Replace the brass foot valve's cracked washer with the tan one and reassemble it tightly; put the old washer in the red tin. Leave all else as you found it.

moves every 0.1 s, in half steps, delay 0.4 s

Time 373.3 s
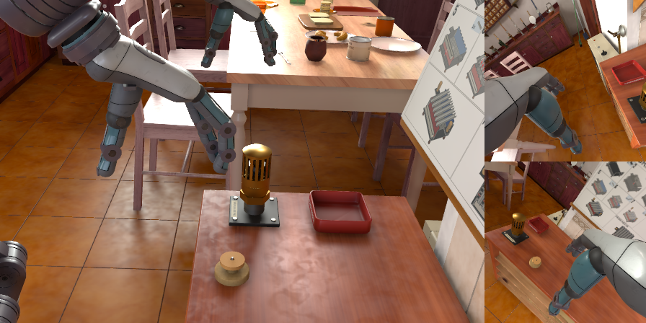C528 R476576394500600500597500525119t521486652i530630654m506630655e380439353 L500582521499600500403499475119t522514652i530370654m506370654e424553616

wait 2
Ri501500500m501500500
Ri503500500m502500500
Rm503500500
Ri502501500
hold
Ri501500500
hold
Ri500497501
R503500507500502500500t500503501i500494501m500496500 L495500504
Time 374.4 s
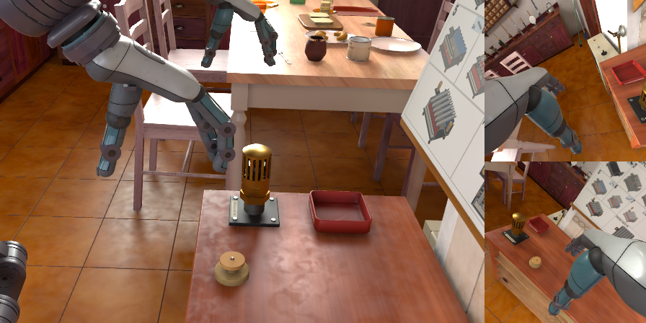C528 R476576394500600500597500525119t521486652i534630654m509630655e380439353 L500582521499600500403499475119t522514652i530370654m506370654e424553616

R508502518500504500500t500507501i500491501m500493500 L489500511
R520506542500508500500t500510501i500490500m500490500e522540460 L478498525
R532508567500510500500t500510501i500490500m500490500e542564439 L464498539
R541510587499512498500t500510500i500490500m500489500e572572444 L449498554
R545512598501514497500t500510500i500490500m500489500e599566463 L440498564
R545514598501512497500t500510500i500496500m500490500e609574470 L442498563
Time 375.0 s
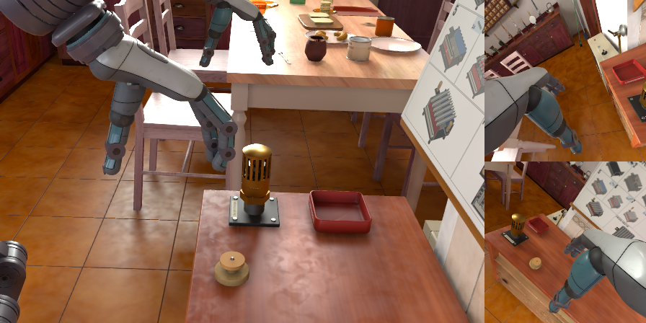C528 R478577398500600500598500522107t521494653i533619655m509623654e383443350 L498582523499600500403499475119t522514652i530370654m506370654e422553618

R542512591501510497500t500504500i500497500m500495500e603590466 L453498552
R538512580499510498500t500503500m500497500e597594472 L462498538
R536512571501510497500t500504500i500497500m500497500e595560504 L473498524
R536512570501510497500t500499500i500500499m500499500 L483498516
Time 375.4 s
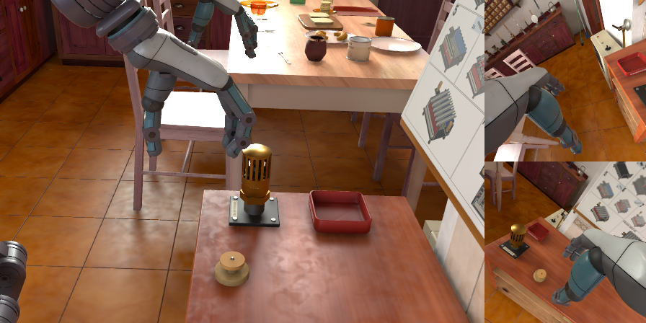C528 R486579415500600500599500514084t522505653i533608655m509611654e395453343 L488582534500600500403500475119t522514652i530370654m506370654e412553627

R537512578501508497500t500499500 L488498514
R540518590501510497500t500500499i500501500 L493502509
R545522598501512497500t500501500
R549526601502512499500e605482625
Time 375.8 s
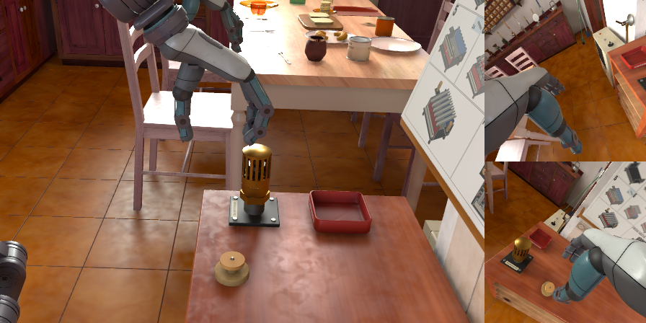C528 R493581430501600500600499507075t522510654i533606655m509605655e417468340 L481581541500600500403500475119t522514652i530370654m506370654e401552634

R548532599502512499500i500499500e600508608
R540540585501512497500e594552573
R529548564501512497500e582578539 L500500500
R516546532501510497500e558580508
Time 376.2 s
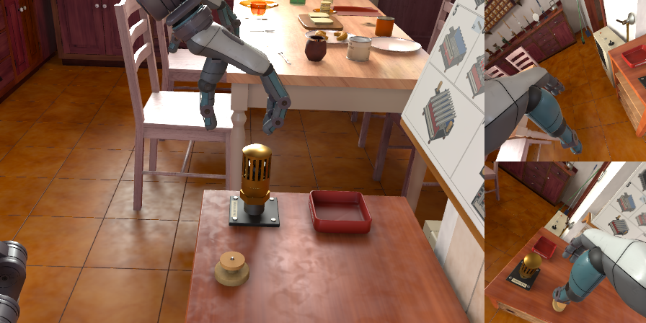C528 R503586452502600500600498498076t522510653i533607655m509606654e443464364 L480581542499600500403499475119t522514652i530370654m506370654e399551635

R506534508501508497500e534570488
R499518498
hold
R498500501
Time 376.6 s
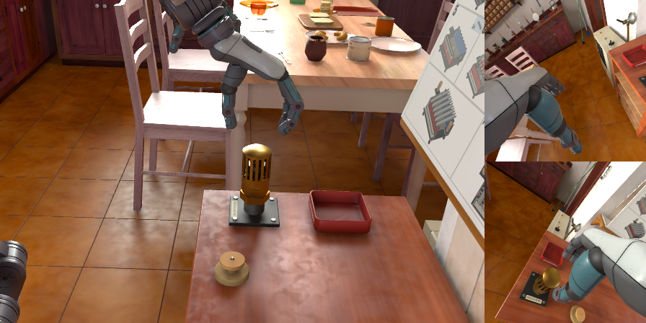C528 R510595466502600499599498489076t522510654i533606654m509606654e460476375 L480581543499600500403499475119t522514652i530370654m506370654e399551635

hold
hold
hold
R501500497
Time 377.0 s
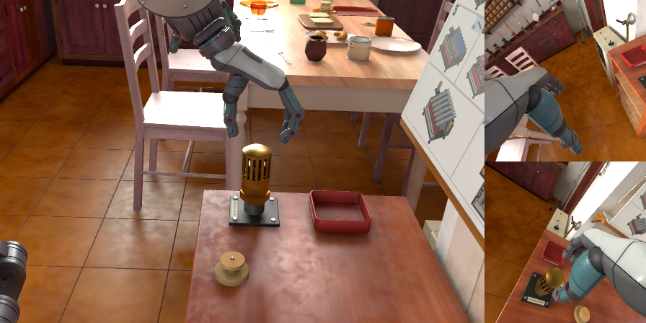C528 R510597466503600500599497487076t522510654i533606654m509606654e462481374 L480581542499600500403499475119t522514652i530370654m506370654e399551635

hold
hold
R500502500t500499500
R500510500t500503500i500496500m500496500e506514498
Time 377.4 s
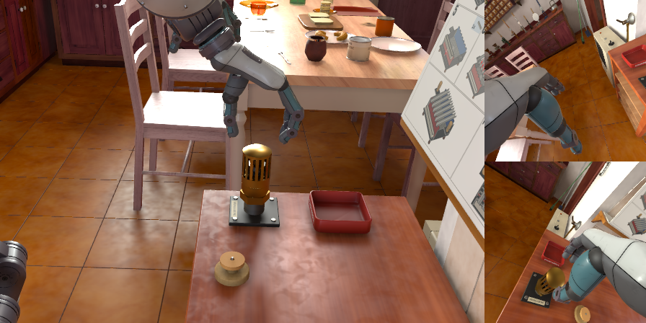C528 R510597466503600500599497488076t522510654i533606654m509606654e462481373 L480581542499600500403499475119t522514652i530370654m506370654e399551635

R498520501t500504500i500495500m500495500e511532489
R499532503i500495500m500495500e516546487
R499538503t500504500i500495500m500495500e517544495
R499542503t500504500i500495500m500495500e517530504
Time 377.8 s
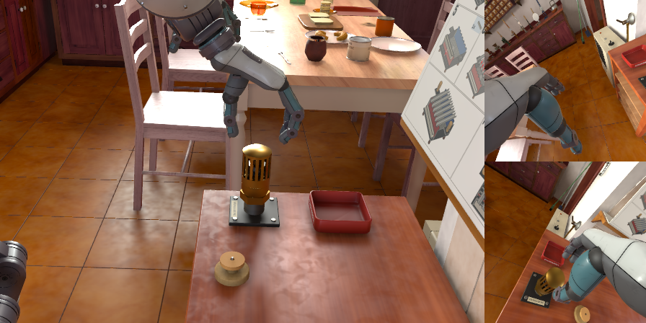C528 R510598466503600500599497488075t522510654i533605654m509605655e462482373 L480581542499600500403499475119t522514652i530370654m506370654e399551635

R499538503500500500500t500504500i500495500m500495500e515524511
R501532502t500504500i500495500m500495500e512526504
R501526502t500504500i500495500m500495500e510528498
Rt500504500i500495500m500495500e505520496
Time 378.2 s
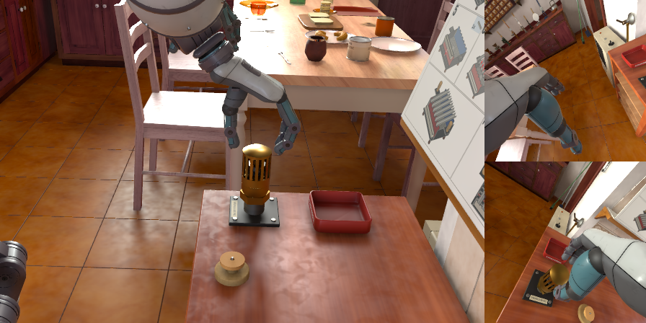C528 R509605466503600500599497487063t522515654i533598654m509598655e465490372 L480581542499600500403499475119t522514652i530370654m506370654e399551635

R499506498t500504500i500499500m500495500
R499502498t499505500i500501500m500495500
Rt500506499i500496500m500497499
Rt501519496i499489498m500491497
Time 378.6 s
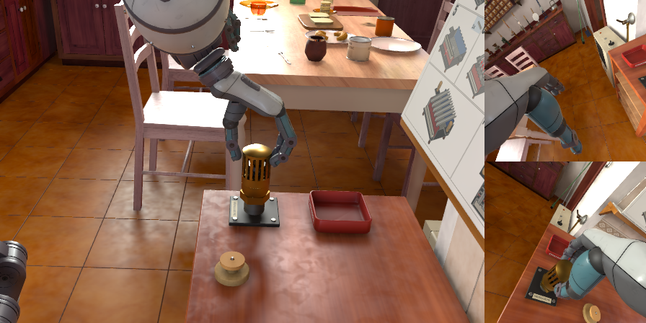C528 R510610467503600500599497487052t522520654i533592655m509592655e467495373 L480581542499600500403499475119t522514652i530370654m506370654e399551635

Rt502532492i498482496m500485494
Rt502535491i498481496m500483494
Rt502536490i498480495m499482494
Ri498480496
R500500500500496500500
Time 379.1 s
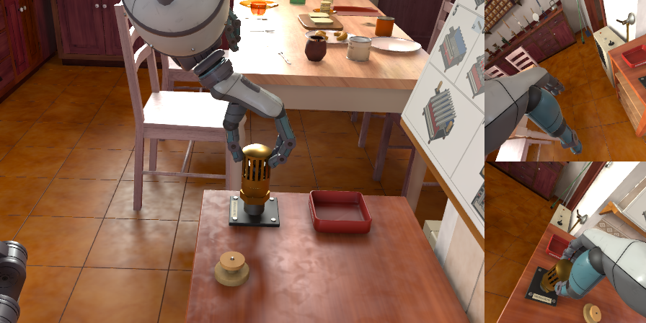C528 R509611466503600500599497487046t522523653i534591654m509589654e467495373 L480581542499600500403499475119t522514652i530370654m506370654e399552635

R500500500500482500500e489520470
R500500500500462500500
R499500498500438500500
R498502501500420500500
R497502503501410502500t493536490i499479495m501485495
R497502503503410501500
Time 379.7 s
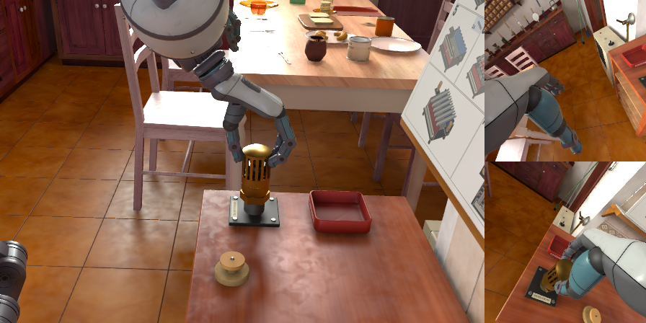C528 R510611466503600500600497499046t526523653i533591655m507588654e465498368 L480581542499600500403499475119t522514652i530370654m506370654e399551635

R496502502503424501500t493535490
R497502499501444502500
R499502498501468502500
hold
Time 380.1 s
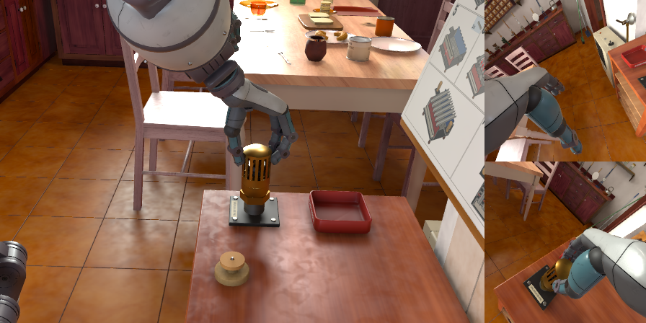C528 R510610466503600501584497554046t523524653i534591655m508589654e457495358 L480581542499600500403499475119t522514652i530370654m506370654e399551635

Rt503535491m500481494
hold
R499500498t503526494i498485497m500485496
R502496504t501509499i499495499m500495499
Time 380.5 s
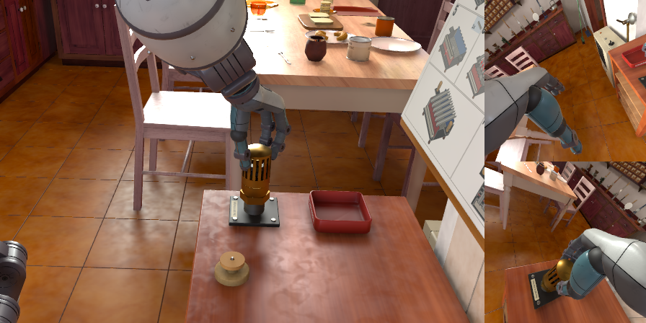C528 R510610467502600503567496574046t519524653i534591655m508590654e456488360 L480581543499600500403499475119t522514652i530370654m506370654e399551635

R505490507t499500500i500501500m499500500
R509484511t500500499m500501500
R515480511500502500500t500501499i500502500
R543484504500508500500t500503499m500502500
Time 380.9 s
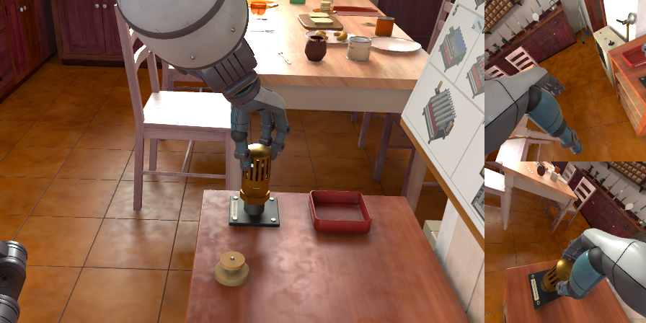C528 R510610467502600503567497574047t520524653i534591655m509590655e456488361 L480581542499600500403499475119t522514652i530370654m506370654e399551635

R570490501500514500500t499504500i500503500m500504500
R578492526499516498500t500505500i500506500m500507500
R561492557498518501500t503508500i500506500m500506500e540516548
R516494574498520501500t507509500e536538528
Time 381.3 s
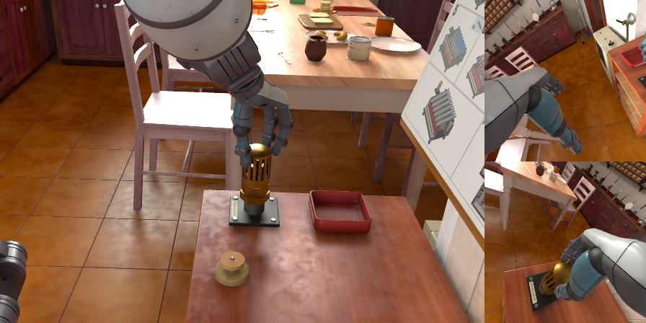C528 R512608468502600503568497573057t520515653i534592655m509591655e457485363 L480581542499600500403499475119t522514652i530370654m506370654e399551635

R471494566500520500500t512509501e522542506
R433496530499520498500t513502501i499500500e503540477
R422498485499520498500t511495501e484534452
R443502442502520499500t505491501
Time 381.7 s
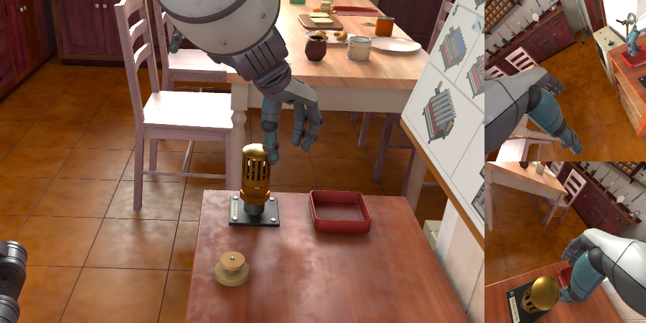C528 R525608475502600502576497565059t513519652i534598655m509598655e464487372 L480581542499600500403499475119t522514652i530370654m506370654e399551635

R479504418502520499500t499488501
R528504423500520500500t494488501
R566506444498518501500t488493501
R585506490498518501500t487503500
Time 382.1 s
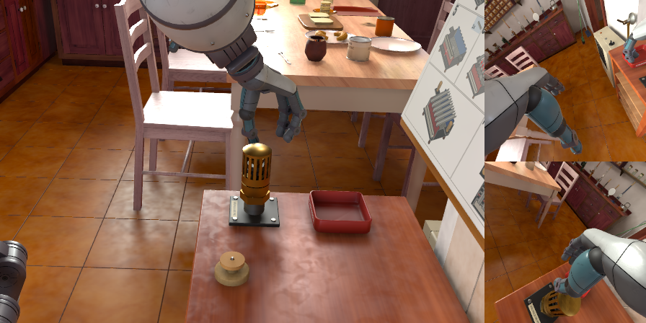C528 R512607476503600502584497554052t532526652i533599655m509599655e462494364 L479581543499600500403499475119t522514652i530370654m506370654e399551635

R579506532500518500500t490513500
R542506565499518498500t498517500
R495504571499520498500t508517501
R447502550501520497500t513510502
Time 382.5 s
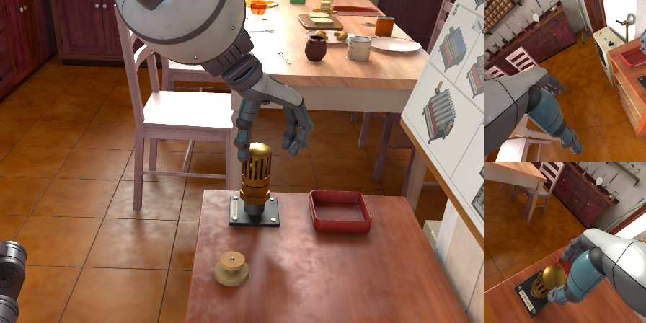C528 R521606464502600501590498543077t520501653i533599655m509599655e458494360 L479581542499600500403499475119t522514652i530370654m506370654e399551635

R421502514501522497500t513499502
R424504465501522497500t510491502
R450506428499520498500t503484502
R500508413500518500500t494482502
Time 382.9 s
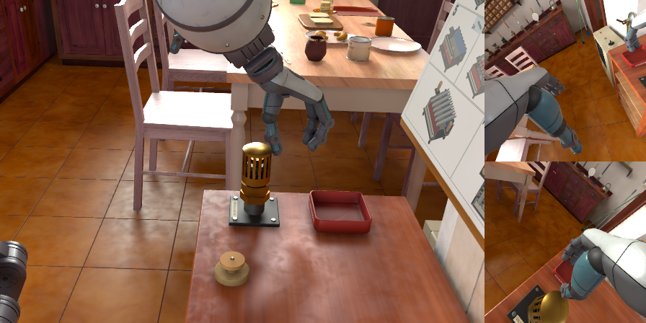C528 R523606477502600501595498532048t516530652i533599655m509599655e466494371 L480582543499600500403499475119t522514652i530370654m506370654e399551635

R545508422500518500500t491486501
R579510460500518500500t490498500
R587508505497518499500t490511500
R561506548497520497500t493518500
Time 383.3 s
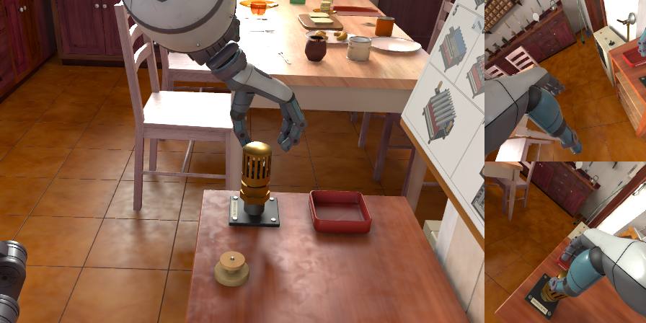C528 R513606467503600501598497519065t536513654i533599655m509599655e461496363 L479581543499600500403499475119t522514652i530370654m506370654e399551635

R522506573498520496500t504520501
R467504566498520496500t512513501
R429504538500522496500t513504501e522520526
R421498488500522496500t507500500e498536475
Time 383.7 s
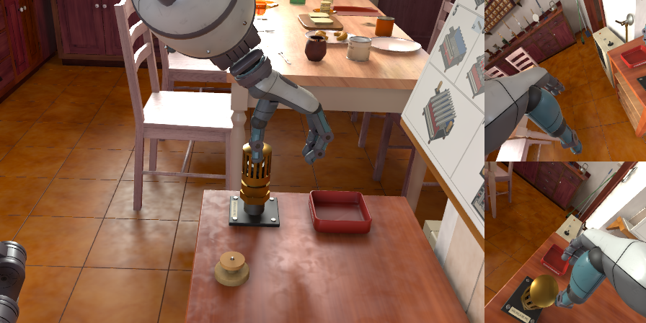C528 R527606464501600500600499508068t509510652i533599655m509599655e464495367 L480581541499600500403499475119t522514652i530370654m506370654e399551635

R433500450501520497500t503496501e482532451
R454502457500512500500t500494501e482512462
R469502483t496493501e492504486
R484502503t498497500
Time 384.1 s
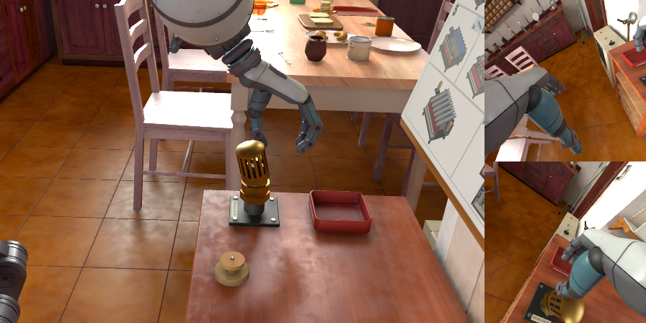C528 R519607474503600500600497496055t521524653i533599655m509599655e469495375 L480581543499600500403499475119t522514652i530370654m506370654e399551635

hold
hold
hold
R507498497
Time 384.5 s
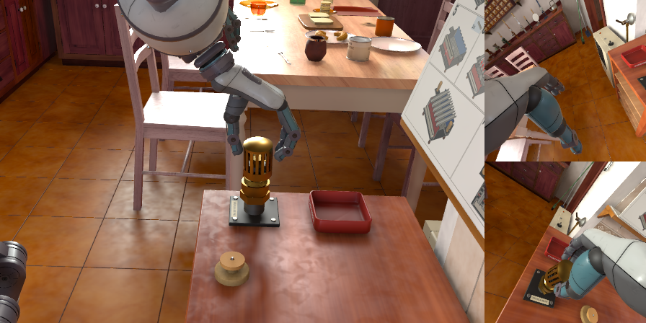C528 R509607467503600500599497489061t522517654i533599655m509599655e466500367 L480581542499600500403499475119t522514652i530370654m506370654e399551635

R512498497
R515500500
R517500495
R529500471
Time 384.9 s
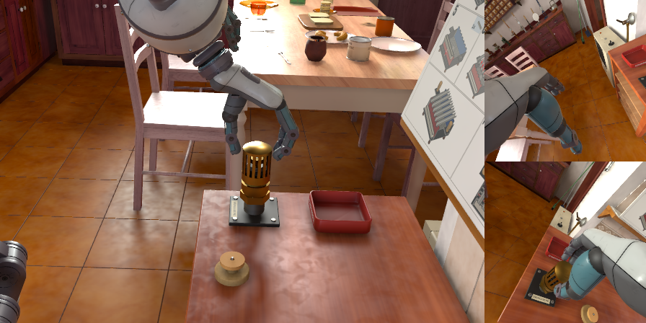C528 R510607467503600500599497489061t522517654i533599655m509599655e466499368 L480581542499600500403499475119t522514652i530370654m506370654e399551635

R543500447t500505500
R567500457t497511499
R583502487t491520500
R578502526t486532500
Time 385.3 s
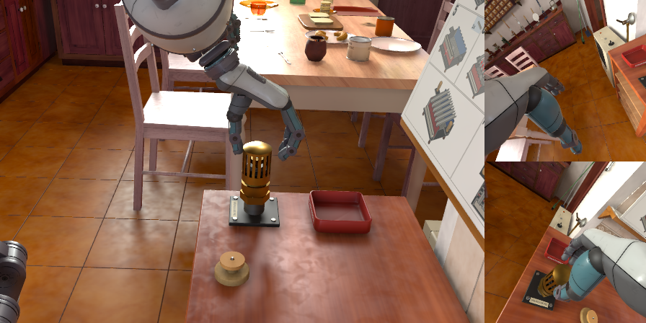C528 R513606465503600500599497489070t524508654i533599655m509599655e465499366 L479581543499600500403499475119t522514652i530370654m506370654e399551635

R558502551t486544500
R522500553t492554499
R490500539t501560497
R465502495t494555494e493504483
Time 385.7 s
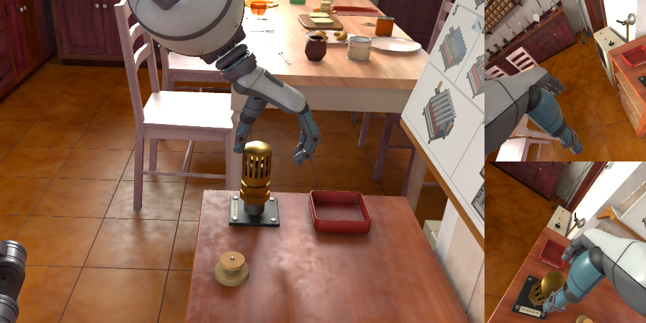C528 R520606464501600500599499490096t525482650i533599655m509599655e465499368 L478580542500600500403500475119t522514652i530370654m506370654e399551635

R451502451t489533492e472510443
R476496421t487511496
R511500413t481496501
R548500434t473484505
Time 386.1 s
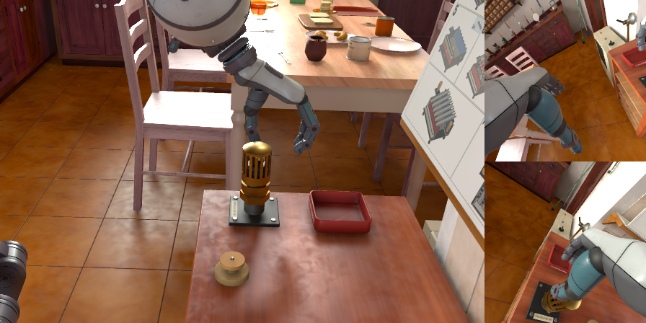C528 R518607473503600500599497488044t529534650i533599655m509599655e469498374 L481582544499600499403499475119t522514652i530370654m506370654e399551635

R567508483t480476506
R559504538t494476506
R526502572t505481505
R475498569t510487503
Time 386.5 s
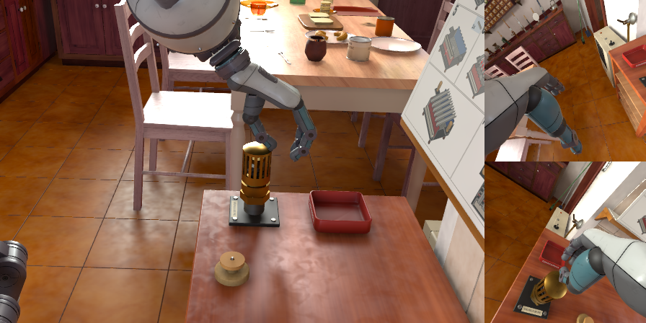C528 R519606460503600500599497488033t519545646i533599655m509599655e463500363 L479581542499600500403499475119t522514652i530370654m506370654e399551635

R436498544t509489502
R419500497t507483502
R423504461t500478502
R442506455t491479501
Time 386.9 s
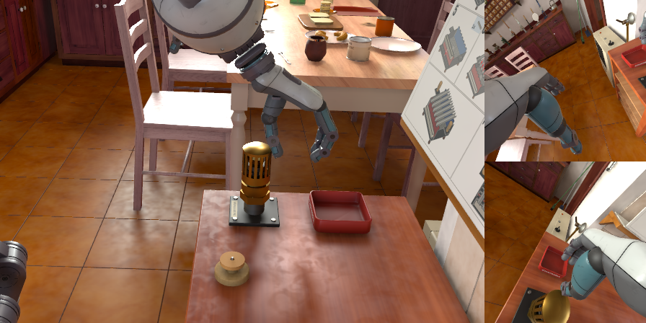C528 R526606470503600499599497489047t516531651i533599655m509599655e469498373 L480582543499600500403499475119t522514652i530370654m506370654e399551635

R461508473t490486501
R482506494t493497500
R494502502t497506500e499504498
Rt498509500e499504498
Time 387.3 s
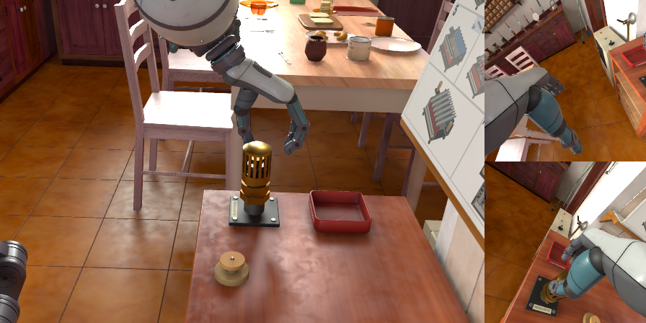C528 R512605468503600500599497489066t527512653i533599655m509599655e466498369 L479581543499600500403499475119t522514652i530370654m506370654e399551635

Rt500507500
hold
hold
R506502500
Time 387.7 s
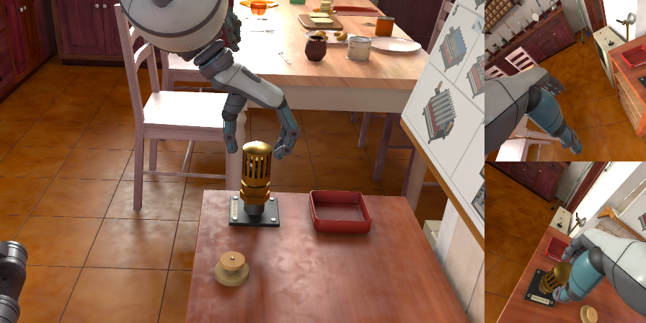C528 R510606467503600500599497489066t521512654i533599655m509599655e466498368 L480581542499600500403499475119t522514652i530370654m506370654e399551635

R513502501
R517502499
R518502492
R528500469t500502500
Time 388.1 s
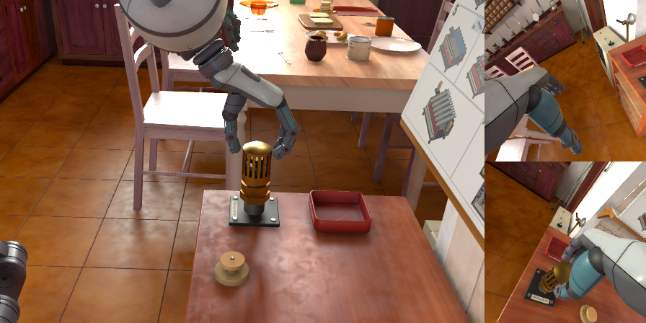C528 R510606467503600500599497489062t522516654i533599655m509599655e466498368 L480581542499600500403499475119t522514652i530370654m506370654e399552635

R542502450
R563504463t499506500
R574504495
R557502539t501507500
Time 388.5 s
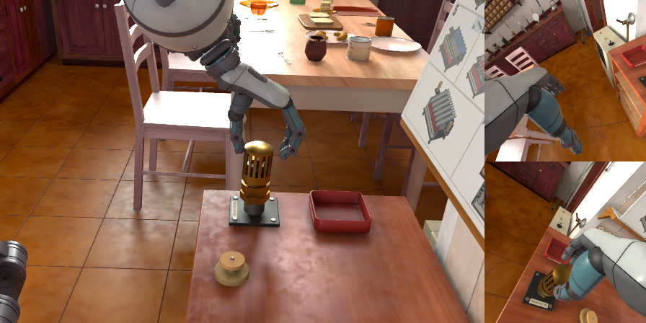C528 R514606465503600499599497489065t522513653i533599655m509599655e465499367 L479581543499600500403499475119t522514652i530370654m506370654e399552635

R523500566t502504499
R475498565t502501500e528500545
R441498540t501499500e513500521
R430498494t500497500
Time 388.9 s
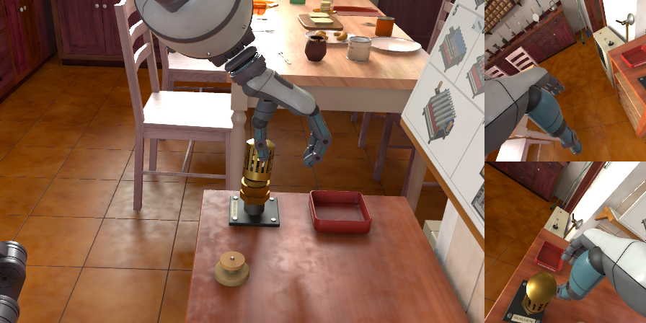C528 R525606461502600500599498489060t520518653i533599655m509599655e464499365 L479581542499600500403499475119t522514652i530370654m506370654e399552635

R437500464 L498500496
R451500466t498496500
R464500487
R481500501t499499500
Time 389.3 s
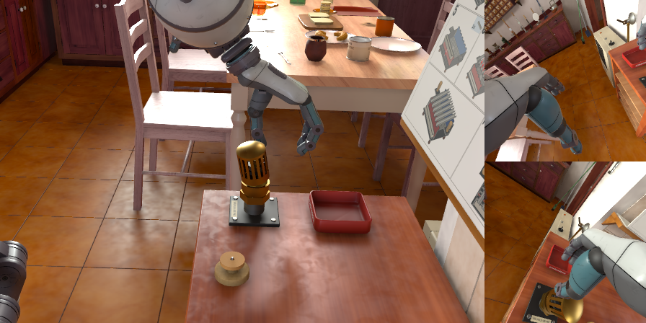C528 R517606471503600499599497489058t523520653i533599655m509599655e469498373 L480581543499600500403499475119t522514652i530370654m506370654e399551635

R493502503
hold
hold
R506500498
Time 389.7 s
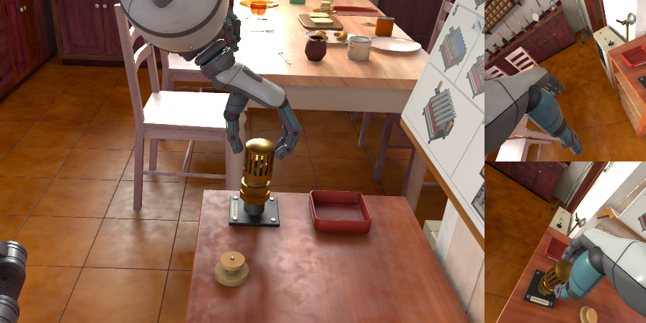C528 R510606467504600500599496489062t521517653i533599655m509599655e466498368 L480581542499600500403499475119t522514652i530370654m506370654e399551635

R514502498
R519502499
R519502494
R529502471t501503500
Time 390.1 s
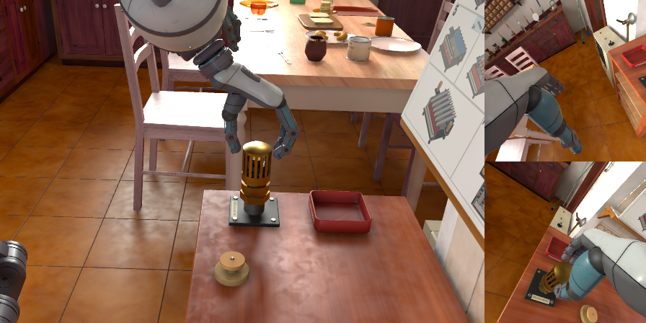C528 R510606467503600500599497489061t521517653i533599655m509599655e466498368 L480581542499600500403499475119t522514652i530370654m506370654e399551635

R543502452t501507500
R564502462t498512500
R582504487t492521500
R577504522t491531500
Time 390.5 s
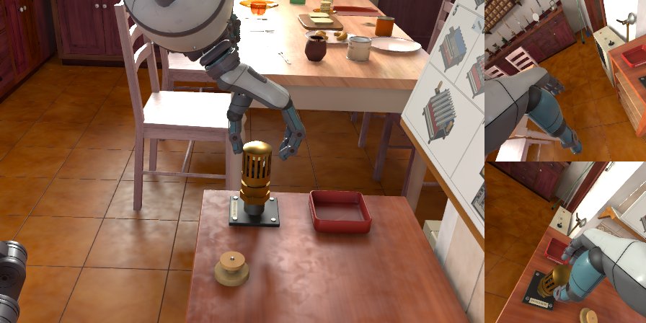C528 R513606465503600500599497489071t524507653i533599655m509599655e465498367 L479581543499600500403499475119t522514652i530370654m506370654e399551635

R559502547t490544500
R522502552t493554499e528502545
R491502536t498560497e515502526
R463506494t490553493
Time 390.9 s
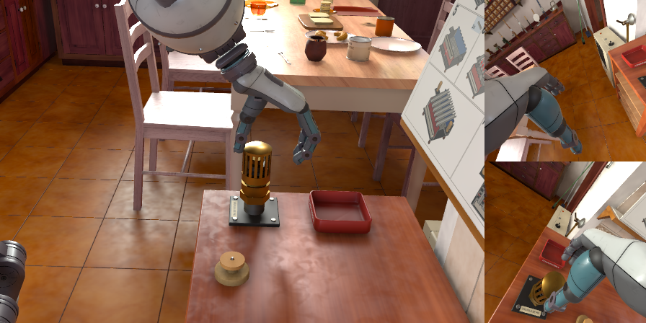C528 R519606463501600500599499490094t529484651i533599655m509599655e464499366 L478580543500600500403500475119t522514652i530370654m506370654e399551635

R449502452t488529492
R475496426t486507497
R512496419t480492502
R542500445t478478507
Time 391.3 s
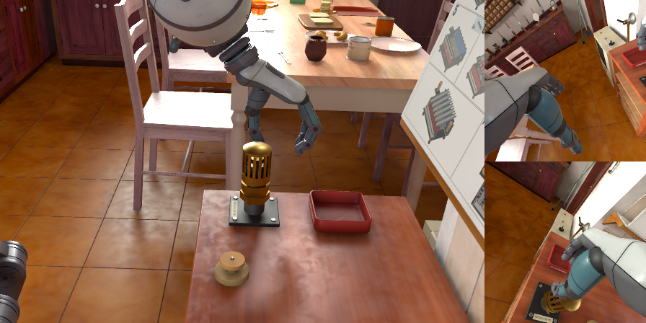C528 R518607473502600500599498488040t529538649i533599655m509599655e469498374 L481582543499600499403499475119t522514652i530370654m506370654e399552635

R563506491t487475507
R556502541t500475506
R527500569t508481505
R477498564t510488503
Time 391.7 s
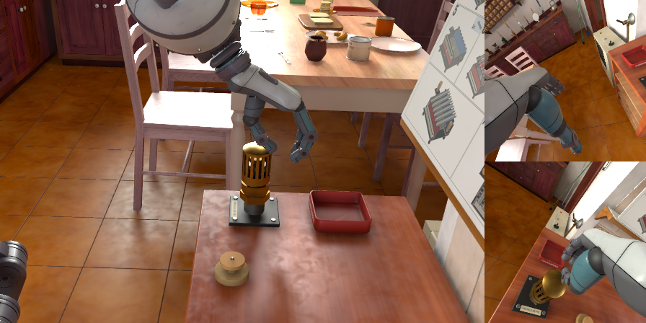C528 R519606459503600500599497488034t516545646i533599655m509599655e463499364 L479581542499600500403499475119t522514652i530370654m506370654e399552635

R436498540t509488503
R420500497t507483502
R426504464t499477502e478510453
R442506459t491477501
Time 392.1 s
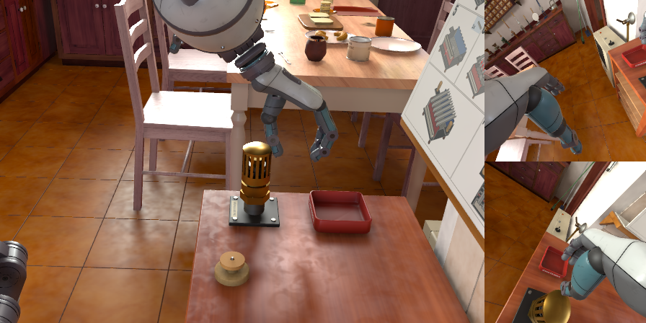C528 R526606470503600499599497489048t517530651i533599655m509599655e469497374 L480582543499600500403499475119t522514652i530370654m506370654e399551635

R459508474t490486500
R480506493t491498500
Rt496507500
Rt498509500
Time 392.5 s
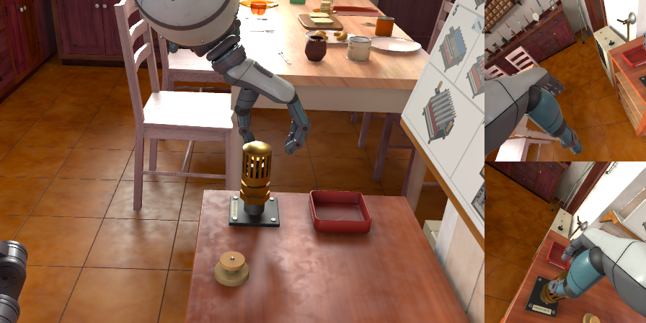C528 R513605469503600500599497489063t533515653i533599655m509599655e467497372 L479581543499600500403499475119t522514652i530370654m506370654e399551635

Rt500507500
hold
hold
R506502498
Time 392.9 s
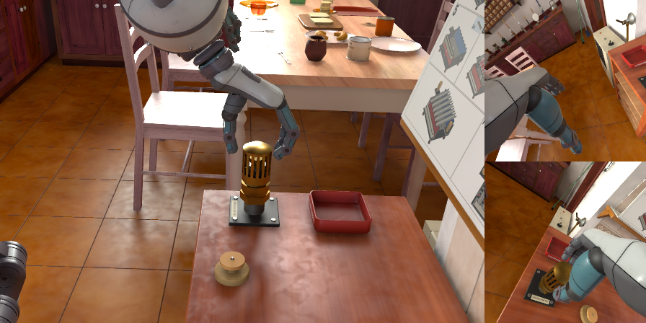C528 R510606467503600500599497489066t521512654i533599655m509599655e466498368 L480581542499600500403499475119t522514652i530370654m506370654e399551635

R513502499
R517502499
R519502494
R529502471
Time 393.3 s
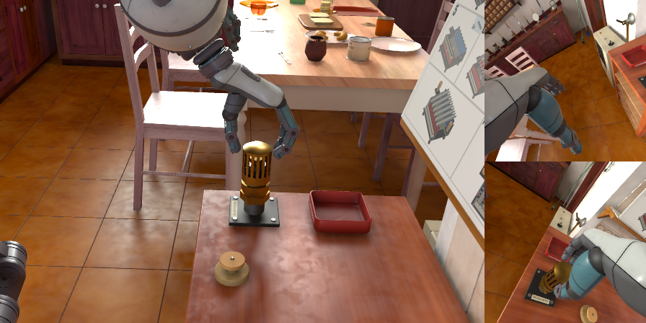C528 R510606467503600500599497489062t521517654i533599655m509599655e466498368 L480581542499600500403499475119t522514652i530370654m506370654e399551635

R542502450t501504500
R562502461
R571502494t500505500
R556502540t501506500
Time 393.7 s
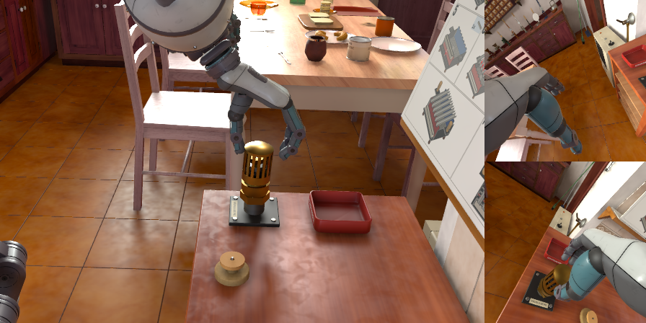C528 R514606465503600499599497489065t522514653i533599655m509599655e465498367 L479581543499600500403499475119t522514652i530370654m506370654e399551635

R522500567
R477498564t500500499
R441496540t501497500
R428500498t501496500
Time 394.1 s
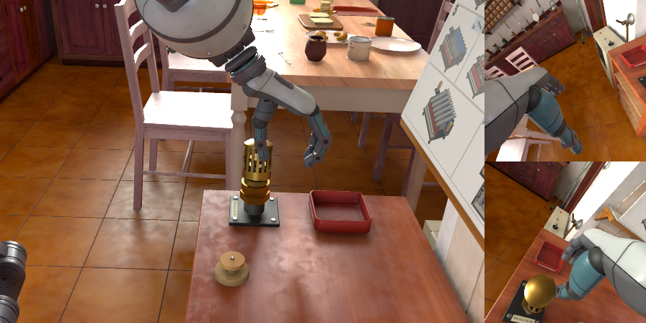C528 R526606463502600500599498489060t521518653i533599655m509599655e466498368 L480581542499600500403499475119t522514652i530370654m506370654e399551635

R440500460t500496500
R482500436t500499500e465512437
R523500436t498500500e466514439
R558502463
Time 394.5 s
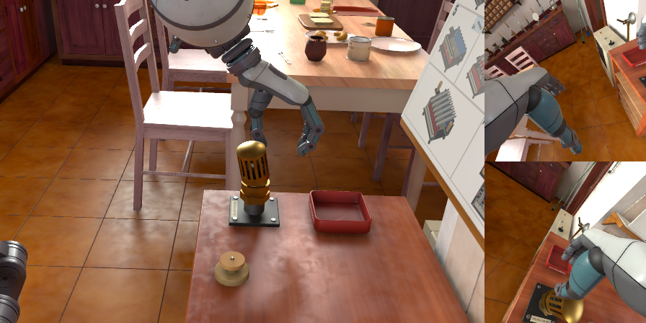C528 R517606471503600499599497489060t522518653i533599655m509599655e469497374 L480581543499600500403499475119t522514652i530370654m506370654e399551635

R573500498t498502500
R556500540
R523498564t501501500
R476498562
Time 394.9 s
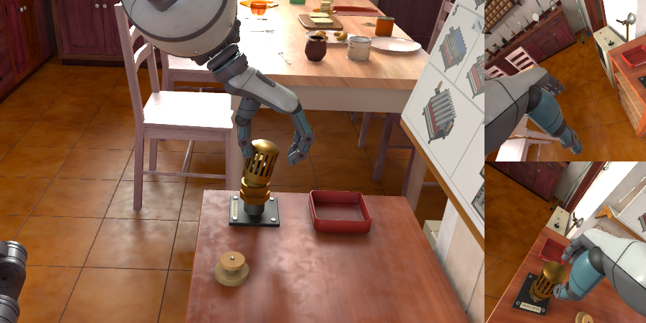C528 R517606460503600500599497489062t522516653i533599655m509599655e463499364 L479581542499600500403499475119t522514652i530370654m506370654e399552635

R441498540
R428500498
R436500466
R451500466
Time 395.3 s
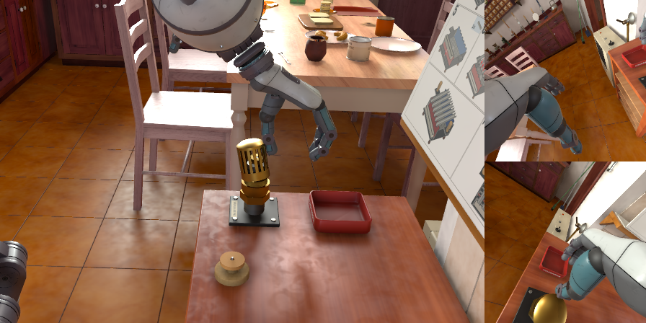C528 R525606470503600499599497489060t521519653i533599655m509599655e469497374 L480581543499600500403499475119t522514652i530370654m506370654e399551635

R464502487
R481500501
hold
hold
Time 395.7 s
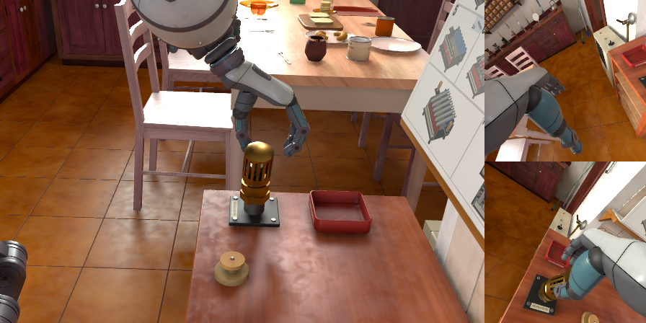C528 R512606467504600500599496489061t522517653i533599655m509599655e466497369 L479581542499600500403499475119t522514652i530370654m506370654e399552635

R500500500
hold
hold
hold
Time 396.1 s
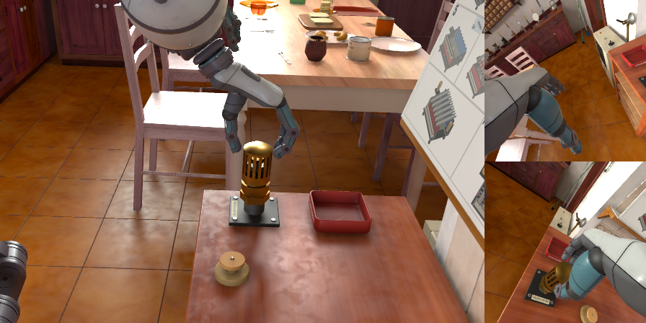C528 R510606467503600499599497489061t522517653i533599655m509599655e466497369 L480581543499600500403499475119t522514652i530370654m506370654e399552635

R499500503
hold
hold
hold
R500502500t500503500i500497500m501496500
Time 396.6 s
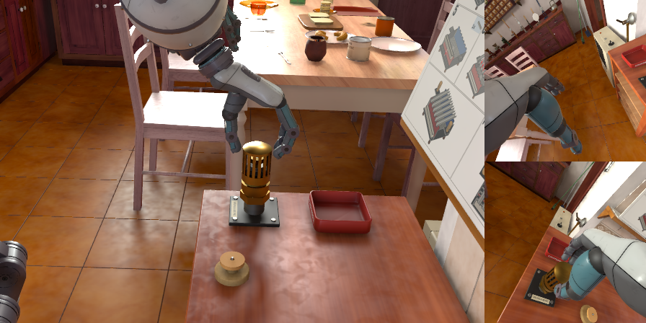C528 R509606467503600500599497489061t522517653i533599655m509599655e466497369 L480581542499600500403499475119t522514652i530370654m506370654e399552635

R500506500t500505500i500495500m501495500
R500510500i500495500m500495500
R500512500t500504500i500495500m500495500
R500512500t500504500i500495500m500499500
R499512498t500499500i500499500m500499500
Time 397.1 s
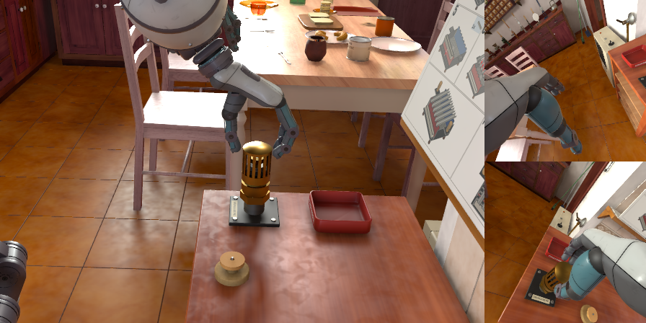C528 R509606467503600500599497489058t522519653i533597655m509596655e466497369 L480581542499600500403499475119t522514652i530370654m506370654e399552635

Rt501512498i500495499m500493498
Rt502526494i499488497m499487496
Rt503536490i498483496m499482494
R500504500t503534491m499483495
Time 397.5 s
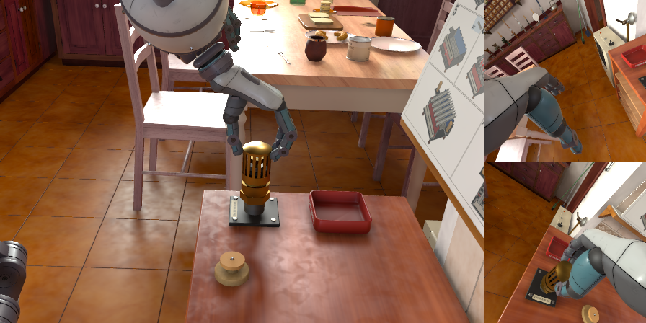C528 R509608467503600500599497489050t522522653i533592655m509593655e467498370 L480581542499600500403499475119t522514652i530370654m506370654e399551635

Rt503535491i498482496m500482495
hold
R500502500
R500498500
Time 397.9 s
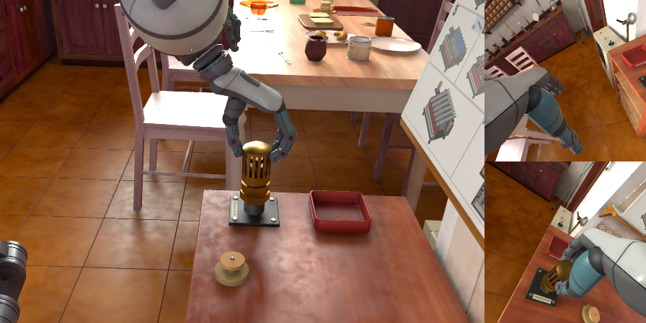C528 R509608467503600500599497489047t522524653i533591654m509592654e467498370 L480581542499600500403499475119t522514652i530370654m506370654e399552635

R500496500
R500492500
hold
hold
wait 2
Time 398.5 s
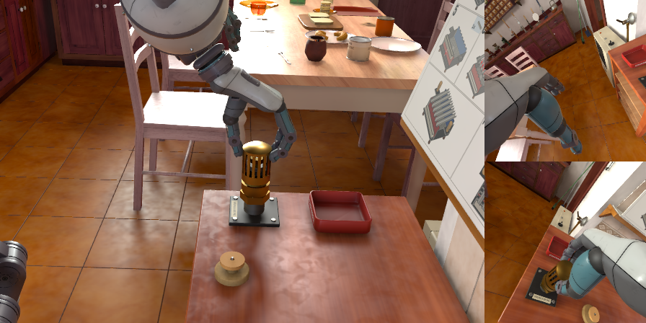C528 R509608467503600500599497489046t522524653i534591654m509592654e466498370 L480581542499600500403499475119t522514652i530370654m506370654e399552635

R500490500500496500500e494502485
R500478500500490500500e487498479
R500466500500486500500e480486474
R498458501500482500500
R500448500500480500500
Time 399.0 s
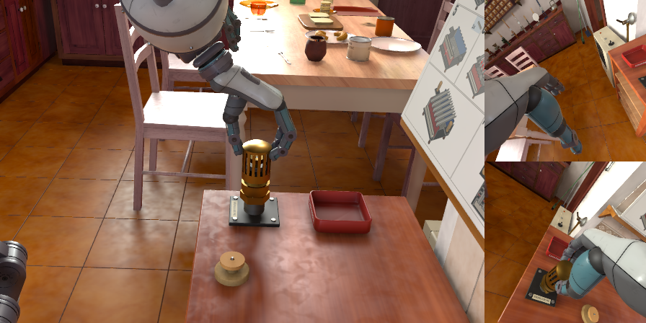C528 R509607467503600499599497489046t522524653i534591654m509592654e466498369 L480581542499600500403499475119t522514652i530370654m506370654e399551635

R503448497500480500500
R510458478501480502500
R523472458501480502500
R539496432502482499500
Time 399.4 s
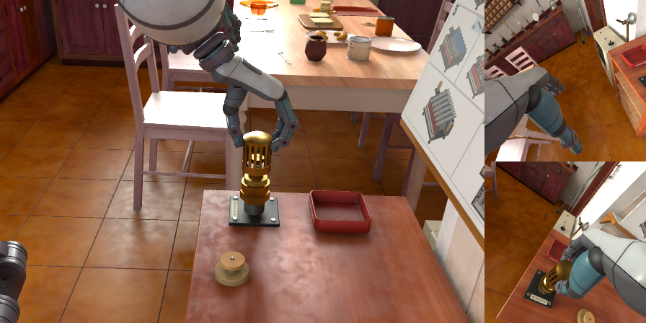C528 R509600467503600500600497500046t522524653i534591654m509591654e461494364 L480581542499600500403499475119t522514652i530370654m506370654e399551635

R547520415502482499500
R549538410500480500500
R548546413500480500500e456546441
R548550417500480500500e462546451
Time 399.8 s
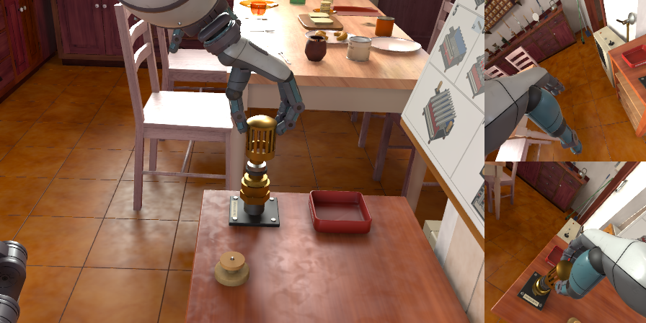C528 R513593462503600500599497514046t522524653i534591654m509591654e452494353 L480581543499600500403499475119t522514652i530370654m506370654e399551635

R548554417500480500500
R547556420500482500500
R543560421502482499500
R539566427502480499500
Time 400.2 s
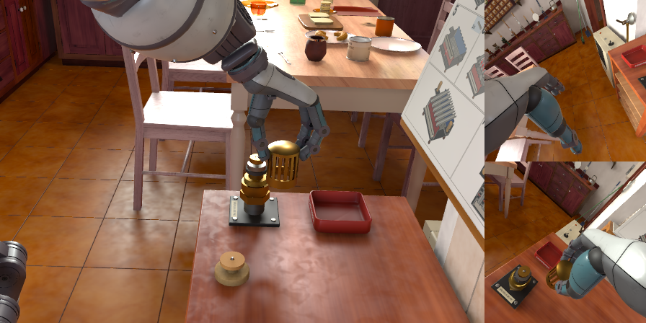C528 R523600444503600501596497528046t522524653i534591654m509591654e443503340 L480581542499600500403499475119t522514652i530370654m506370654e399551635

R537570433500480500500
R527566452499480498500
R515558474499482498500
R504542490500484500500
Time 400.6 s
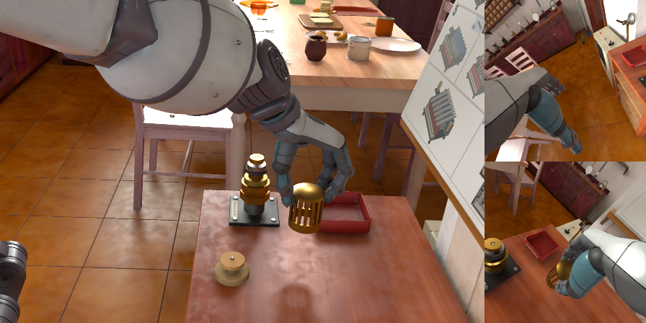C528 R532613428502600501591497541046t522524653i534591654m509591654e440508336 L480581542499600500403499475119t522514652i530370654m506370654e399552635

R503524497500488500500
R500510500
hold
hold
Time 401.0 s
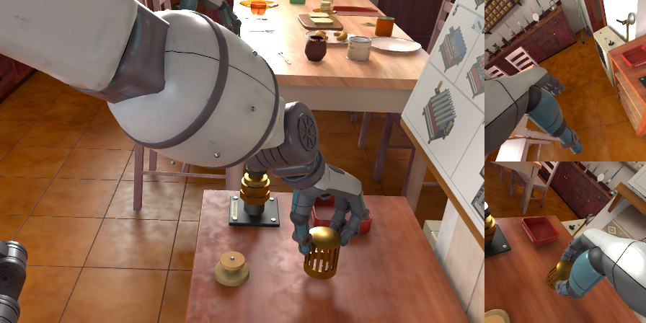C528 R537625419502600502585497552046t522524653i534590654m509591654e443509339 L480581542499600500403499475119t522514652i530370654m506370654e399552635

hold
Rt501527494i499487498m500487497
R500498500t500509498i500495499m500495499
R500496500t500499500i500501500m499500500
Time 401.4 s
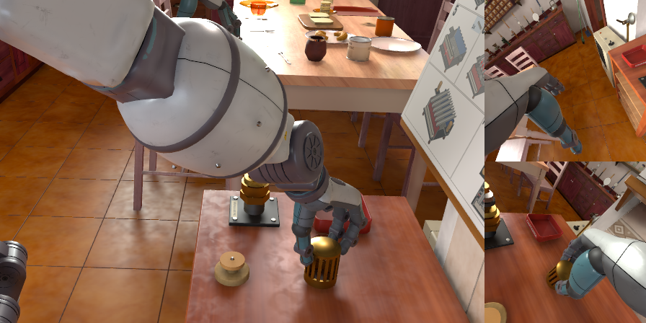C528 R537628419502600502582497557046t522524653i534591654m509591654e446507341 L480581542499600500403499475119t522514652i530370654m506370654e399552635

R500494500m500501500
R498488501500506500500i499501500
R500480500500512500500t500501500i500501500m500501500
R500470500500520500500t500498500i500503500m500503500
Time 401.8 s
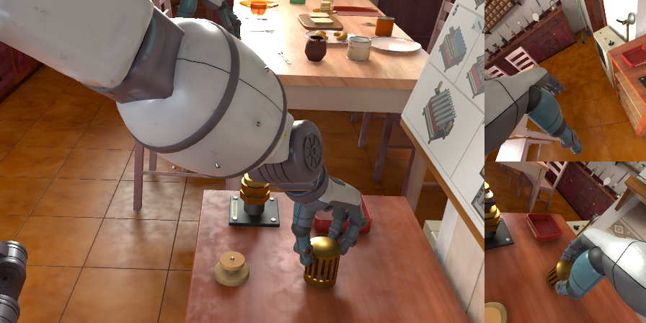C528 R537628419502600502582497557047t522524653i534591654m509592654e446507341 L480581542499600500403499475119t522514652i530370654m506370654e399552635

R500460504500524500500t500496500i500505500m500504500
R491454515500526500500i500503500
R485448530500526500500t500499500i500501500m500501500
R472446553499528498500
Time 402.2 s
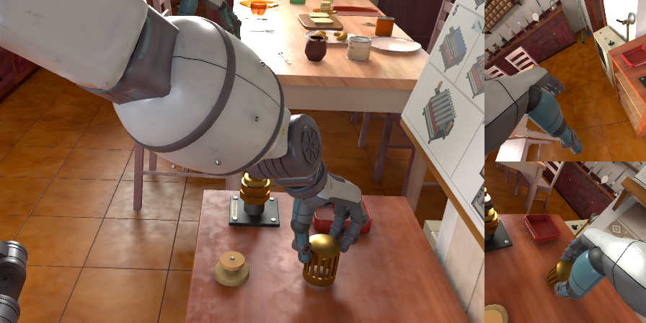C528 R537625419502600502585497552052t522521653i534593654m509594655e443509339 L480581542499600500403499475119t522514652i530370654m506370654e399552635

R461446573499528498500
R451450586498526501500
R449454591498526501500
R448462593500526500500t499501500
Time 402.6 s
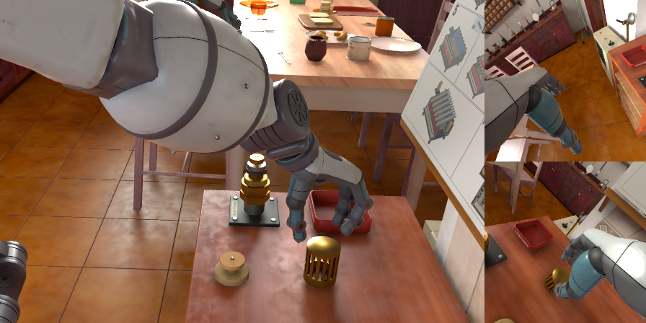C528 R535617422502600502593497537059t522518653i534596654m509597655e440510336 L480581542499600500403499475119t522514652i530370654m506370654e399552635

R448468593500526500500e553470560
R448472593501526502500e559466573
R447478592499528503500e564464586
R451492586498528501500e567472591
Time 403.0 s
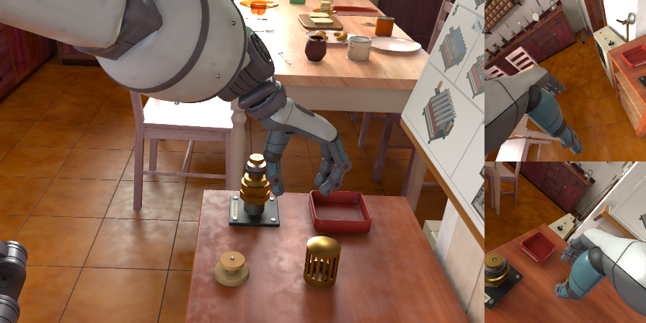C528 R526606438503600501598497519058t522518653i534596654m509597655e444506341 L480581542499600500403499475119t522514652i530370654m506370654e399552635

R458506576500526500500
R474520548500520500500
R489526520498516501500
R499516503
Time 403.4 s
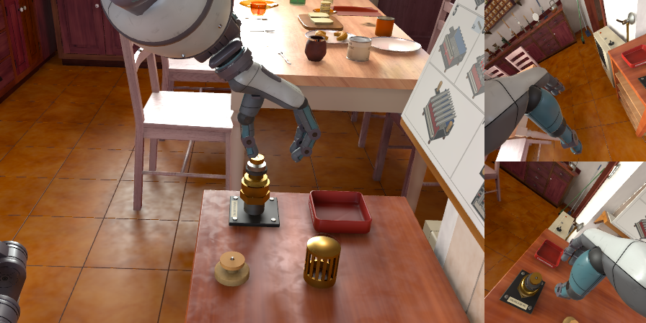C528 R514600459503600500600497497057t521519653i534596654m509597655e459498359 L480581542499600500403499475119t522514652i530370654m506370654e399552635

hold
R499500498
hold
Rt500502500i500499500m500498500
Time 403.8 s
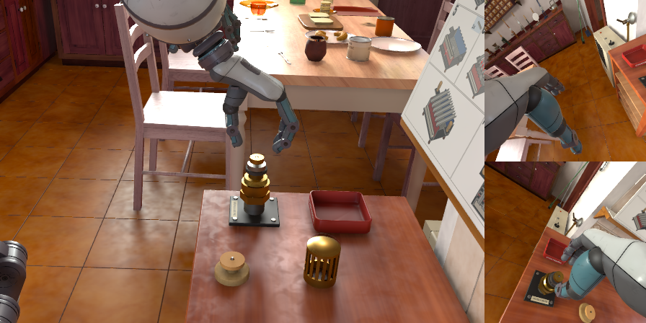C528 R509604467503600499598497483057t521519653i534596654m509597655e467498370 L480581543499600500403499475119t522514652i530370654m506370654e399551635

R502504499t500505500i500495500m500495500
R502508499m500495500
R500512500t500504500i500495500m500495500
R500514500t500504500i500496500m500495500
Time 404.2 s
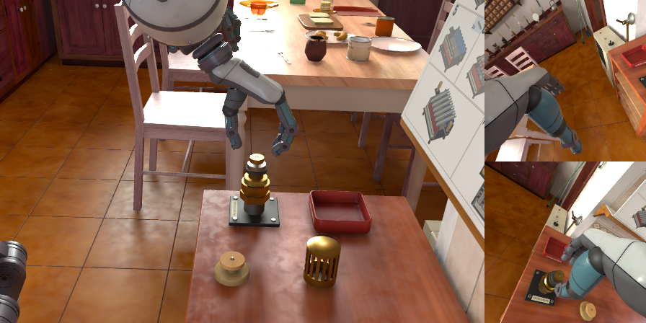C528 R509604467503600499598497483057t521519653i534596654m509597655e466498370 L480581542499600500403499475119t522514652i530370654m506370654e399551635

R500516500t500504500i500496500m500495500
R500516500t500504500i500496500m500495500
R498516501t500504500i500496500m500495500
R498514501t500504500i500496500m500495500
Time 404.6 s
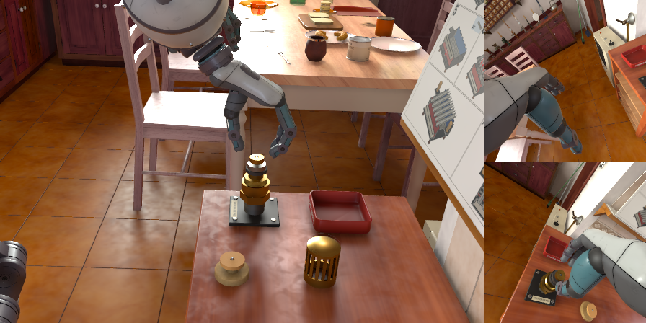C528 R509606467503600499598497483047t521524653i534591654m509592655e467498370 L480581542499600500403499475119t522514652i530370654m506370654e399551635

R500512500t500504500i500496500m500495500
R500510500t500504500i500496500m500495500
Rt500505500i500496500m500495500
Rt500505500i500496500m500494500
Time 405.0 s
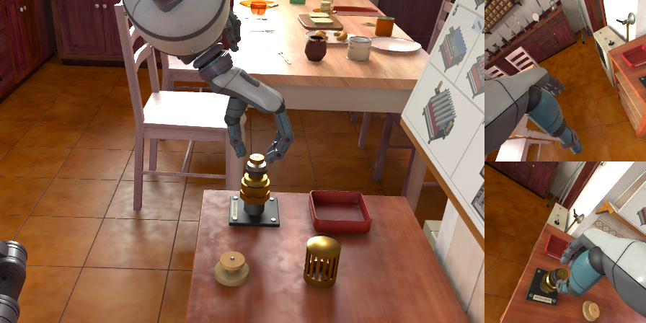C528 R509609467503600499598497483037t521529653i534586654m509585655e468500371 L480581542499600500403499475119t522514652i530370654m506370654e399551635

Rt500505500i500496500m500499500
Rt500505500i500496500
Rt499500500i500495500
Rt500506498i499498499m500495498
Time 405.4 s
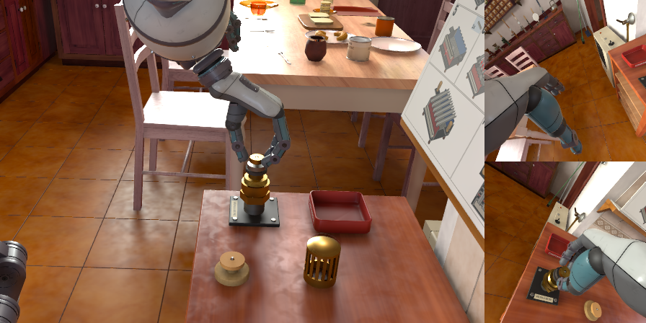C528 R509611467503600499598497483025t522534653i534580654m509578655e469501371 L480581542499600500403499475119t522514652i530370654m506370654e399551635

Rt502519494i498492497m499488495
Rt503526491i498489496m499486494
Rt502524492
R500500500502498499500t502524492
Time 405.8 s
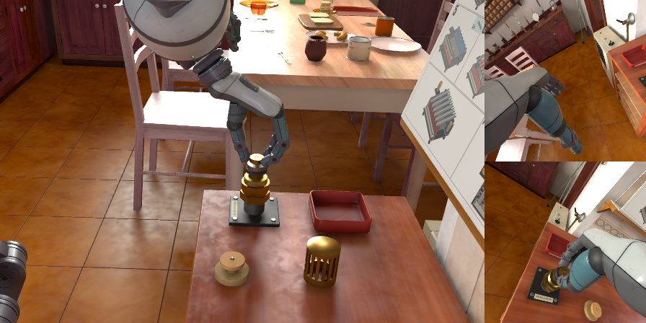C528 R509611467503600499598497483021t521536654i534577655m509579655e468501371 L480581542499600500403499475119t522514652i530370654m506370654e399551635

R500500500500482500500
R499500498501462502500
R501500497501440502500
R499500498503424501500
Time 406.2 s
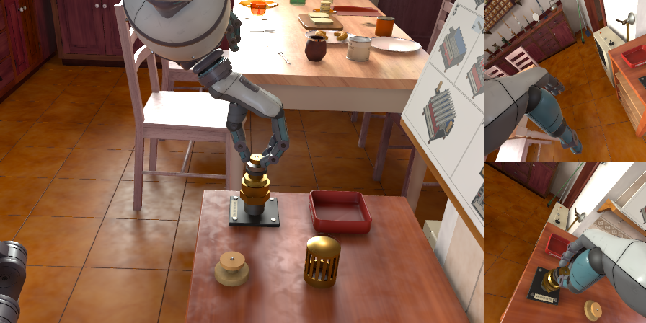C528 R509611467503600499598497483018t522539653i534576654m509577654e468501371 L480581542499600500403499475119t522514652i530370654m506370654e399551635

R499500498502414499500t502527490i498488496m500486494
R500500500502412499500t503530488i498486495m499484493
R500502500501416502500t503533487i497485494m499483492
R498502501501420502500m499483493
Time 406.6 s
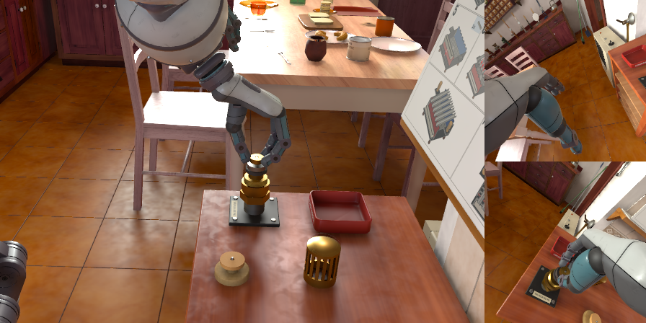C528 R509611467502600500599498514017t522539653i534576654m509577654e462501361 L480581542499600500403499475119t522514652i530370654m506370654e399551635

R501500502503436501500e502414551
R501500502503456501500i498486495
R501500502501470502500
R503498503500472500500
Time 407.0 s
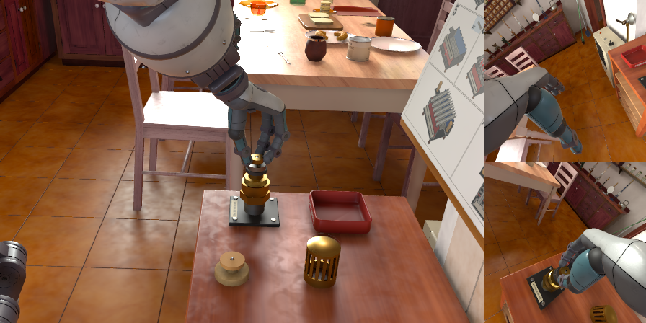C528 R509611467502600501574498568017t522539653i533576654m508577654e456492358 L480581542499600500403499475119t522514652i530370654m506370654e399551635

R503498503500472500500e514420611
R503498503500472500500e509456574
R501498502499466503500e509484542
R503498501499460503500e512500523
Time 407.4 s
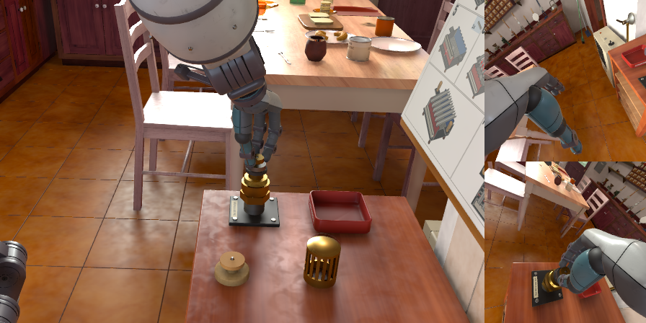C528 R509611467502600503549496587017t521539653i533575654m509577655e459474376 L480581542499600500403499475119t522514652i530370654m506370654e399551635

R501498502498468501500
R501498502
hold
hold
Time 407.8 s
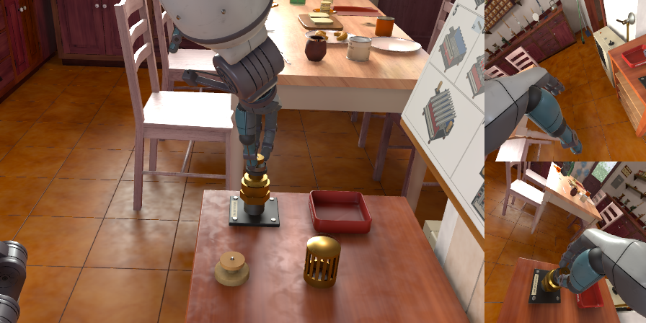C528 R509611467502600504531496595017t522539653i533575654m509576655e460469385 L480581542499600500403499475119t522514652i530370654m506370654e399552635

R502498506t502529490i498488496m499486494
R502498510t501512497i499495499m500494498e502504499
R504496514t500500499i500501500m500501500e503504501
R503496516t500500499e503504503
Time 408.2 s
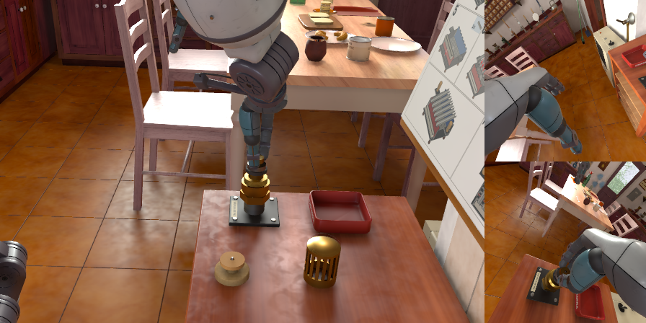C528 R509611467501600503517497598017t522539653i533575654m509576655e461469386 L480581542499600500403499475119t522514652i530370654m506370654e399551635

R503496516i500502500m500502500e503502503
R503498516t500504499i500502500m500502500e503504503
R504496516t501505499i500503500m500503500e503504503
R504496516t500504499i500506500m500507500e503506503
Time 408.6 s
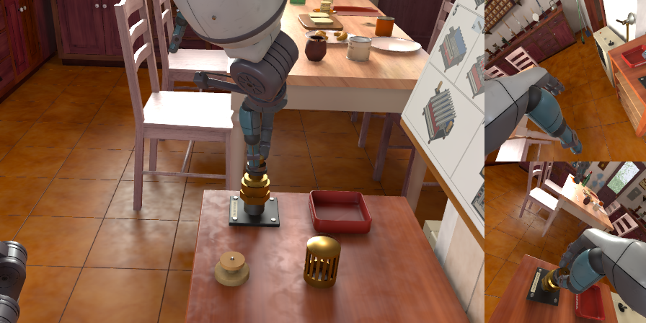C528 R509611468501600503518497598021t522534653i533575654m509576655e461469387 L480581542499600500403499475119t522514652i530370654m506370654e399551635

R519496520500504500500t500503499i500510501m500509500e508510503
R534498525500508500500t499502498i500512501m500510500e513516505
R533498536500508500500m500507500e516520506
R515500546500510500500t501509498i500504500e514518507
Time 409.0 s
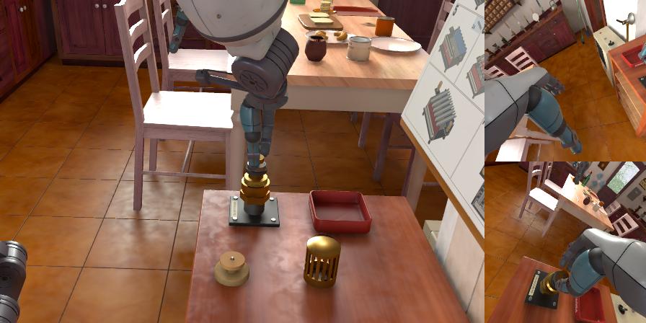C528 R510610470501600503518497598033t522526654i533578654m509579655e462470387 L480581542499600500403499475119t522514652i530370654m506370654e399551635

R493498546502510499500t504511499e509512505
R472498536502510499500t507510499e501500502
R459500511500510500500t507505500e492496486
R460500487500510500500t506501501e484494472
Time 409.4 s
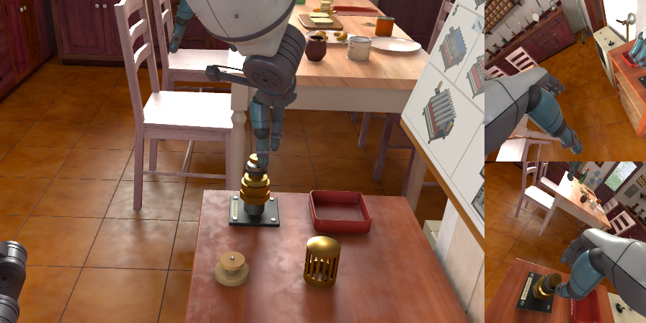C528 R515610474500600503522497598052t516518653i533591655m509591655e465473388 L480581542499600500403499475119t522514652i530370654m506370654e399551635

R477498466502510499500t501497501e480496463
R497500456502510499500t499494501e482498462
R519500462500510500500t497492501e490500476
R537502474500510500500t494491501e498504490
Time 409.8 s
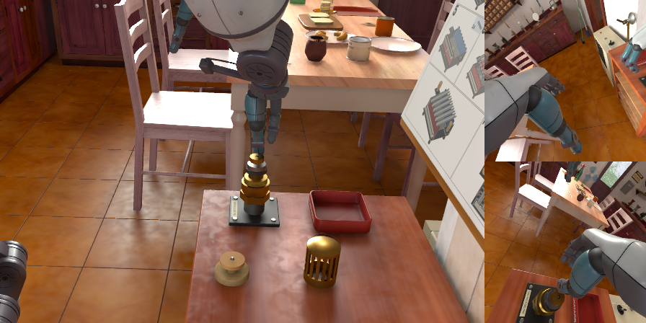C528 R510610480501600502528498596040t522530652i533591655m509591655e464473387 L479581543499600500403499475119t522514652i530370654m506370654e399552635

R548502495500508500500t491494501
R546504517500508500500t491500500
R531504537500508500500t494506500
R509504546500508500500t499509500
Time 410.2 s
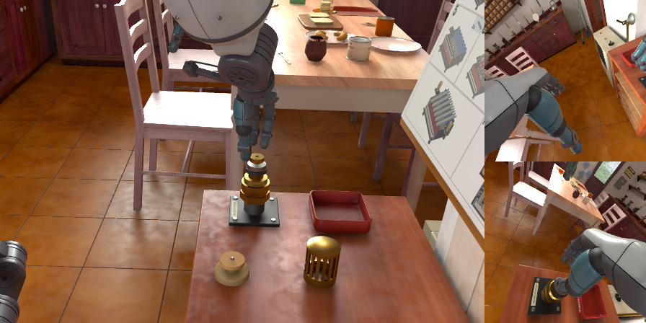C528 R509609472501600503535497594046t527524653i533591655m509591655e461472381 L479581542499600500403499475119t522514652i530370654m506370654e399551635

R484502539500508500500t504510500
R465502521502510499500t508509500
R459500495502510499500t510504500
R465500473500510500500t508498501
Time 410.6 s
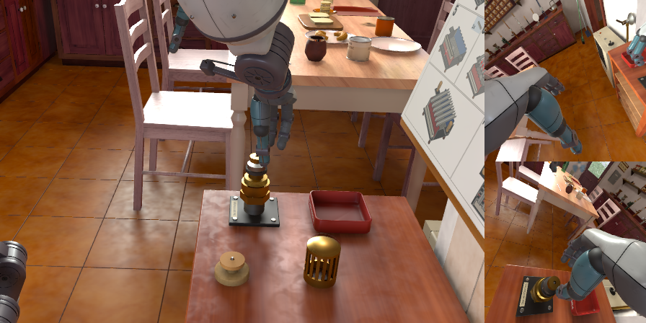C528 R517610475501600503540497592053t513517653i533591655m509591655e464472388 L480581542499600500403499475119t522514652i530370654m506370654e399551635

R483502459500510500500t505494501e482492473
R503502455500510500500t501490501
R528502464500510500500t498490501
R543502480500510500500t493491501
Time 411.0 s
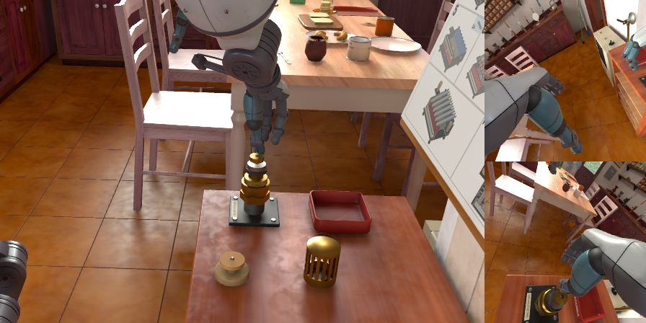C528 R511609478501600503545497589037t521534652i533591655m509591655e462471386 L480581543499600500403499475119t522514652i530370654m506370654e399551635

R546502507500508500500t492497500
R542502528500508500500t492504500
R524502536501506497500t495509499e516508523
R507502532501506497500t501512500e510510509
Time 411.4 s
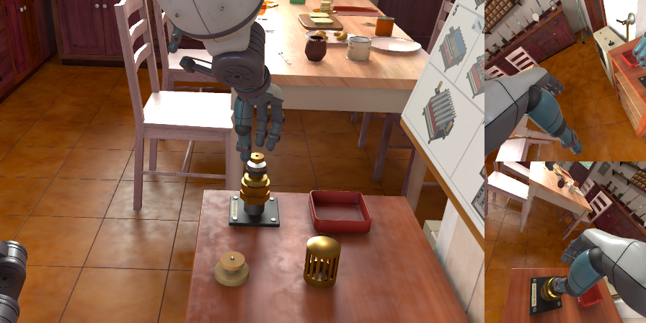C528 R511609471501600503551497586047t529524653i533591655m509591655e460470383 L479581542499600500403499475119t522514652i530370654m506370654e399552635

R493502525t506511500e507510501
R489502520500504500500t507507500e507510501
R480502515500506500500t507502500e502510488
R470502506500508500500t504500500e495512474
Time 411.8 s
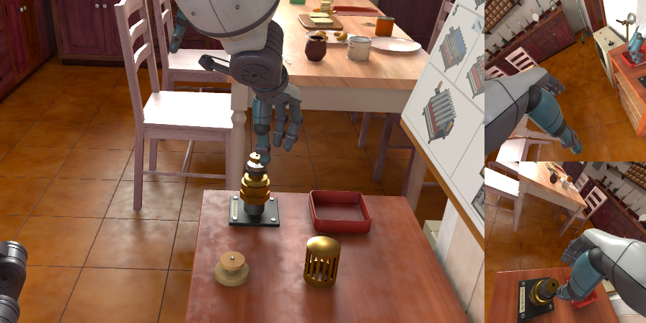C528 R519609475502600503555497583051t514519653i533591655m509591655e463471388 L480581542499600500403499475119t522514652i530370654m506370654e399551635

R466500491500508500500t503498500e489512459
R469500472500508500500t501495501e484510451
R486500460500510500500t499494501e481506456
R507502456500510500500t497494501e484502468
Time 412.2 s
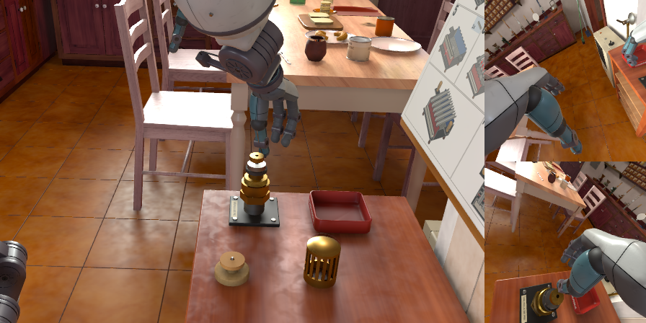C528 R516610478502600502558497581040t521530653i533591655m509591655e463472387 L480581543499600500403499475119t522514652i530370654m506370654e399552635

R529502466500508500500t495495500e494498490
R545500488500508500500t494499500e505496511
R546500511500508500500t495503499e514498529
R537500532500508500500t498506499e520502537
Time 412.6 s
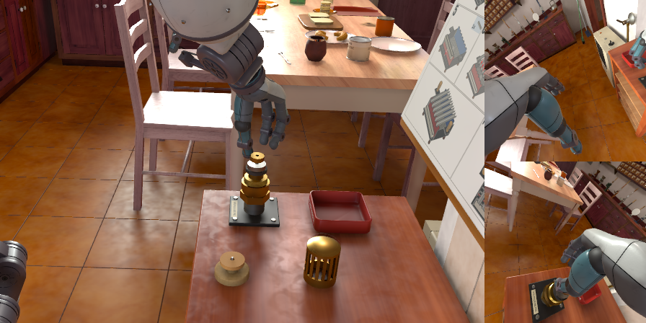C528 R510609473502600502564497577045t527526653i533591655m509591655e460474378 L479581542499600500403499475119t522514652i530370654m506370654e399552635

R516500543500508500500t502508499e519514520
R492500542500510500500t506507500e514526498
R471500525502510499500t508504501e504536468
R458500504501510497500t507499501e495542446
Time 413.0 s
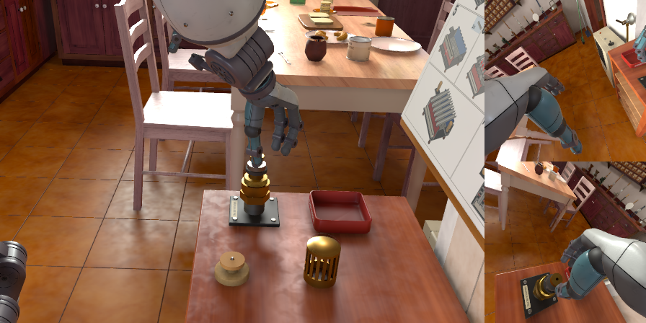C528 R518610470502600502568497573053t516518653i533591655m509591655e462473382 L480581542499600500403499475119t522514652i530370654m506370654e399551635

R464500481502510499500t504497501e485546428
R476500463500508500500t501494501e479538429
R497502458500508500500t499495501e480522448
R519502462500508500500t495495500
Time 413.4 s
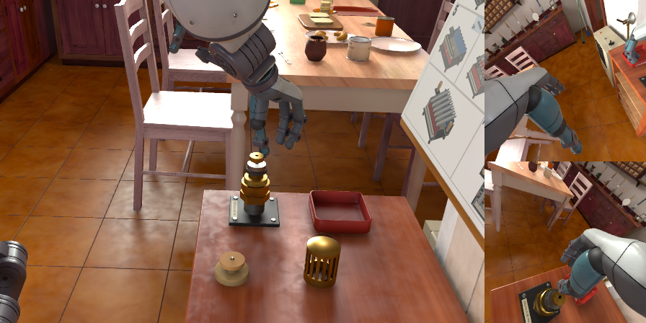C528 R516609478502600502572497569040t521531652i533591655m509591655e463479378 L480581543499600500403499475119t522514652i530370654m506370654e399552635

R536502478500508500500t495499500
R549502499500508500500t494502499
R543502521500508500500t497506499
R531500537500510500500t501509499
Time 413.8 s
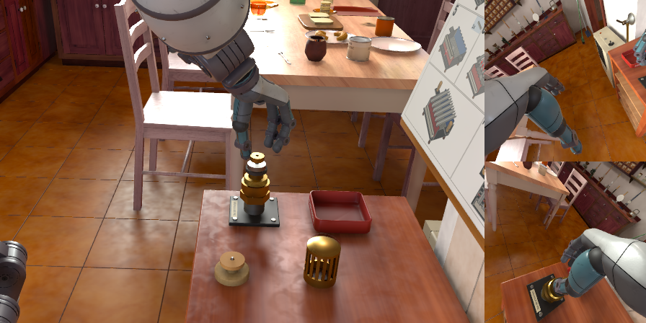C528 R512609471502600502577497564048t526523654i533591655m509591655e459484367 L479581542499600500403499475119t522514652i530370654m506370654e399551635

R505500543500510500500t505509500e521532509
R481498536499510498500t508505500
R463500515501510497500t508500501
R458498494501508497500t505497501
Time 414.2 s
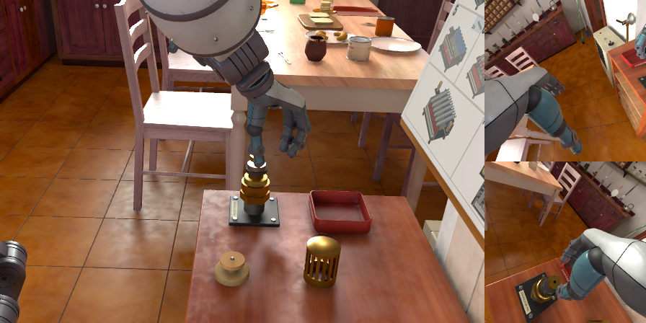C528 R520609470502600502580497560050t515521653i533591655m509591655e462483372 L480581542499600500403499475119t522514652i530370654m506370654e399551635

R465502473502508499500t502495501
R483502459500508500500t499495501
R489502459500508500500t496495501
R481502471t494498500
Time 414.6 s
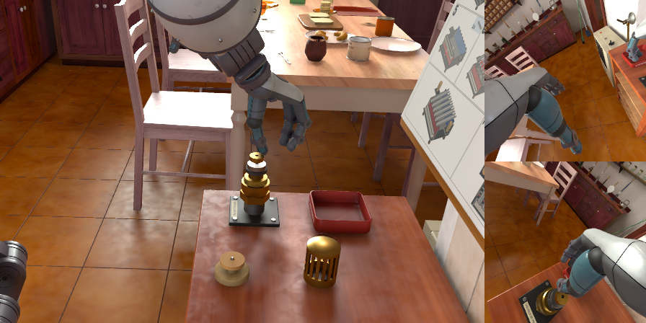C528 R516609476502600502584497554040t524531652i533591655m509591655e463489369 L480581543499600500403499475119t522514652i530370654m506370654e399551635

R480502483t495500500
hold
Rt500501500
hold
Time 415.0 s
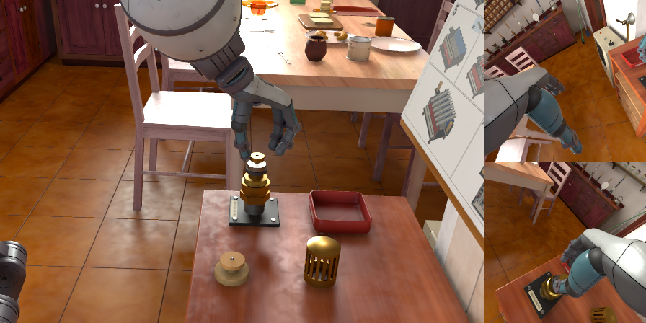C528 R511609469503600502587497549047t524524654i533591655m509591655e458491361 L480581542499600500403499475119t522514652i530370654m506370654e399551635

Rt500502500
R500500500t500505500i500496500m500496500
Rt500506500i500495500m500495500
Rt500506500i500495500m500495500
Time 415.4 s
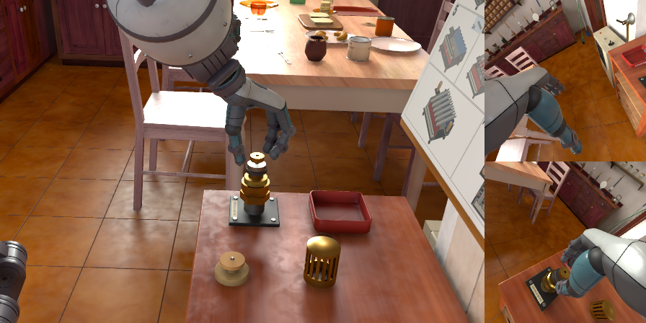C528 R509609467503600502587497549046t521524654i533591655m509591655e458492360 L480581542499600500403499475119t522514652i530370654m506370654e399551635

Rt500505500i500495500m500495500
Rt500505500i500495500m500495500
Rt500505500i500495500m500495500
Rt500505500i500495500m500495500
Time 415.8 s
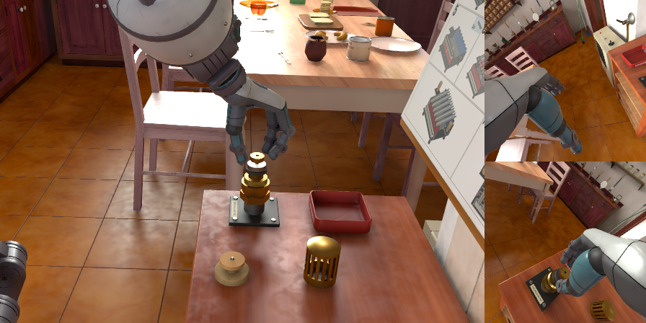C528 R509609467503600502587497549039t521529654i533588655m509588655e458492360 L480581542499600500403499475119t522514652i530370654m506370654e399551635

Rt500505500i500495500m500495500
Rt500501500i500495500m500495500
Ri500495500m500500499
Ri500495500
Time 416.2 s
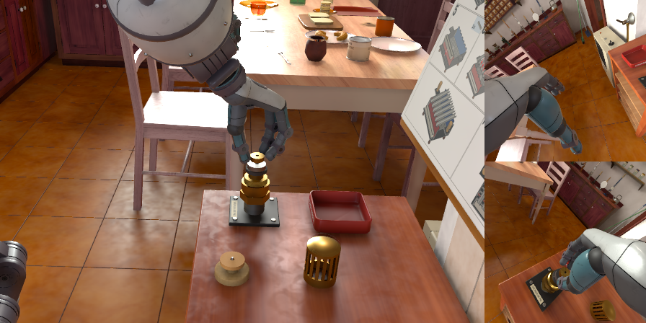C528 R509609467503600502587497549025t522536654i533581655m509581655e458492360 L480581542499600500403499475119t522514652i530370654m506370654e399551635

Ri500497500
Rt500508498i500499499m500496499
Rt500511497i499498498m500495499
Rt500509498
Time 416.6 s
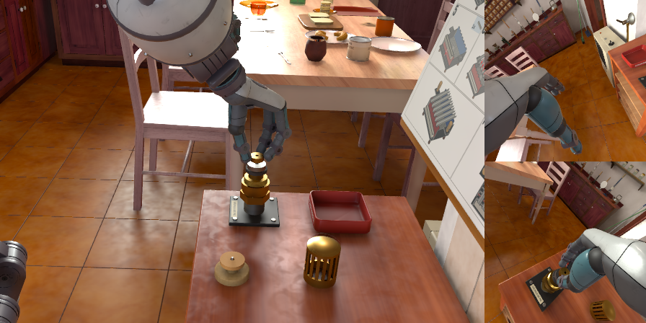C528 R509609467503600502587497549021t522536654i533576655m509578655e458492360 L480581542499600500403499475119t522514652i530370654m506370654e399551635

Rt501508498i499496499
R500498500t501509498m500495499
R500496500t501510498i500495499
R500496500
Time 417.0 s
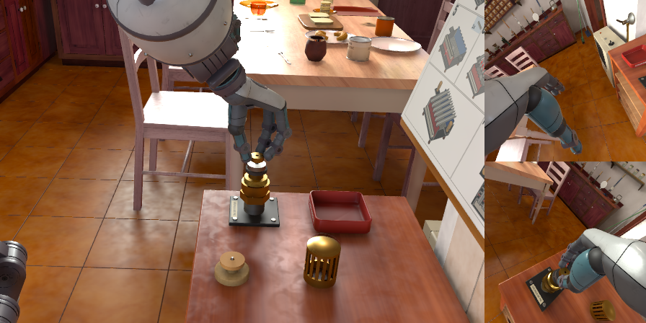C528 R509609467503600502587497549018t522538653i533575654m509578654e458492360 L480581542499600500403499475119t522514652i530370654m506370654e399551635

R500494500m500494498
R500494500t501511497
hold
Ri499495498
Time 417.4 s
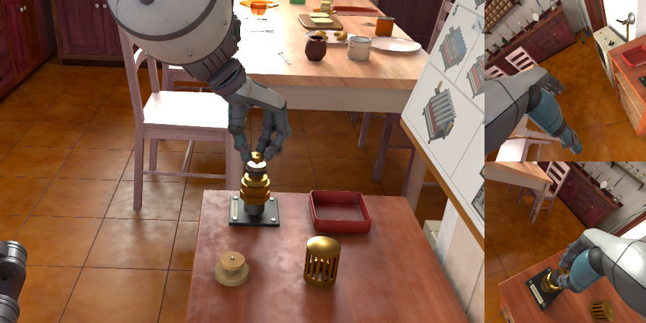C528 R509609467503600502587497549018t522538654i534575655m509578655e457491360 L480581542499600500403499475119t522514652i530370654m506370654e399551635

Rm499494497
Rt501511497m499493497
R500498500501498502500t501512497
R500492500500494500500i499495499
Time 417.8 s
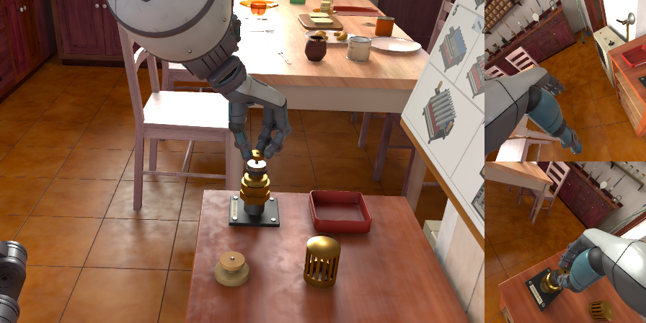C528 R509608467503600502587497550017t522539653i534575655m509578655e457491360 L480581542499600500403499475119t522514652i530370654m506370654e399551635

R500486500500488500500
R500482500500484500500i499494498
R503476492500482500500t500513496
R509472479500482500500
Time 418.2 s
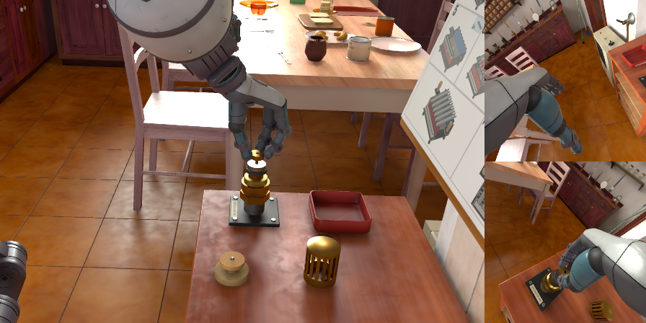C528 R509608467502600502587497550017t522539653i534575654m509577654e457490360 L480581542499600500403499475119t522514652i530370654m506370654e399551635

R518482455500482500500m500493497
R526502428500482500500
R532528411501482502500
R535546407501482502500
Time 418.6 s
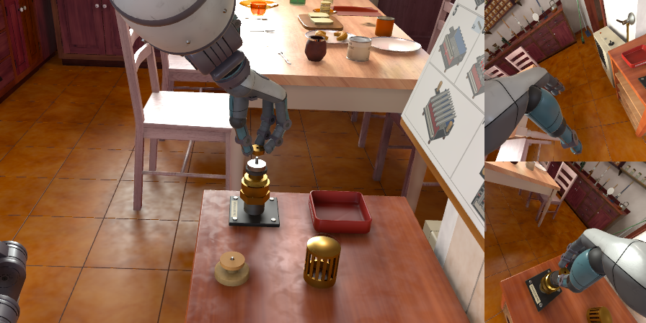C528 R509605467502600502581497559017t522539653i534574654m509577654e455486360 L480581542499600500403499475119t522514652i530370654m506370654e399551635

R532564415498482501500
R528578427498484501500
R523590441498484501500
R517598452498482501500
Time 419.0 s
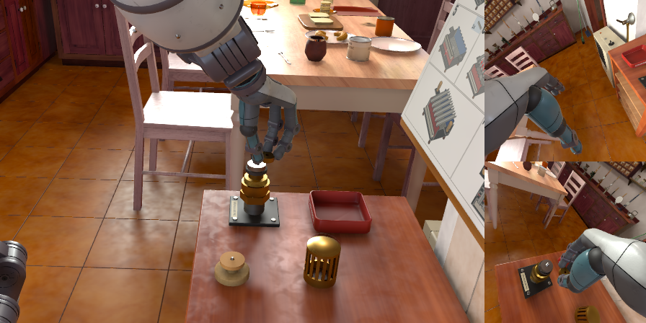C528 R515606451502600503572496570017t522539653i534574654m509577654e449478358 L479581542499600500403499475119t522514652i530370654m506370654e399551635

R511594469500482500500
R504582483499482498500
R500558496499484498500
R500536500500488500500
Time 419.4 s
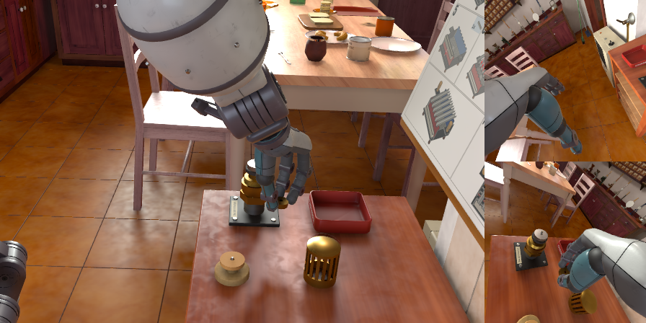C528 R521622437501600503562497578017t522539653i534574654m509577654e455483363 L480581543499600500403499475119t522514652i530370654m506370654e399551635

R500516500500492500500
hold
R500500500
hold
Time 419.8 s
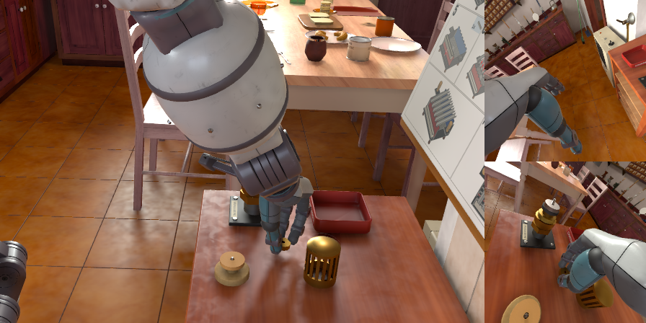C528 R522637434501600503552497585017t522539653i534574654m509577654e461492365 L480581542499600500403499475119t522514652i530370654m506370654e399551635

hold
hold
R500502500
hold
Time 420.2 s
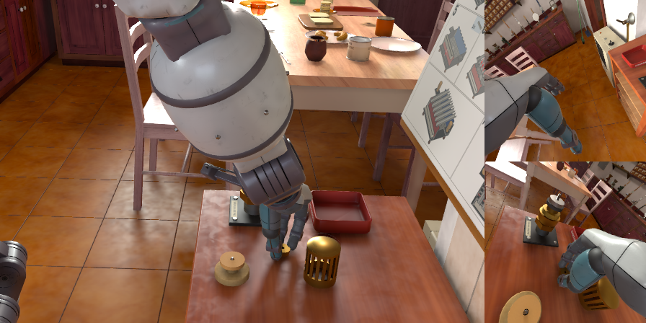C528 R522639434501600503550497586017t522539653i534574654m509577654e462493366 L480581542499600500403499475119t522514652i530370654m506370654e399551635

R500502500
hold
hold
hold
R500502500
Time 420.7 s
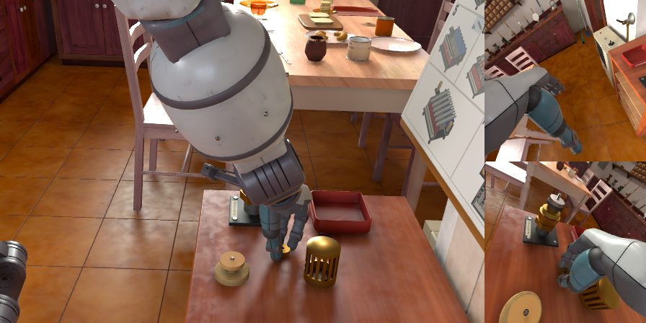C528 R522639434501600503550497586017t522539653i534574654m509577654e462493365 L480581542499600500403499475119t522514652i530370654m506370654e399551635

R500504500
hold
hold
hold
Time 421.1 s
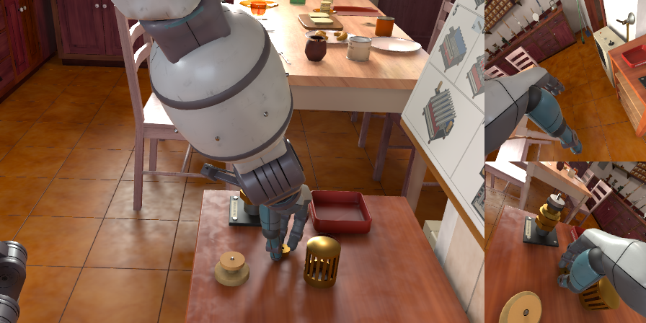C528 R522639434501600503550497586017t522539653i534574654m509577654e462493365 L480581542499600500403499475119t522514652i530370654m506370654e399551635

R500500500t501507499i499497500m500496499
R500498500t500501500i500499500m500499500
R500496500t500499500i500501500m500501500
R500494500
R500488500t500500499i500501499m500501499
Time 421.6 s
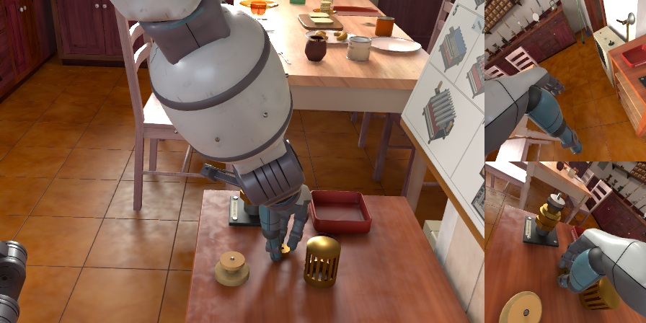C528 R522639434501600503550497586017t522538653i534574654m509577654e462493365 L480581542499600500403499475119t522514652i530370654m506370654e399551635

R500480500t500499500i500501500m500501500
R501468502t500495500i500506500m500505500
R500454504t500492500i500512500m500510500
R498432510t500492500i500512500m500510500
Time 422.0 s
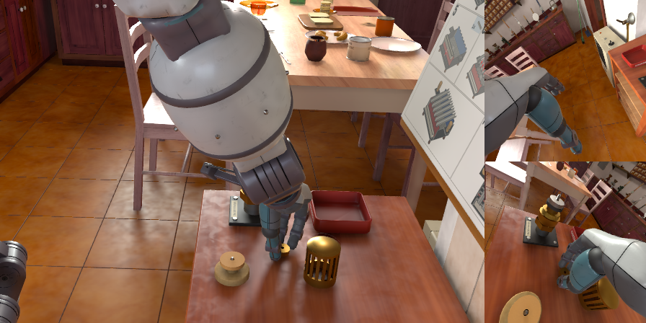C528 R522638434501600503550497586021t522536653i534576654m509579654e462492366 L480581542499600500403499475119t522514652i530370654m506370654e399551635

R494414518m500505501
R489404531
R484406544i499500500e470418537
R479414559
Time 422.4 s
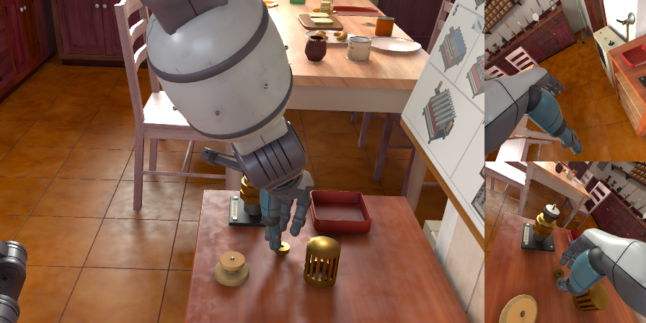C528 R521629435501600503550497586038t522529653i534587654m509588654e459483368 L480581542499600500403499475119t522514652i530370654m506370654e399551635

R475426569
R470442584
R467458592
R467484587
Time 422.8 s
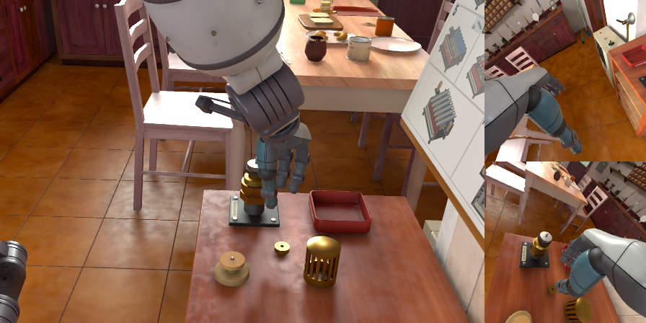C528 R518610443502600503550497586042t522527653i534589654m509589655e453467375 L480581542499600500403499475119t522514652i530370654m506370654e399551635

R473504574
R483520546
R494524518
R499516503
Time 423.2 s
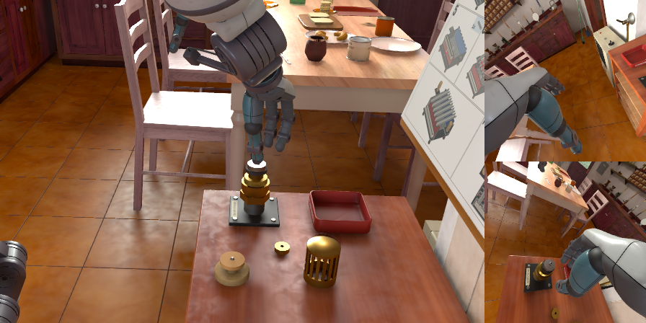C528 R512601461501600502550498586042t522527653i533589654m509589655e452460383 L480581543499600500403499475119t522514652i530370654m506370654e399551635

R500506500502500499500
hold
hold
hold
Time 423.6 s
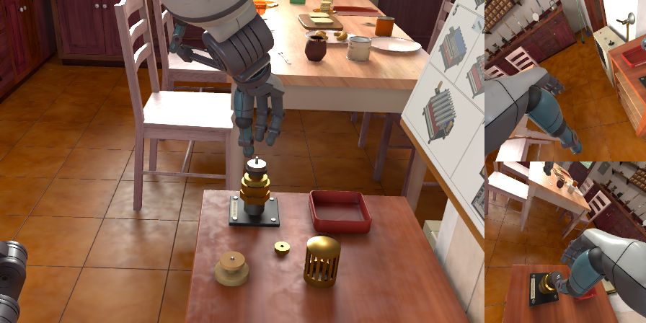C528 R509605467501600502550498586042t522527653i533589654m509589655e456465381 L480581542499600500403499475119t522514652i530370654m506370654e399551635

hold
R500508500t500502500i500498501m500498500
R499514498t500504499i500499500m500497499
R499522498t500502500m500498500
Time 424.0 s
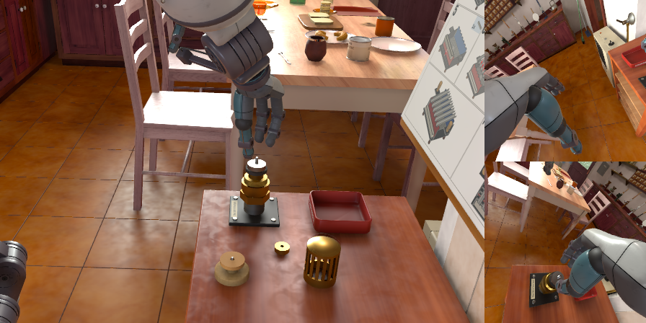C528 R509604467501600503550497586042t522527653i533589654m509589655e455466379 L480581542499600500403499475119t522514652i530370654m506370654e399551635

R501526497i500499500
R501530497
R501530497
R500524500
R500518500
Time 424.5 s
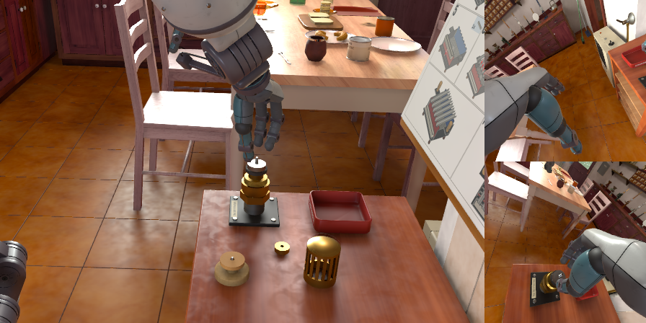C528 R509607467501600503550497587037t522529653i533588654m509587654e457469378 L480581542499600500403499475119t522514652i530370654m506370654e399551635

R501510502
hold
hold
hold
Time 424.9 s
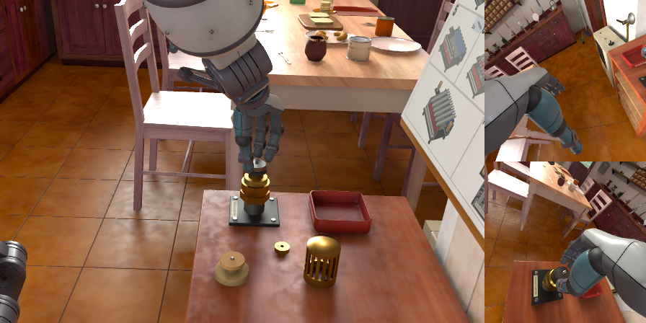C528 R509613467501600503550497586037t522529653i533587655m509587655e459477374 L480581542499600500403499475119t522514652i530370654m506370654e399551635

Rt500504500i500496500m500496500
Rt500505500i500495500m500494500
Rt499505500i500494500m500494500
Rt499501500i500494500m500494500
Ri500494500m500499499
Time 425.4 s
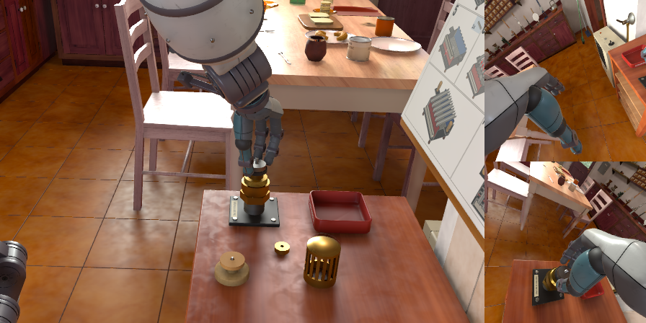C528 R509614467501600503550497586037t522529653i533587655m509587655e460478374 L480581542499600500403499475119t522514652i530370654m506370654e399551635

Rt500504499i500499500m500497499
Rt501511498i500498499m500496498
R499500498t502515496i499496498m500493497
Rt501512498m500494498
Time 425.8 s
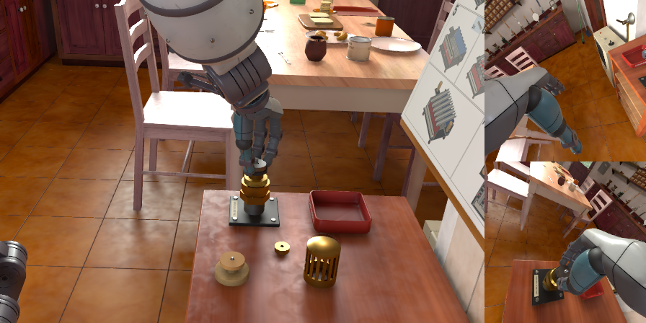C528 R509614467501600503550497586028t521531654i533580655m509581656e460478374 L480581542499600500403499475119t522514652i530370654m506370654e399551635

Rt501510498
R500494500
R500484500i500496499
R500470500
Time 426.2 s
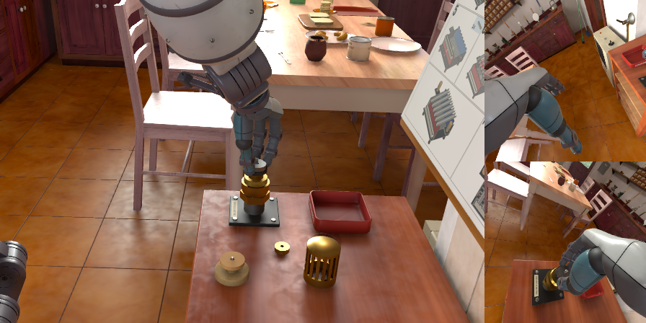C528 R509614467501600503550497586026t522534653i533580655m509581655e460478373 L480581542499600500403499475119t522514652i530370654m506370654e399551635

R500456500
R504454490
R512462471t501511498
R522480443t501513497i499495499m499493498
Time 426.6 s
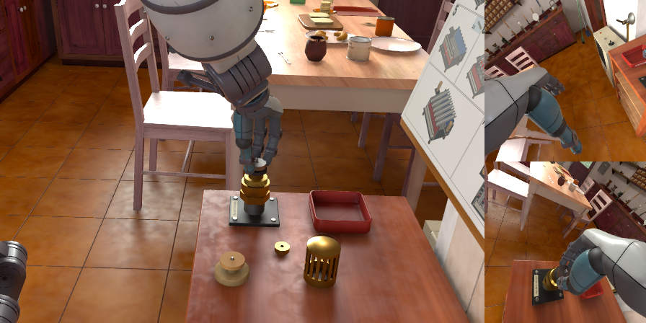C528 R509612467501600503550497586026t522533653i534579654m509581655e458474375 L480581542499600500403499475119t522514652i530370654m506370654e399551635

R530500422t501514496i499494498m499492497
R535522412t501514496
R535536412
R531550418
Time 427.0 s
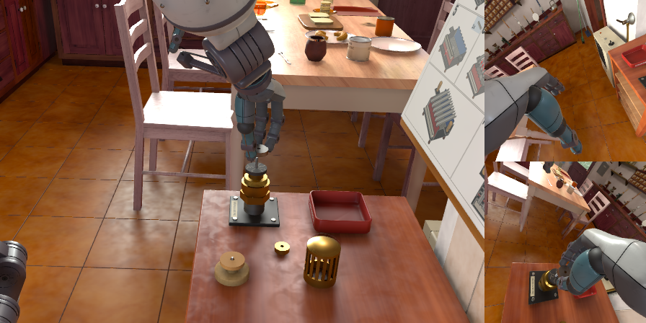C528 R511604463502600503550497586026t522534654i534579655m509581655e453464379 L480581543499600500403499475119t522514652i530370654m506370654e399551635

R528560427
R521570441
R514570462
R507560480
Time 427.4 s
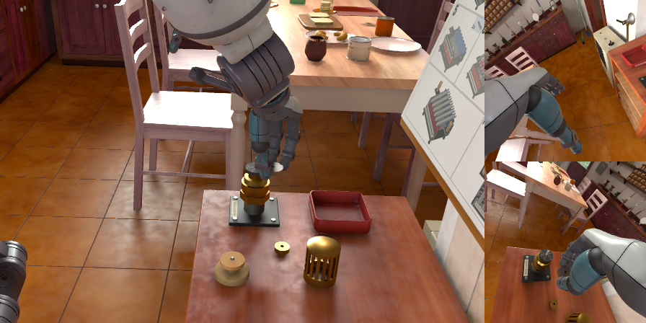C528 R518609445501600503550497586026t522534653i534579654m509581655e454467375 L480581542499600500403499475119t522514652i530370654m506370654e399551635

R503542492
R500522500
hold
hold
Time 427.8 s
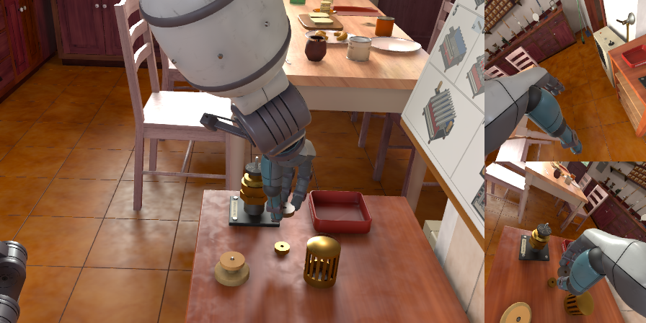C528 R522622435501600503550497586026t522534653i534579654m509581655e458479369 L480581542499600500403499475119t522514652i530370654m506370654e399551635

hold
hold
R502502504
R500506506
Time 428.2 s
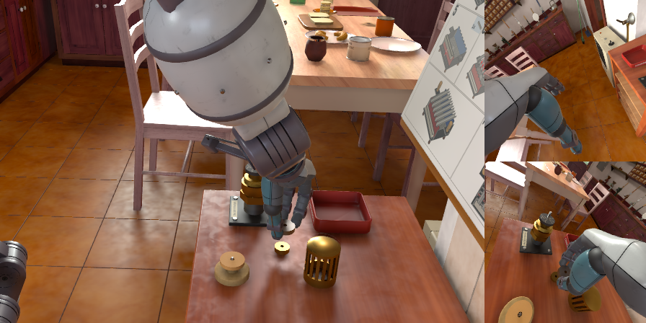C528 R522627435501600503550497586026t522534653i534579654m509581655e458482368 L480581542499600500403499475119t522514652i530370654m506370654e399551635

R499508509
R499508507
R499514503
R498524501
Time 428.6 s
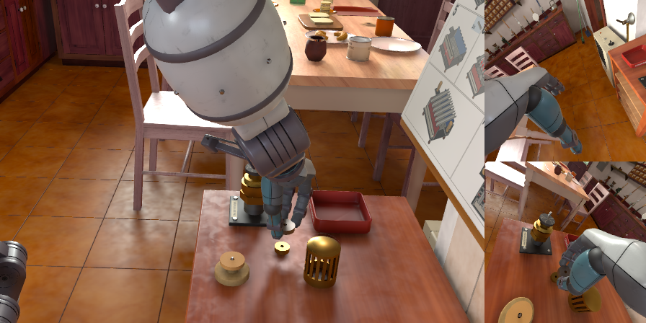C528 R522627435501600503550497586026t522534653i534579654m509581655e459483368 L480581542499600500403499475119t522514652i530370654m506370654e399551635

R500536500
R500542500
R500534500
R500520500
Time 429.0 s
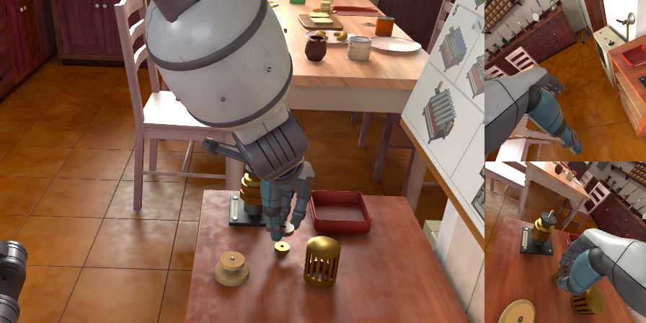C528 R522630436501600503550497586026t522534653i534579654m509581655e460486367 L480581542499600500403499475119t522514652i530370654m506370654e399551635

R500508500
hold
hold
hold
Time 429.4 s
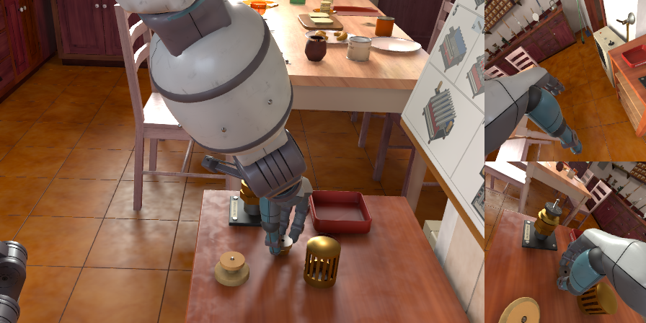C528 R522637436501600503550497586026t522534653i534579654m509581655e462493365 L480581542499600500403499475119t522514652i530370654m506370654e399551635

R500500500t500511498i499496499m500494498
R500498500t500504499i500499499m500498499
R500496500t500499500i500501500m500501500
R500494500
R500486500i500501500m500501500
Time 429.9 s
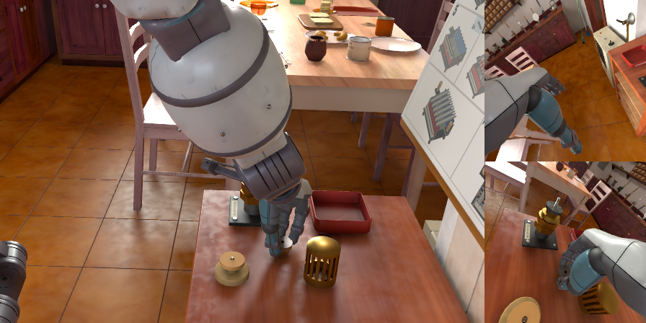C528 R522637436502600503550497586026t522534653i534579654m509581655e461493365 L480581542499600500403499475119t522514652i530370654m506370654e399551635

R500476500t500499500i500501500
R499464503t500497500i500503500m500503500
R499452503t500493499i500507500m500507499
R498432510t500492500i500510501m500509500
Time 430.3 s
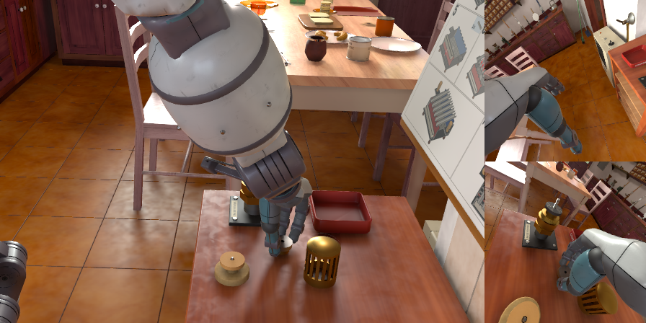C528 R522637436501600503550497586029t522532653i534581654m509582655e461492365 L480581542499600500403499475119t522514652i530370654m506370654e399551635

R494416518t500495500i500508500
R489408531m500503500
R483410542
R478418555
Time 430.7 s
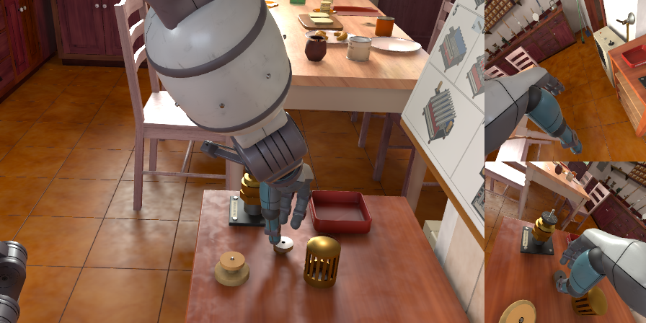C528 R521626437502600503550497586042t522526653i534588654m509589654e458482368 L480581542499600500403499475119t522514652i530370654m506370654e399551635

R475430569
R469448580e488460533
R467466587
R469490580
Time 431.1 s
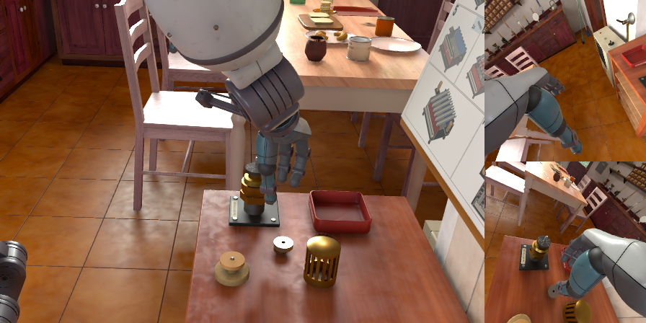C528 R519610443502600503550497586048t521524653i534592654m509592654e454469373 L480581542499600500403499475119t522514652i530370654m506370654e399551635

R475510569
R483522542
R494524516
R498514501
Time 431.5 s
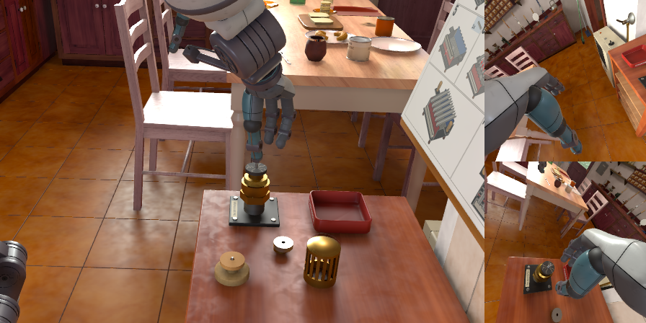C528 R512600462502600502550497586048t521524653i534592654m509592654e452460382 L480581542499600500403499475119t522514652i530370654m506370654e399551635

R499506498
hold
hold
hold
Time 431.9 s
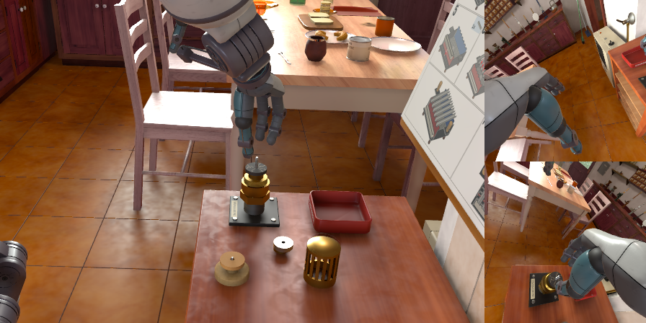C528 R509605467501600502550498586048t521524653i534592654m509592654e456466380 L480581542499600500403499475119t522514652i530370654m506370654e399551635

hold
R500508500t500501500i500501500
R500518500t500505500i500499500m500498500
R499528498t500501500i500499500m500499500
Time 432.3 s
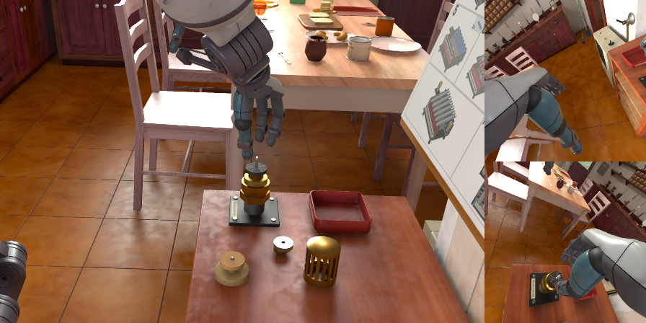C528 R509605467501600503550497586048t521524653i534592654m509592654e456466379 L480581542499600500403499475119t522514652i530370654m506370654e399551635

R501534497t500502500m500499500
R501538497t500499500i500499500
R500538500
R500530500
R500522500
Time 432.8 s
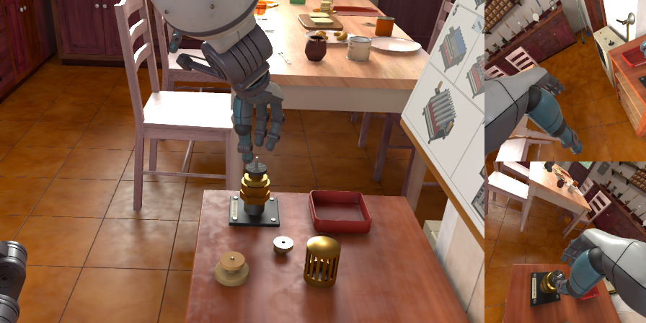C528 R509608467501600503550497586044t522527653i534592654m509591654e457470378 L480581542499600500403499475119t522514652i530370654m506370654e399551635

R500512500
hold
hold
hold
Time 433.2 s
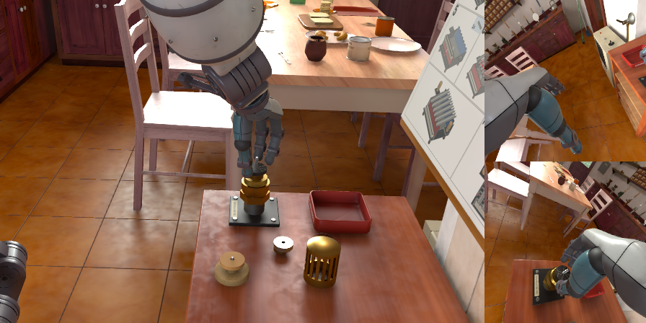C528 R509615467501600503550497586045t522526653i534591654m509591654e461479373 L480581542499600500403499475119t522514652i530370654m506370654e399551635

Rt500503500i500498500m500497500
Rt500504500i500496500m500495500
Rt500504500m500495500
Rt500504500i500496500m500495500
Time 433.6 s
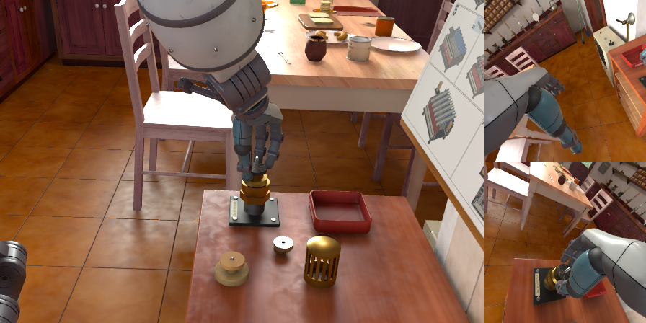C528 R509617467501600503550497586045t522526653i534591654m509591654e461480373 L480581542499600500403499475119t522514652i530370654m506370654e399551635

Ri500496500m500495500
Rt500498500m500501500
Ri500496501m500501500
Rt500504499i500501500m500498499
Rt500507499i500501500m500496499
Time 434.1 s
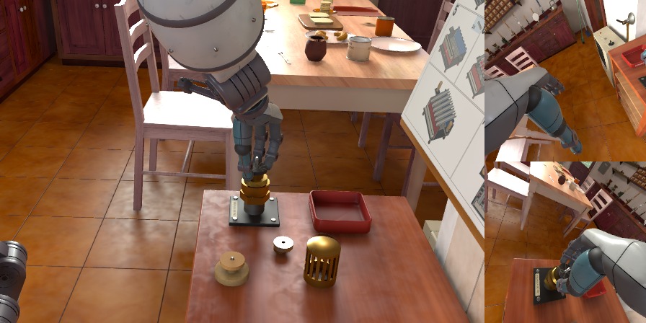C528 R509617467501600503550497586036t522530653i534587654m509586655e461480373 L480581542499600500403499475119t522514652i530370654m506370654e399551635

Rt500506499
Rt500504500i499499500
Rt500503500
R500496500
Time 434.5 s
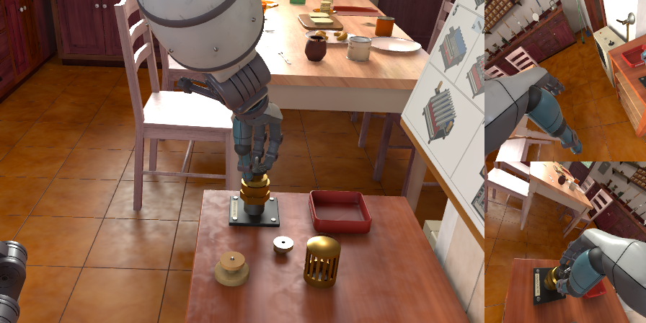C528 R509617467501600503550497586035t522529653i534584655m509585655e461480373 L480581542499600500403499475119t522514652i530370654m506370654e399551635

R500488500
R500478500
R500468500
R500462500
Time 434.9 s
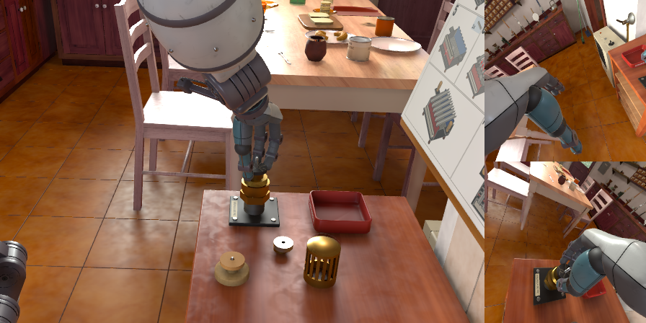C528 R509617467501600503550497586035t522530653i533585655m509585655e461480373 L480581542499600500403499475119t522514652i530370654m506370654e399551635

R501458502
R511460500
R530464498t500504499
R550480496
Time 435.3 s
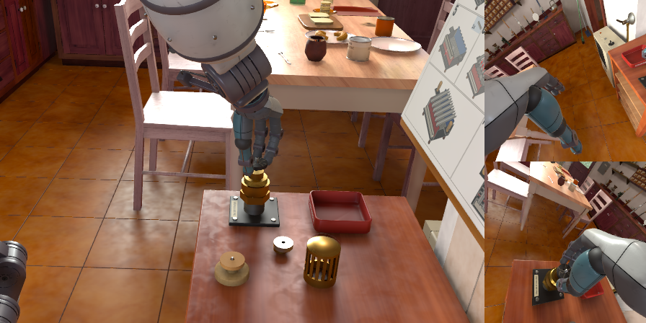C528 R509613467501600503550497586035t522530653i533585655m509585655e459476374 L480581542499600500403499475119t522514652i530370654m506370654e399551635

R566498496e517496541
R574514495i500499499e527526519
R583528491t500505499e537546511
R594534491e541556511
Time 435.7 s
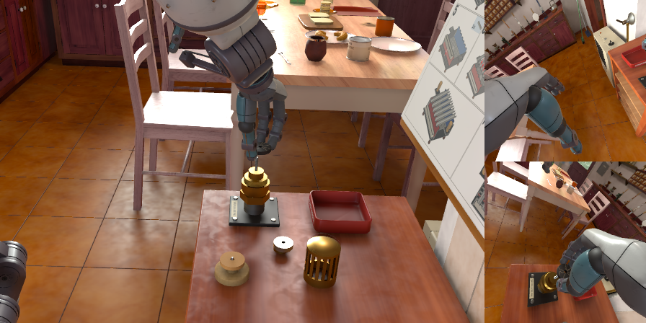C528 R513604467502600503550497586035t522530653i533585655m509585655e457464384 L479581542499600500403499475119t522514652i530370654m506370654e399551635

R595546493e546570511
R591554494e545576509
R576560494e542576508
R559562495e536570509
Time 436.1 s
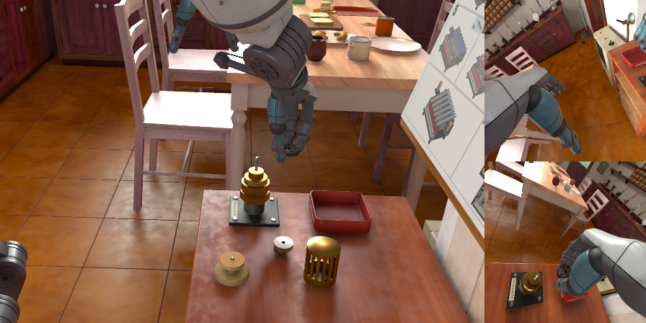C528 R529607466501600503550497587034t522530653i533585654m509585655e464472388 L480581542499600500403499475119t522514652i530370654m506370654e399551635

R535552496e525556503
R514538498e513538495
R503516501e504520490
R496506502
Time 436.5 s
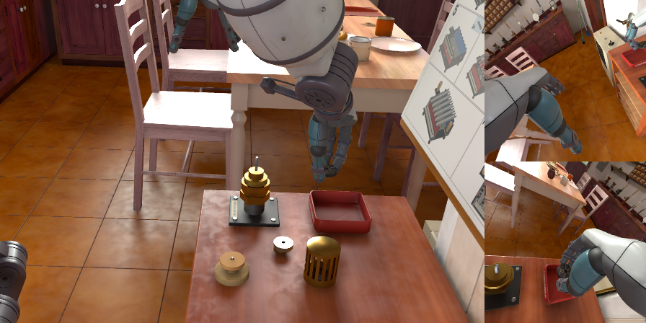C528 R545617465500600503550498587034t522530653i533585654m509585655e471483391 L480581542499600500403499475119t522514652i530370654m506370654e399551635

hold
hold
R506504500
R509506501
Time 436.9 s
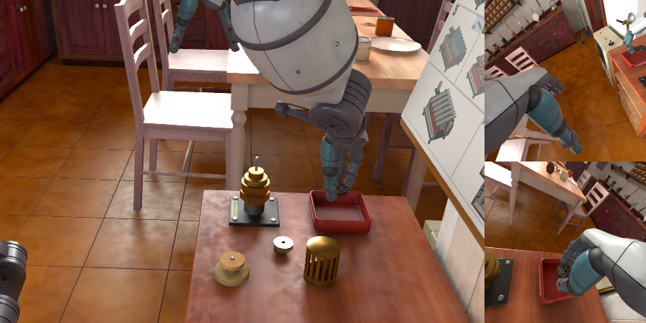C528 R549625464501600503550497586034t522530653i533585654m509585655e474492391 L480581542499600500403499475119t522514652i530370654m506370654e399551635

R512508502
R510508502
R507518501
R503528501
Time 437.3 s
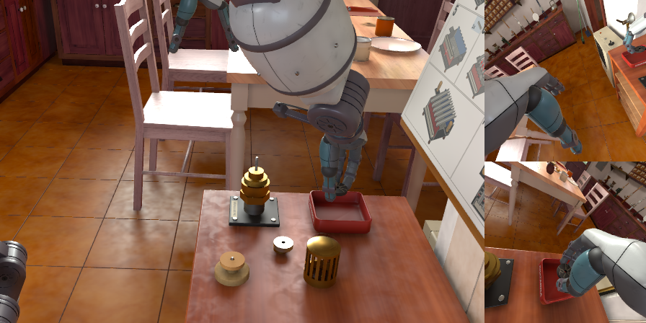C528 R549625464501600503550497586034t522530653i533585654m509585655e474492391 L480581542499600500403499475119t522514652i530370654m506370654e399551635

R500544500
R499550498
R499544498
R500526500
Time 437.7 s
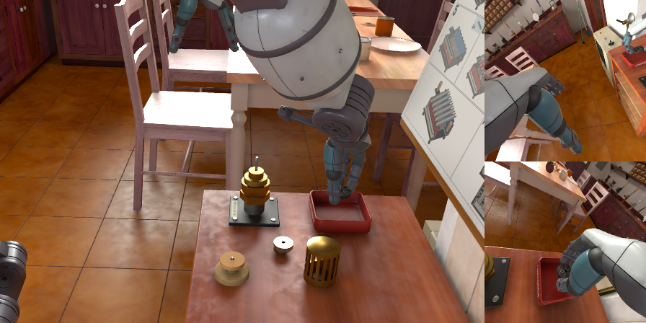C528 R552628465501600503550497586034t522530653i533585654m509585655e476496392 L480581542499600500403499475119t522514652i530370654m506370654e399551635

R500510500
hold
R500500500
hold
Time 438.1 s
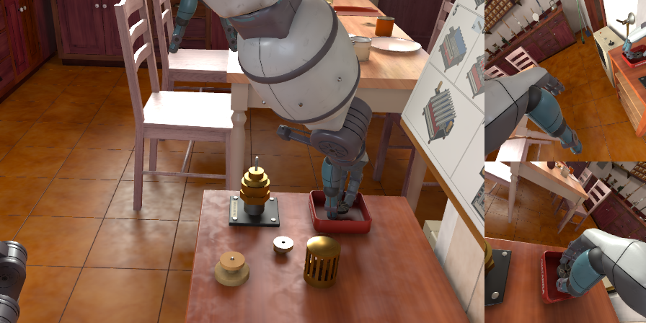C528 R552637465501600503550497586034t522530653i533585654m509585655e478503391 L480581542499600500403499475119t522514652i530370654m506370654e399551635

Rt499503499
R500498500t500501500m500499500
R500496500t500499500i500501500m500501500
R500494500
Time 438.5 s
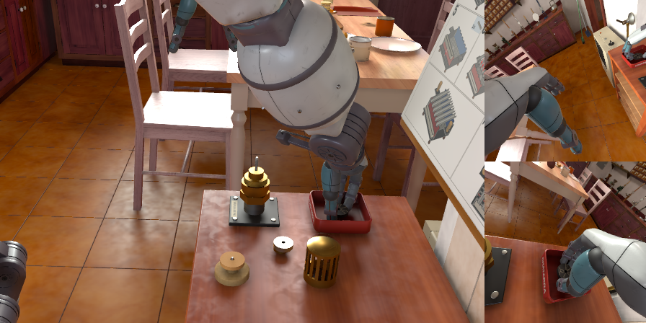C528 R551638465501600503550497586034t522530653i533585654m509585655e478503391 L480581542499600500403499475119t522514652i530370654m506370654e399551635

R500494500t500499500i500502500m500501500
R500486500m500501500
R500476500500502500500t500497500i500503500m500503500
R500460500500504500500t500495500i500505500m500506500
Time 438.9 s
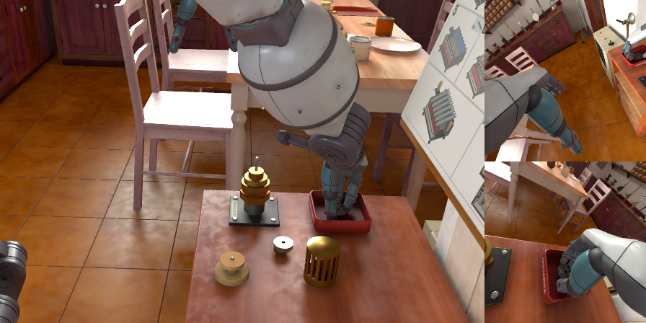C528 R551638465501600503550497586036t522529653i533585654m509585655e478503391 L480581542499600500403499475119t522514652i530370654m506370654e399551635

R497448497500506500500t500496500
R481446486500506500500
R463452468500506500500
R442464449500506500500
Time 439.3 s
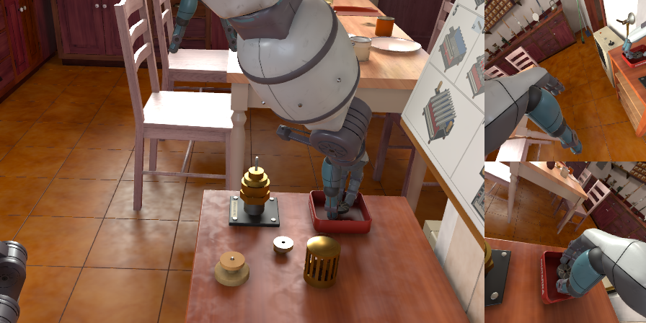C528 R552634464501600503551497586041t521527653i533588654m509588655e477498391 L480581542499600500403499475119t522514652i530370654m506370654e399551635

R427474435501506502500
R420484429499504503500
R419488430499504503500
R419492430498504501500
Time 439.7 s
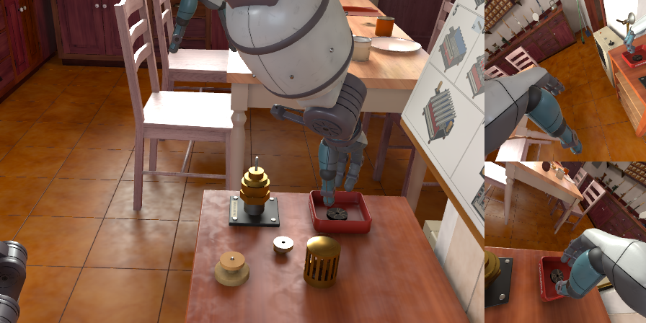C528 R547623460502600503555496584047t521524653i533592654m509592655e470488384 L480581543499600500403499475119t522514652i530370654m506370654e399551635

R419496430500506500500
R418500428501506502500
R418504428
R420510429499504503500
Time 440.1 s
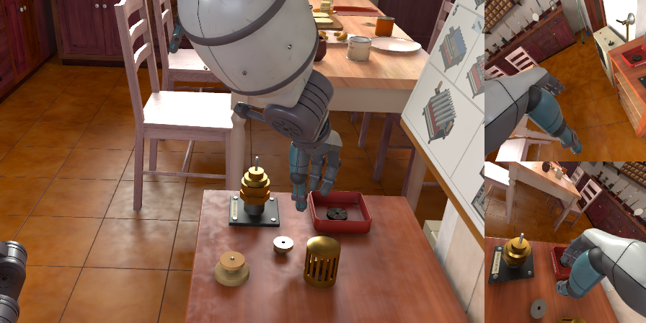C528 R532620448502600503557497582048t521524653i533592654m509592655e462483372 L480581542499600500403499475119t522514652i530370654m506370654e399551635

R421514431499506503500
R429524439499506503500
R442530449498504501500
R465532467498504501500
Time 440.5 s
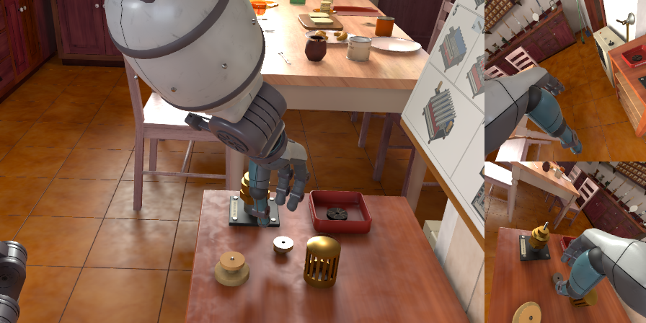C528 R514620431502600503561496579048t521524653i533592654m509592655e445482351 L480581542499600500403499475119t522514652i530370654m506370654e399551635

R486528486
R499518498
hold
R500500500
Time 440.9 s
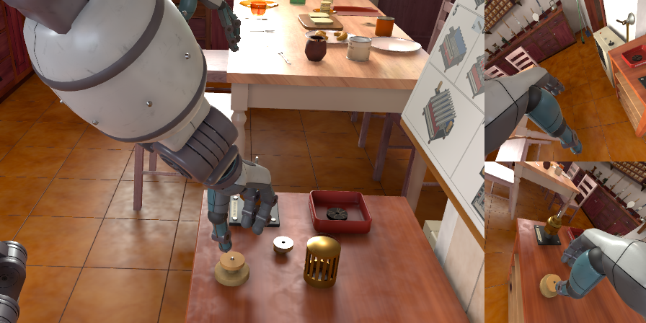C528 R500625419502600503564496577048t521524653i533592654m509592655e434487340 L479581542499600500403499475119t522514652i530370654m506370654e399551635

hold
hold
hold
R501506502t500501500i500501500m500499499
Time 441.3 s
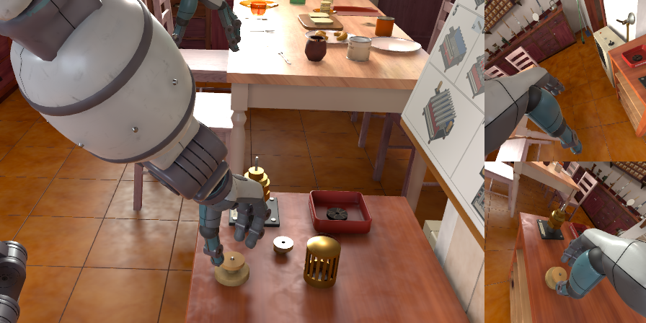C528 R500628419502600502564497576048t521524653i533592654m509592655e435488340 L480581543499600500403499475119t522514652i530370654m506370654e399551635

R502510504t500505499i500499500m500497499
R502516504t500501500i500500501m500498500
R503518503t500501500i500501500m500500501
R501520502t500505500i500498500m500498500
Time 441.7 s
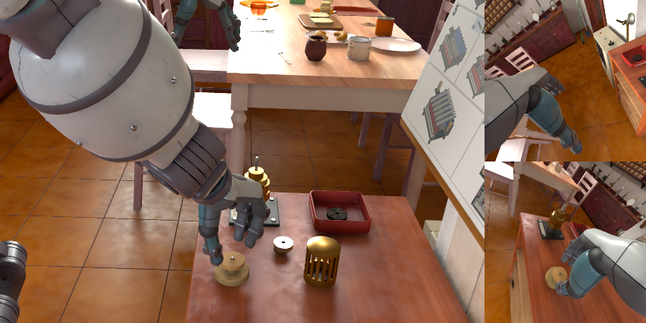C528 R499628418502600502564497576048t521524653i533592654m509592655e435488340 L480581542499600500403499475119t522514652i530370654m506370654e399551635

R501520502t500499500i500498500m501500500
R500516500m500500499
R502512499m500501500
R500506500
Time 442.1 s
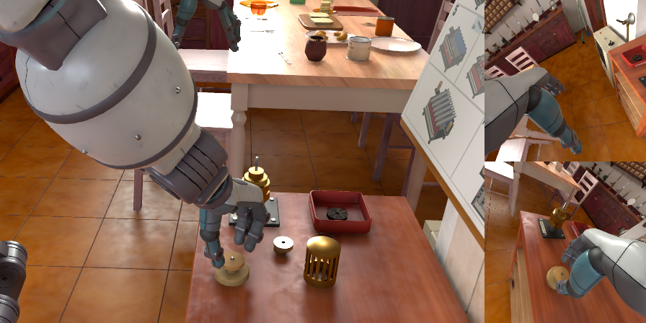C528 R500631419502600502564497576045t521526653i533592654m509591655e437492339 L480581542499600500403499475119t522514652i530370654m506370654e399551635

hold
R500500500
hold
Rt500501500i500498500m500498500
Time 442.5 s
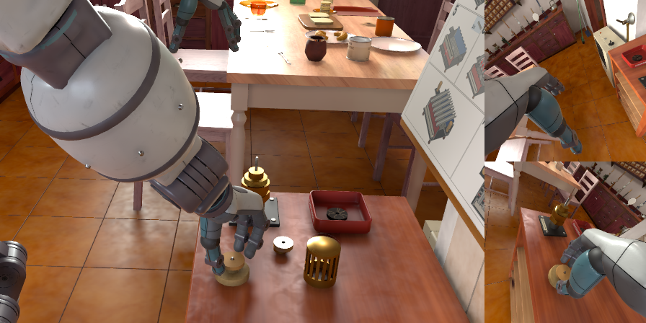C528 R500634419502600502564497576044t521525653i533590655m509590654e438495339 L480581542499600500403499475119t522514652i530370654m506370654e399551635

Rt500504500i500495500m500495500
Rm500495500
Rt500504500i500495500m500495500
Rt500503500i500495500m500495500
Rt500498500i500495500m500499500
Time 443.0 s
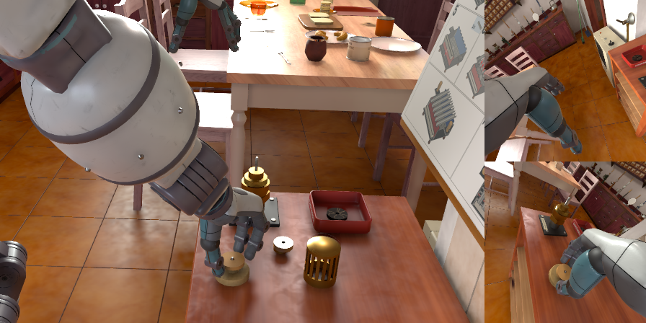C528 R500634419502600502564497576043t521526653i533589655m509589654e438495339 L480581542499600500403499475119t522514652i530370654m506370654e399551635

Rt500501500i500499500
Rt501505499i500499499m500498499
Rt501505499i500500499m500499499
Rm500498500
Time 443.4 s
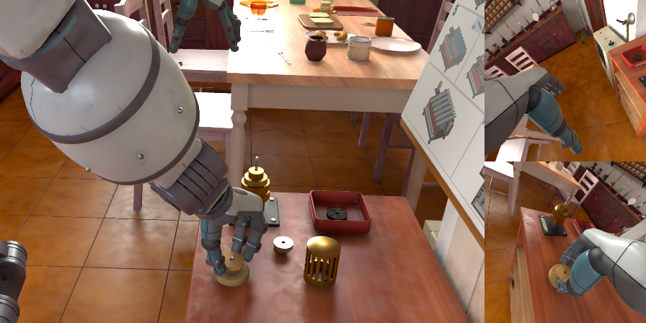C528 R500634419502600502564497576035t521528653i534583655m509584655e438495339 L480581542499600500403499475119t522514652i530370654m506370654e399551635

Rt500503500i500498500
R500494500
R500486500500498500500m500498499
R500476500500496500500
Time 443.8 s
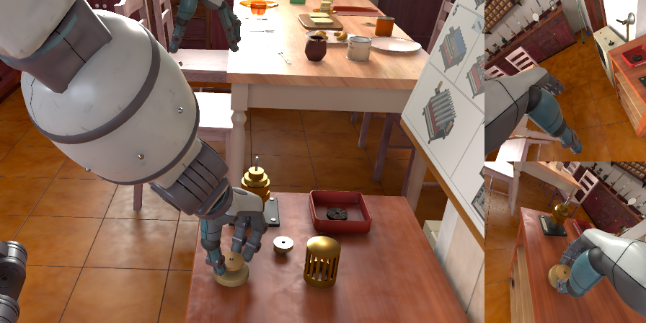C528 R500634419502600502564497576034t522529653i534584654m509584654e438495339 L480581542499600500403499475119t522514652i530370654m506370654e399551635

R499468503500494500500
R502456510500494500500
R505448522500494500500
R510440546500494500500
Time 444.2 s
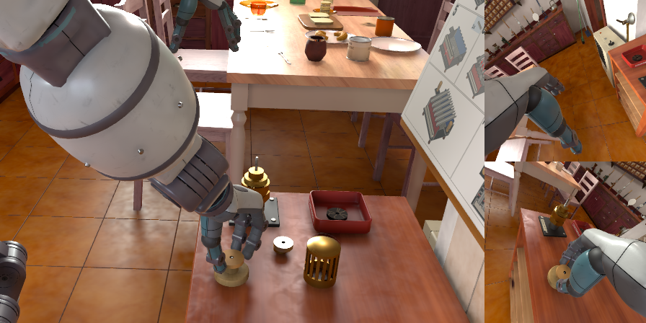C528 R500632419502600503563497577034t522529653i534583655m509584654e437492339 L480581542499600500403499475119t522514652i530370654m506370654e399551635

R515432567500494500500
R519432581499494503500
R519436587499494503500
R519442592500494500500
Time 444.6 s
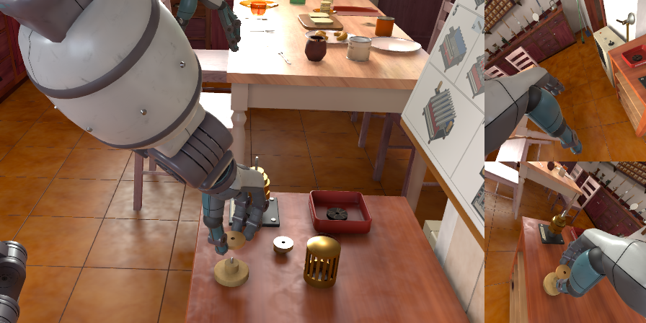C528 R501622424502600503560496580034t522529653i534583655m509584654e437482344 L480581542499600500403499475119t522514652i530370654m506370654e399551635

R520448594502494499500
R521454595502494499500
R521464597500494500500
R521482591500494500500
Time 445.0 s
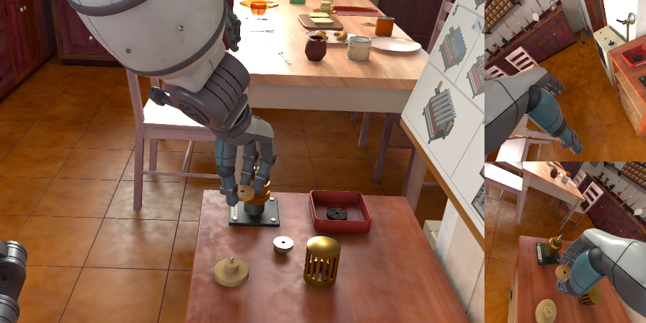C528 R504608441501600502556498583034t522529653i534583655m509584654e444469360 L480581543499600500403499475119t522514652i530370654m506370654e399551635

R515504578502494499500
R510520546502496499500t500505499
R504524516502496499500t500506499m500497499
R501516497
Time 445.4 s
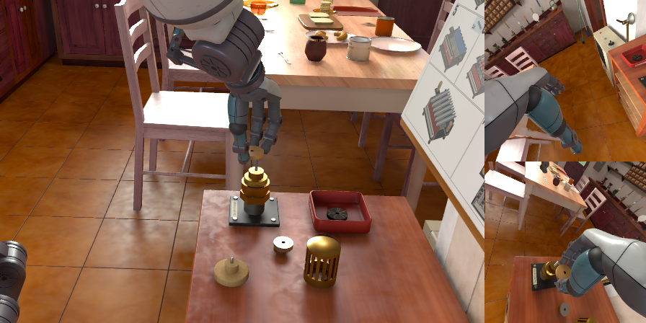C528 R508601461501600502553498585034t522529653i534583655m509584654e451462377 L480581542499600500403499475119t522514652i530370654m506370654e399551635

R498506496i499498499
hold
hold
hold
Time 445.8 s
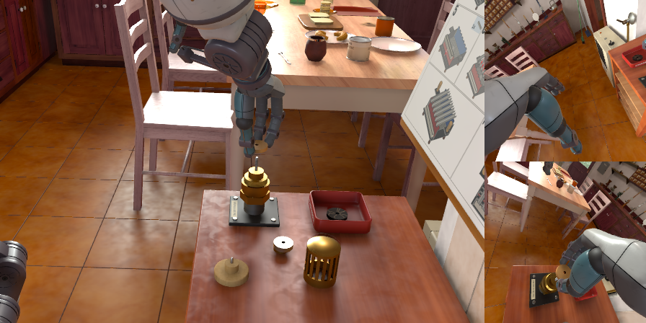C528 R509605467501600503550497586034t522529653i534583655m509584654e456466380 L480581542499600500403499475119t522514652i530370654m506370654e399551635

hold
R502504499
R502508499
R503516501
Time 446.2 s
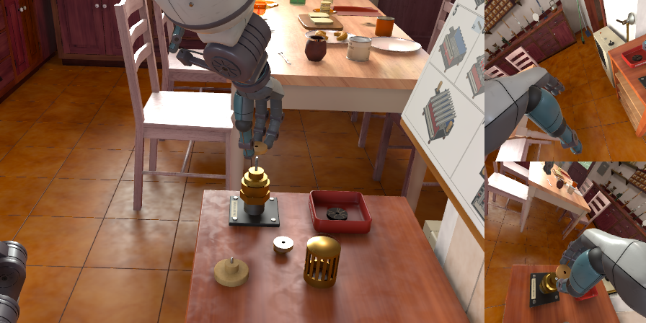C528 R509605467501600503550497586034t522529653i533583654m509584654e456467379 L480581543499600500403499475119t522514652i530370654m506370654e399551635

R501520502
R500516500
R500510500
R500506500
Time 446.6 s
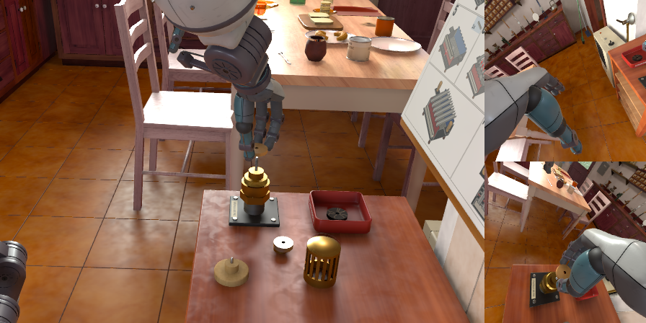C528 R510607467501600503550497586034t522529653i533583654m509584654e457468379 L480581542499600500403499475119t522514652i530370654m506370654e399551635

R500506500
R500510500
R500518500
R499526498
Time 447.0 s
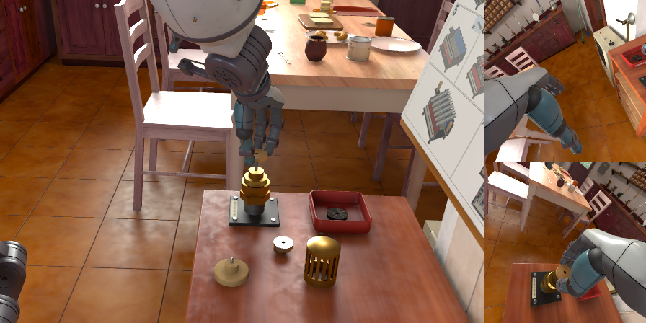C528 R510609467501600503550497586034t522529653i533583654m509584654e458471378 L480581542499600500403499475119t522514652i530370654m506370654e399551635

R500530500
R500522500
R500516500
hold
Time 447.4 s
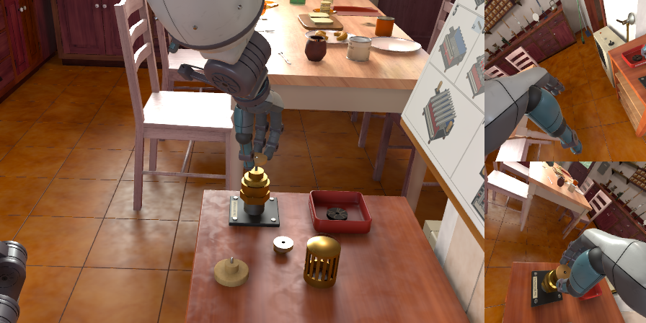C528 R510612467501600503550497586034t521529653i533583654m509583654e459473378 L480581542499600500403499475119t522514652i530370654m506370654e399551635

hold
hold
Rt500503500i500499500m500499500
R500498500t500499500i500500501m500499500
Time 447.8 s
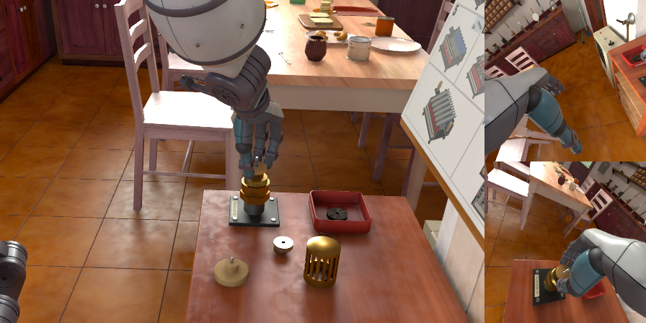C528 R510616467501600503550497586034t521529653i533583654m509583654e461477376 L480581542499600500403499475119t522514652i530370654m506370654e399551635

R500496500i500501500m500501500
R500492500
R500484500t500499500i500501500m500502500
R500474500i500502500
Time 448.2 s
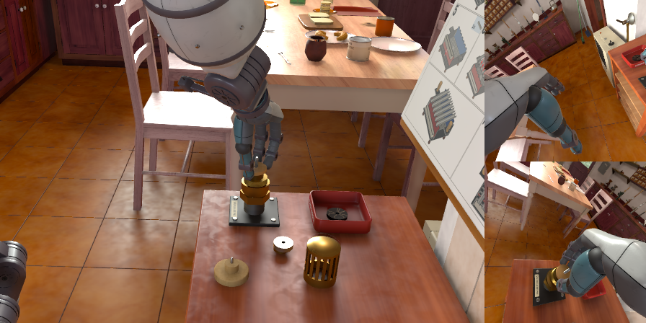C528 R510616467501600503550497586035t521529653i533584655m509584655e461477376 L480581542499600500403499475119t522514652i530370654m506370654e399551635

R500458500t500496500i500505500m500505500
R500450496i500506500m500506500
R510452476t500498500
R518468451
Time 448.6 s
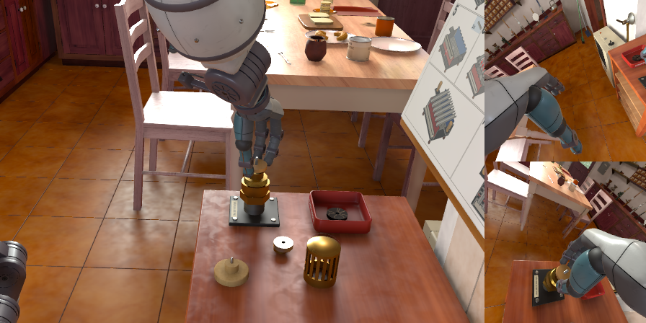C528 R510613467501600503550497586038t521527653i533585655m509586655e460474377 L480581542499600500403499475119t522514652i530370654m506370654e399551635

R530490427i500501500
R536514411
R536538409
R532554417
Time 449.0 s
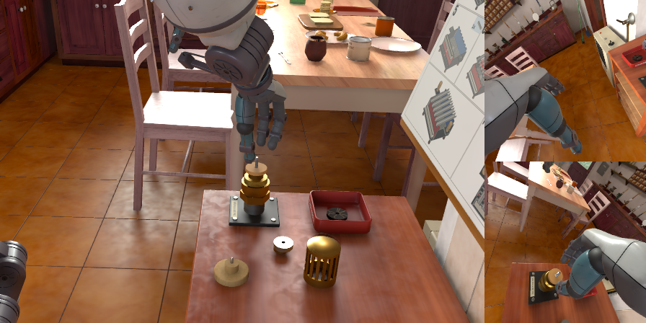C528 R511604463501600503550497586046t521524653i533591655m509591655e454466377 L479581543499600500403499475119t522514652i530370654m506370654e399551635

R527570430
R522580445
R515584463
R508578477
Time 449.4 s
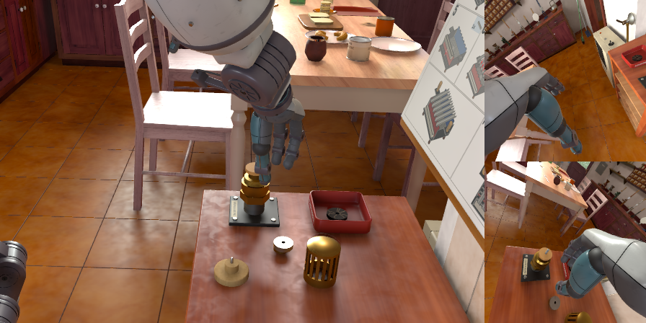C528 R518610445501600503550497586047t521524653i533591655m509592655e452472368 L480581542499600500403499475119t522514652i530370654m506370654e399551635

R502556490499500498500
R501534497
R501514502
hold
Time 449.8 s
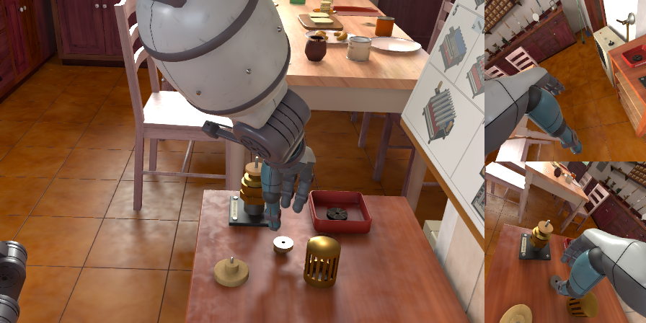C528 R522626436501600503550497586047t521524653i533591655m509592655e457487362 L480581542499600500403499475119t522514652i530370654m506370654e399551635

hold
hold
R500504500t500504500i500497500m500496500
R500510500t500503500i500499500m500499500
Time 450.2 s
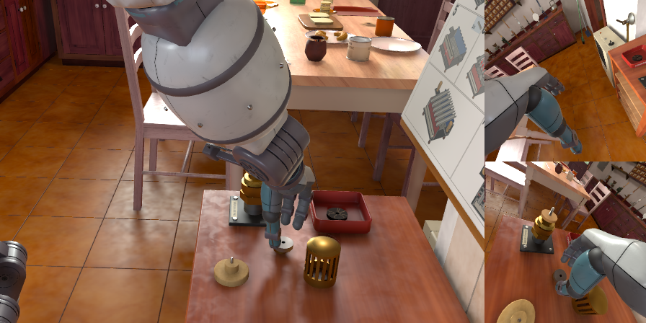C528 R522631436501600503550497586047t521524653i533591655m509592655e458491361 L480581542499600500403499475119t522514652i530370654m506370654e399551635

R502516499t500507499i500497499m500497499
R503518501t500502500i500498500m500498500
R503520501t500502500i500499500
R500520500t501506499i500497500m499496499
R499518498t500499500i500499500m500499500
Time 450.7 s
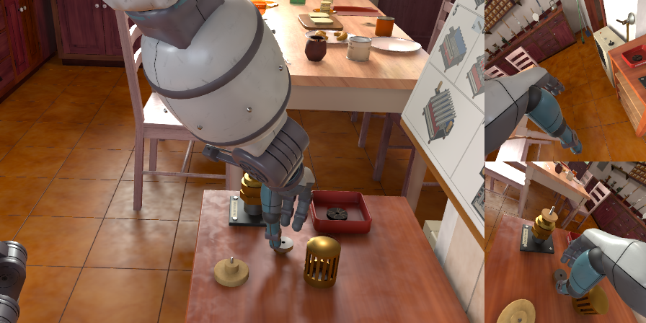C528 R522632436501600503550497586042t521527653i533589655m509590655e458493360 L480581542499600500403499475119t522514652i530370654m506370654e399551635

R500512500t500498500
hold
hold
R500500500
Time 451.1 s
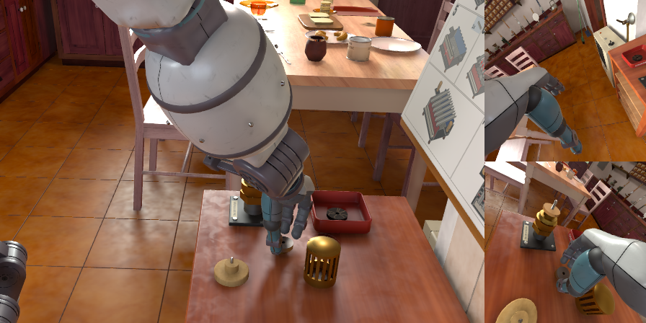C528 R523636436501600503550497586036t522531653i533587654m509587654e459496360 L480581542499600500403499475119t522514652i530370654m506370654e399551635

hold
Ri500499500m500498500
Rt500504500i500496500m500495500
hold
Ri500496500m500495500
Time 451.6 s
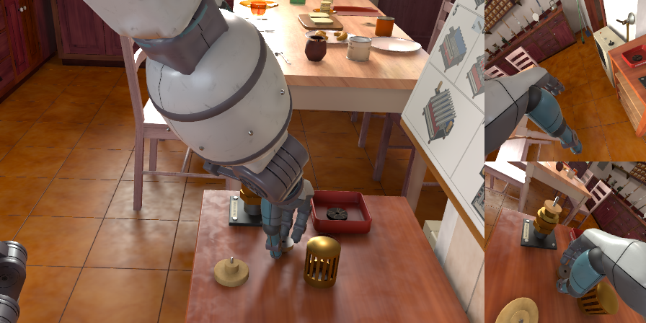C528 R523638436501600503550497586037t521529653i533587654m509586654e459497360 L480581542499600500403499475119t522514652i530370654m506370654e399551635

Rt500498500i500496500m499500500
Ri500496500
Ri500496500m500501500
Rt500503500i500500499m500498500
Rt501507499i500499499m500496499
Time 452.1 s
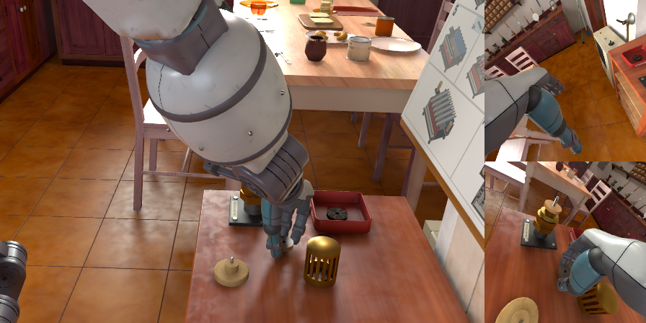C528 R523638436501600503550497586030t522532653i533582654m509582655e459497360 L480581542499600500403499475119t522514652i530370654m506370654e399551635

hold
Rt500506499i499497500
Rt500507499m500497499
R500498500t500508498i499496499m500496498
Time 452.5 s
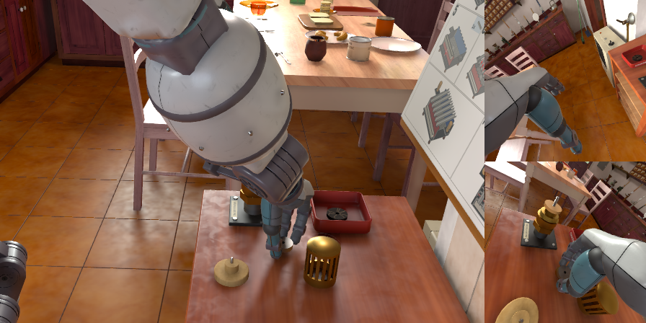C528 R523638436501600503550497586030t521530653i534580654m509581655e459497360 L480581542499600500403499475119t522514652i530370654m506370654e399551635

R500488500
R500476500t501509498i500494498m500494498
R499460503t501510499
R498448505t501510498
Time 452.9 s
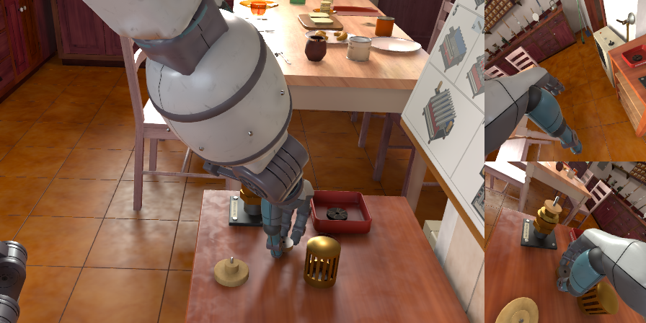C528 R523638436501600503550497586028t521532653i533580655m509581654e459497360 L480581542499600500403499475119t522514652i530370654m506370654e399551635

R498430510t501512498i499495499
R494416518t501514497i499494499m500494498
R487408531
R482410545m500493498
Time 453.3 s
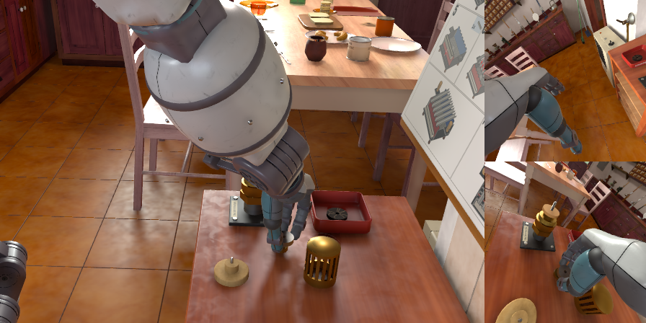C528 R522633436502600503550497586027t521532653i534579654m509580654e458493360 L480581542499600500403499475119t522514652i530370654m506370654e399551635

R477418559
R471430571
R467448581
R465464586
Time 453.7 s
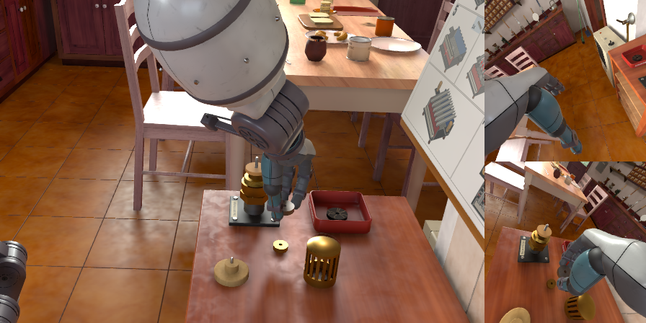C528 R521615441502600503550496586026t521533653i534579654m509580654e453475366 L480581542499600500403499475119t522514652i530370654m506370654e399551635

R467488581
R472508568
R483524537
R495524513
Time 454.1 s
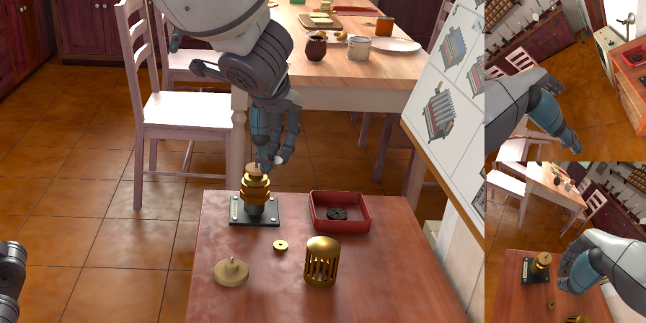C528 R514602456502600503550497586026t521533653i534579654m509580654e452463376 L480581542499600500403499475119t522514652i530370654m506370654e399551635

R500516500
hold
hold
hold
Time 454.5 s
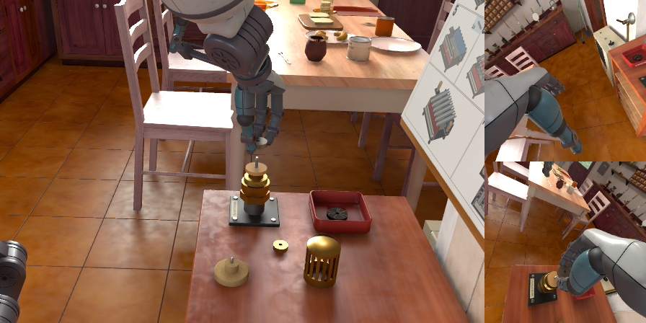C528 R509604467501600502550498586026t521533653i534579654m509580654e455465380 L480581543499600500403499475119t522514652i530370654m506370654e399551635

hold
hold
R500504500
R500508500
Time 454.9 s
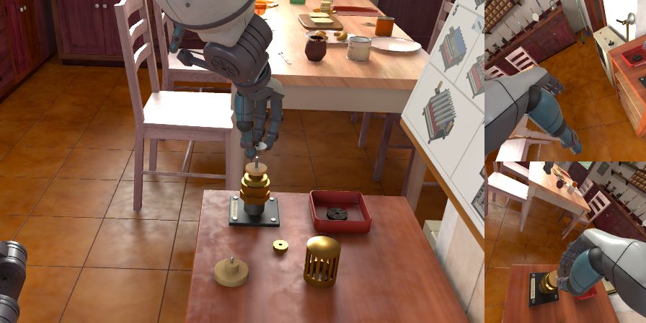C528 R509605467501600503550497586026t521533653i534579654m509580654e456467379 L480581542499600500403499475119t522514652i530370654m506370654e399551635

R500516500
R500520500
R500516500
R502510499
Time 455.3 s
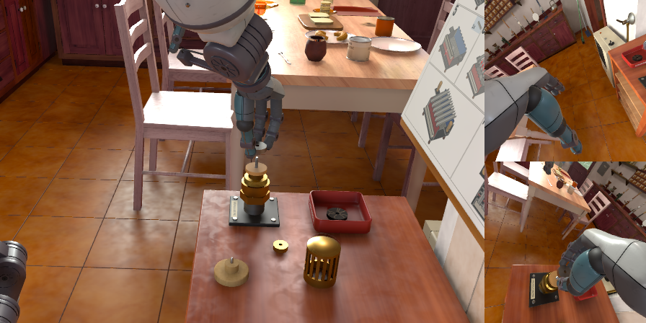C528 R509605467501600503550497586026t521533653i534579654m509580654e456467379 L480581542499600500403499475119t522514652i530370654m506370654e399551635

R502506499t502514497
R499506498
R500514500
R500522500
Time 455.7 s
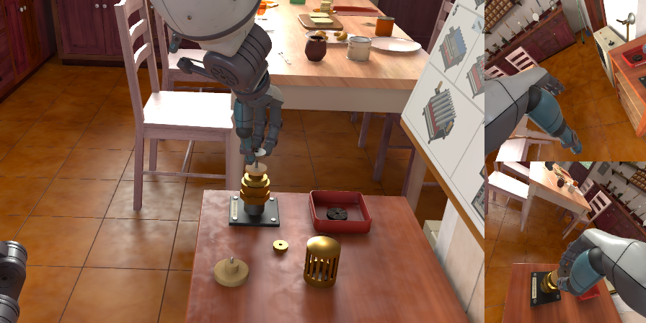C528 R509609467501600503550497586026t521533653i534579654m509580654e458470378 L480581542499600500403499475119t522514652i530370654m506370654e399551635

R500524500
R500518500
R500510500
hold
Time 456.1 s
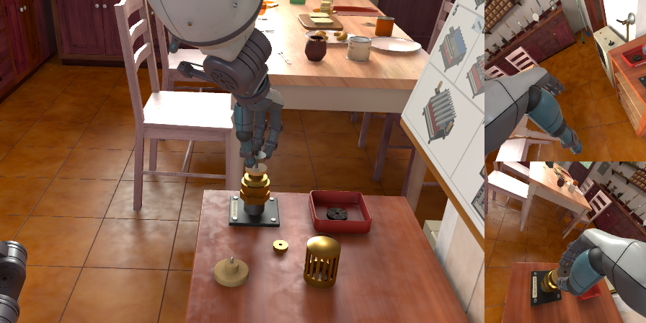C528 R510611467501600503550497586026t522533653i534579654m509580654e459473377 L480581542499600500403499475119t522514652i530370654m506370654e399551635

hold
hold
Rt501510498i499495499m499494498
R500498500t500504499i500498499m500498499
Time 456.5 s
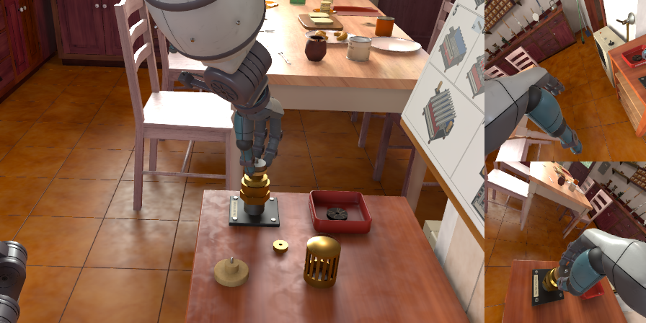C528 R510614467501600503550497586026t522533653i534579654m509580654e460476376 L480581542499600500403499475119t522514652i530370654m506370654e399551635

R500496500t500499500i500501500m500501500
R500494500
R500486500i500501500m500501500
R500478500t500499500i500501500m500501500
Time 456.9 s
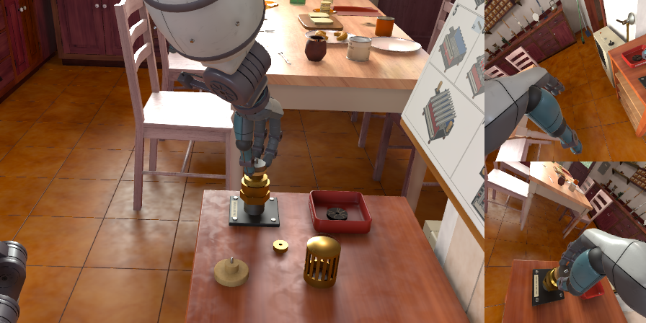C528 R510614467501600503550497586027t522533653i534579655m509580654e460476376 L480581542499600500403499475119t522514652i530370654m506370654e399551635

R500466500t500497500i500503500m500503500
R501458497t500495500i500506500m500506500
R509458479t500497500m500505500
R518470455t500501500
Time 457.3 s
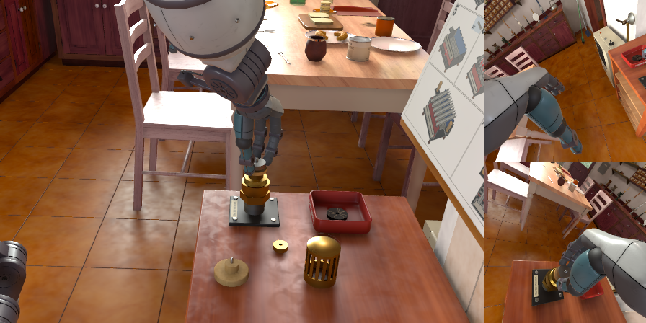C528 R510612467501600503550497586030t522531653i534581655m509582655e459473377 L480581542499600500403499475119t522514652i530370654m506370654e399551635

R531492429t500501500
R536516411t500501500e487518458
R537542408e496540450
R535558414e506556452
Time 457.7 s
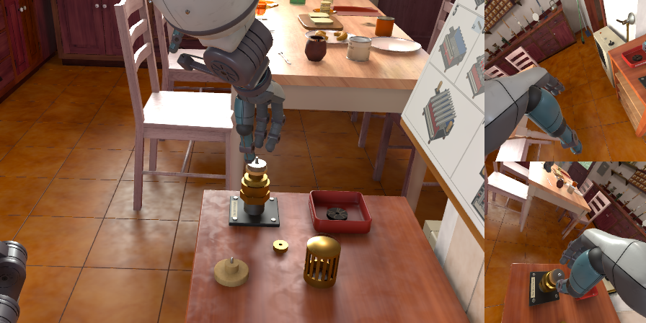C528 R511605464502600503550497586040t521527653i534587655m509588655e454466377 L480581543499600500403499475119t522514652i530370654m506370654e399551635

R531576429
R524584444
R514590462
R508582477
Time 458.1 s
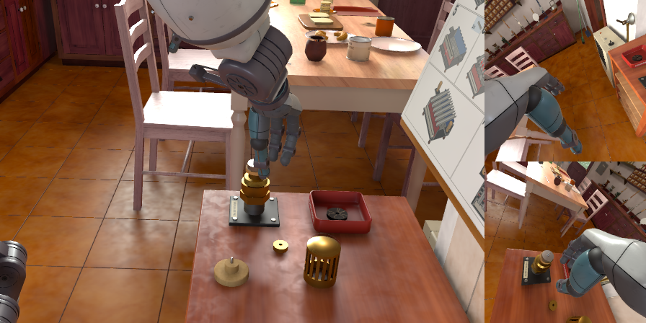C528 R518609447501600503550497586039t522528653i534587655m509588655e453473368 L480581542499600500403499475119t522514652i530370654m506370654e399551635

R502562490
R501538497
R500516500
hold
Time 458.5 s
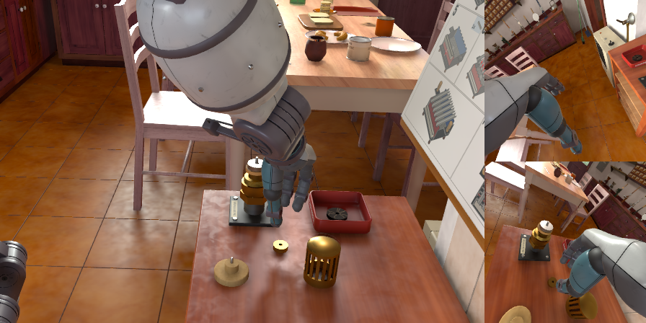C528 R522626437501600503550497586039t522528653i534587655m509588655e457489361 L480581542499600500403499475119t522514652i530370654m506370654e399551635

hold
hold
R499506503t500502500i500498500m500498500
R498510505t500505500i500496500m500495500
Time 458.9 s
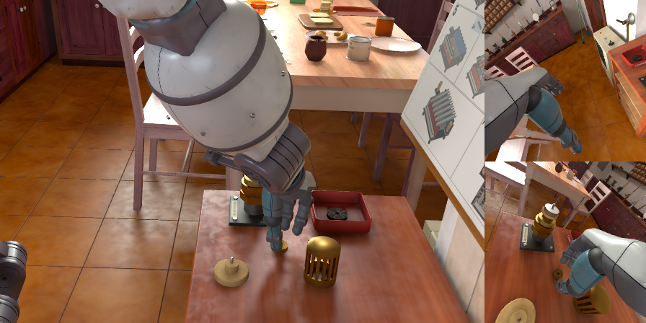C528 R523633436501600503550497586039t522528653i534587655m509588655e458493360 L480581542499600500403499475119t522514652i530370654m506370654e399551635

R496514506t500504499i499498499m500498499
R494516507t500501500i500499500m500499500
R495518504m500499500
R498520501t500504499i500498500m500497499
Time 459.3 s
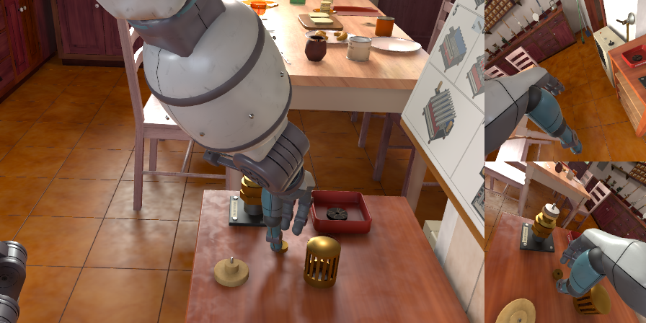C528 R522633436502600503550497586038t522529653i534587655m509587655e458494360 L480581542499600500403499475119t522514652i530370654m506370654e399551635

R500516500t499500500i500499500m500499500
R500512500t500501500m500499500
R500506500t500505500i499498500m500498500
Rt500499500i499500500m499500500
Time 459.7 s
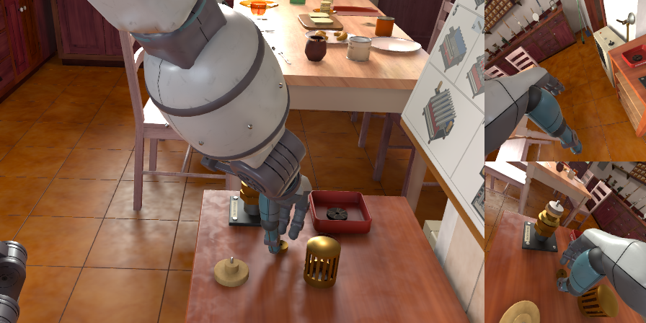C528 R521637437501600503550497586032t522532653i534584654m509584654e460498360 L480581542499600500403499475119t522514652i530370654m506370654e399551635

Rt500504500i500498500m500498500
Rt500498500i501500500m500501500
Rt500499500m500499500
Rt500503500i500496500m500496500
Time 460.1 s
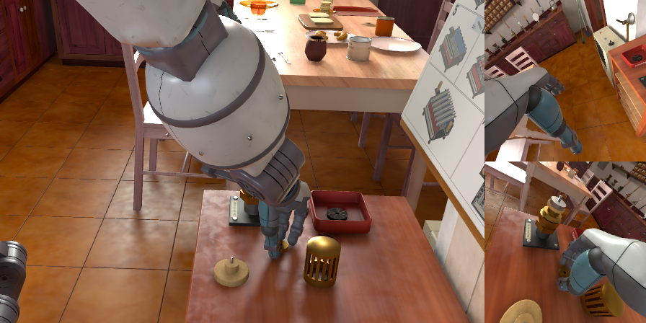C528 R522639437501600503550497586026t522535653i533582654m509582654e460499359 L480581542499600500403499475119t522514652i530370654m506370654e399551635

hold
Ri500496500m500496500
Rt500504500i500495500m500496500
Rt500499500m500501500
Rt500501500i499500500m500499500
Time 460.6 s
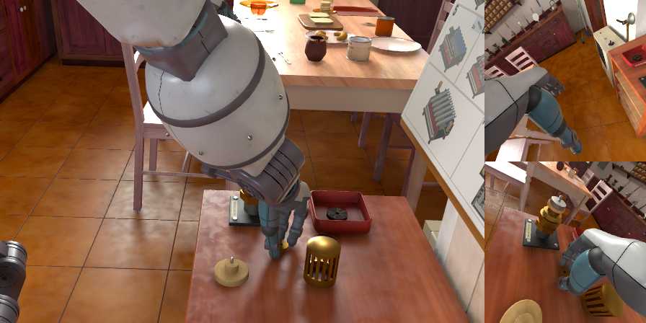C528 R522639437501600503550497586024t521535653i534580654m509579654e460499359 L480581542499600500403499475119t522514652i530370654m506370654e399551635

Rt500506499i499499499m500498499
Rt501511497i499496498m500495498
Rt501514496i499494498m500494498
hold
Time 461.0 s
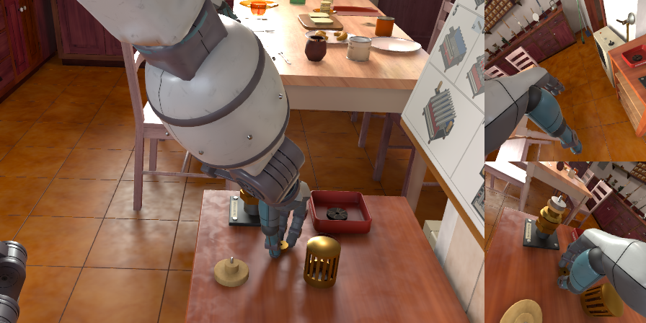C528 R522639437501600503550497586021t521536653i534576655m509578654e460499359 L480581542499600500403499475119t522514652i530370654m506370654e399551635

Rt501512497
R501500502
R500492500500498500500
R500480500500496500500
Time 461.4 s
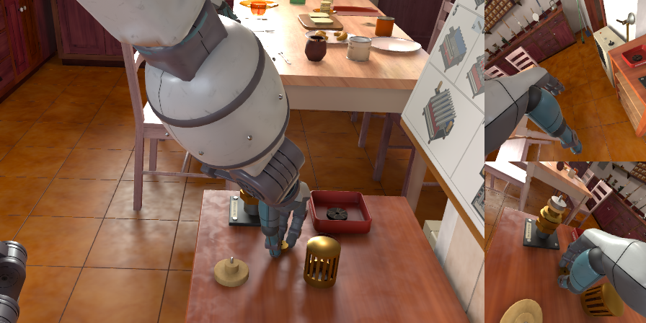C528 R521639437501600503550497586018t522538653i533576654m509576654e460499359 L480581542499600500403499475119t522514652i530370654m506370654e399551635

R501464502500492500500
R499452503500490500500
R497430508500490500500
R495412515500490500500
R492402527498490501500
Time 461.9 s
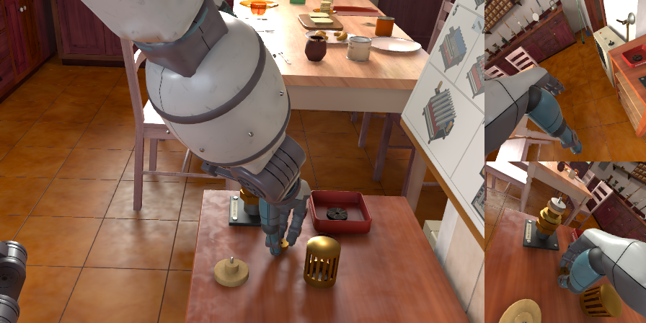C528 R522637437501600503549497587018t522538653i533577654m509577654e459496360 L480581542499600500403499475119t522514652i530370654m506370654e399551635

R486404538498490501500
R480410552498490501500
R475420565501490502500e483434542
R470434578501490502500e491446545
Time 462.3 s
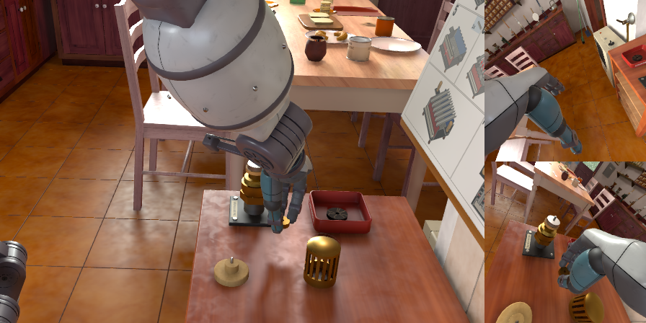C528 R521624439502600503543496590018t522538653i533577654m509577654e457485363 L480581542499600500403499475119t522514652i530370654m506370654e399551635

R468452583500490500500
R468478583500488500500
R472504573501490502500
R484520544501492502500
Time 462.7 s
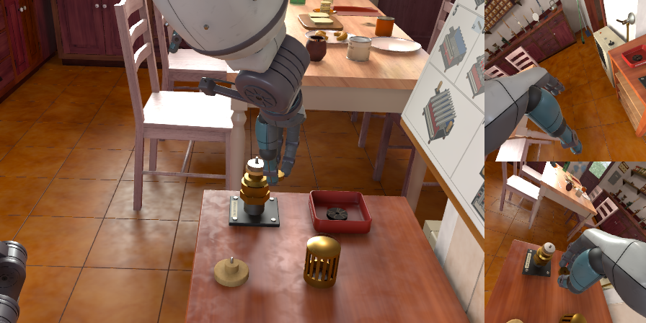C528 R516604451501600503535497593018t522538653i533577654m509577654e452467373 L480581542499600500403499475119t522514652i530370654m506370654e399551635

R495524515500494500500
R500516500502496499500
hold
hold
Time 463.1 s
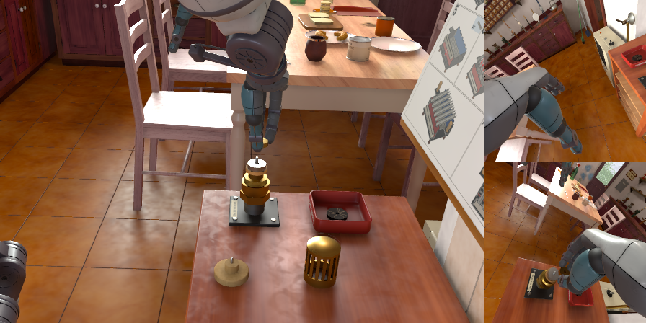C528 R510601466501600502529497596018t522538653i533577654m509577654e456464382 L479581543499600500403499475119t522514652i530370654m506370654e399551635

hold
hold
Rt500511497m499494497
R502502499
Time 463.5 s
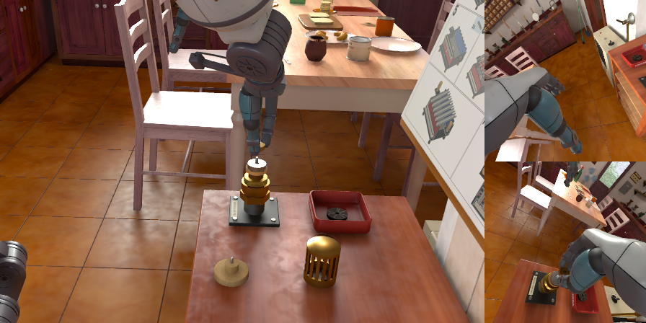C528 R509604467501600503526497596018t522538653i533577654m509577654e457467381 L480581542499600500403499475119t522514652i530370654m506370654e399551635

R499504498
R499510498
R499516498
R500518500
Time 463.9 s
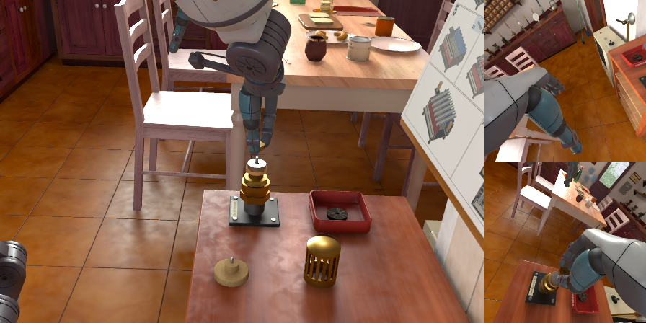C528 R509604467501600503526497596018t522538653i533577654m509576654e457467381 L480581542499600500403499475119t522514652i530370654m506370654e399551635

R500512500
R500508500
R500504500
R498506501
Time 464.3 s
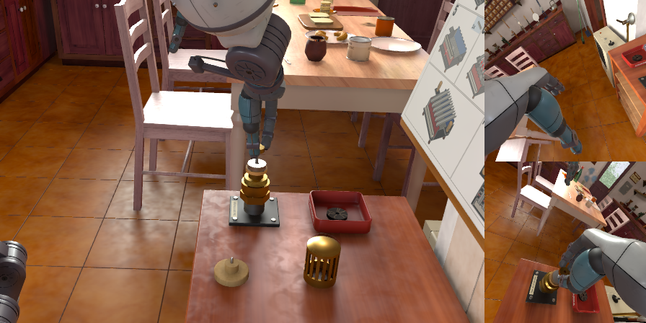C528 R510606467501600503526497596017t522538653i533577654m508576654e458469380 L480581542499600500403499475119t522514652i530370654m506370654e399551635

R500508500
R500510500
R500510500
R500506500500508500500
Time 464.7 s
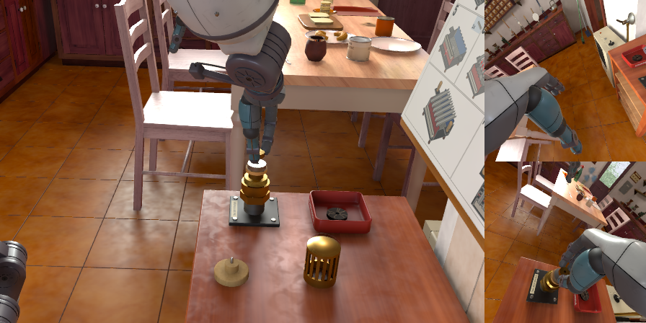C528 R510608467501600503526497596017t522538653i533577654m508576654e459470380 L480581542499600500403499475119t522514652i530370654m506370654e399551635

R500504500500526500500
R498500501500546500500
R499500503500564500500
R499500503499574498500
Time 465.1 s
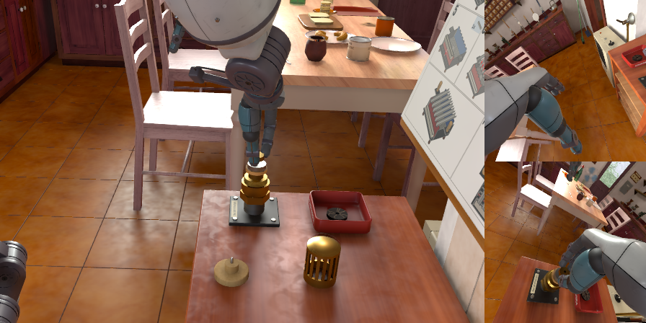C528 R509610467501600503527497596017t522538653i533576654m508576654e460472380 L480581542499600500403499475119t522514652i530370654m506370654e399551635

R501500502499578498500e500540459
R499500503499572498500e505566446
R498502501500560500500e510572450
R500500500500538500500
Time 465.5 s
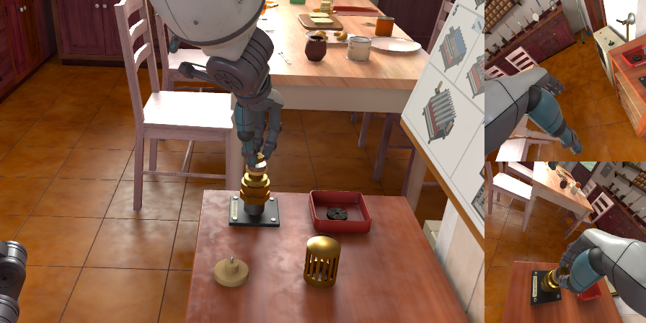C528 R509610467501600503559497581018t521538653i533576654m508576654e458472377 L480581542499600500403499475119t522514652i530370654m506370654e399551635

R500500500499518498500
hold
hold
hold
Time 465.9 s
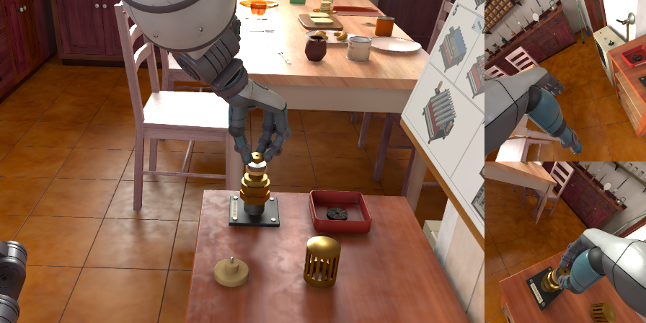C528 R509610467502600501589498546017t520538653i533576654m508576654e459483368 L480581542499600500403499475119t522514652i530370654m506370654e399551635

R503500503t500506498i500498499m500497499
R508500503t499500500i500499500m500500501
R510500504t500499500i500501500m500501500
R513498505
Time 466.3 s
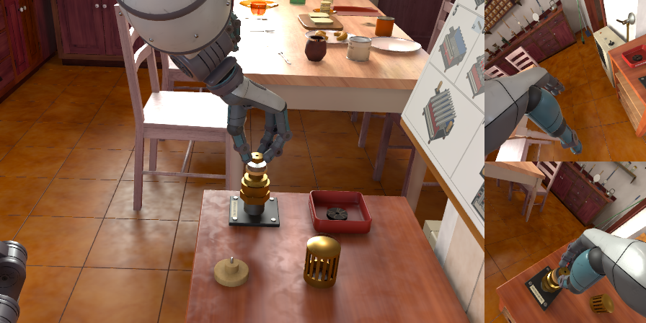C528 R509610467503600501591497542017t521538653i533576654m508576654e460483368 L480581542499600500403499475119t522514652i530370654m506370654e399551635

R515500505i500502500m500502499e504508498
R515500505t500503499i500502500m500502500e502516490
R515500505t500502499i500506500m500506500e502518490
R516500506t501499499i500510501m500509501e504518494
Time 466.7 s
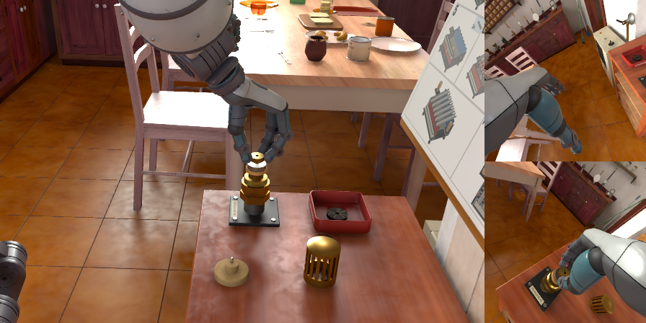C528 R510610467503600501591497542022t520534653i533576654m508576654e460483370 L479581542499600500403499475119t522514652i530370654m506370654e399551635

R516500523502496499500t501497499i500511501m500511501e511512506
R516500539502492499500i500508500m500508501e518514516
R527502539500488500500e520522516
R541502526500488500500t501508499e515520511
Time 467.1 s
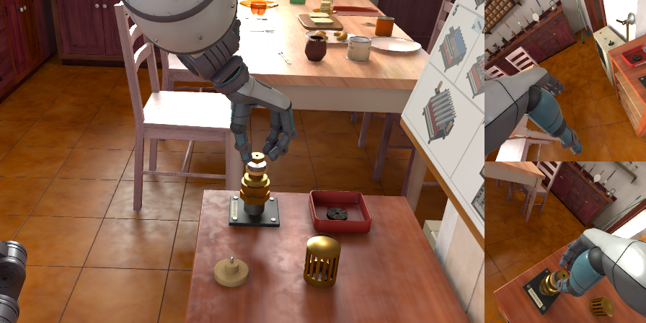C528 R512609468503600501591497542035t521526654i533581654m508581653e461486368 L479581542499600500403499475119t522514652i530370654m506370654e399551635

R546500502500490500500t498510499e505502507
R539502479501488497500t495508499e495498493
R514502462501488497500t492504499
R491500458502488499500t494500500
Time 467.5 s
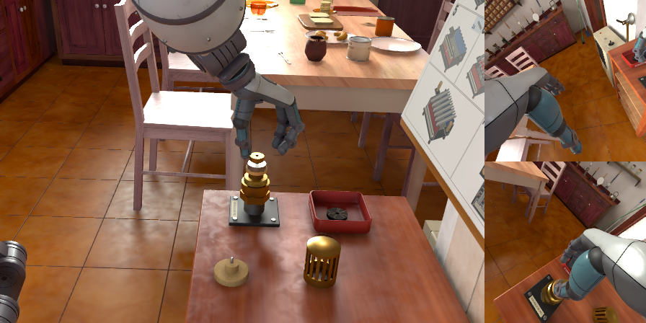C528 R515609475502600501588498547052t525518653i533591654m509590655e464489372 L479581543499600500403499475119t522514652i530370654m506370654e399551635

R467502468500488500500t496497501
R456500488500488500500t498493502
R456500514500490500500t501492502
R466502534501490502500t506492502
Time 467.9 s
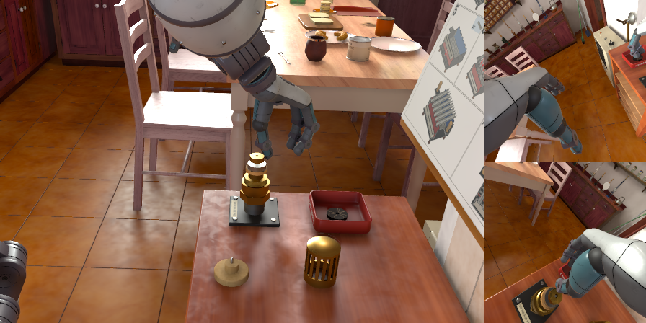C528 R521609471503600502585497553039t521531652i533591654m509591655e462488368 L480581542499600500403499475119t522514652i530370654m506370654e399551635

R489502546500490500500t509497501
R513504547500488500500t511503500
R535504533500488500500t508508500e520500533
R546504511500490500500t502510499e512504519
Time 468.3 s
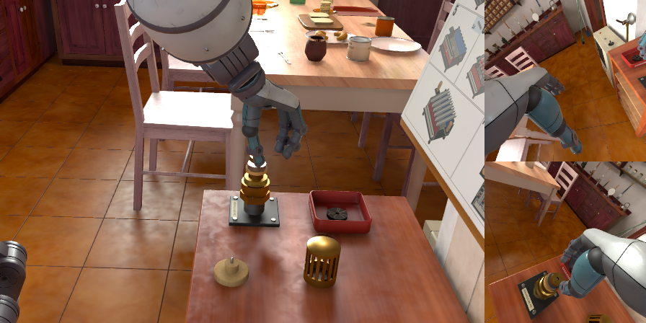C528 R514609469503600502580497559048t512522653i533591654m509591655e460488365 L480581542499600500403499475119t522514652i530370654m506370654e399551635

R541504483502490499500t497510499e499502498
R524502464502488499500e488492488
R497502456502488499500t493501500
R474502463500488500500t494496501
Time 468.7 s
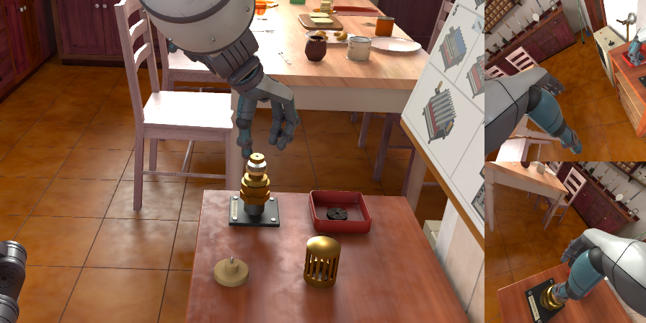C528 R516609477502600501575498566051t528520654i533591654m509591655e464486373 L479581543499600500403499475119t522514652i530370654m506370654e399551635

R455502482500488500500t496491501
R451500503500488500500t500487502
R460502528500490500500t505487502
R480502545500490500500t510493502
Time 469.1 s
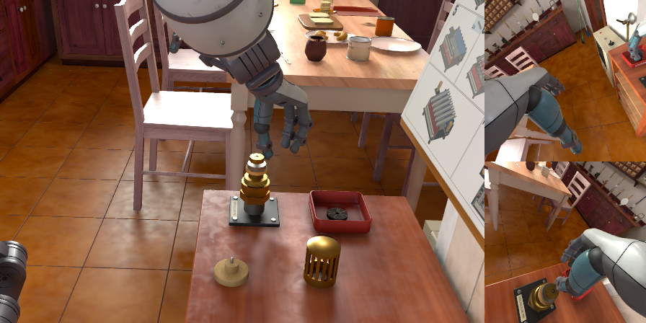C528 R520610472502600502571497570036t524534652i533591654m509591655e462485370 L480581542499600500403499475119t522514652i530370654m506370654e399551635

R508504549501490502500t511500501
R530506540501490502500t508506500e526472567
R541506515500488500500t502510500e517462567
R541506489500488500500t497511500e507462553
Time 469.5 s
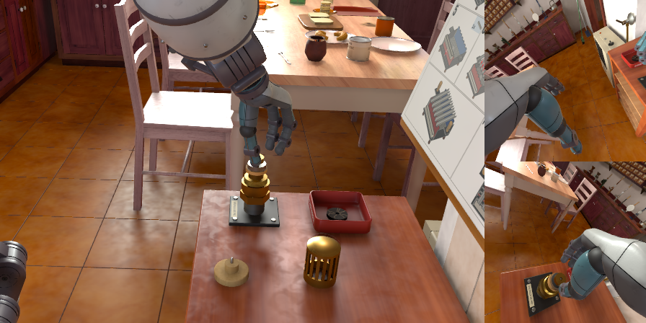C528 R512609472503600502565497576053t514517653i533591654m509591655e460484369 L479581542499600500403499475119t522514652i530370654m506370654e399551635

R527504465501488497500t493508500e496472526
R507502454501488497500t491501500e487478501
R480504457502488499500t492496500
R462502471500488500500t493488501
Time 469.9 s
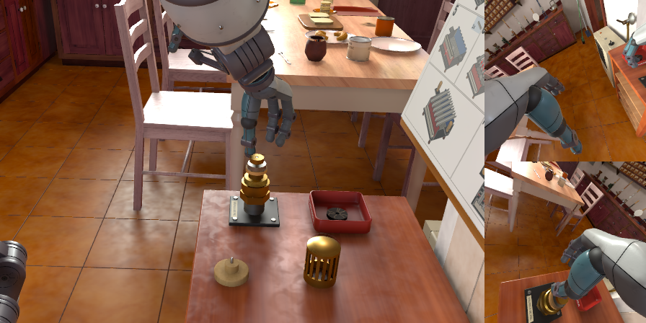C528 R516610479501600502559498581048t532522654i533591654m509591655e464476383 L479581543499600500403499475119t522514652i530370654m506370654e399551635

R451502492500490500500t496481502
R453504518498490501500t502477503
R469508535499490503500t506475504
R488508544502490504500t510478504
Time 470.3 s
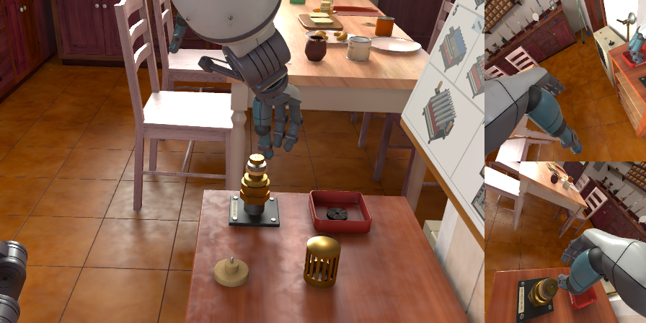C528 R517610472502600503553496585030t519541651i533591654m508591655e461473381 L480581543499600500403499475119t522514652i530370654m506370654e399551635

R500508537502492504500t516485504
R502508521t521493503
R504510509503500501500t525500503e509522490
R505508507505500502500t529506503e509530475
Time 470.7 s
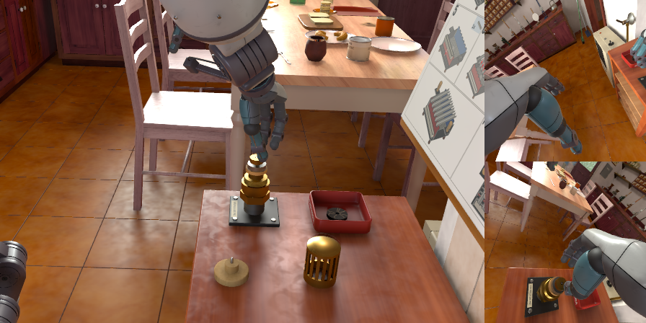C528 R512609475503600502545497589047t503524650i533591654m509591655e462471386 L480581542499600500403499475119t522514652i530370654m506370654e399551635

R505508507505500502500t532511503e509532475
R505510511503500503500t533515501e510532478
R506512504503498503500t532519500e508532473
R511512489505496502500t530523499e505538459
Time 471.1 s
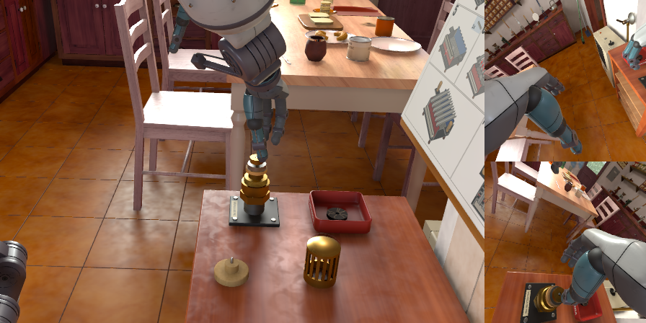C528 R514609478503600501541498591062t506509651i533591654m508591655e463469391 L480581542499600500403499475119t522514652i530370654m506370654e399551635

R503514475505496502500t528526498e498538444
R486514467505496502500t522527497e491534437
R467516473505494502500t517525496e488528440
R452516488505494502500t515519497e490520454
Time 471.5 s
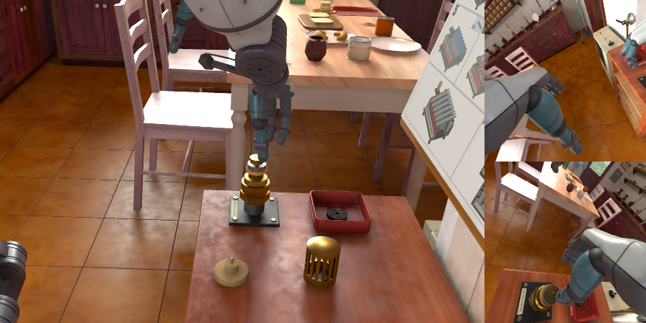C528 R517609477502600500537499593063t519508653i533591654m508591655e464472389 L480581542499600500403499475119t522514652i530370654m506370654e399551635

R447514509505494502500t514512498e495514474
R449514532505492502500t516507499e507514497
R453514533504494505500t520505499e509514501
R453516513t525507499
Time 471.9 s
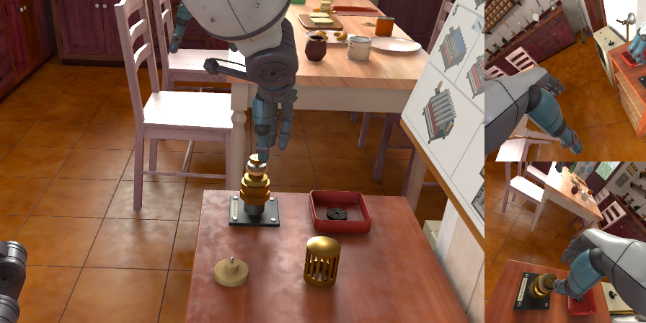C528 R516609471502600500532499595043t527528653i533591654m508591655e462474382 L480581542499600500403499475119t522514652i530370654m506370654e399551635

R468516485t528511498
R497516462t528511498
R525510457t501500500
R521502472t486492502
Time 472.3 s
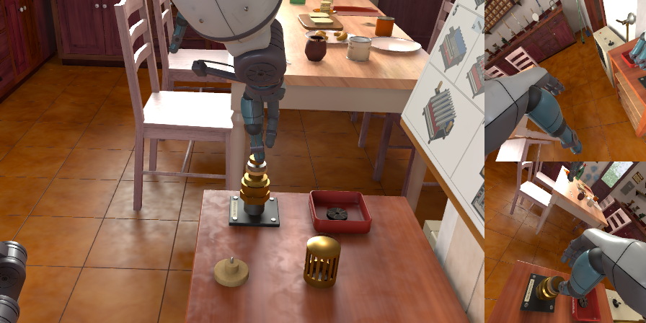C528 R510609473503600501525499597046t515524653i533591654m509591655e461472382 L480581542499600500403499475119t522514652i530370654m506370654e399551635

Rt484491502
Rt487494501
Rt493497500
hold
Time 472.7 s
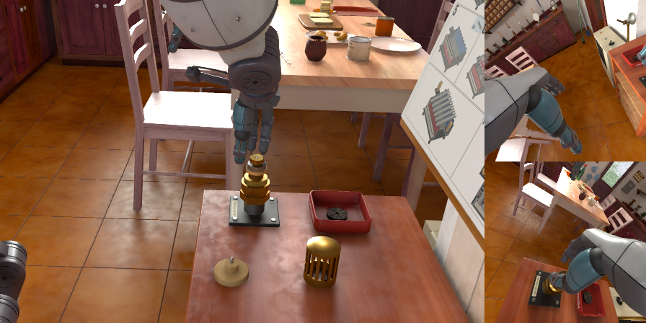C528 R509610468501600502526498597036t541534652i533591654m508591655e460476376 L479581543499600500403499475119t522514652i530370654m506370654e399551635

Rt499503500i500499500m501498500
R501504497t500506500i500496500m501495500
R500506500m500495500
Rt500505500i500496500m500495500
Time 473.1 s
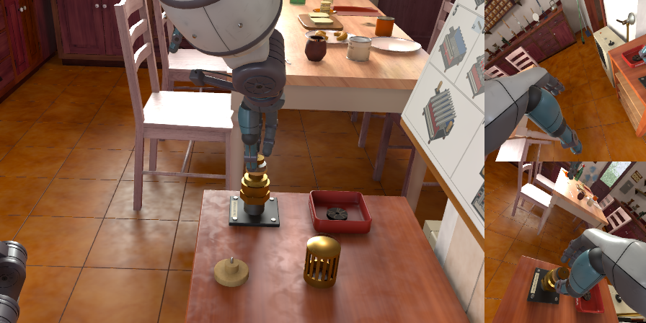C528 R510610467501600503526497596045t522525653i533591654m508591655e460477374 L480581543499600500403499475119t522514652i530370654m506370654e399551635

R500502500t499504500i500496500m500495500
Rt499504500i500496500m500495500
Rt500504500i500496500m500495500
Rt500504500i500496500m500495500
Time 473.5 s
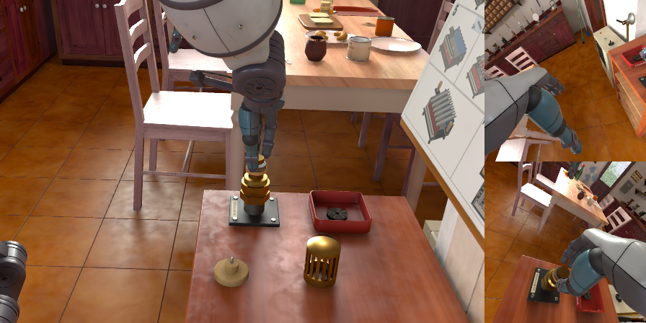C528 R510611467501600503526497596036t522530653i533587654m509586655e460477374 L480581542499600500403499475119t522514652i530370654m506370654e399551635

Rt500505500i500496500m500495500
Rt500500499i500496501m500499500
Ri500496500
Ri500495500m500500499
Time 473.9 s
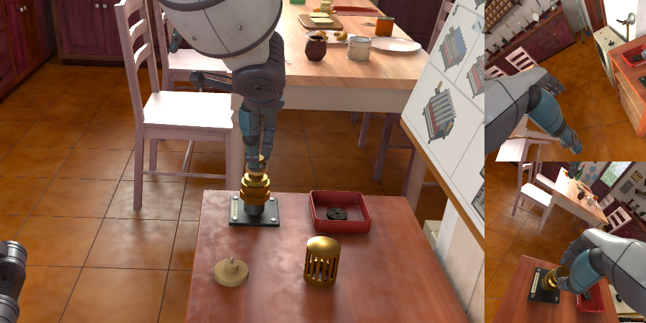C528 R510611467501600503526497596027t521535653i533583654m509580655e460477374 L480581542499600500403499475119t522514652i530370654m506370654e399551635

Ri500494499
Rt501512497i499494498m499493497
R500500500t502523493i498490496m499488495
Rt503532489i498485494m499483493
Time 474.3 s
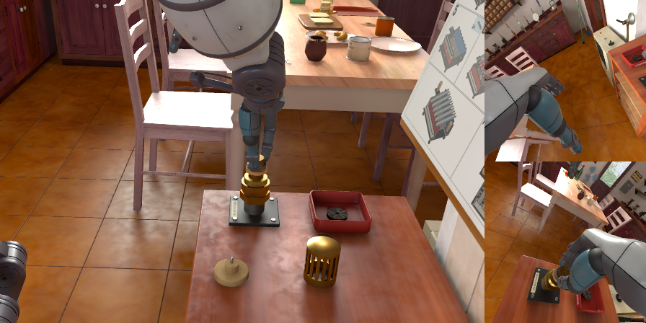C528 R510611467501600503526497596023t521535653i534577655m509579655e460477374 L480581542499600500403499475119t522514652i530370654m506370654e399551635

R500500500500502500500t502525492i499488496m500486495
R500500500500516500500t502522493i498490497m500487495
R500500500500534500500t502526492i498489496m499486494
R499498503500554500500t503529490i497487495m498484493
R501498502500570500500t504528491
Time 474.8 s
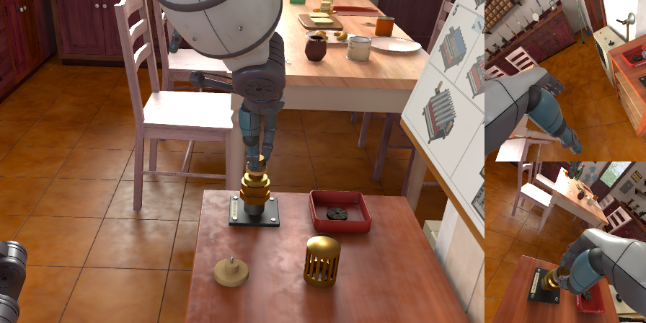C528 R510611467501600503526497596019t522537652i534575654m509578655e460477374 L480581542499600500403499475119t522514652i530370654m506370654e399551635

R503498503499578498500t506523493i498491497m499485494e501454560
R504498500497578499500t509526491i498490496m500483492e505472548
R504496500497578499500t512530489i498490496m500481491e510498524
R506498498497576499500t515531488i498490496m499480490e516524502
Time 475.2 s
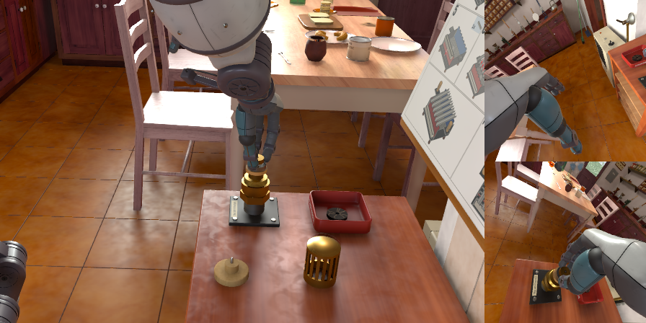C528 R509611467501600504552496585017t518538652i534574654m508578655e459471379 L480581542499600500403499475119t522514652i530370654m506370654e399551635

R505498496498566501500t517531489e519540488
R505498496498552501500t519531489m497478489e519544483
R503498497498530501500t519530489
hold
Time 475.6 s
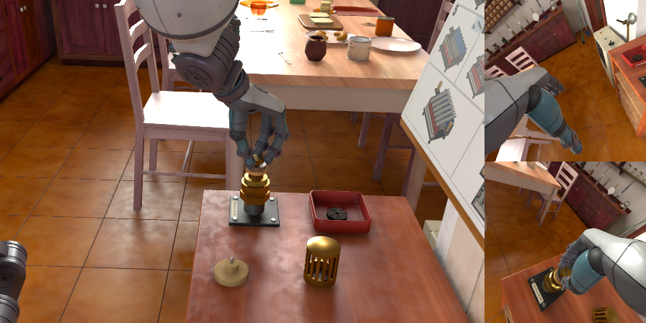C528 R509611468503600502589496546015t511539651i534570653m511580656e461471384 L479581543499600500403499475119t522514652i530370654m506370654e399551635

Rt521530489
R505498496498504501500
Rt522530489
hold
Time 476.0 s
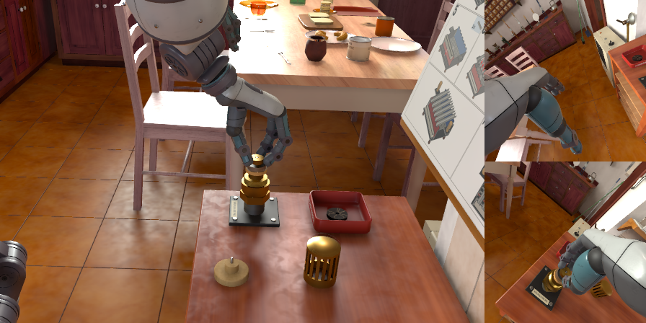C528 R509611468503600501598497518014t512540651i535570653m510579655e464477381 L480581543499600500403499475119t522514652i530370654m506370654e399551635

Rt515524492i497493497m498483492e498500496
Rt506508498i499497499m499494498e499510487
R505496496t499500500i500500499m500501500
R503494497t500499500i500500499e497510484
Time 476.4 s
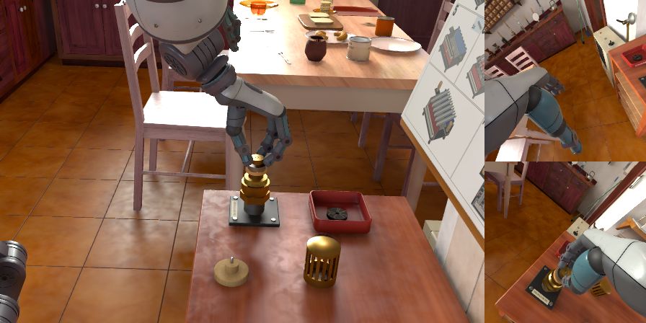C528 R509611467503600501598497518014t513540651i535571653m510579655e464477381 L480581543499600500403499475119t522514652i530370654m506370654e399551635

R503490497500502500500i499500500m501502500e496516476
R505482496t501499500i499501500e492520464
R507470495t501497500i499502500m500503500e486516460
R511466485t503493500i500508500m500506499e478520447
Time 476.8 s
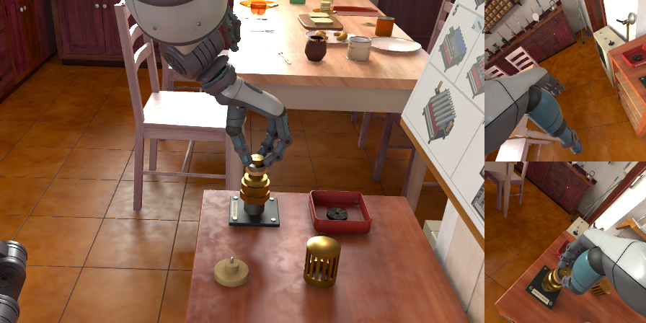C528 R509611467503600500598497517017t511539651i536572653m509580655e464479379 L480581543499600500403499475119t522514652i530370654m506370654e399551635

R518466471t506491501i500513501m499507499e470524434
R533478445t506489501i499514501m499509499e463524427
R545490422t505489501i499513501m499509500e457518429
R553502408t503489501i499512501m500510500e456514436
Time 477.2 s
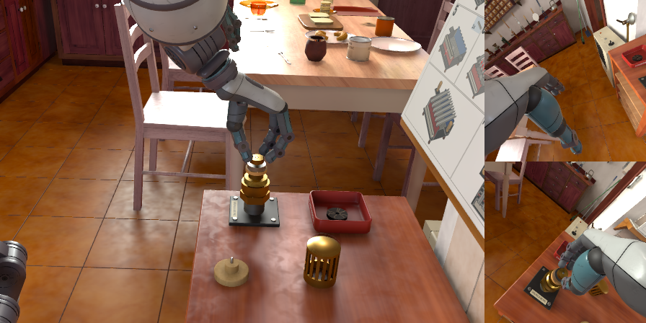C528 R510608467503600500599497517020t512537651i535574653m510582656e462482374 L480581542499600500403499475119t522514652i530370654m506370654e399551635

R554510406t502489501i500511501m500510500
R554516406t501489500i500511500m500510500
R552522407t501491500i500508500m500507500
R553528408m500504500
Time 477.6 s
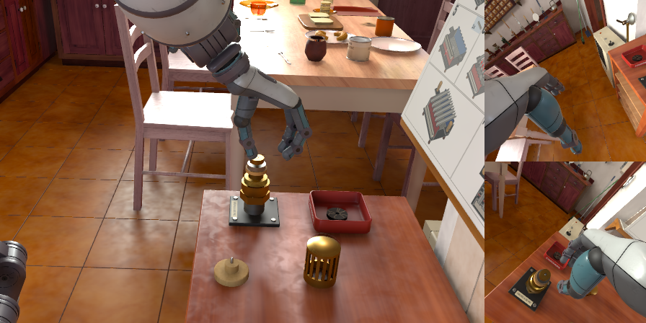C528 R516603456503600500599497517046t519525653i534590654m509592654e455486360 L480581542499600500403499475119t522514652i530370654m506370654e399551635

R552534411
R545540420
R536546437
R521542463
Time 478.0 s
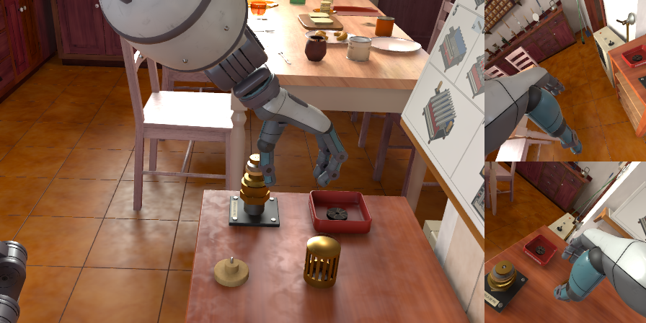C528 R528607435503600500599497517074t521511653i534605655m509605655e446491348 L480581542499600500403499475119t522514652i530370654m506370654e399551635

R509532485
R501516497
hold
hold
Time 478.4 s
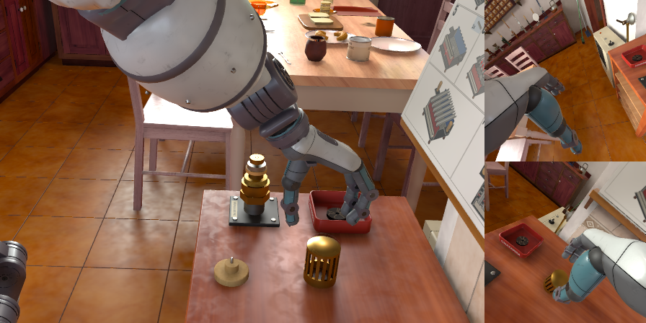C528 R537615420503600500599497517076t521510653i534605655m509606655e445497345 L480581542499600500403499475119t522514652i530370654m506370654e399551635

hold
R500506500t500503500i500499500m500498500
R501514502t500506500i500496500m500495500
R501524502i500492500m500495500
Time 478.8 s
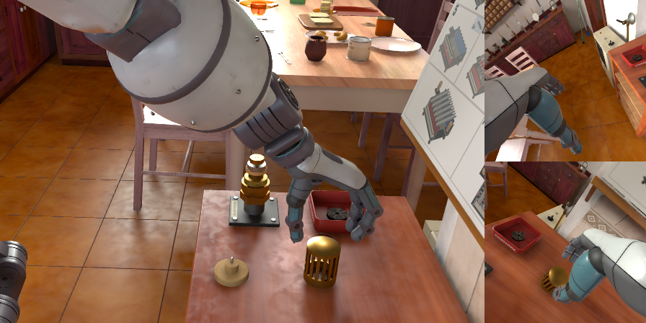C528 R537619419503600500599497517076t521510653i534605655m509606655e446498344 L480581542499600500403499475119t522514652i530370654m506370654e399551635

R500530500t500505500i500496500m500495500
R500534500t500504500i500495500m500495500
R500532500t500504500i500496500m500495500
R500526500t500504500m500497500
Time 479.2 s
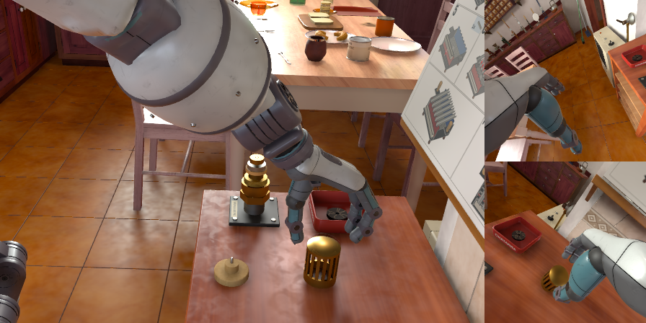C528 R537620419503600500599497517069t522513653i534603655m509603655e447500345 L480581542499600500403499475119t522514652i530370654m506370654e399551635

R500520500m500498500
R500510500t499500500
Rt499500500
hold
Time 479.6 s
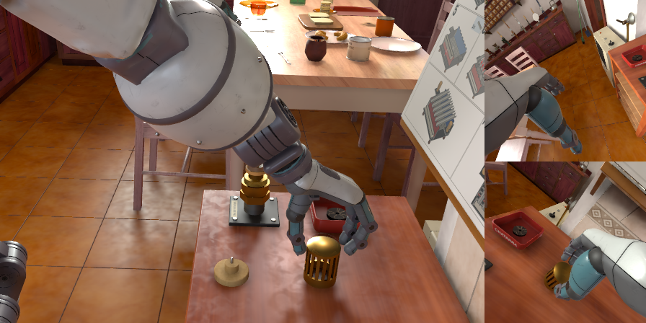C528 R537627419503600500599497517058t522518653i534596655m509597655e449504345 L480581542499600500403499475119t522514652i530370654m506370654e399551635

Rt500501500m500501500
Rt500502500i500497500m500498500
Rt500505500i500494500m500495500
Rt500505500i500494500
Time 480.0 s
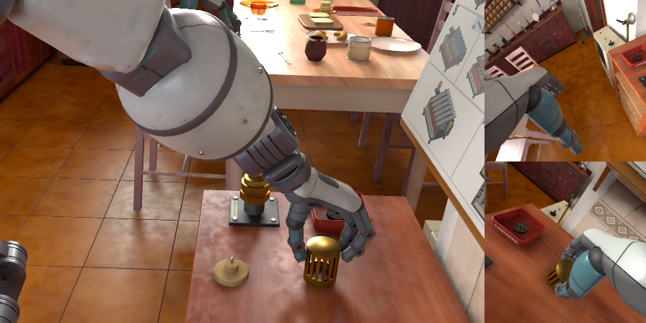C528 R537629419503600500599497517055t521520653i534596655m509595655e449505345 L480581542499600500403499475119t522514652i530370654m506370654e399551635

Rt501500500i500498500m500495500
Rt501507499i499496499m500497499
Rt502521496i499489498m500492497
Rt502535491i498483496m499486495
Rt503537490i498481496m499484495
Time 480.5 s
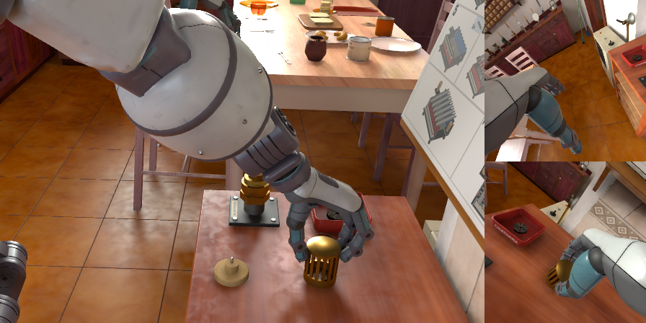C528 R537629419503600500599497517050t521521654i534592655m509591655e449505345 L480581542499600500403499475119t522514652i530370654m506370654e399551635

Rt503537490i498480495m499483495
hold
R500498500500498500500
R500488500500492500500
R500474500500486500500
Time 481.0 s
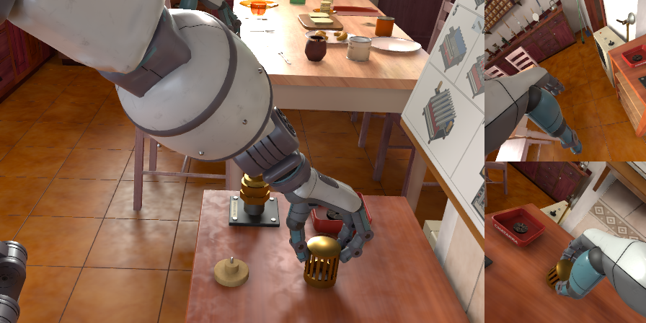C528 R537629419503600500599497517046t521524653i534590655m508590654e449505345 L480581542499600500403499475119t522514652i530370654m506370654e399551635

R498458505500476500500
R494446511500470500500
R486432528500468500500e494412533
R476422545500468500500
R465420562500466500500
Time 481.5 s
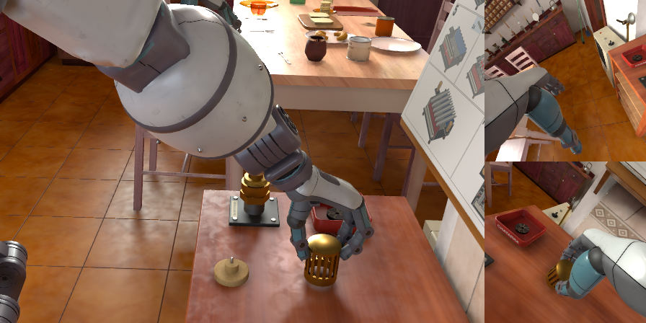C528 R537626419503600501597497523046t521524653i535590655m508590654e448501345 L480581542499600500403499475119t522514652i530370654m506370654e399551635

R458426572499466503500
R456434577499468503500
R456438581499468503500
R451446584501466502500
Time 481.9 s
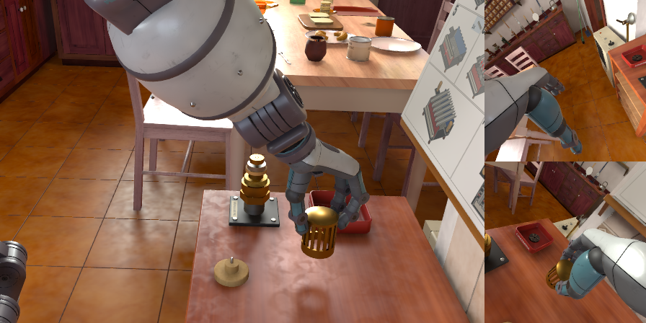C528 R534612426504600502589496545046t521524653i535590655m508590654e446483352 L480581542499600500403499475119t522514652i530370654m506370654e399551635

R452452583501468502500
R461468566501476502500
R473478548500482500500
R478488535501486502500e501480532
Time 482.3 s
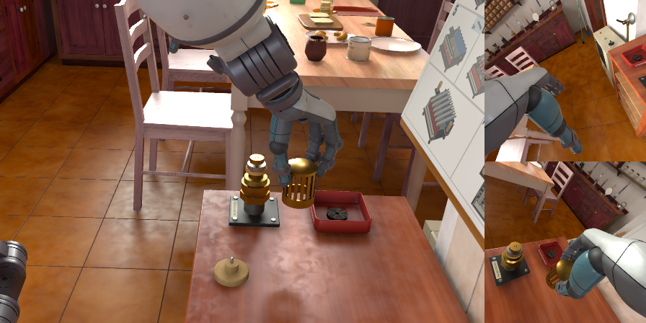C528 R526600439503600502578497563046t521524653i535590655m508590654e446467365 L480581542499600500403499475119t522514652i530370654m506370654e399551635

R482488534501488502500e500488522
R481488536501488502500e503494512
R473492548500480500500e508502508
R466502558500472500500e516512508
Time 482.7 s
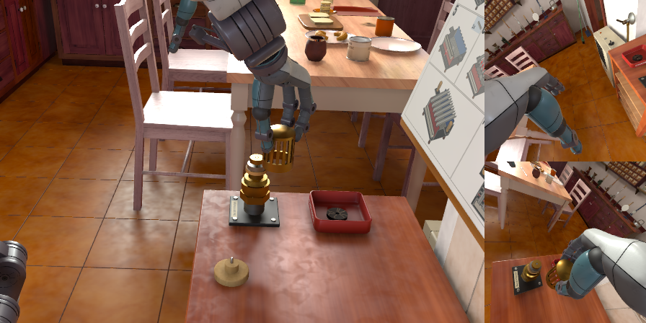C528 R518593453503600502565497576046t521524653i535590655m508590654e446455379 L480581543499600500403499475119t522514652i530370654m506370654e399551635

R473516544500472500500e521522504
R489520520500478500500e520526496
R499518503501488502500
hold
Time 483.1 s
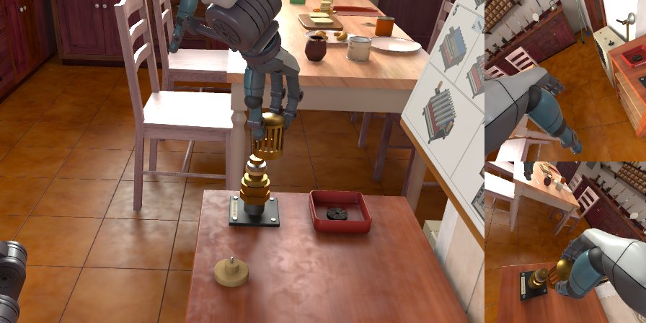C528 R512591463502600502554497584046t521524653i535590655m508590654e448454383 L480581542499600500403499475119t522514652i530370654m506370654e399551635

hold
hold
hold
hold
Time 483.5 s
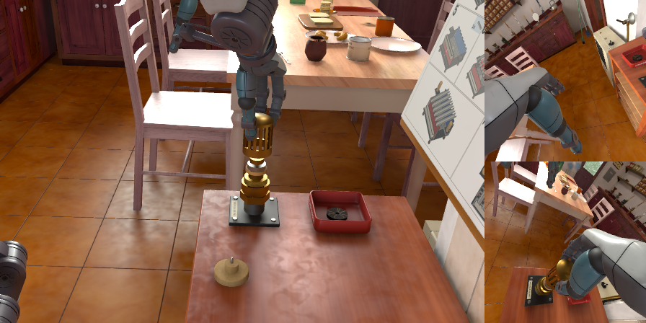C528 R510595467501600502543498590046t521524653i535590655m508590654e451458383 L480581542499600500403499475119t522514652i530370654m506370654e399551635

R500506500
R500512500
R500524500
R502536499
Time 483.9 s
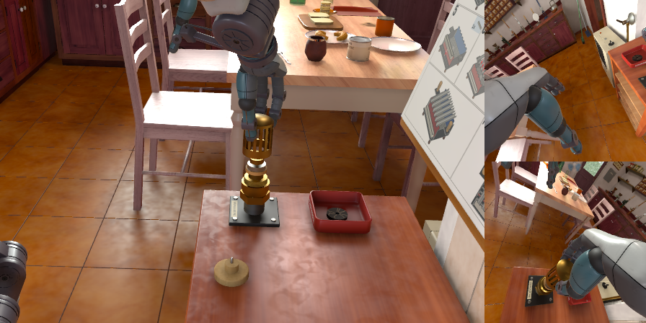C528 R510595467501600502543497590046t521524653i535590655m508590654e451458382 L480581542499600500403499475119t522514652i530370654m506370654e399551635

R499552498
R500558500
R500546500
R500528500501502497500
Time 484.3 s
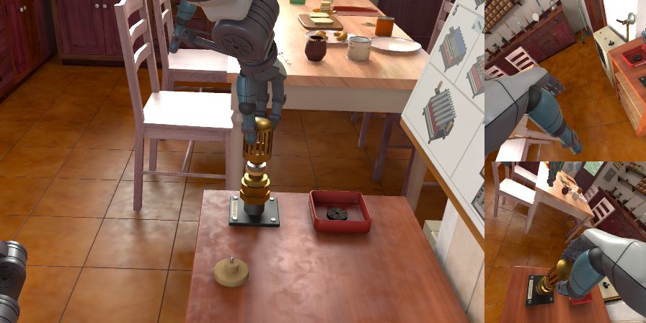C528 R510598467501600502543497590046t521524653i535590655m508590654e453462381 L480581542499600500403499475119t522514652i530370654m506370654e399551635

R498510501501516497500
R499502498500536500500
R500504500500556500500
R503504501500570500500e501522478
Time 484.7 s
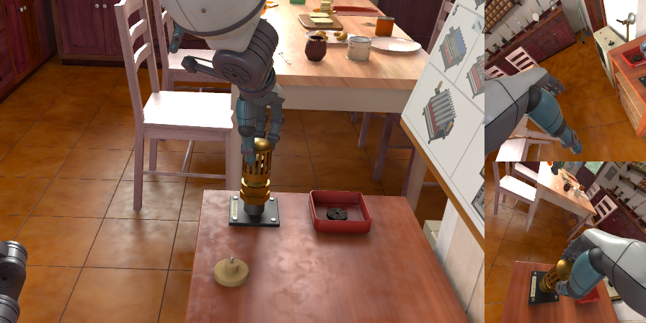C528 R510609467501600502543497590046t521524653i535590655m508590654e458470379 L480581542499600500403499475119t522514652i530370654m506370654e399551635

R501502502502578499500e506560448
R500504500502578499500e513594434
R499504498500566500500e517588454
R499502498499550498500
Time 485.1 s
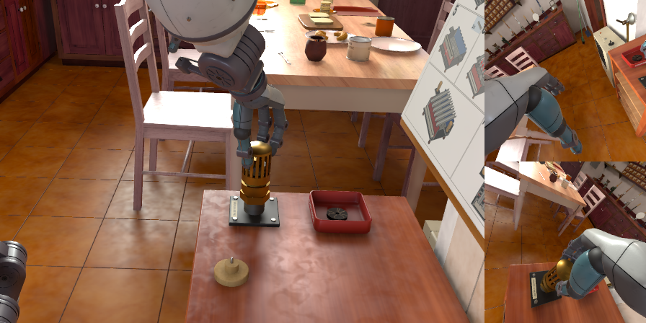C528 R510609467502600502567497574046t520523653i535590654m508590654e458472377 L479581542499600500403499475119t522514652i530370654m506370654e399551635

R500496500499528498500
R500490500
R500490500500502500500t505538489i496481495
hold
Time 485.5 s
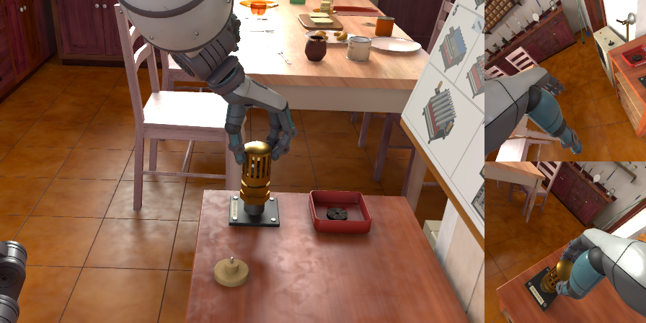C528 R510609467502600501594497533046t520523653i535589654m508590654e461485368 L480581542499600500403499475119t522514652i530370654m506370654e399551635

hold
hold
R507490501t503529493i498485497m501488496
R514486503t501510499i500495499m500496499
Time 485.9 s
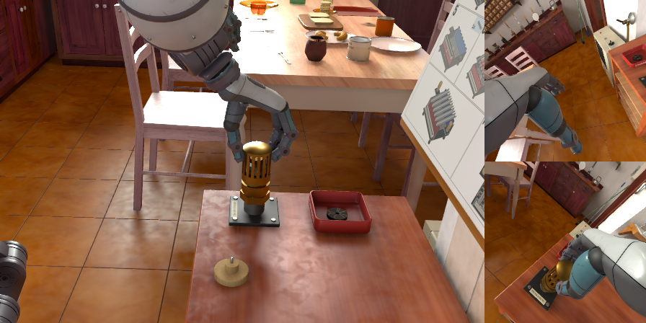C528 R510609467502600501597498525046t521523653i534590655m508590654e461485369 L480581542499600500403499475119t522514652i530370654m506370654e399551635

R519484505t500501500i500501500m500501500e498502496
R524482510t500501500e501512493
R527488532500498500500i500504500m500503500e515518509
R534490555500496500500t500508499m500503500e528522530
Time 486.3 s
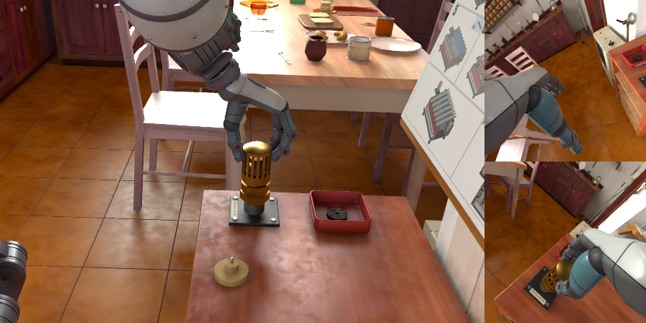C528 R510609467502600500597498525046t521523653i533590655m508589654e461485369 L480581542499600500403499475119t522514652i530370654m506370654e399551635

R552492552500494500500t501512499i500504500m500504500e527530523
R573492528500494500500t499515499i500506500m500507500
R572496485500494500500t494517499i500507500m500507500
R552498448500492500500t490513498
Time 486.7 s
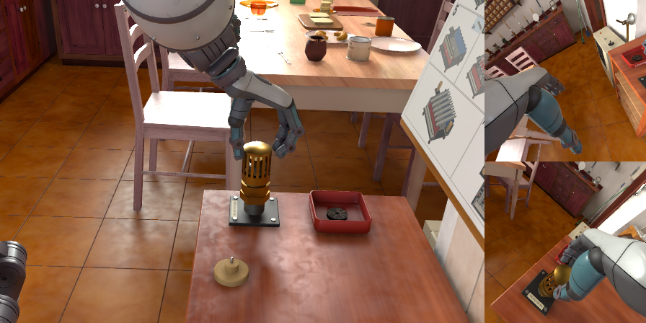C528 R513608470503600501596497526065t520506654i533591654m508590654e464489371 L480581542499600500403499475119t522514652i530370654m506370654e399551635

R507502428500492500500t488506499
R466504434500492500500t489499500m501501500
R436504466500492500500t492493501
R426504501501492502500t497488501
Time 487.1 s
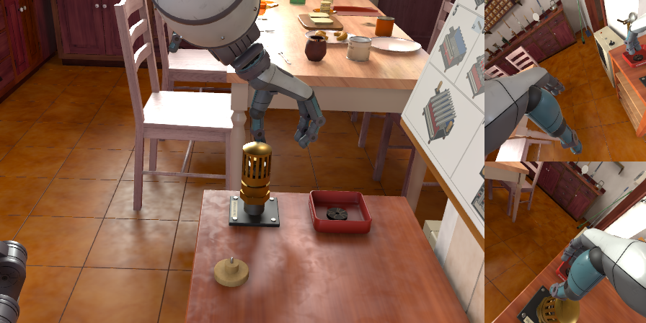C528 R526607475503600500596497529056t529522653i533598654m508598654e465492371 L480581543499600500403499475119t522514652i530370654m506370654e399551635

R441504540501492502500t502487502
R467502566500494500500t507489502
R509504574500496500500t512497502
R545506561500496500500t517508502
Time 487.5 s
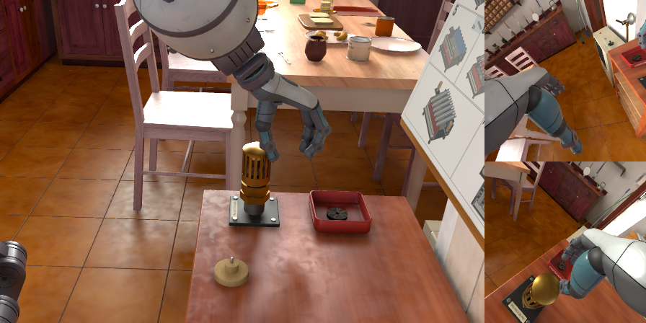C528 R522607464504600501594496533050t514529651i533599654m509600654e460493362 L480581542499600500403499475119t522514652i530370654m506370654e399551635

R573504528500494500500t517517502
R579508486t505523500
R556508446502494499500t497521499
R518508425502492499500t494512499
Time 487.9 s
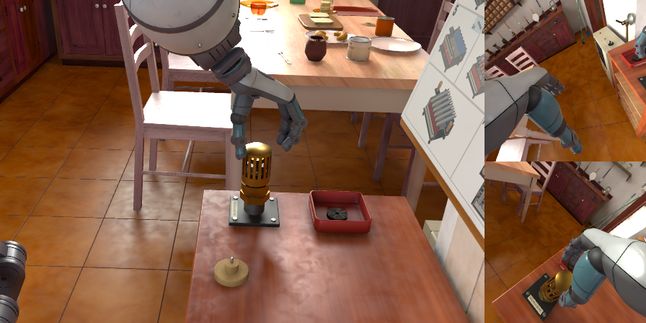C528 R514607473503600501593497538079t509500652i533599654m509600654e463492367 L479581542499600500403499475119t522514652i530370654m506370654e399551635

R473504431501490497500t492503500
R441504453501492497500t490495501
R425506492500492500500t491488502
R425506529500492500500t497483502
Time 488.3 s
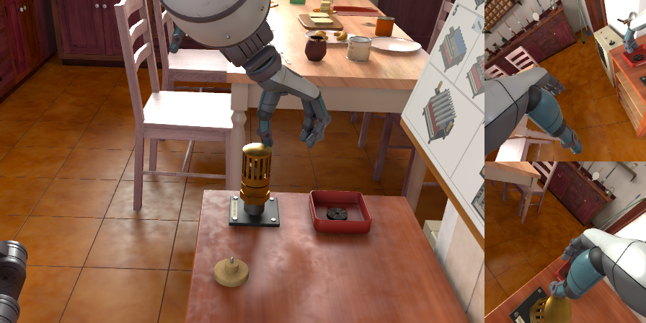C528 R527607473502600501591498541054t532525652i533599654m509600654e463490369 L480582543499600500403499475119t522514652i530370654m506370654e399551635

R446504562500494500500t505483502
R477506579501494502500t511491502
R521506576501496502500t515501502
R556508555500496500500t514510502
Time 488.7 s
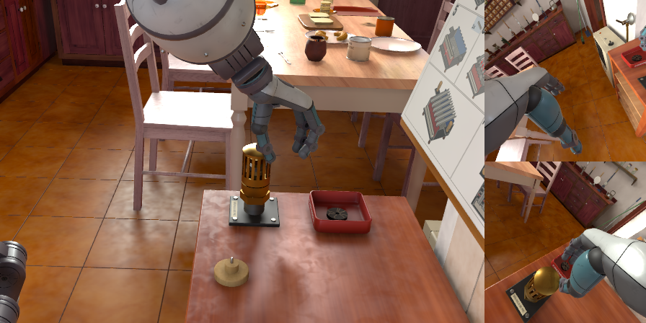C528 R518607464503600501589497545052t510527651i533599654m509600654e458492360 L480581542499600500403499475119t522514652i530370654m506370654e399551635

R573508515500494500500t507515501
R571508477502492499500t501516500
R546504444t496511500
R515502427501494497500t493505500
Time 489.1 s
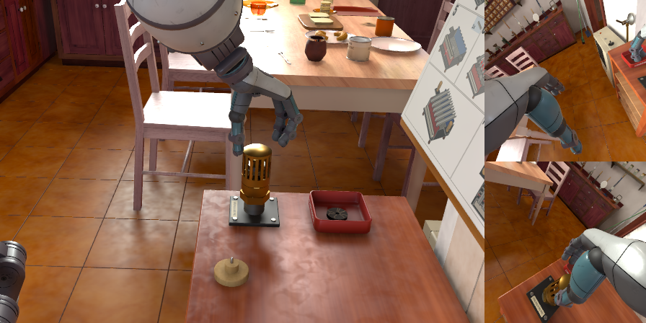C528 R514607478502600501587498549077t523502653i533599654m509600654e465490372 L479581543499600500403499475119t522514652i530370654m506370654e399551635

R475504430501492497500t491498500
R444506450500492500500t490491500
R424508484500492500500t493485501
R421508514501494502500t498477502
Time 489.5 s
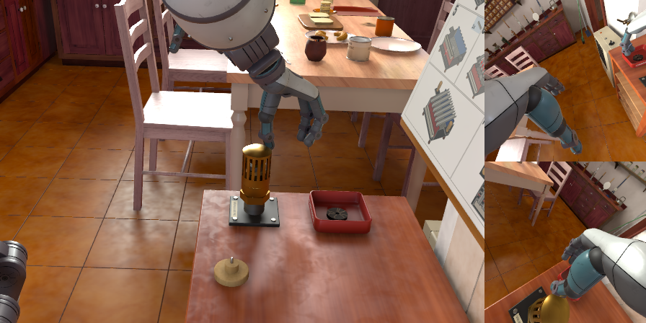C528 R526607474502600501586498552053t531526653i533599654m509600654e463489370 L480581543499600500403499475119t522514652i530370654m506370654e399551635

R430508514501496502500t504471503
R441506503t513465505
Rt519459506
R465510499t523458505
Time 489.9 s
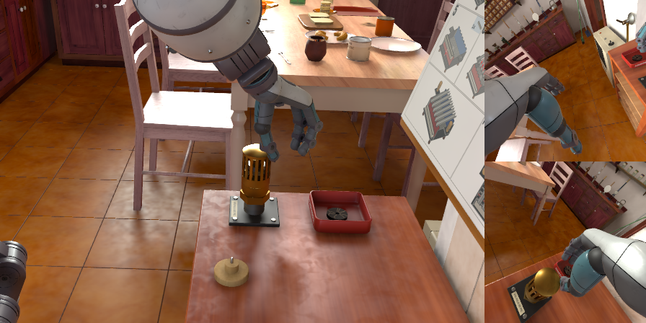C528 R518607466504600501583496556040t510539649i533599654m509600654e457491360 L480581542499600500403499475119t522514652i530370654m506370654e399551635

Rt524474501
Rt505506500
Rt498516501
Rt495516500
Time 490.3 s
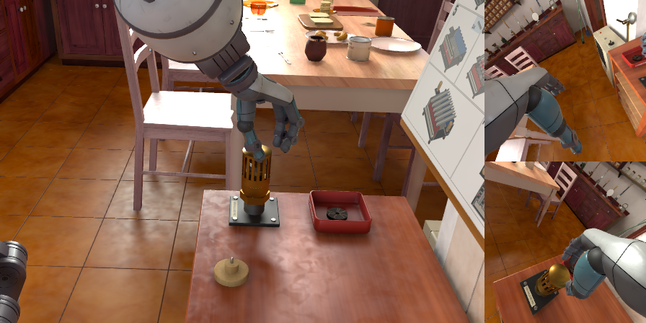C528 R510607467503600501582497558068t514511653i533599654m509600654e456492358 L479581542499600500403499475119t522514652i530370654m506370654e399551635

R500498500t497509500
hold
R502500499
hold
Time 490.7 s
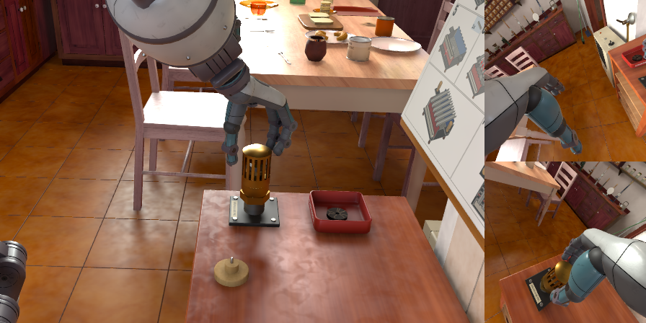C528 R510608467503600502582497557068t523511653i533599654m509600654e456493357 L480581542499600500403499475119t522514652i530370654m506370654e399551635

hold
hold
R498502501t500502500i500497500m500497500
R500504500t500504500i500495500m500495500
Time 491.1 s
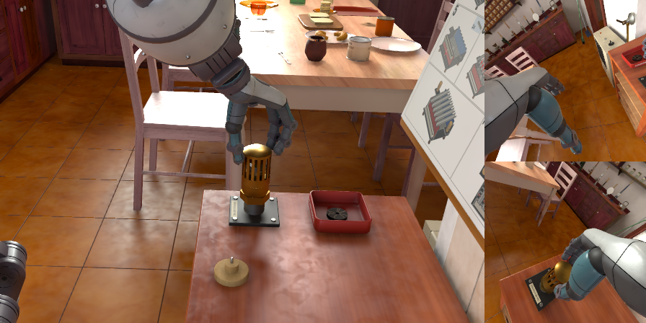C528 R510608467503600502582497557063t521517653i533599654m509600654e456493358 L480581542499600500403499475119t522514652i530370654m506370654e399551635

R500508500t500504500
R500510500t500504500i500495500m500495500
R499510498t500504500i500496500m500495500
R499508498t500499500i500496500m500495500
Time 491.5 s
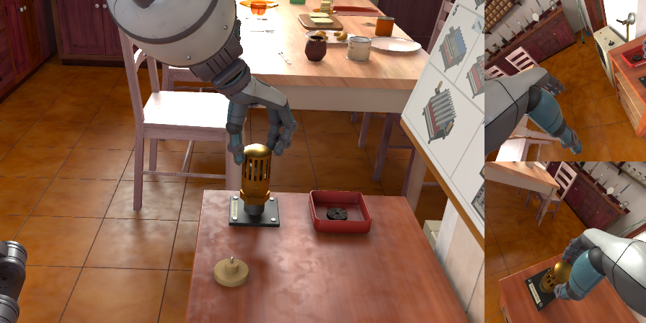C528 R510608467503600502582497557060t521518653i533598654m509598654e456493358 L480581542499600500403499475119t522514652i530370654m506370654e399551635

Ri500501500m500499500
R500504500t501512498i500495499m499495498
Rt502527495i499488498m499489497
Rt503536491i498482497m499484495
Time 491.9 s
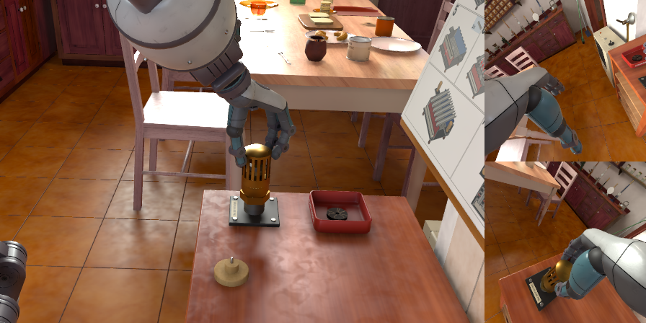C528 R510610467503600502582497557051t521521653i533593654m509592654e457494357 L480581542499600500403499475119t522514652i530370654m506370654e399551635

hold
R500502500500502500500t503536491i498482496m500482495
R502502499500516500500
R500502500500532500500i498482496
R500502500498552501500t505536490
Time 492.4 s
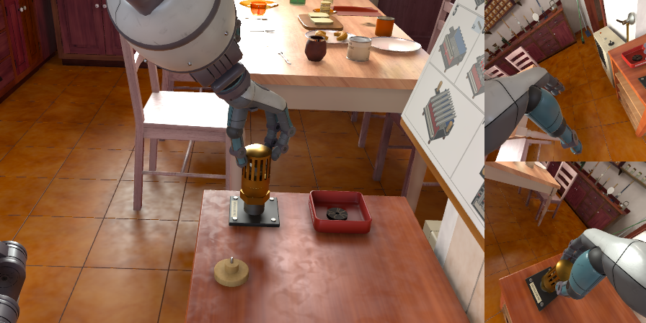C528 R510610467503600502582497557047t521524653i534591654m508590654e457494357 L480581542499600500403499475119t522514652i530370654m506370654e399551635

R502502499498564501500
R503502497500562500500t513536491
R502500495499550498500t518536491m497480493
R503500492498532501500t524536491m497479493
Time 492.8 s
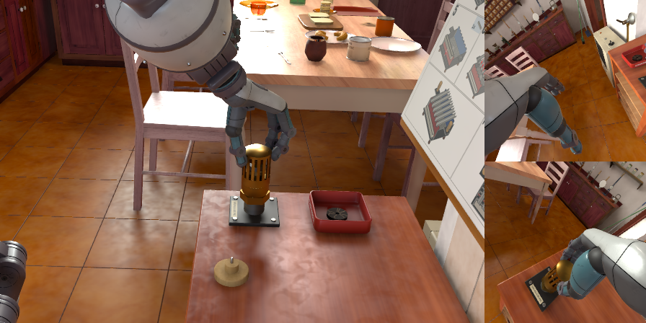C528 R510610467503600502589497545046t516524653i534590654m510591654e457496358 L480581542499600500403499475119t522514652i530370654m506370654e399551635

R503500492498518501500
R502500490498512501500t529536491
Rt530536491
Rt518528495i497490498m498483495
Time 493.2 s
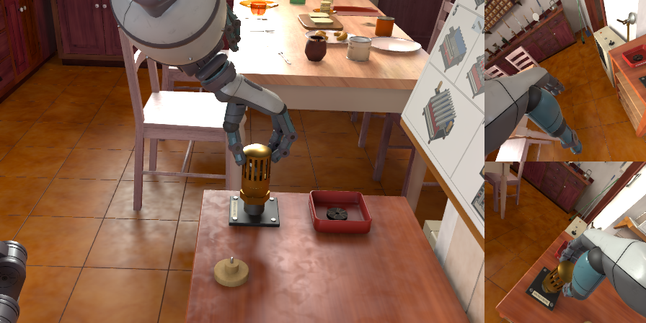C528 R509610468504600501599496513043t505525651i536586654m511592654e463498364 L480581543499600500403499475119t522514652i530370654m506370654e399551635

R503500497500506500500t508509500i498497499m499494499
R503498501500502500500t499500500i499500500m500500501
R500496500500502500500t501500500i499501500m500501500
R502494499t501500500i500501500
R502482499t502500500i500501500m500501499
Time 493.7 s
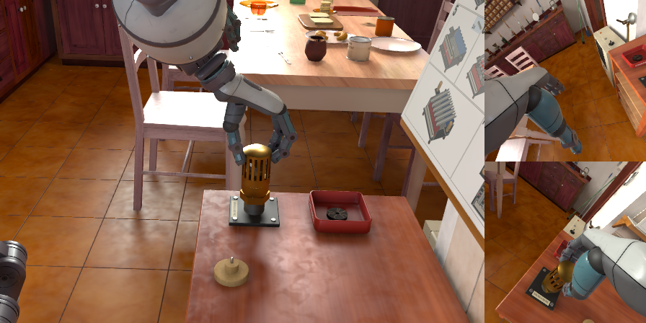C528 R509610468504600501599496512044t505525651i537586654m511592654e463498365 L480581543499600500403499475119t522514652i530370654m506370654e399551635

R500466500t501497500i500503500m500502500
R498444501t507493501i499507500m499506500
R496428502t513491501i498510500m499509500
R490414502t512492502i498511501m499510500
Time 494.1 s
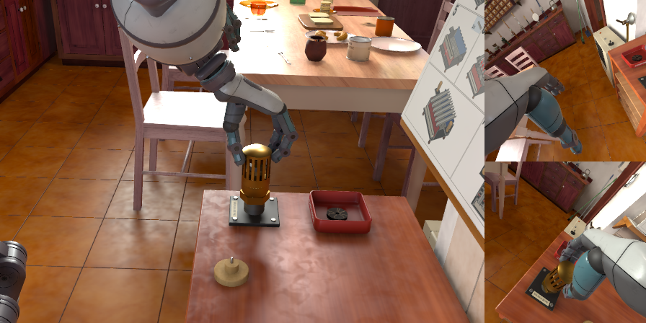C528 R510610468504600501599496513048t504523651i537588654m511594655e463497364 L480581542499600500403499475119t522514652i530370654m506370654e399551635

R477414503t508492501i498511500m499510500
R458432503t505492501i499511500m499510500
R444456502t503491500i499511500m499510500
R451478501m500506500
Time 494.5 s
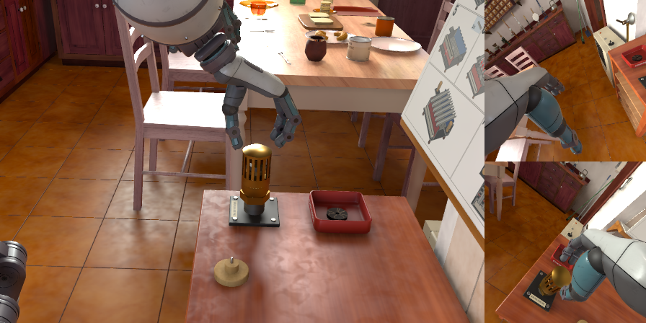C528 R509597468504600501599496512064t514515652i535597654m510602655e458490362 L480581542499600500403499475119t522514652i530370654m506370654e399551635

R467492503i500503500m500502500
R484500503t501499500m500499500
Rm500498500
hold
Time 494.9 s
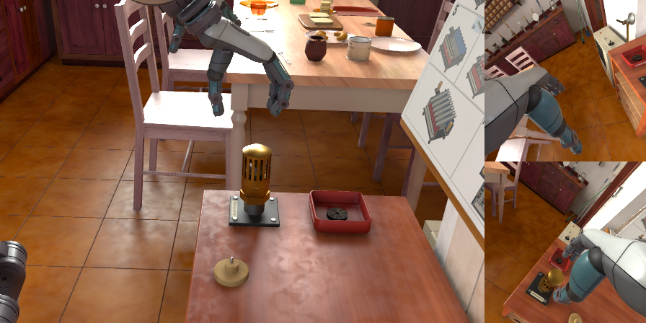C528 R500585468504600501599495512088t520505653i534612655m509614655e453484359 L480581542499600500403499475119t522514652i530370654m506370654e399551635

hold
hold
hold
hold
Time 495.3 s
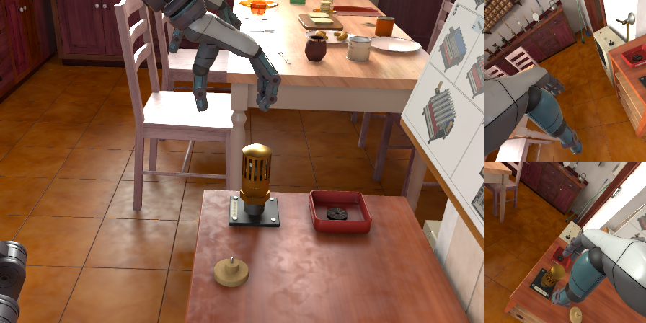C528 R497584469504600501599496512090t521503653i534613655m509614655e453484359 L480581542499600500403499475119t522514652i530370654m506370654e399551635

R498500501
hold
hold
hold
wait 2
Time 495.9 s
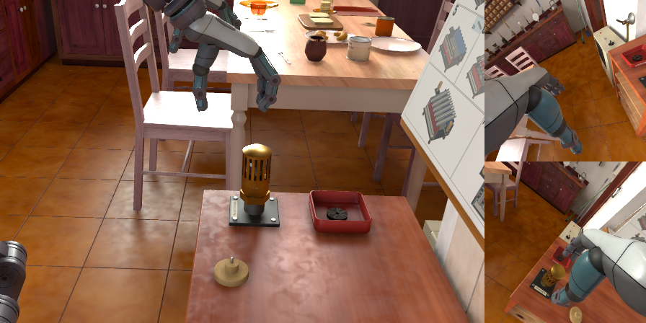C528 R497584469504600501599496512090t521503653i534613655m509614655e453484360 L480581542499600500403499475119t522514652i530370654m506370654e399551635

hold
hold
hold
hold
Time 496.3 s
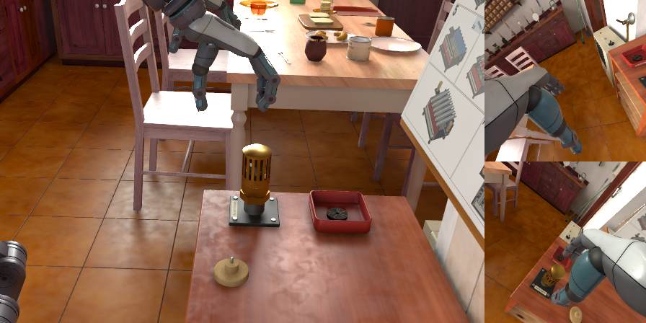C528 R497584469504600501599496512090t521503653i534613655m509614655e453484360 L480581542499600500403499475119t522514652i530370654m506370654e399551635

hold
hold
hold
hold
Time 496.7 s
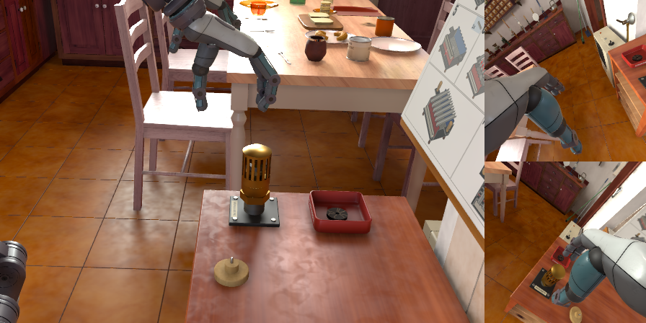C528 R497584469504600501599496512090t521503653i534613655m509614655e453484360 L480581542499600500403499475119t522514652i530370654m506370654e399551635

done
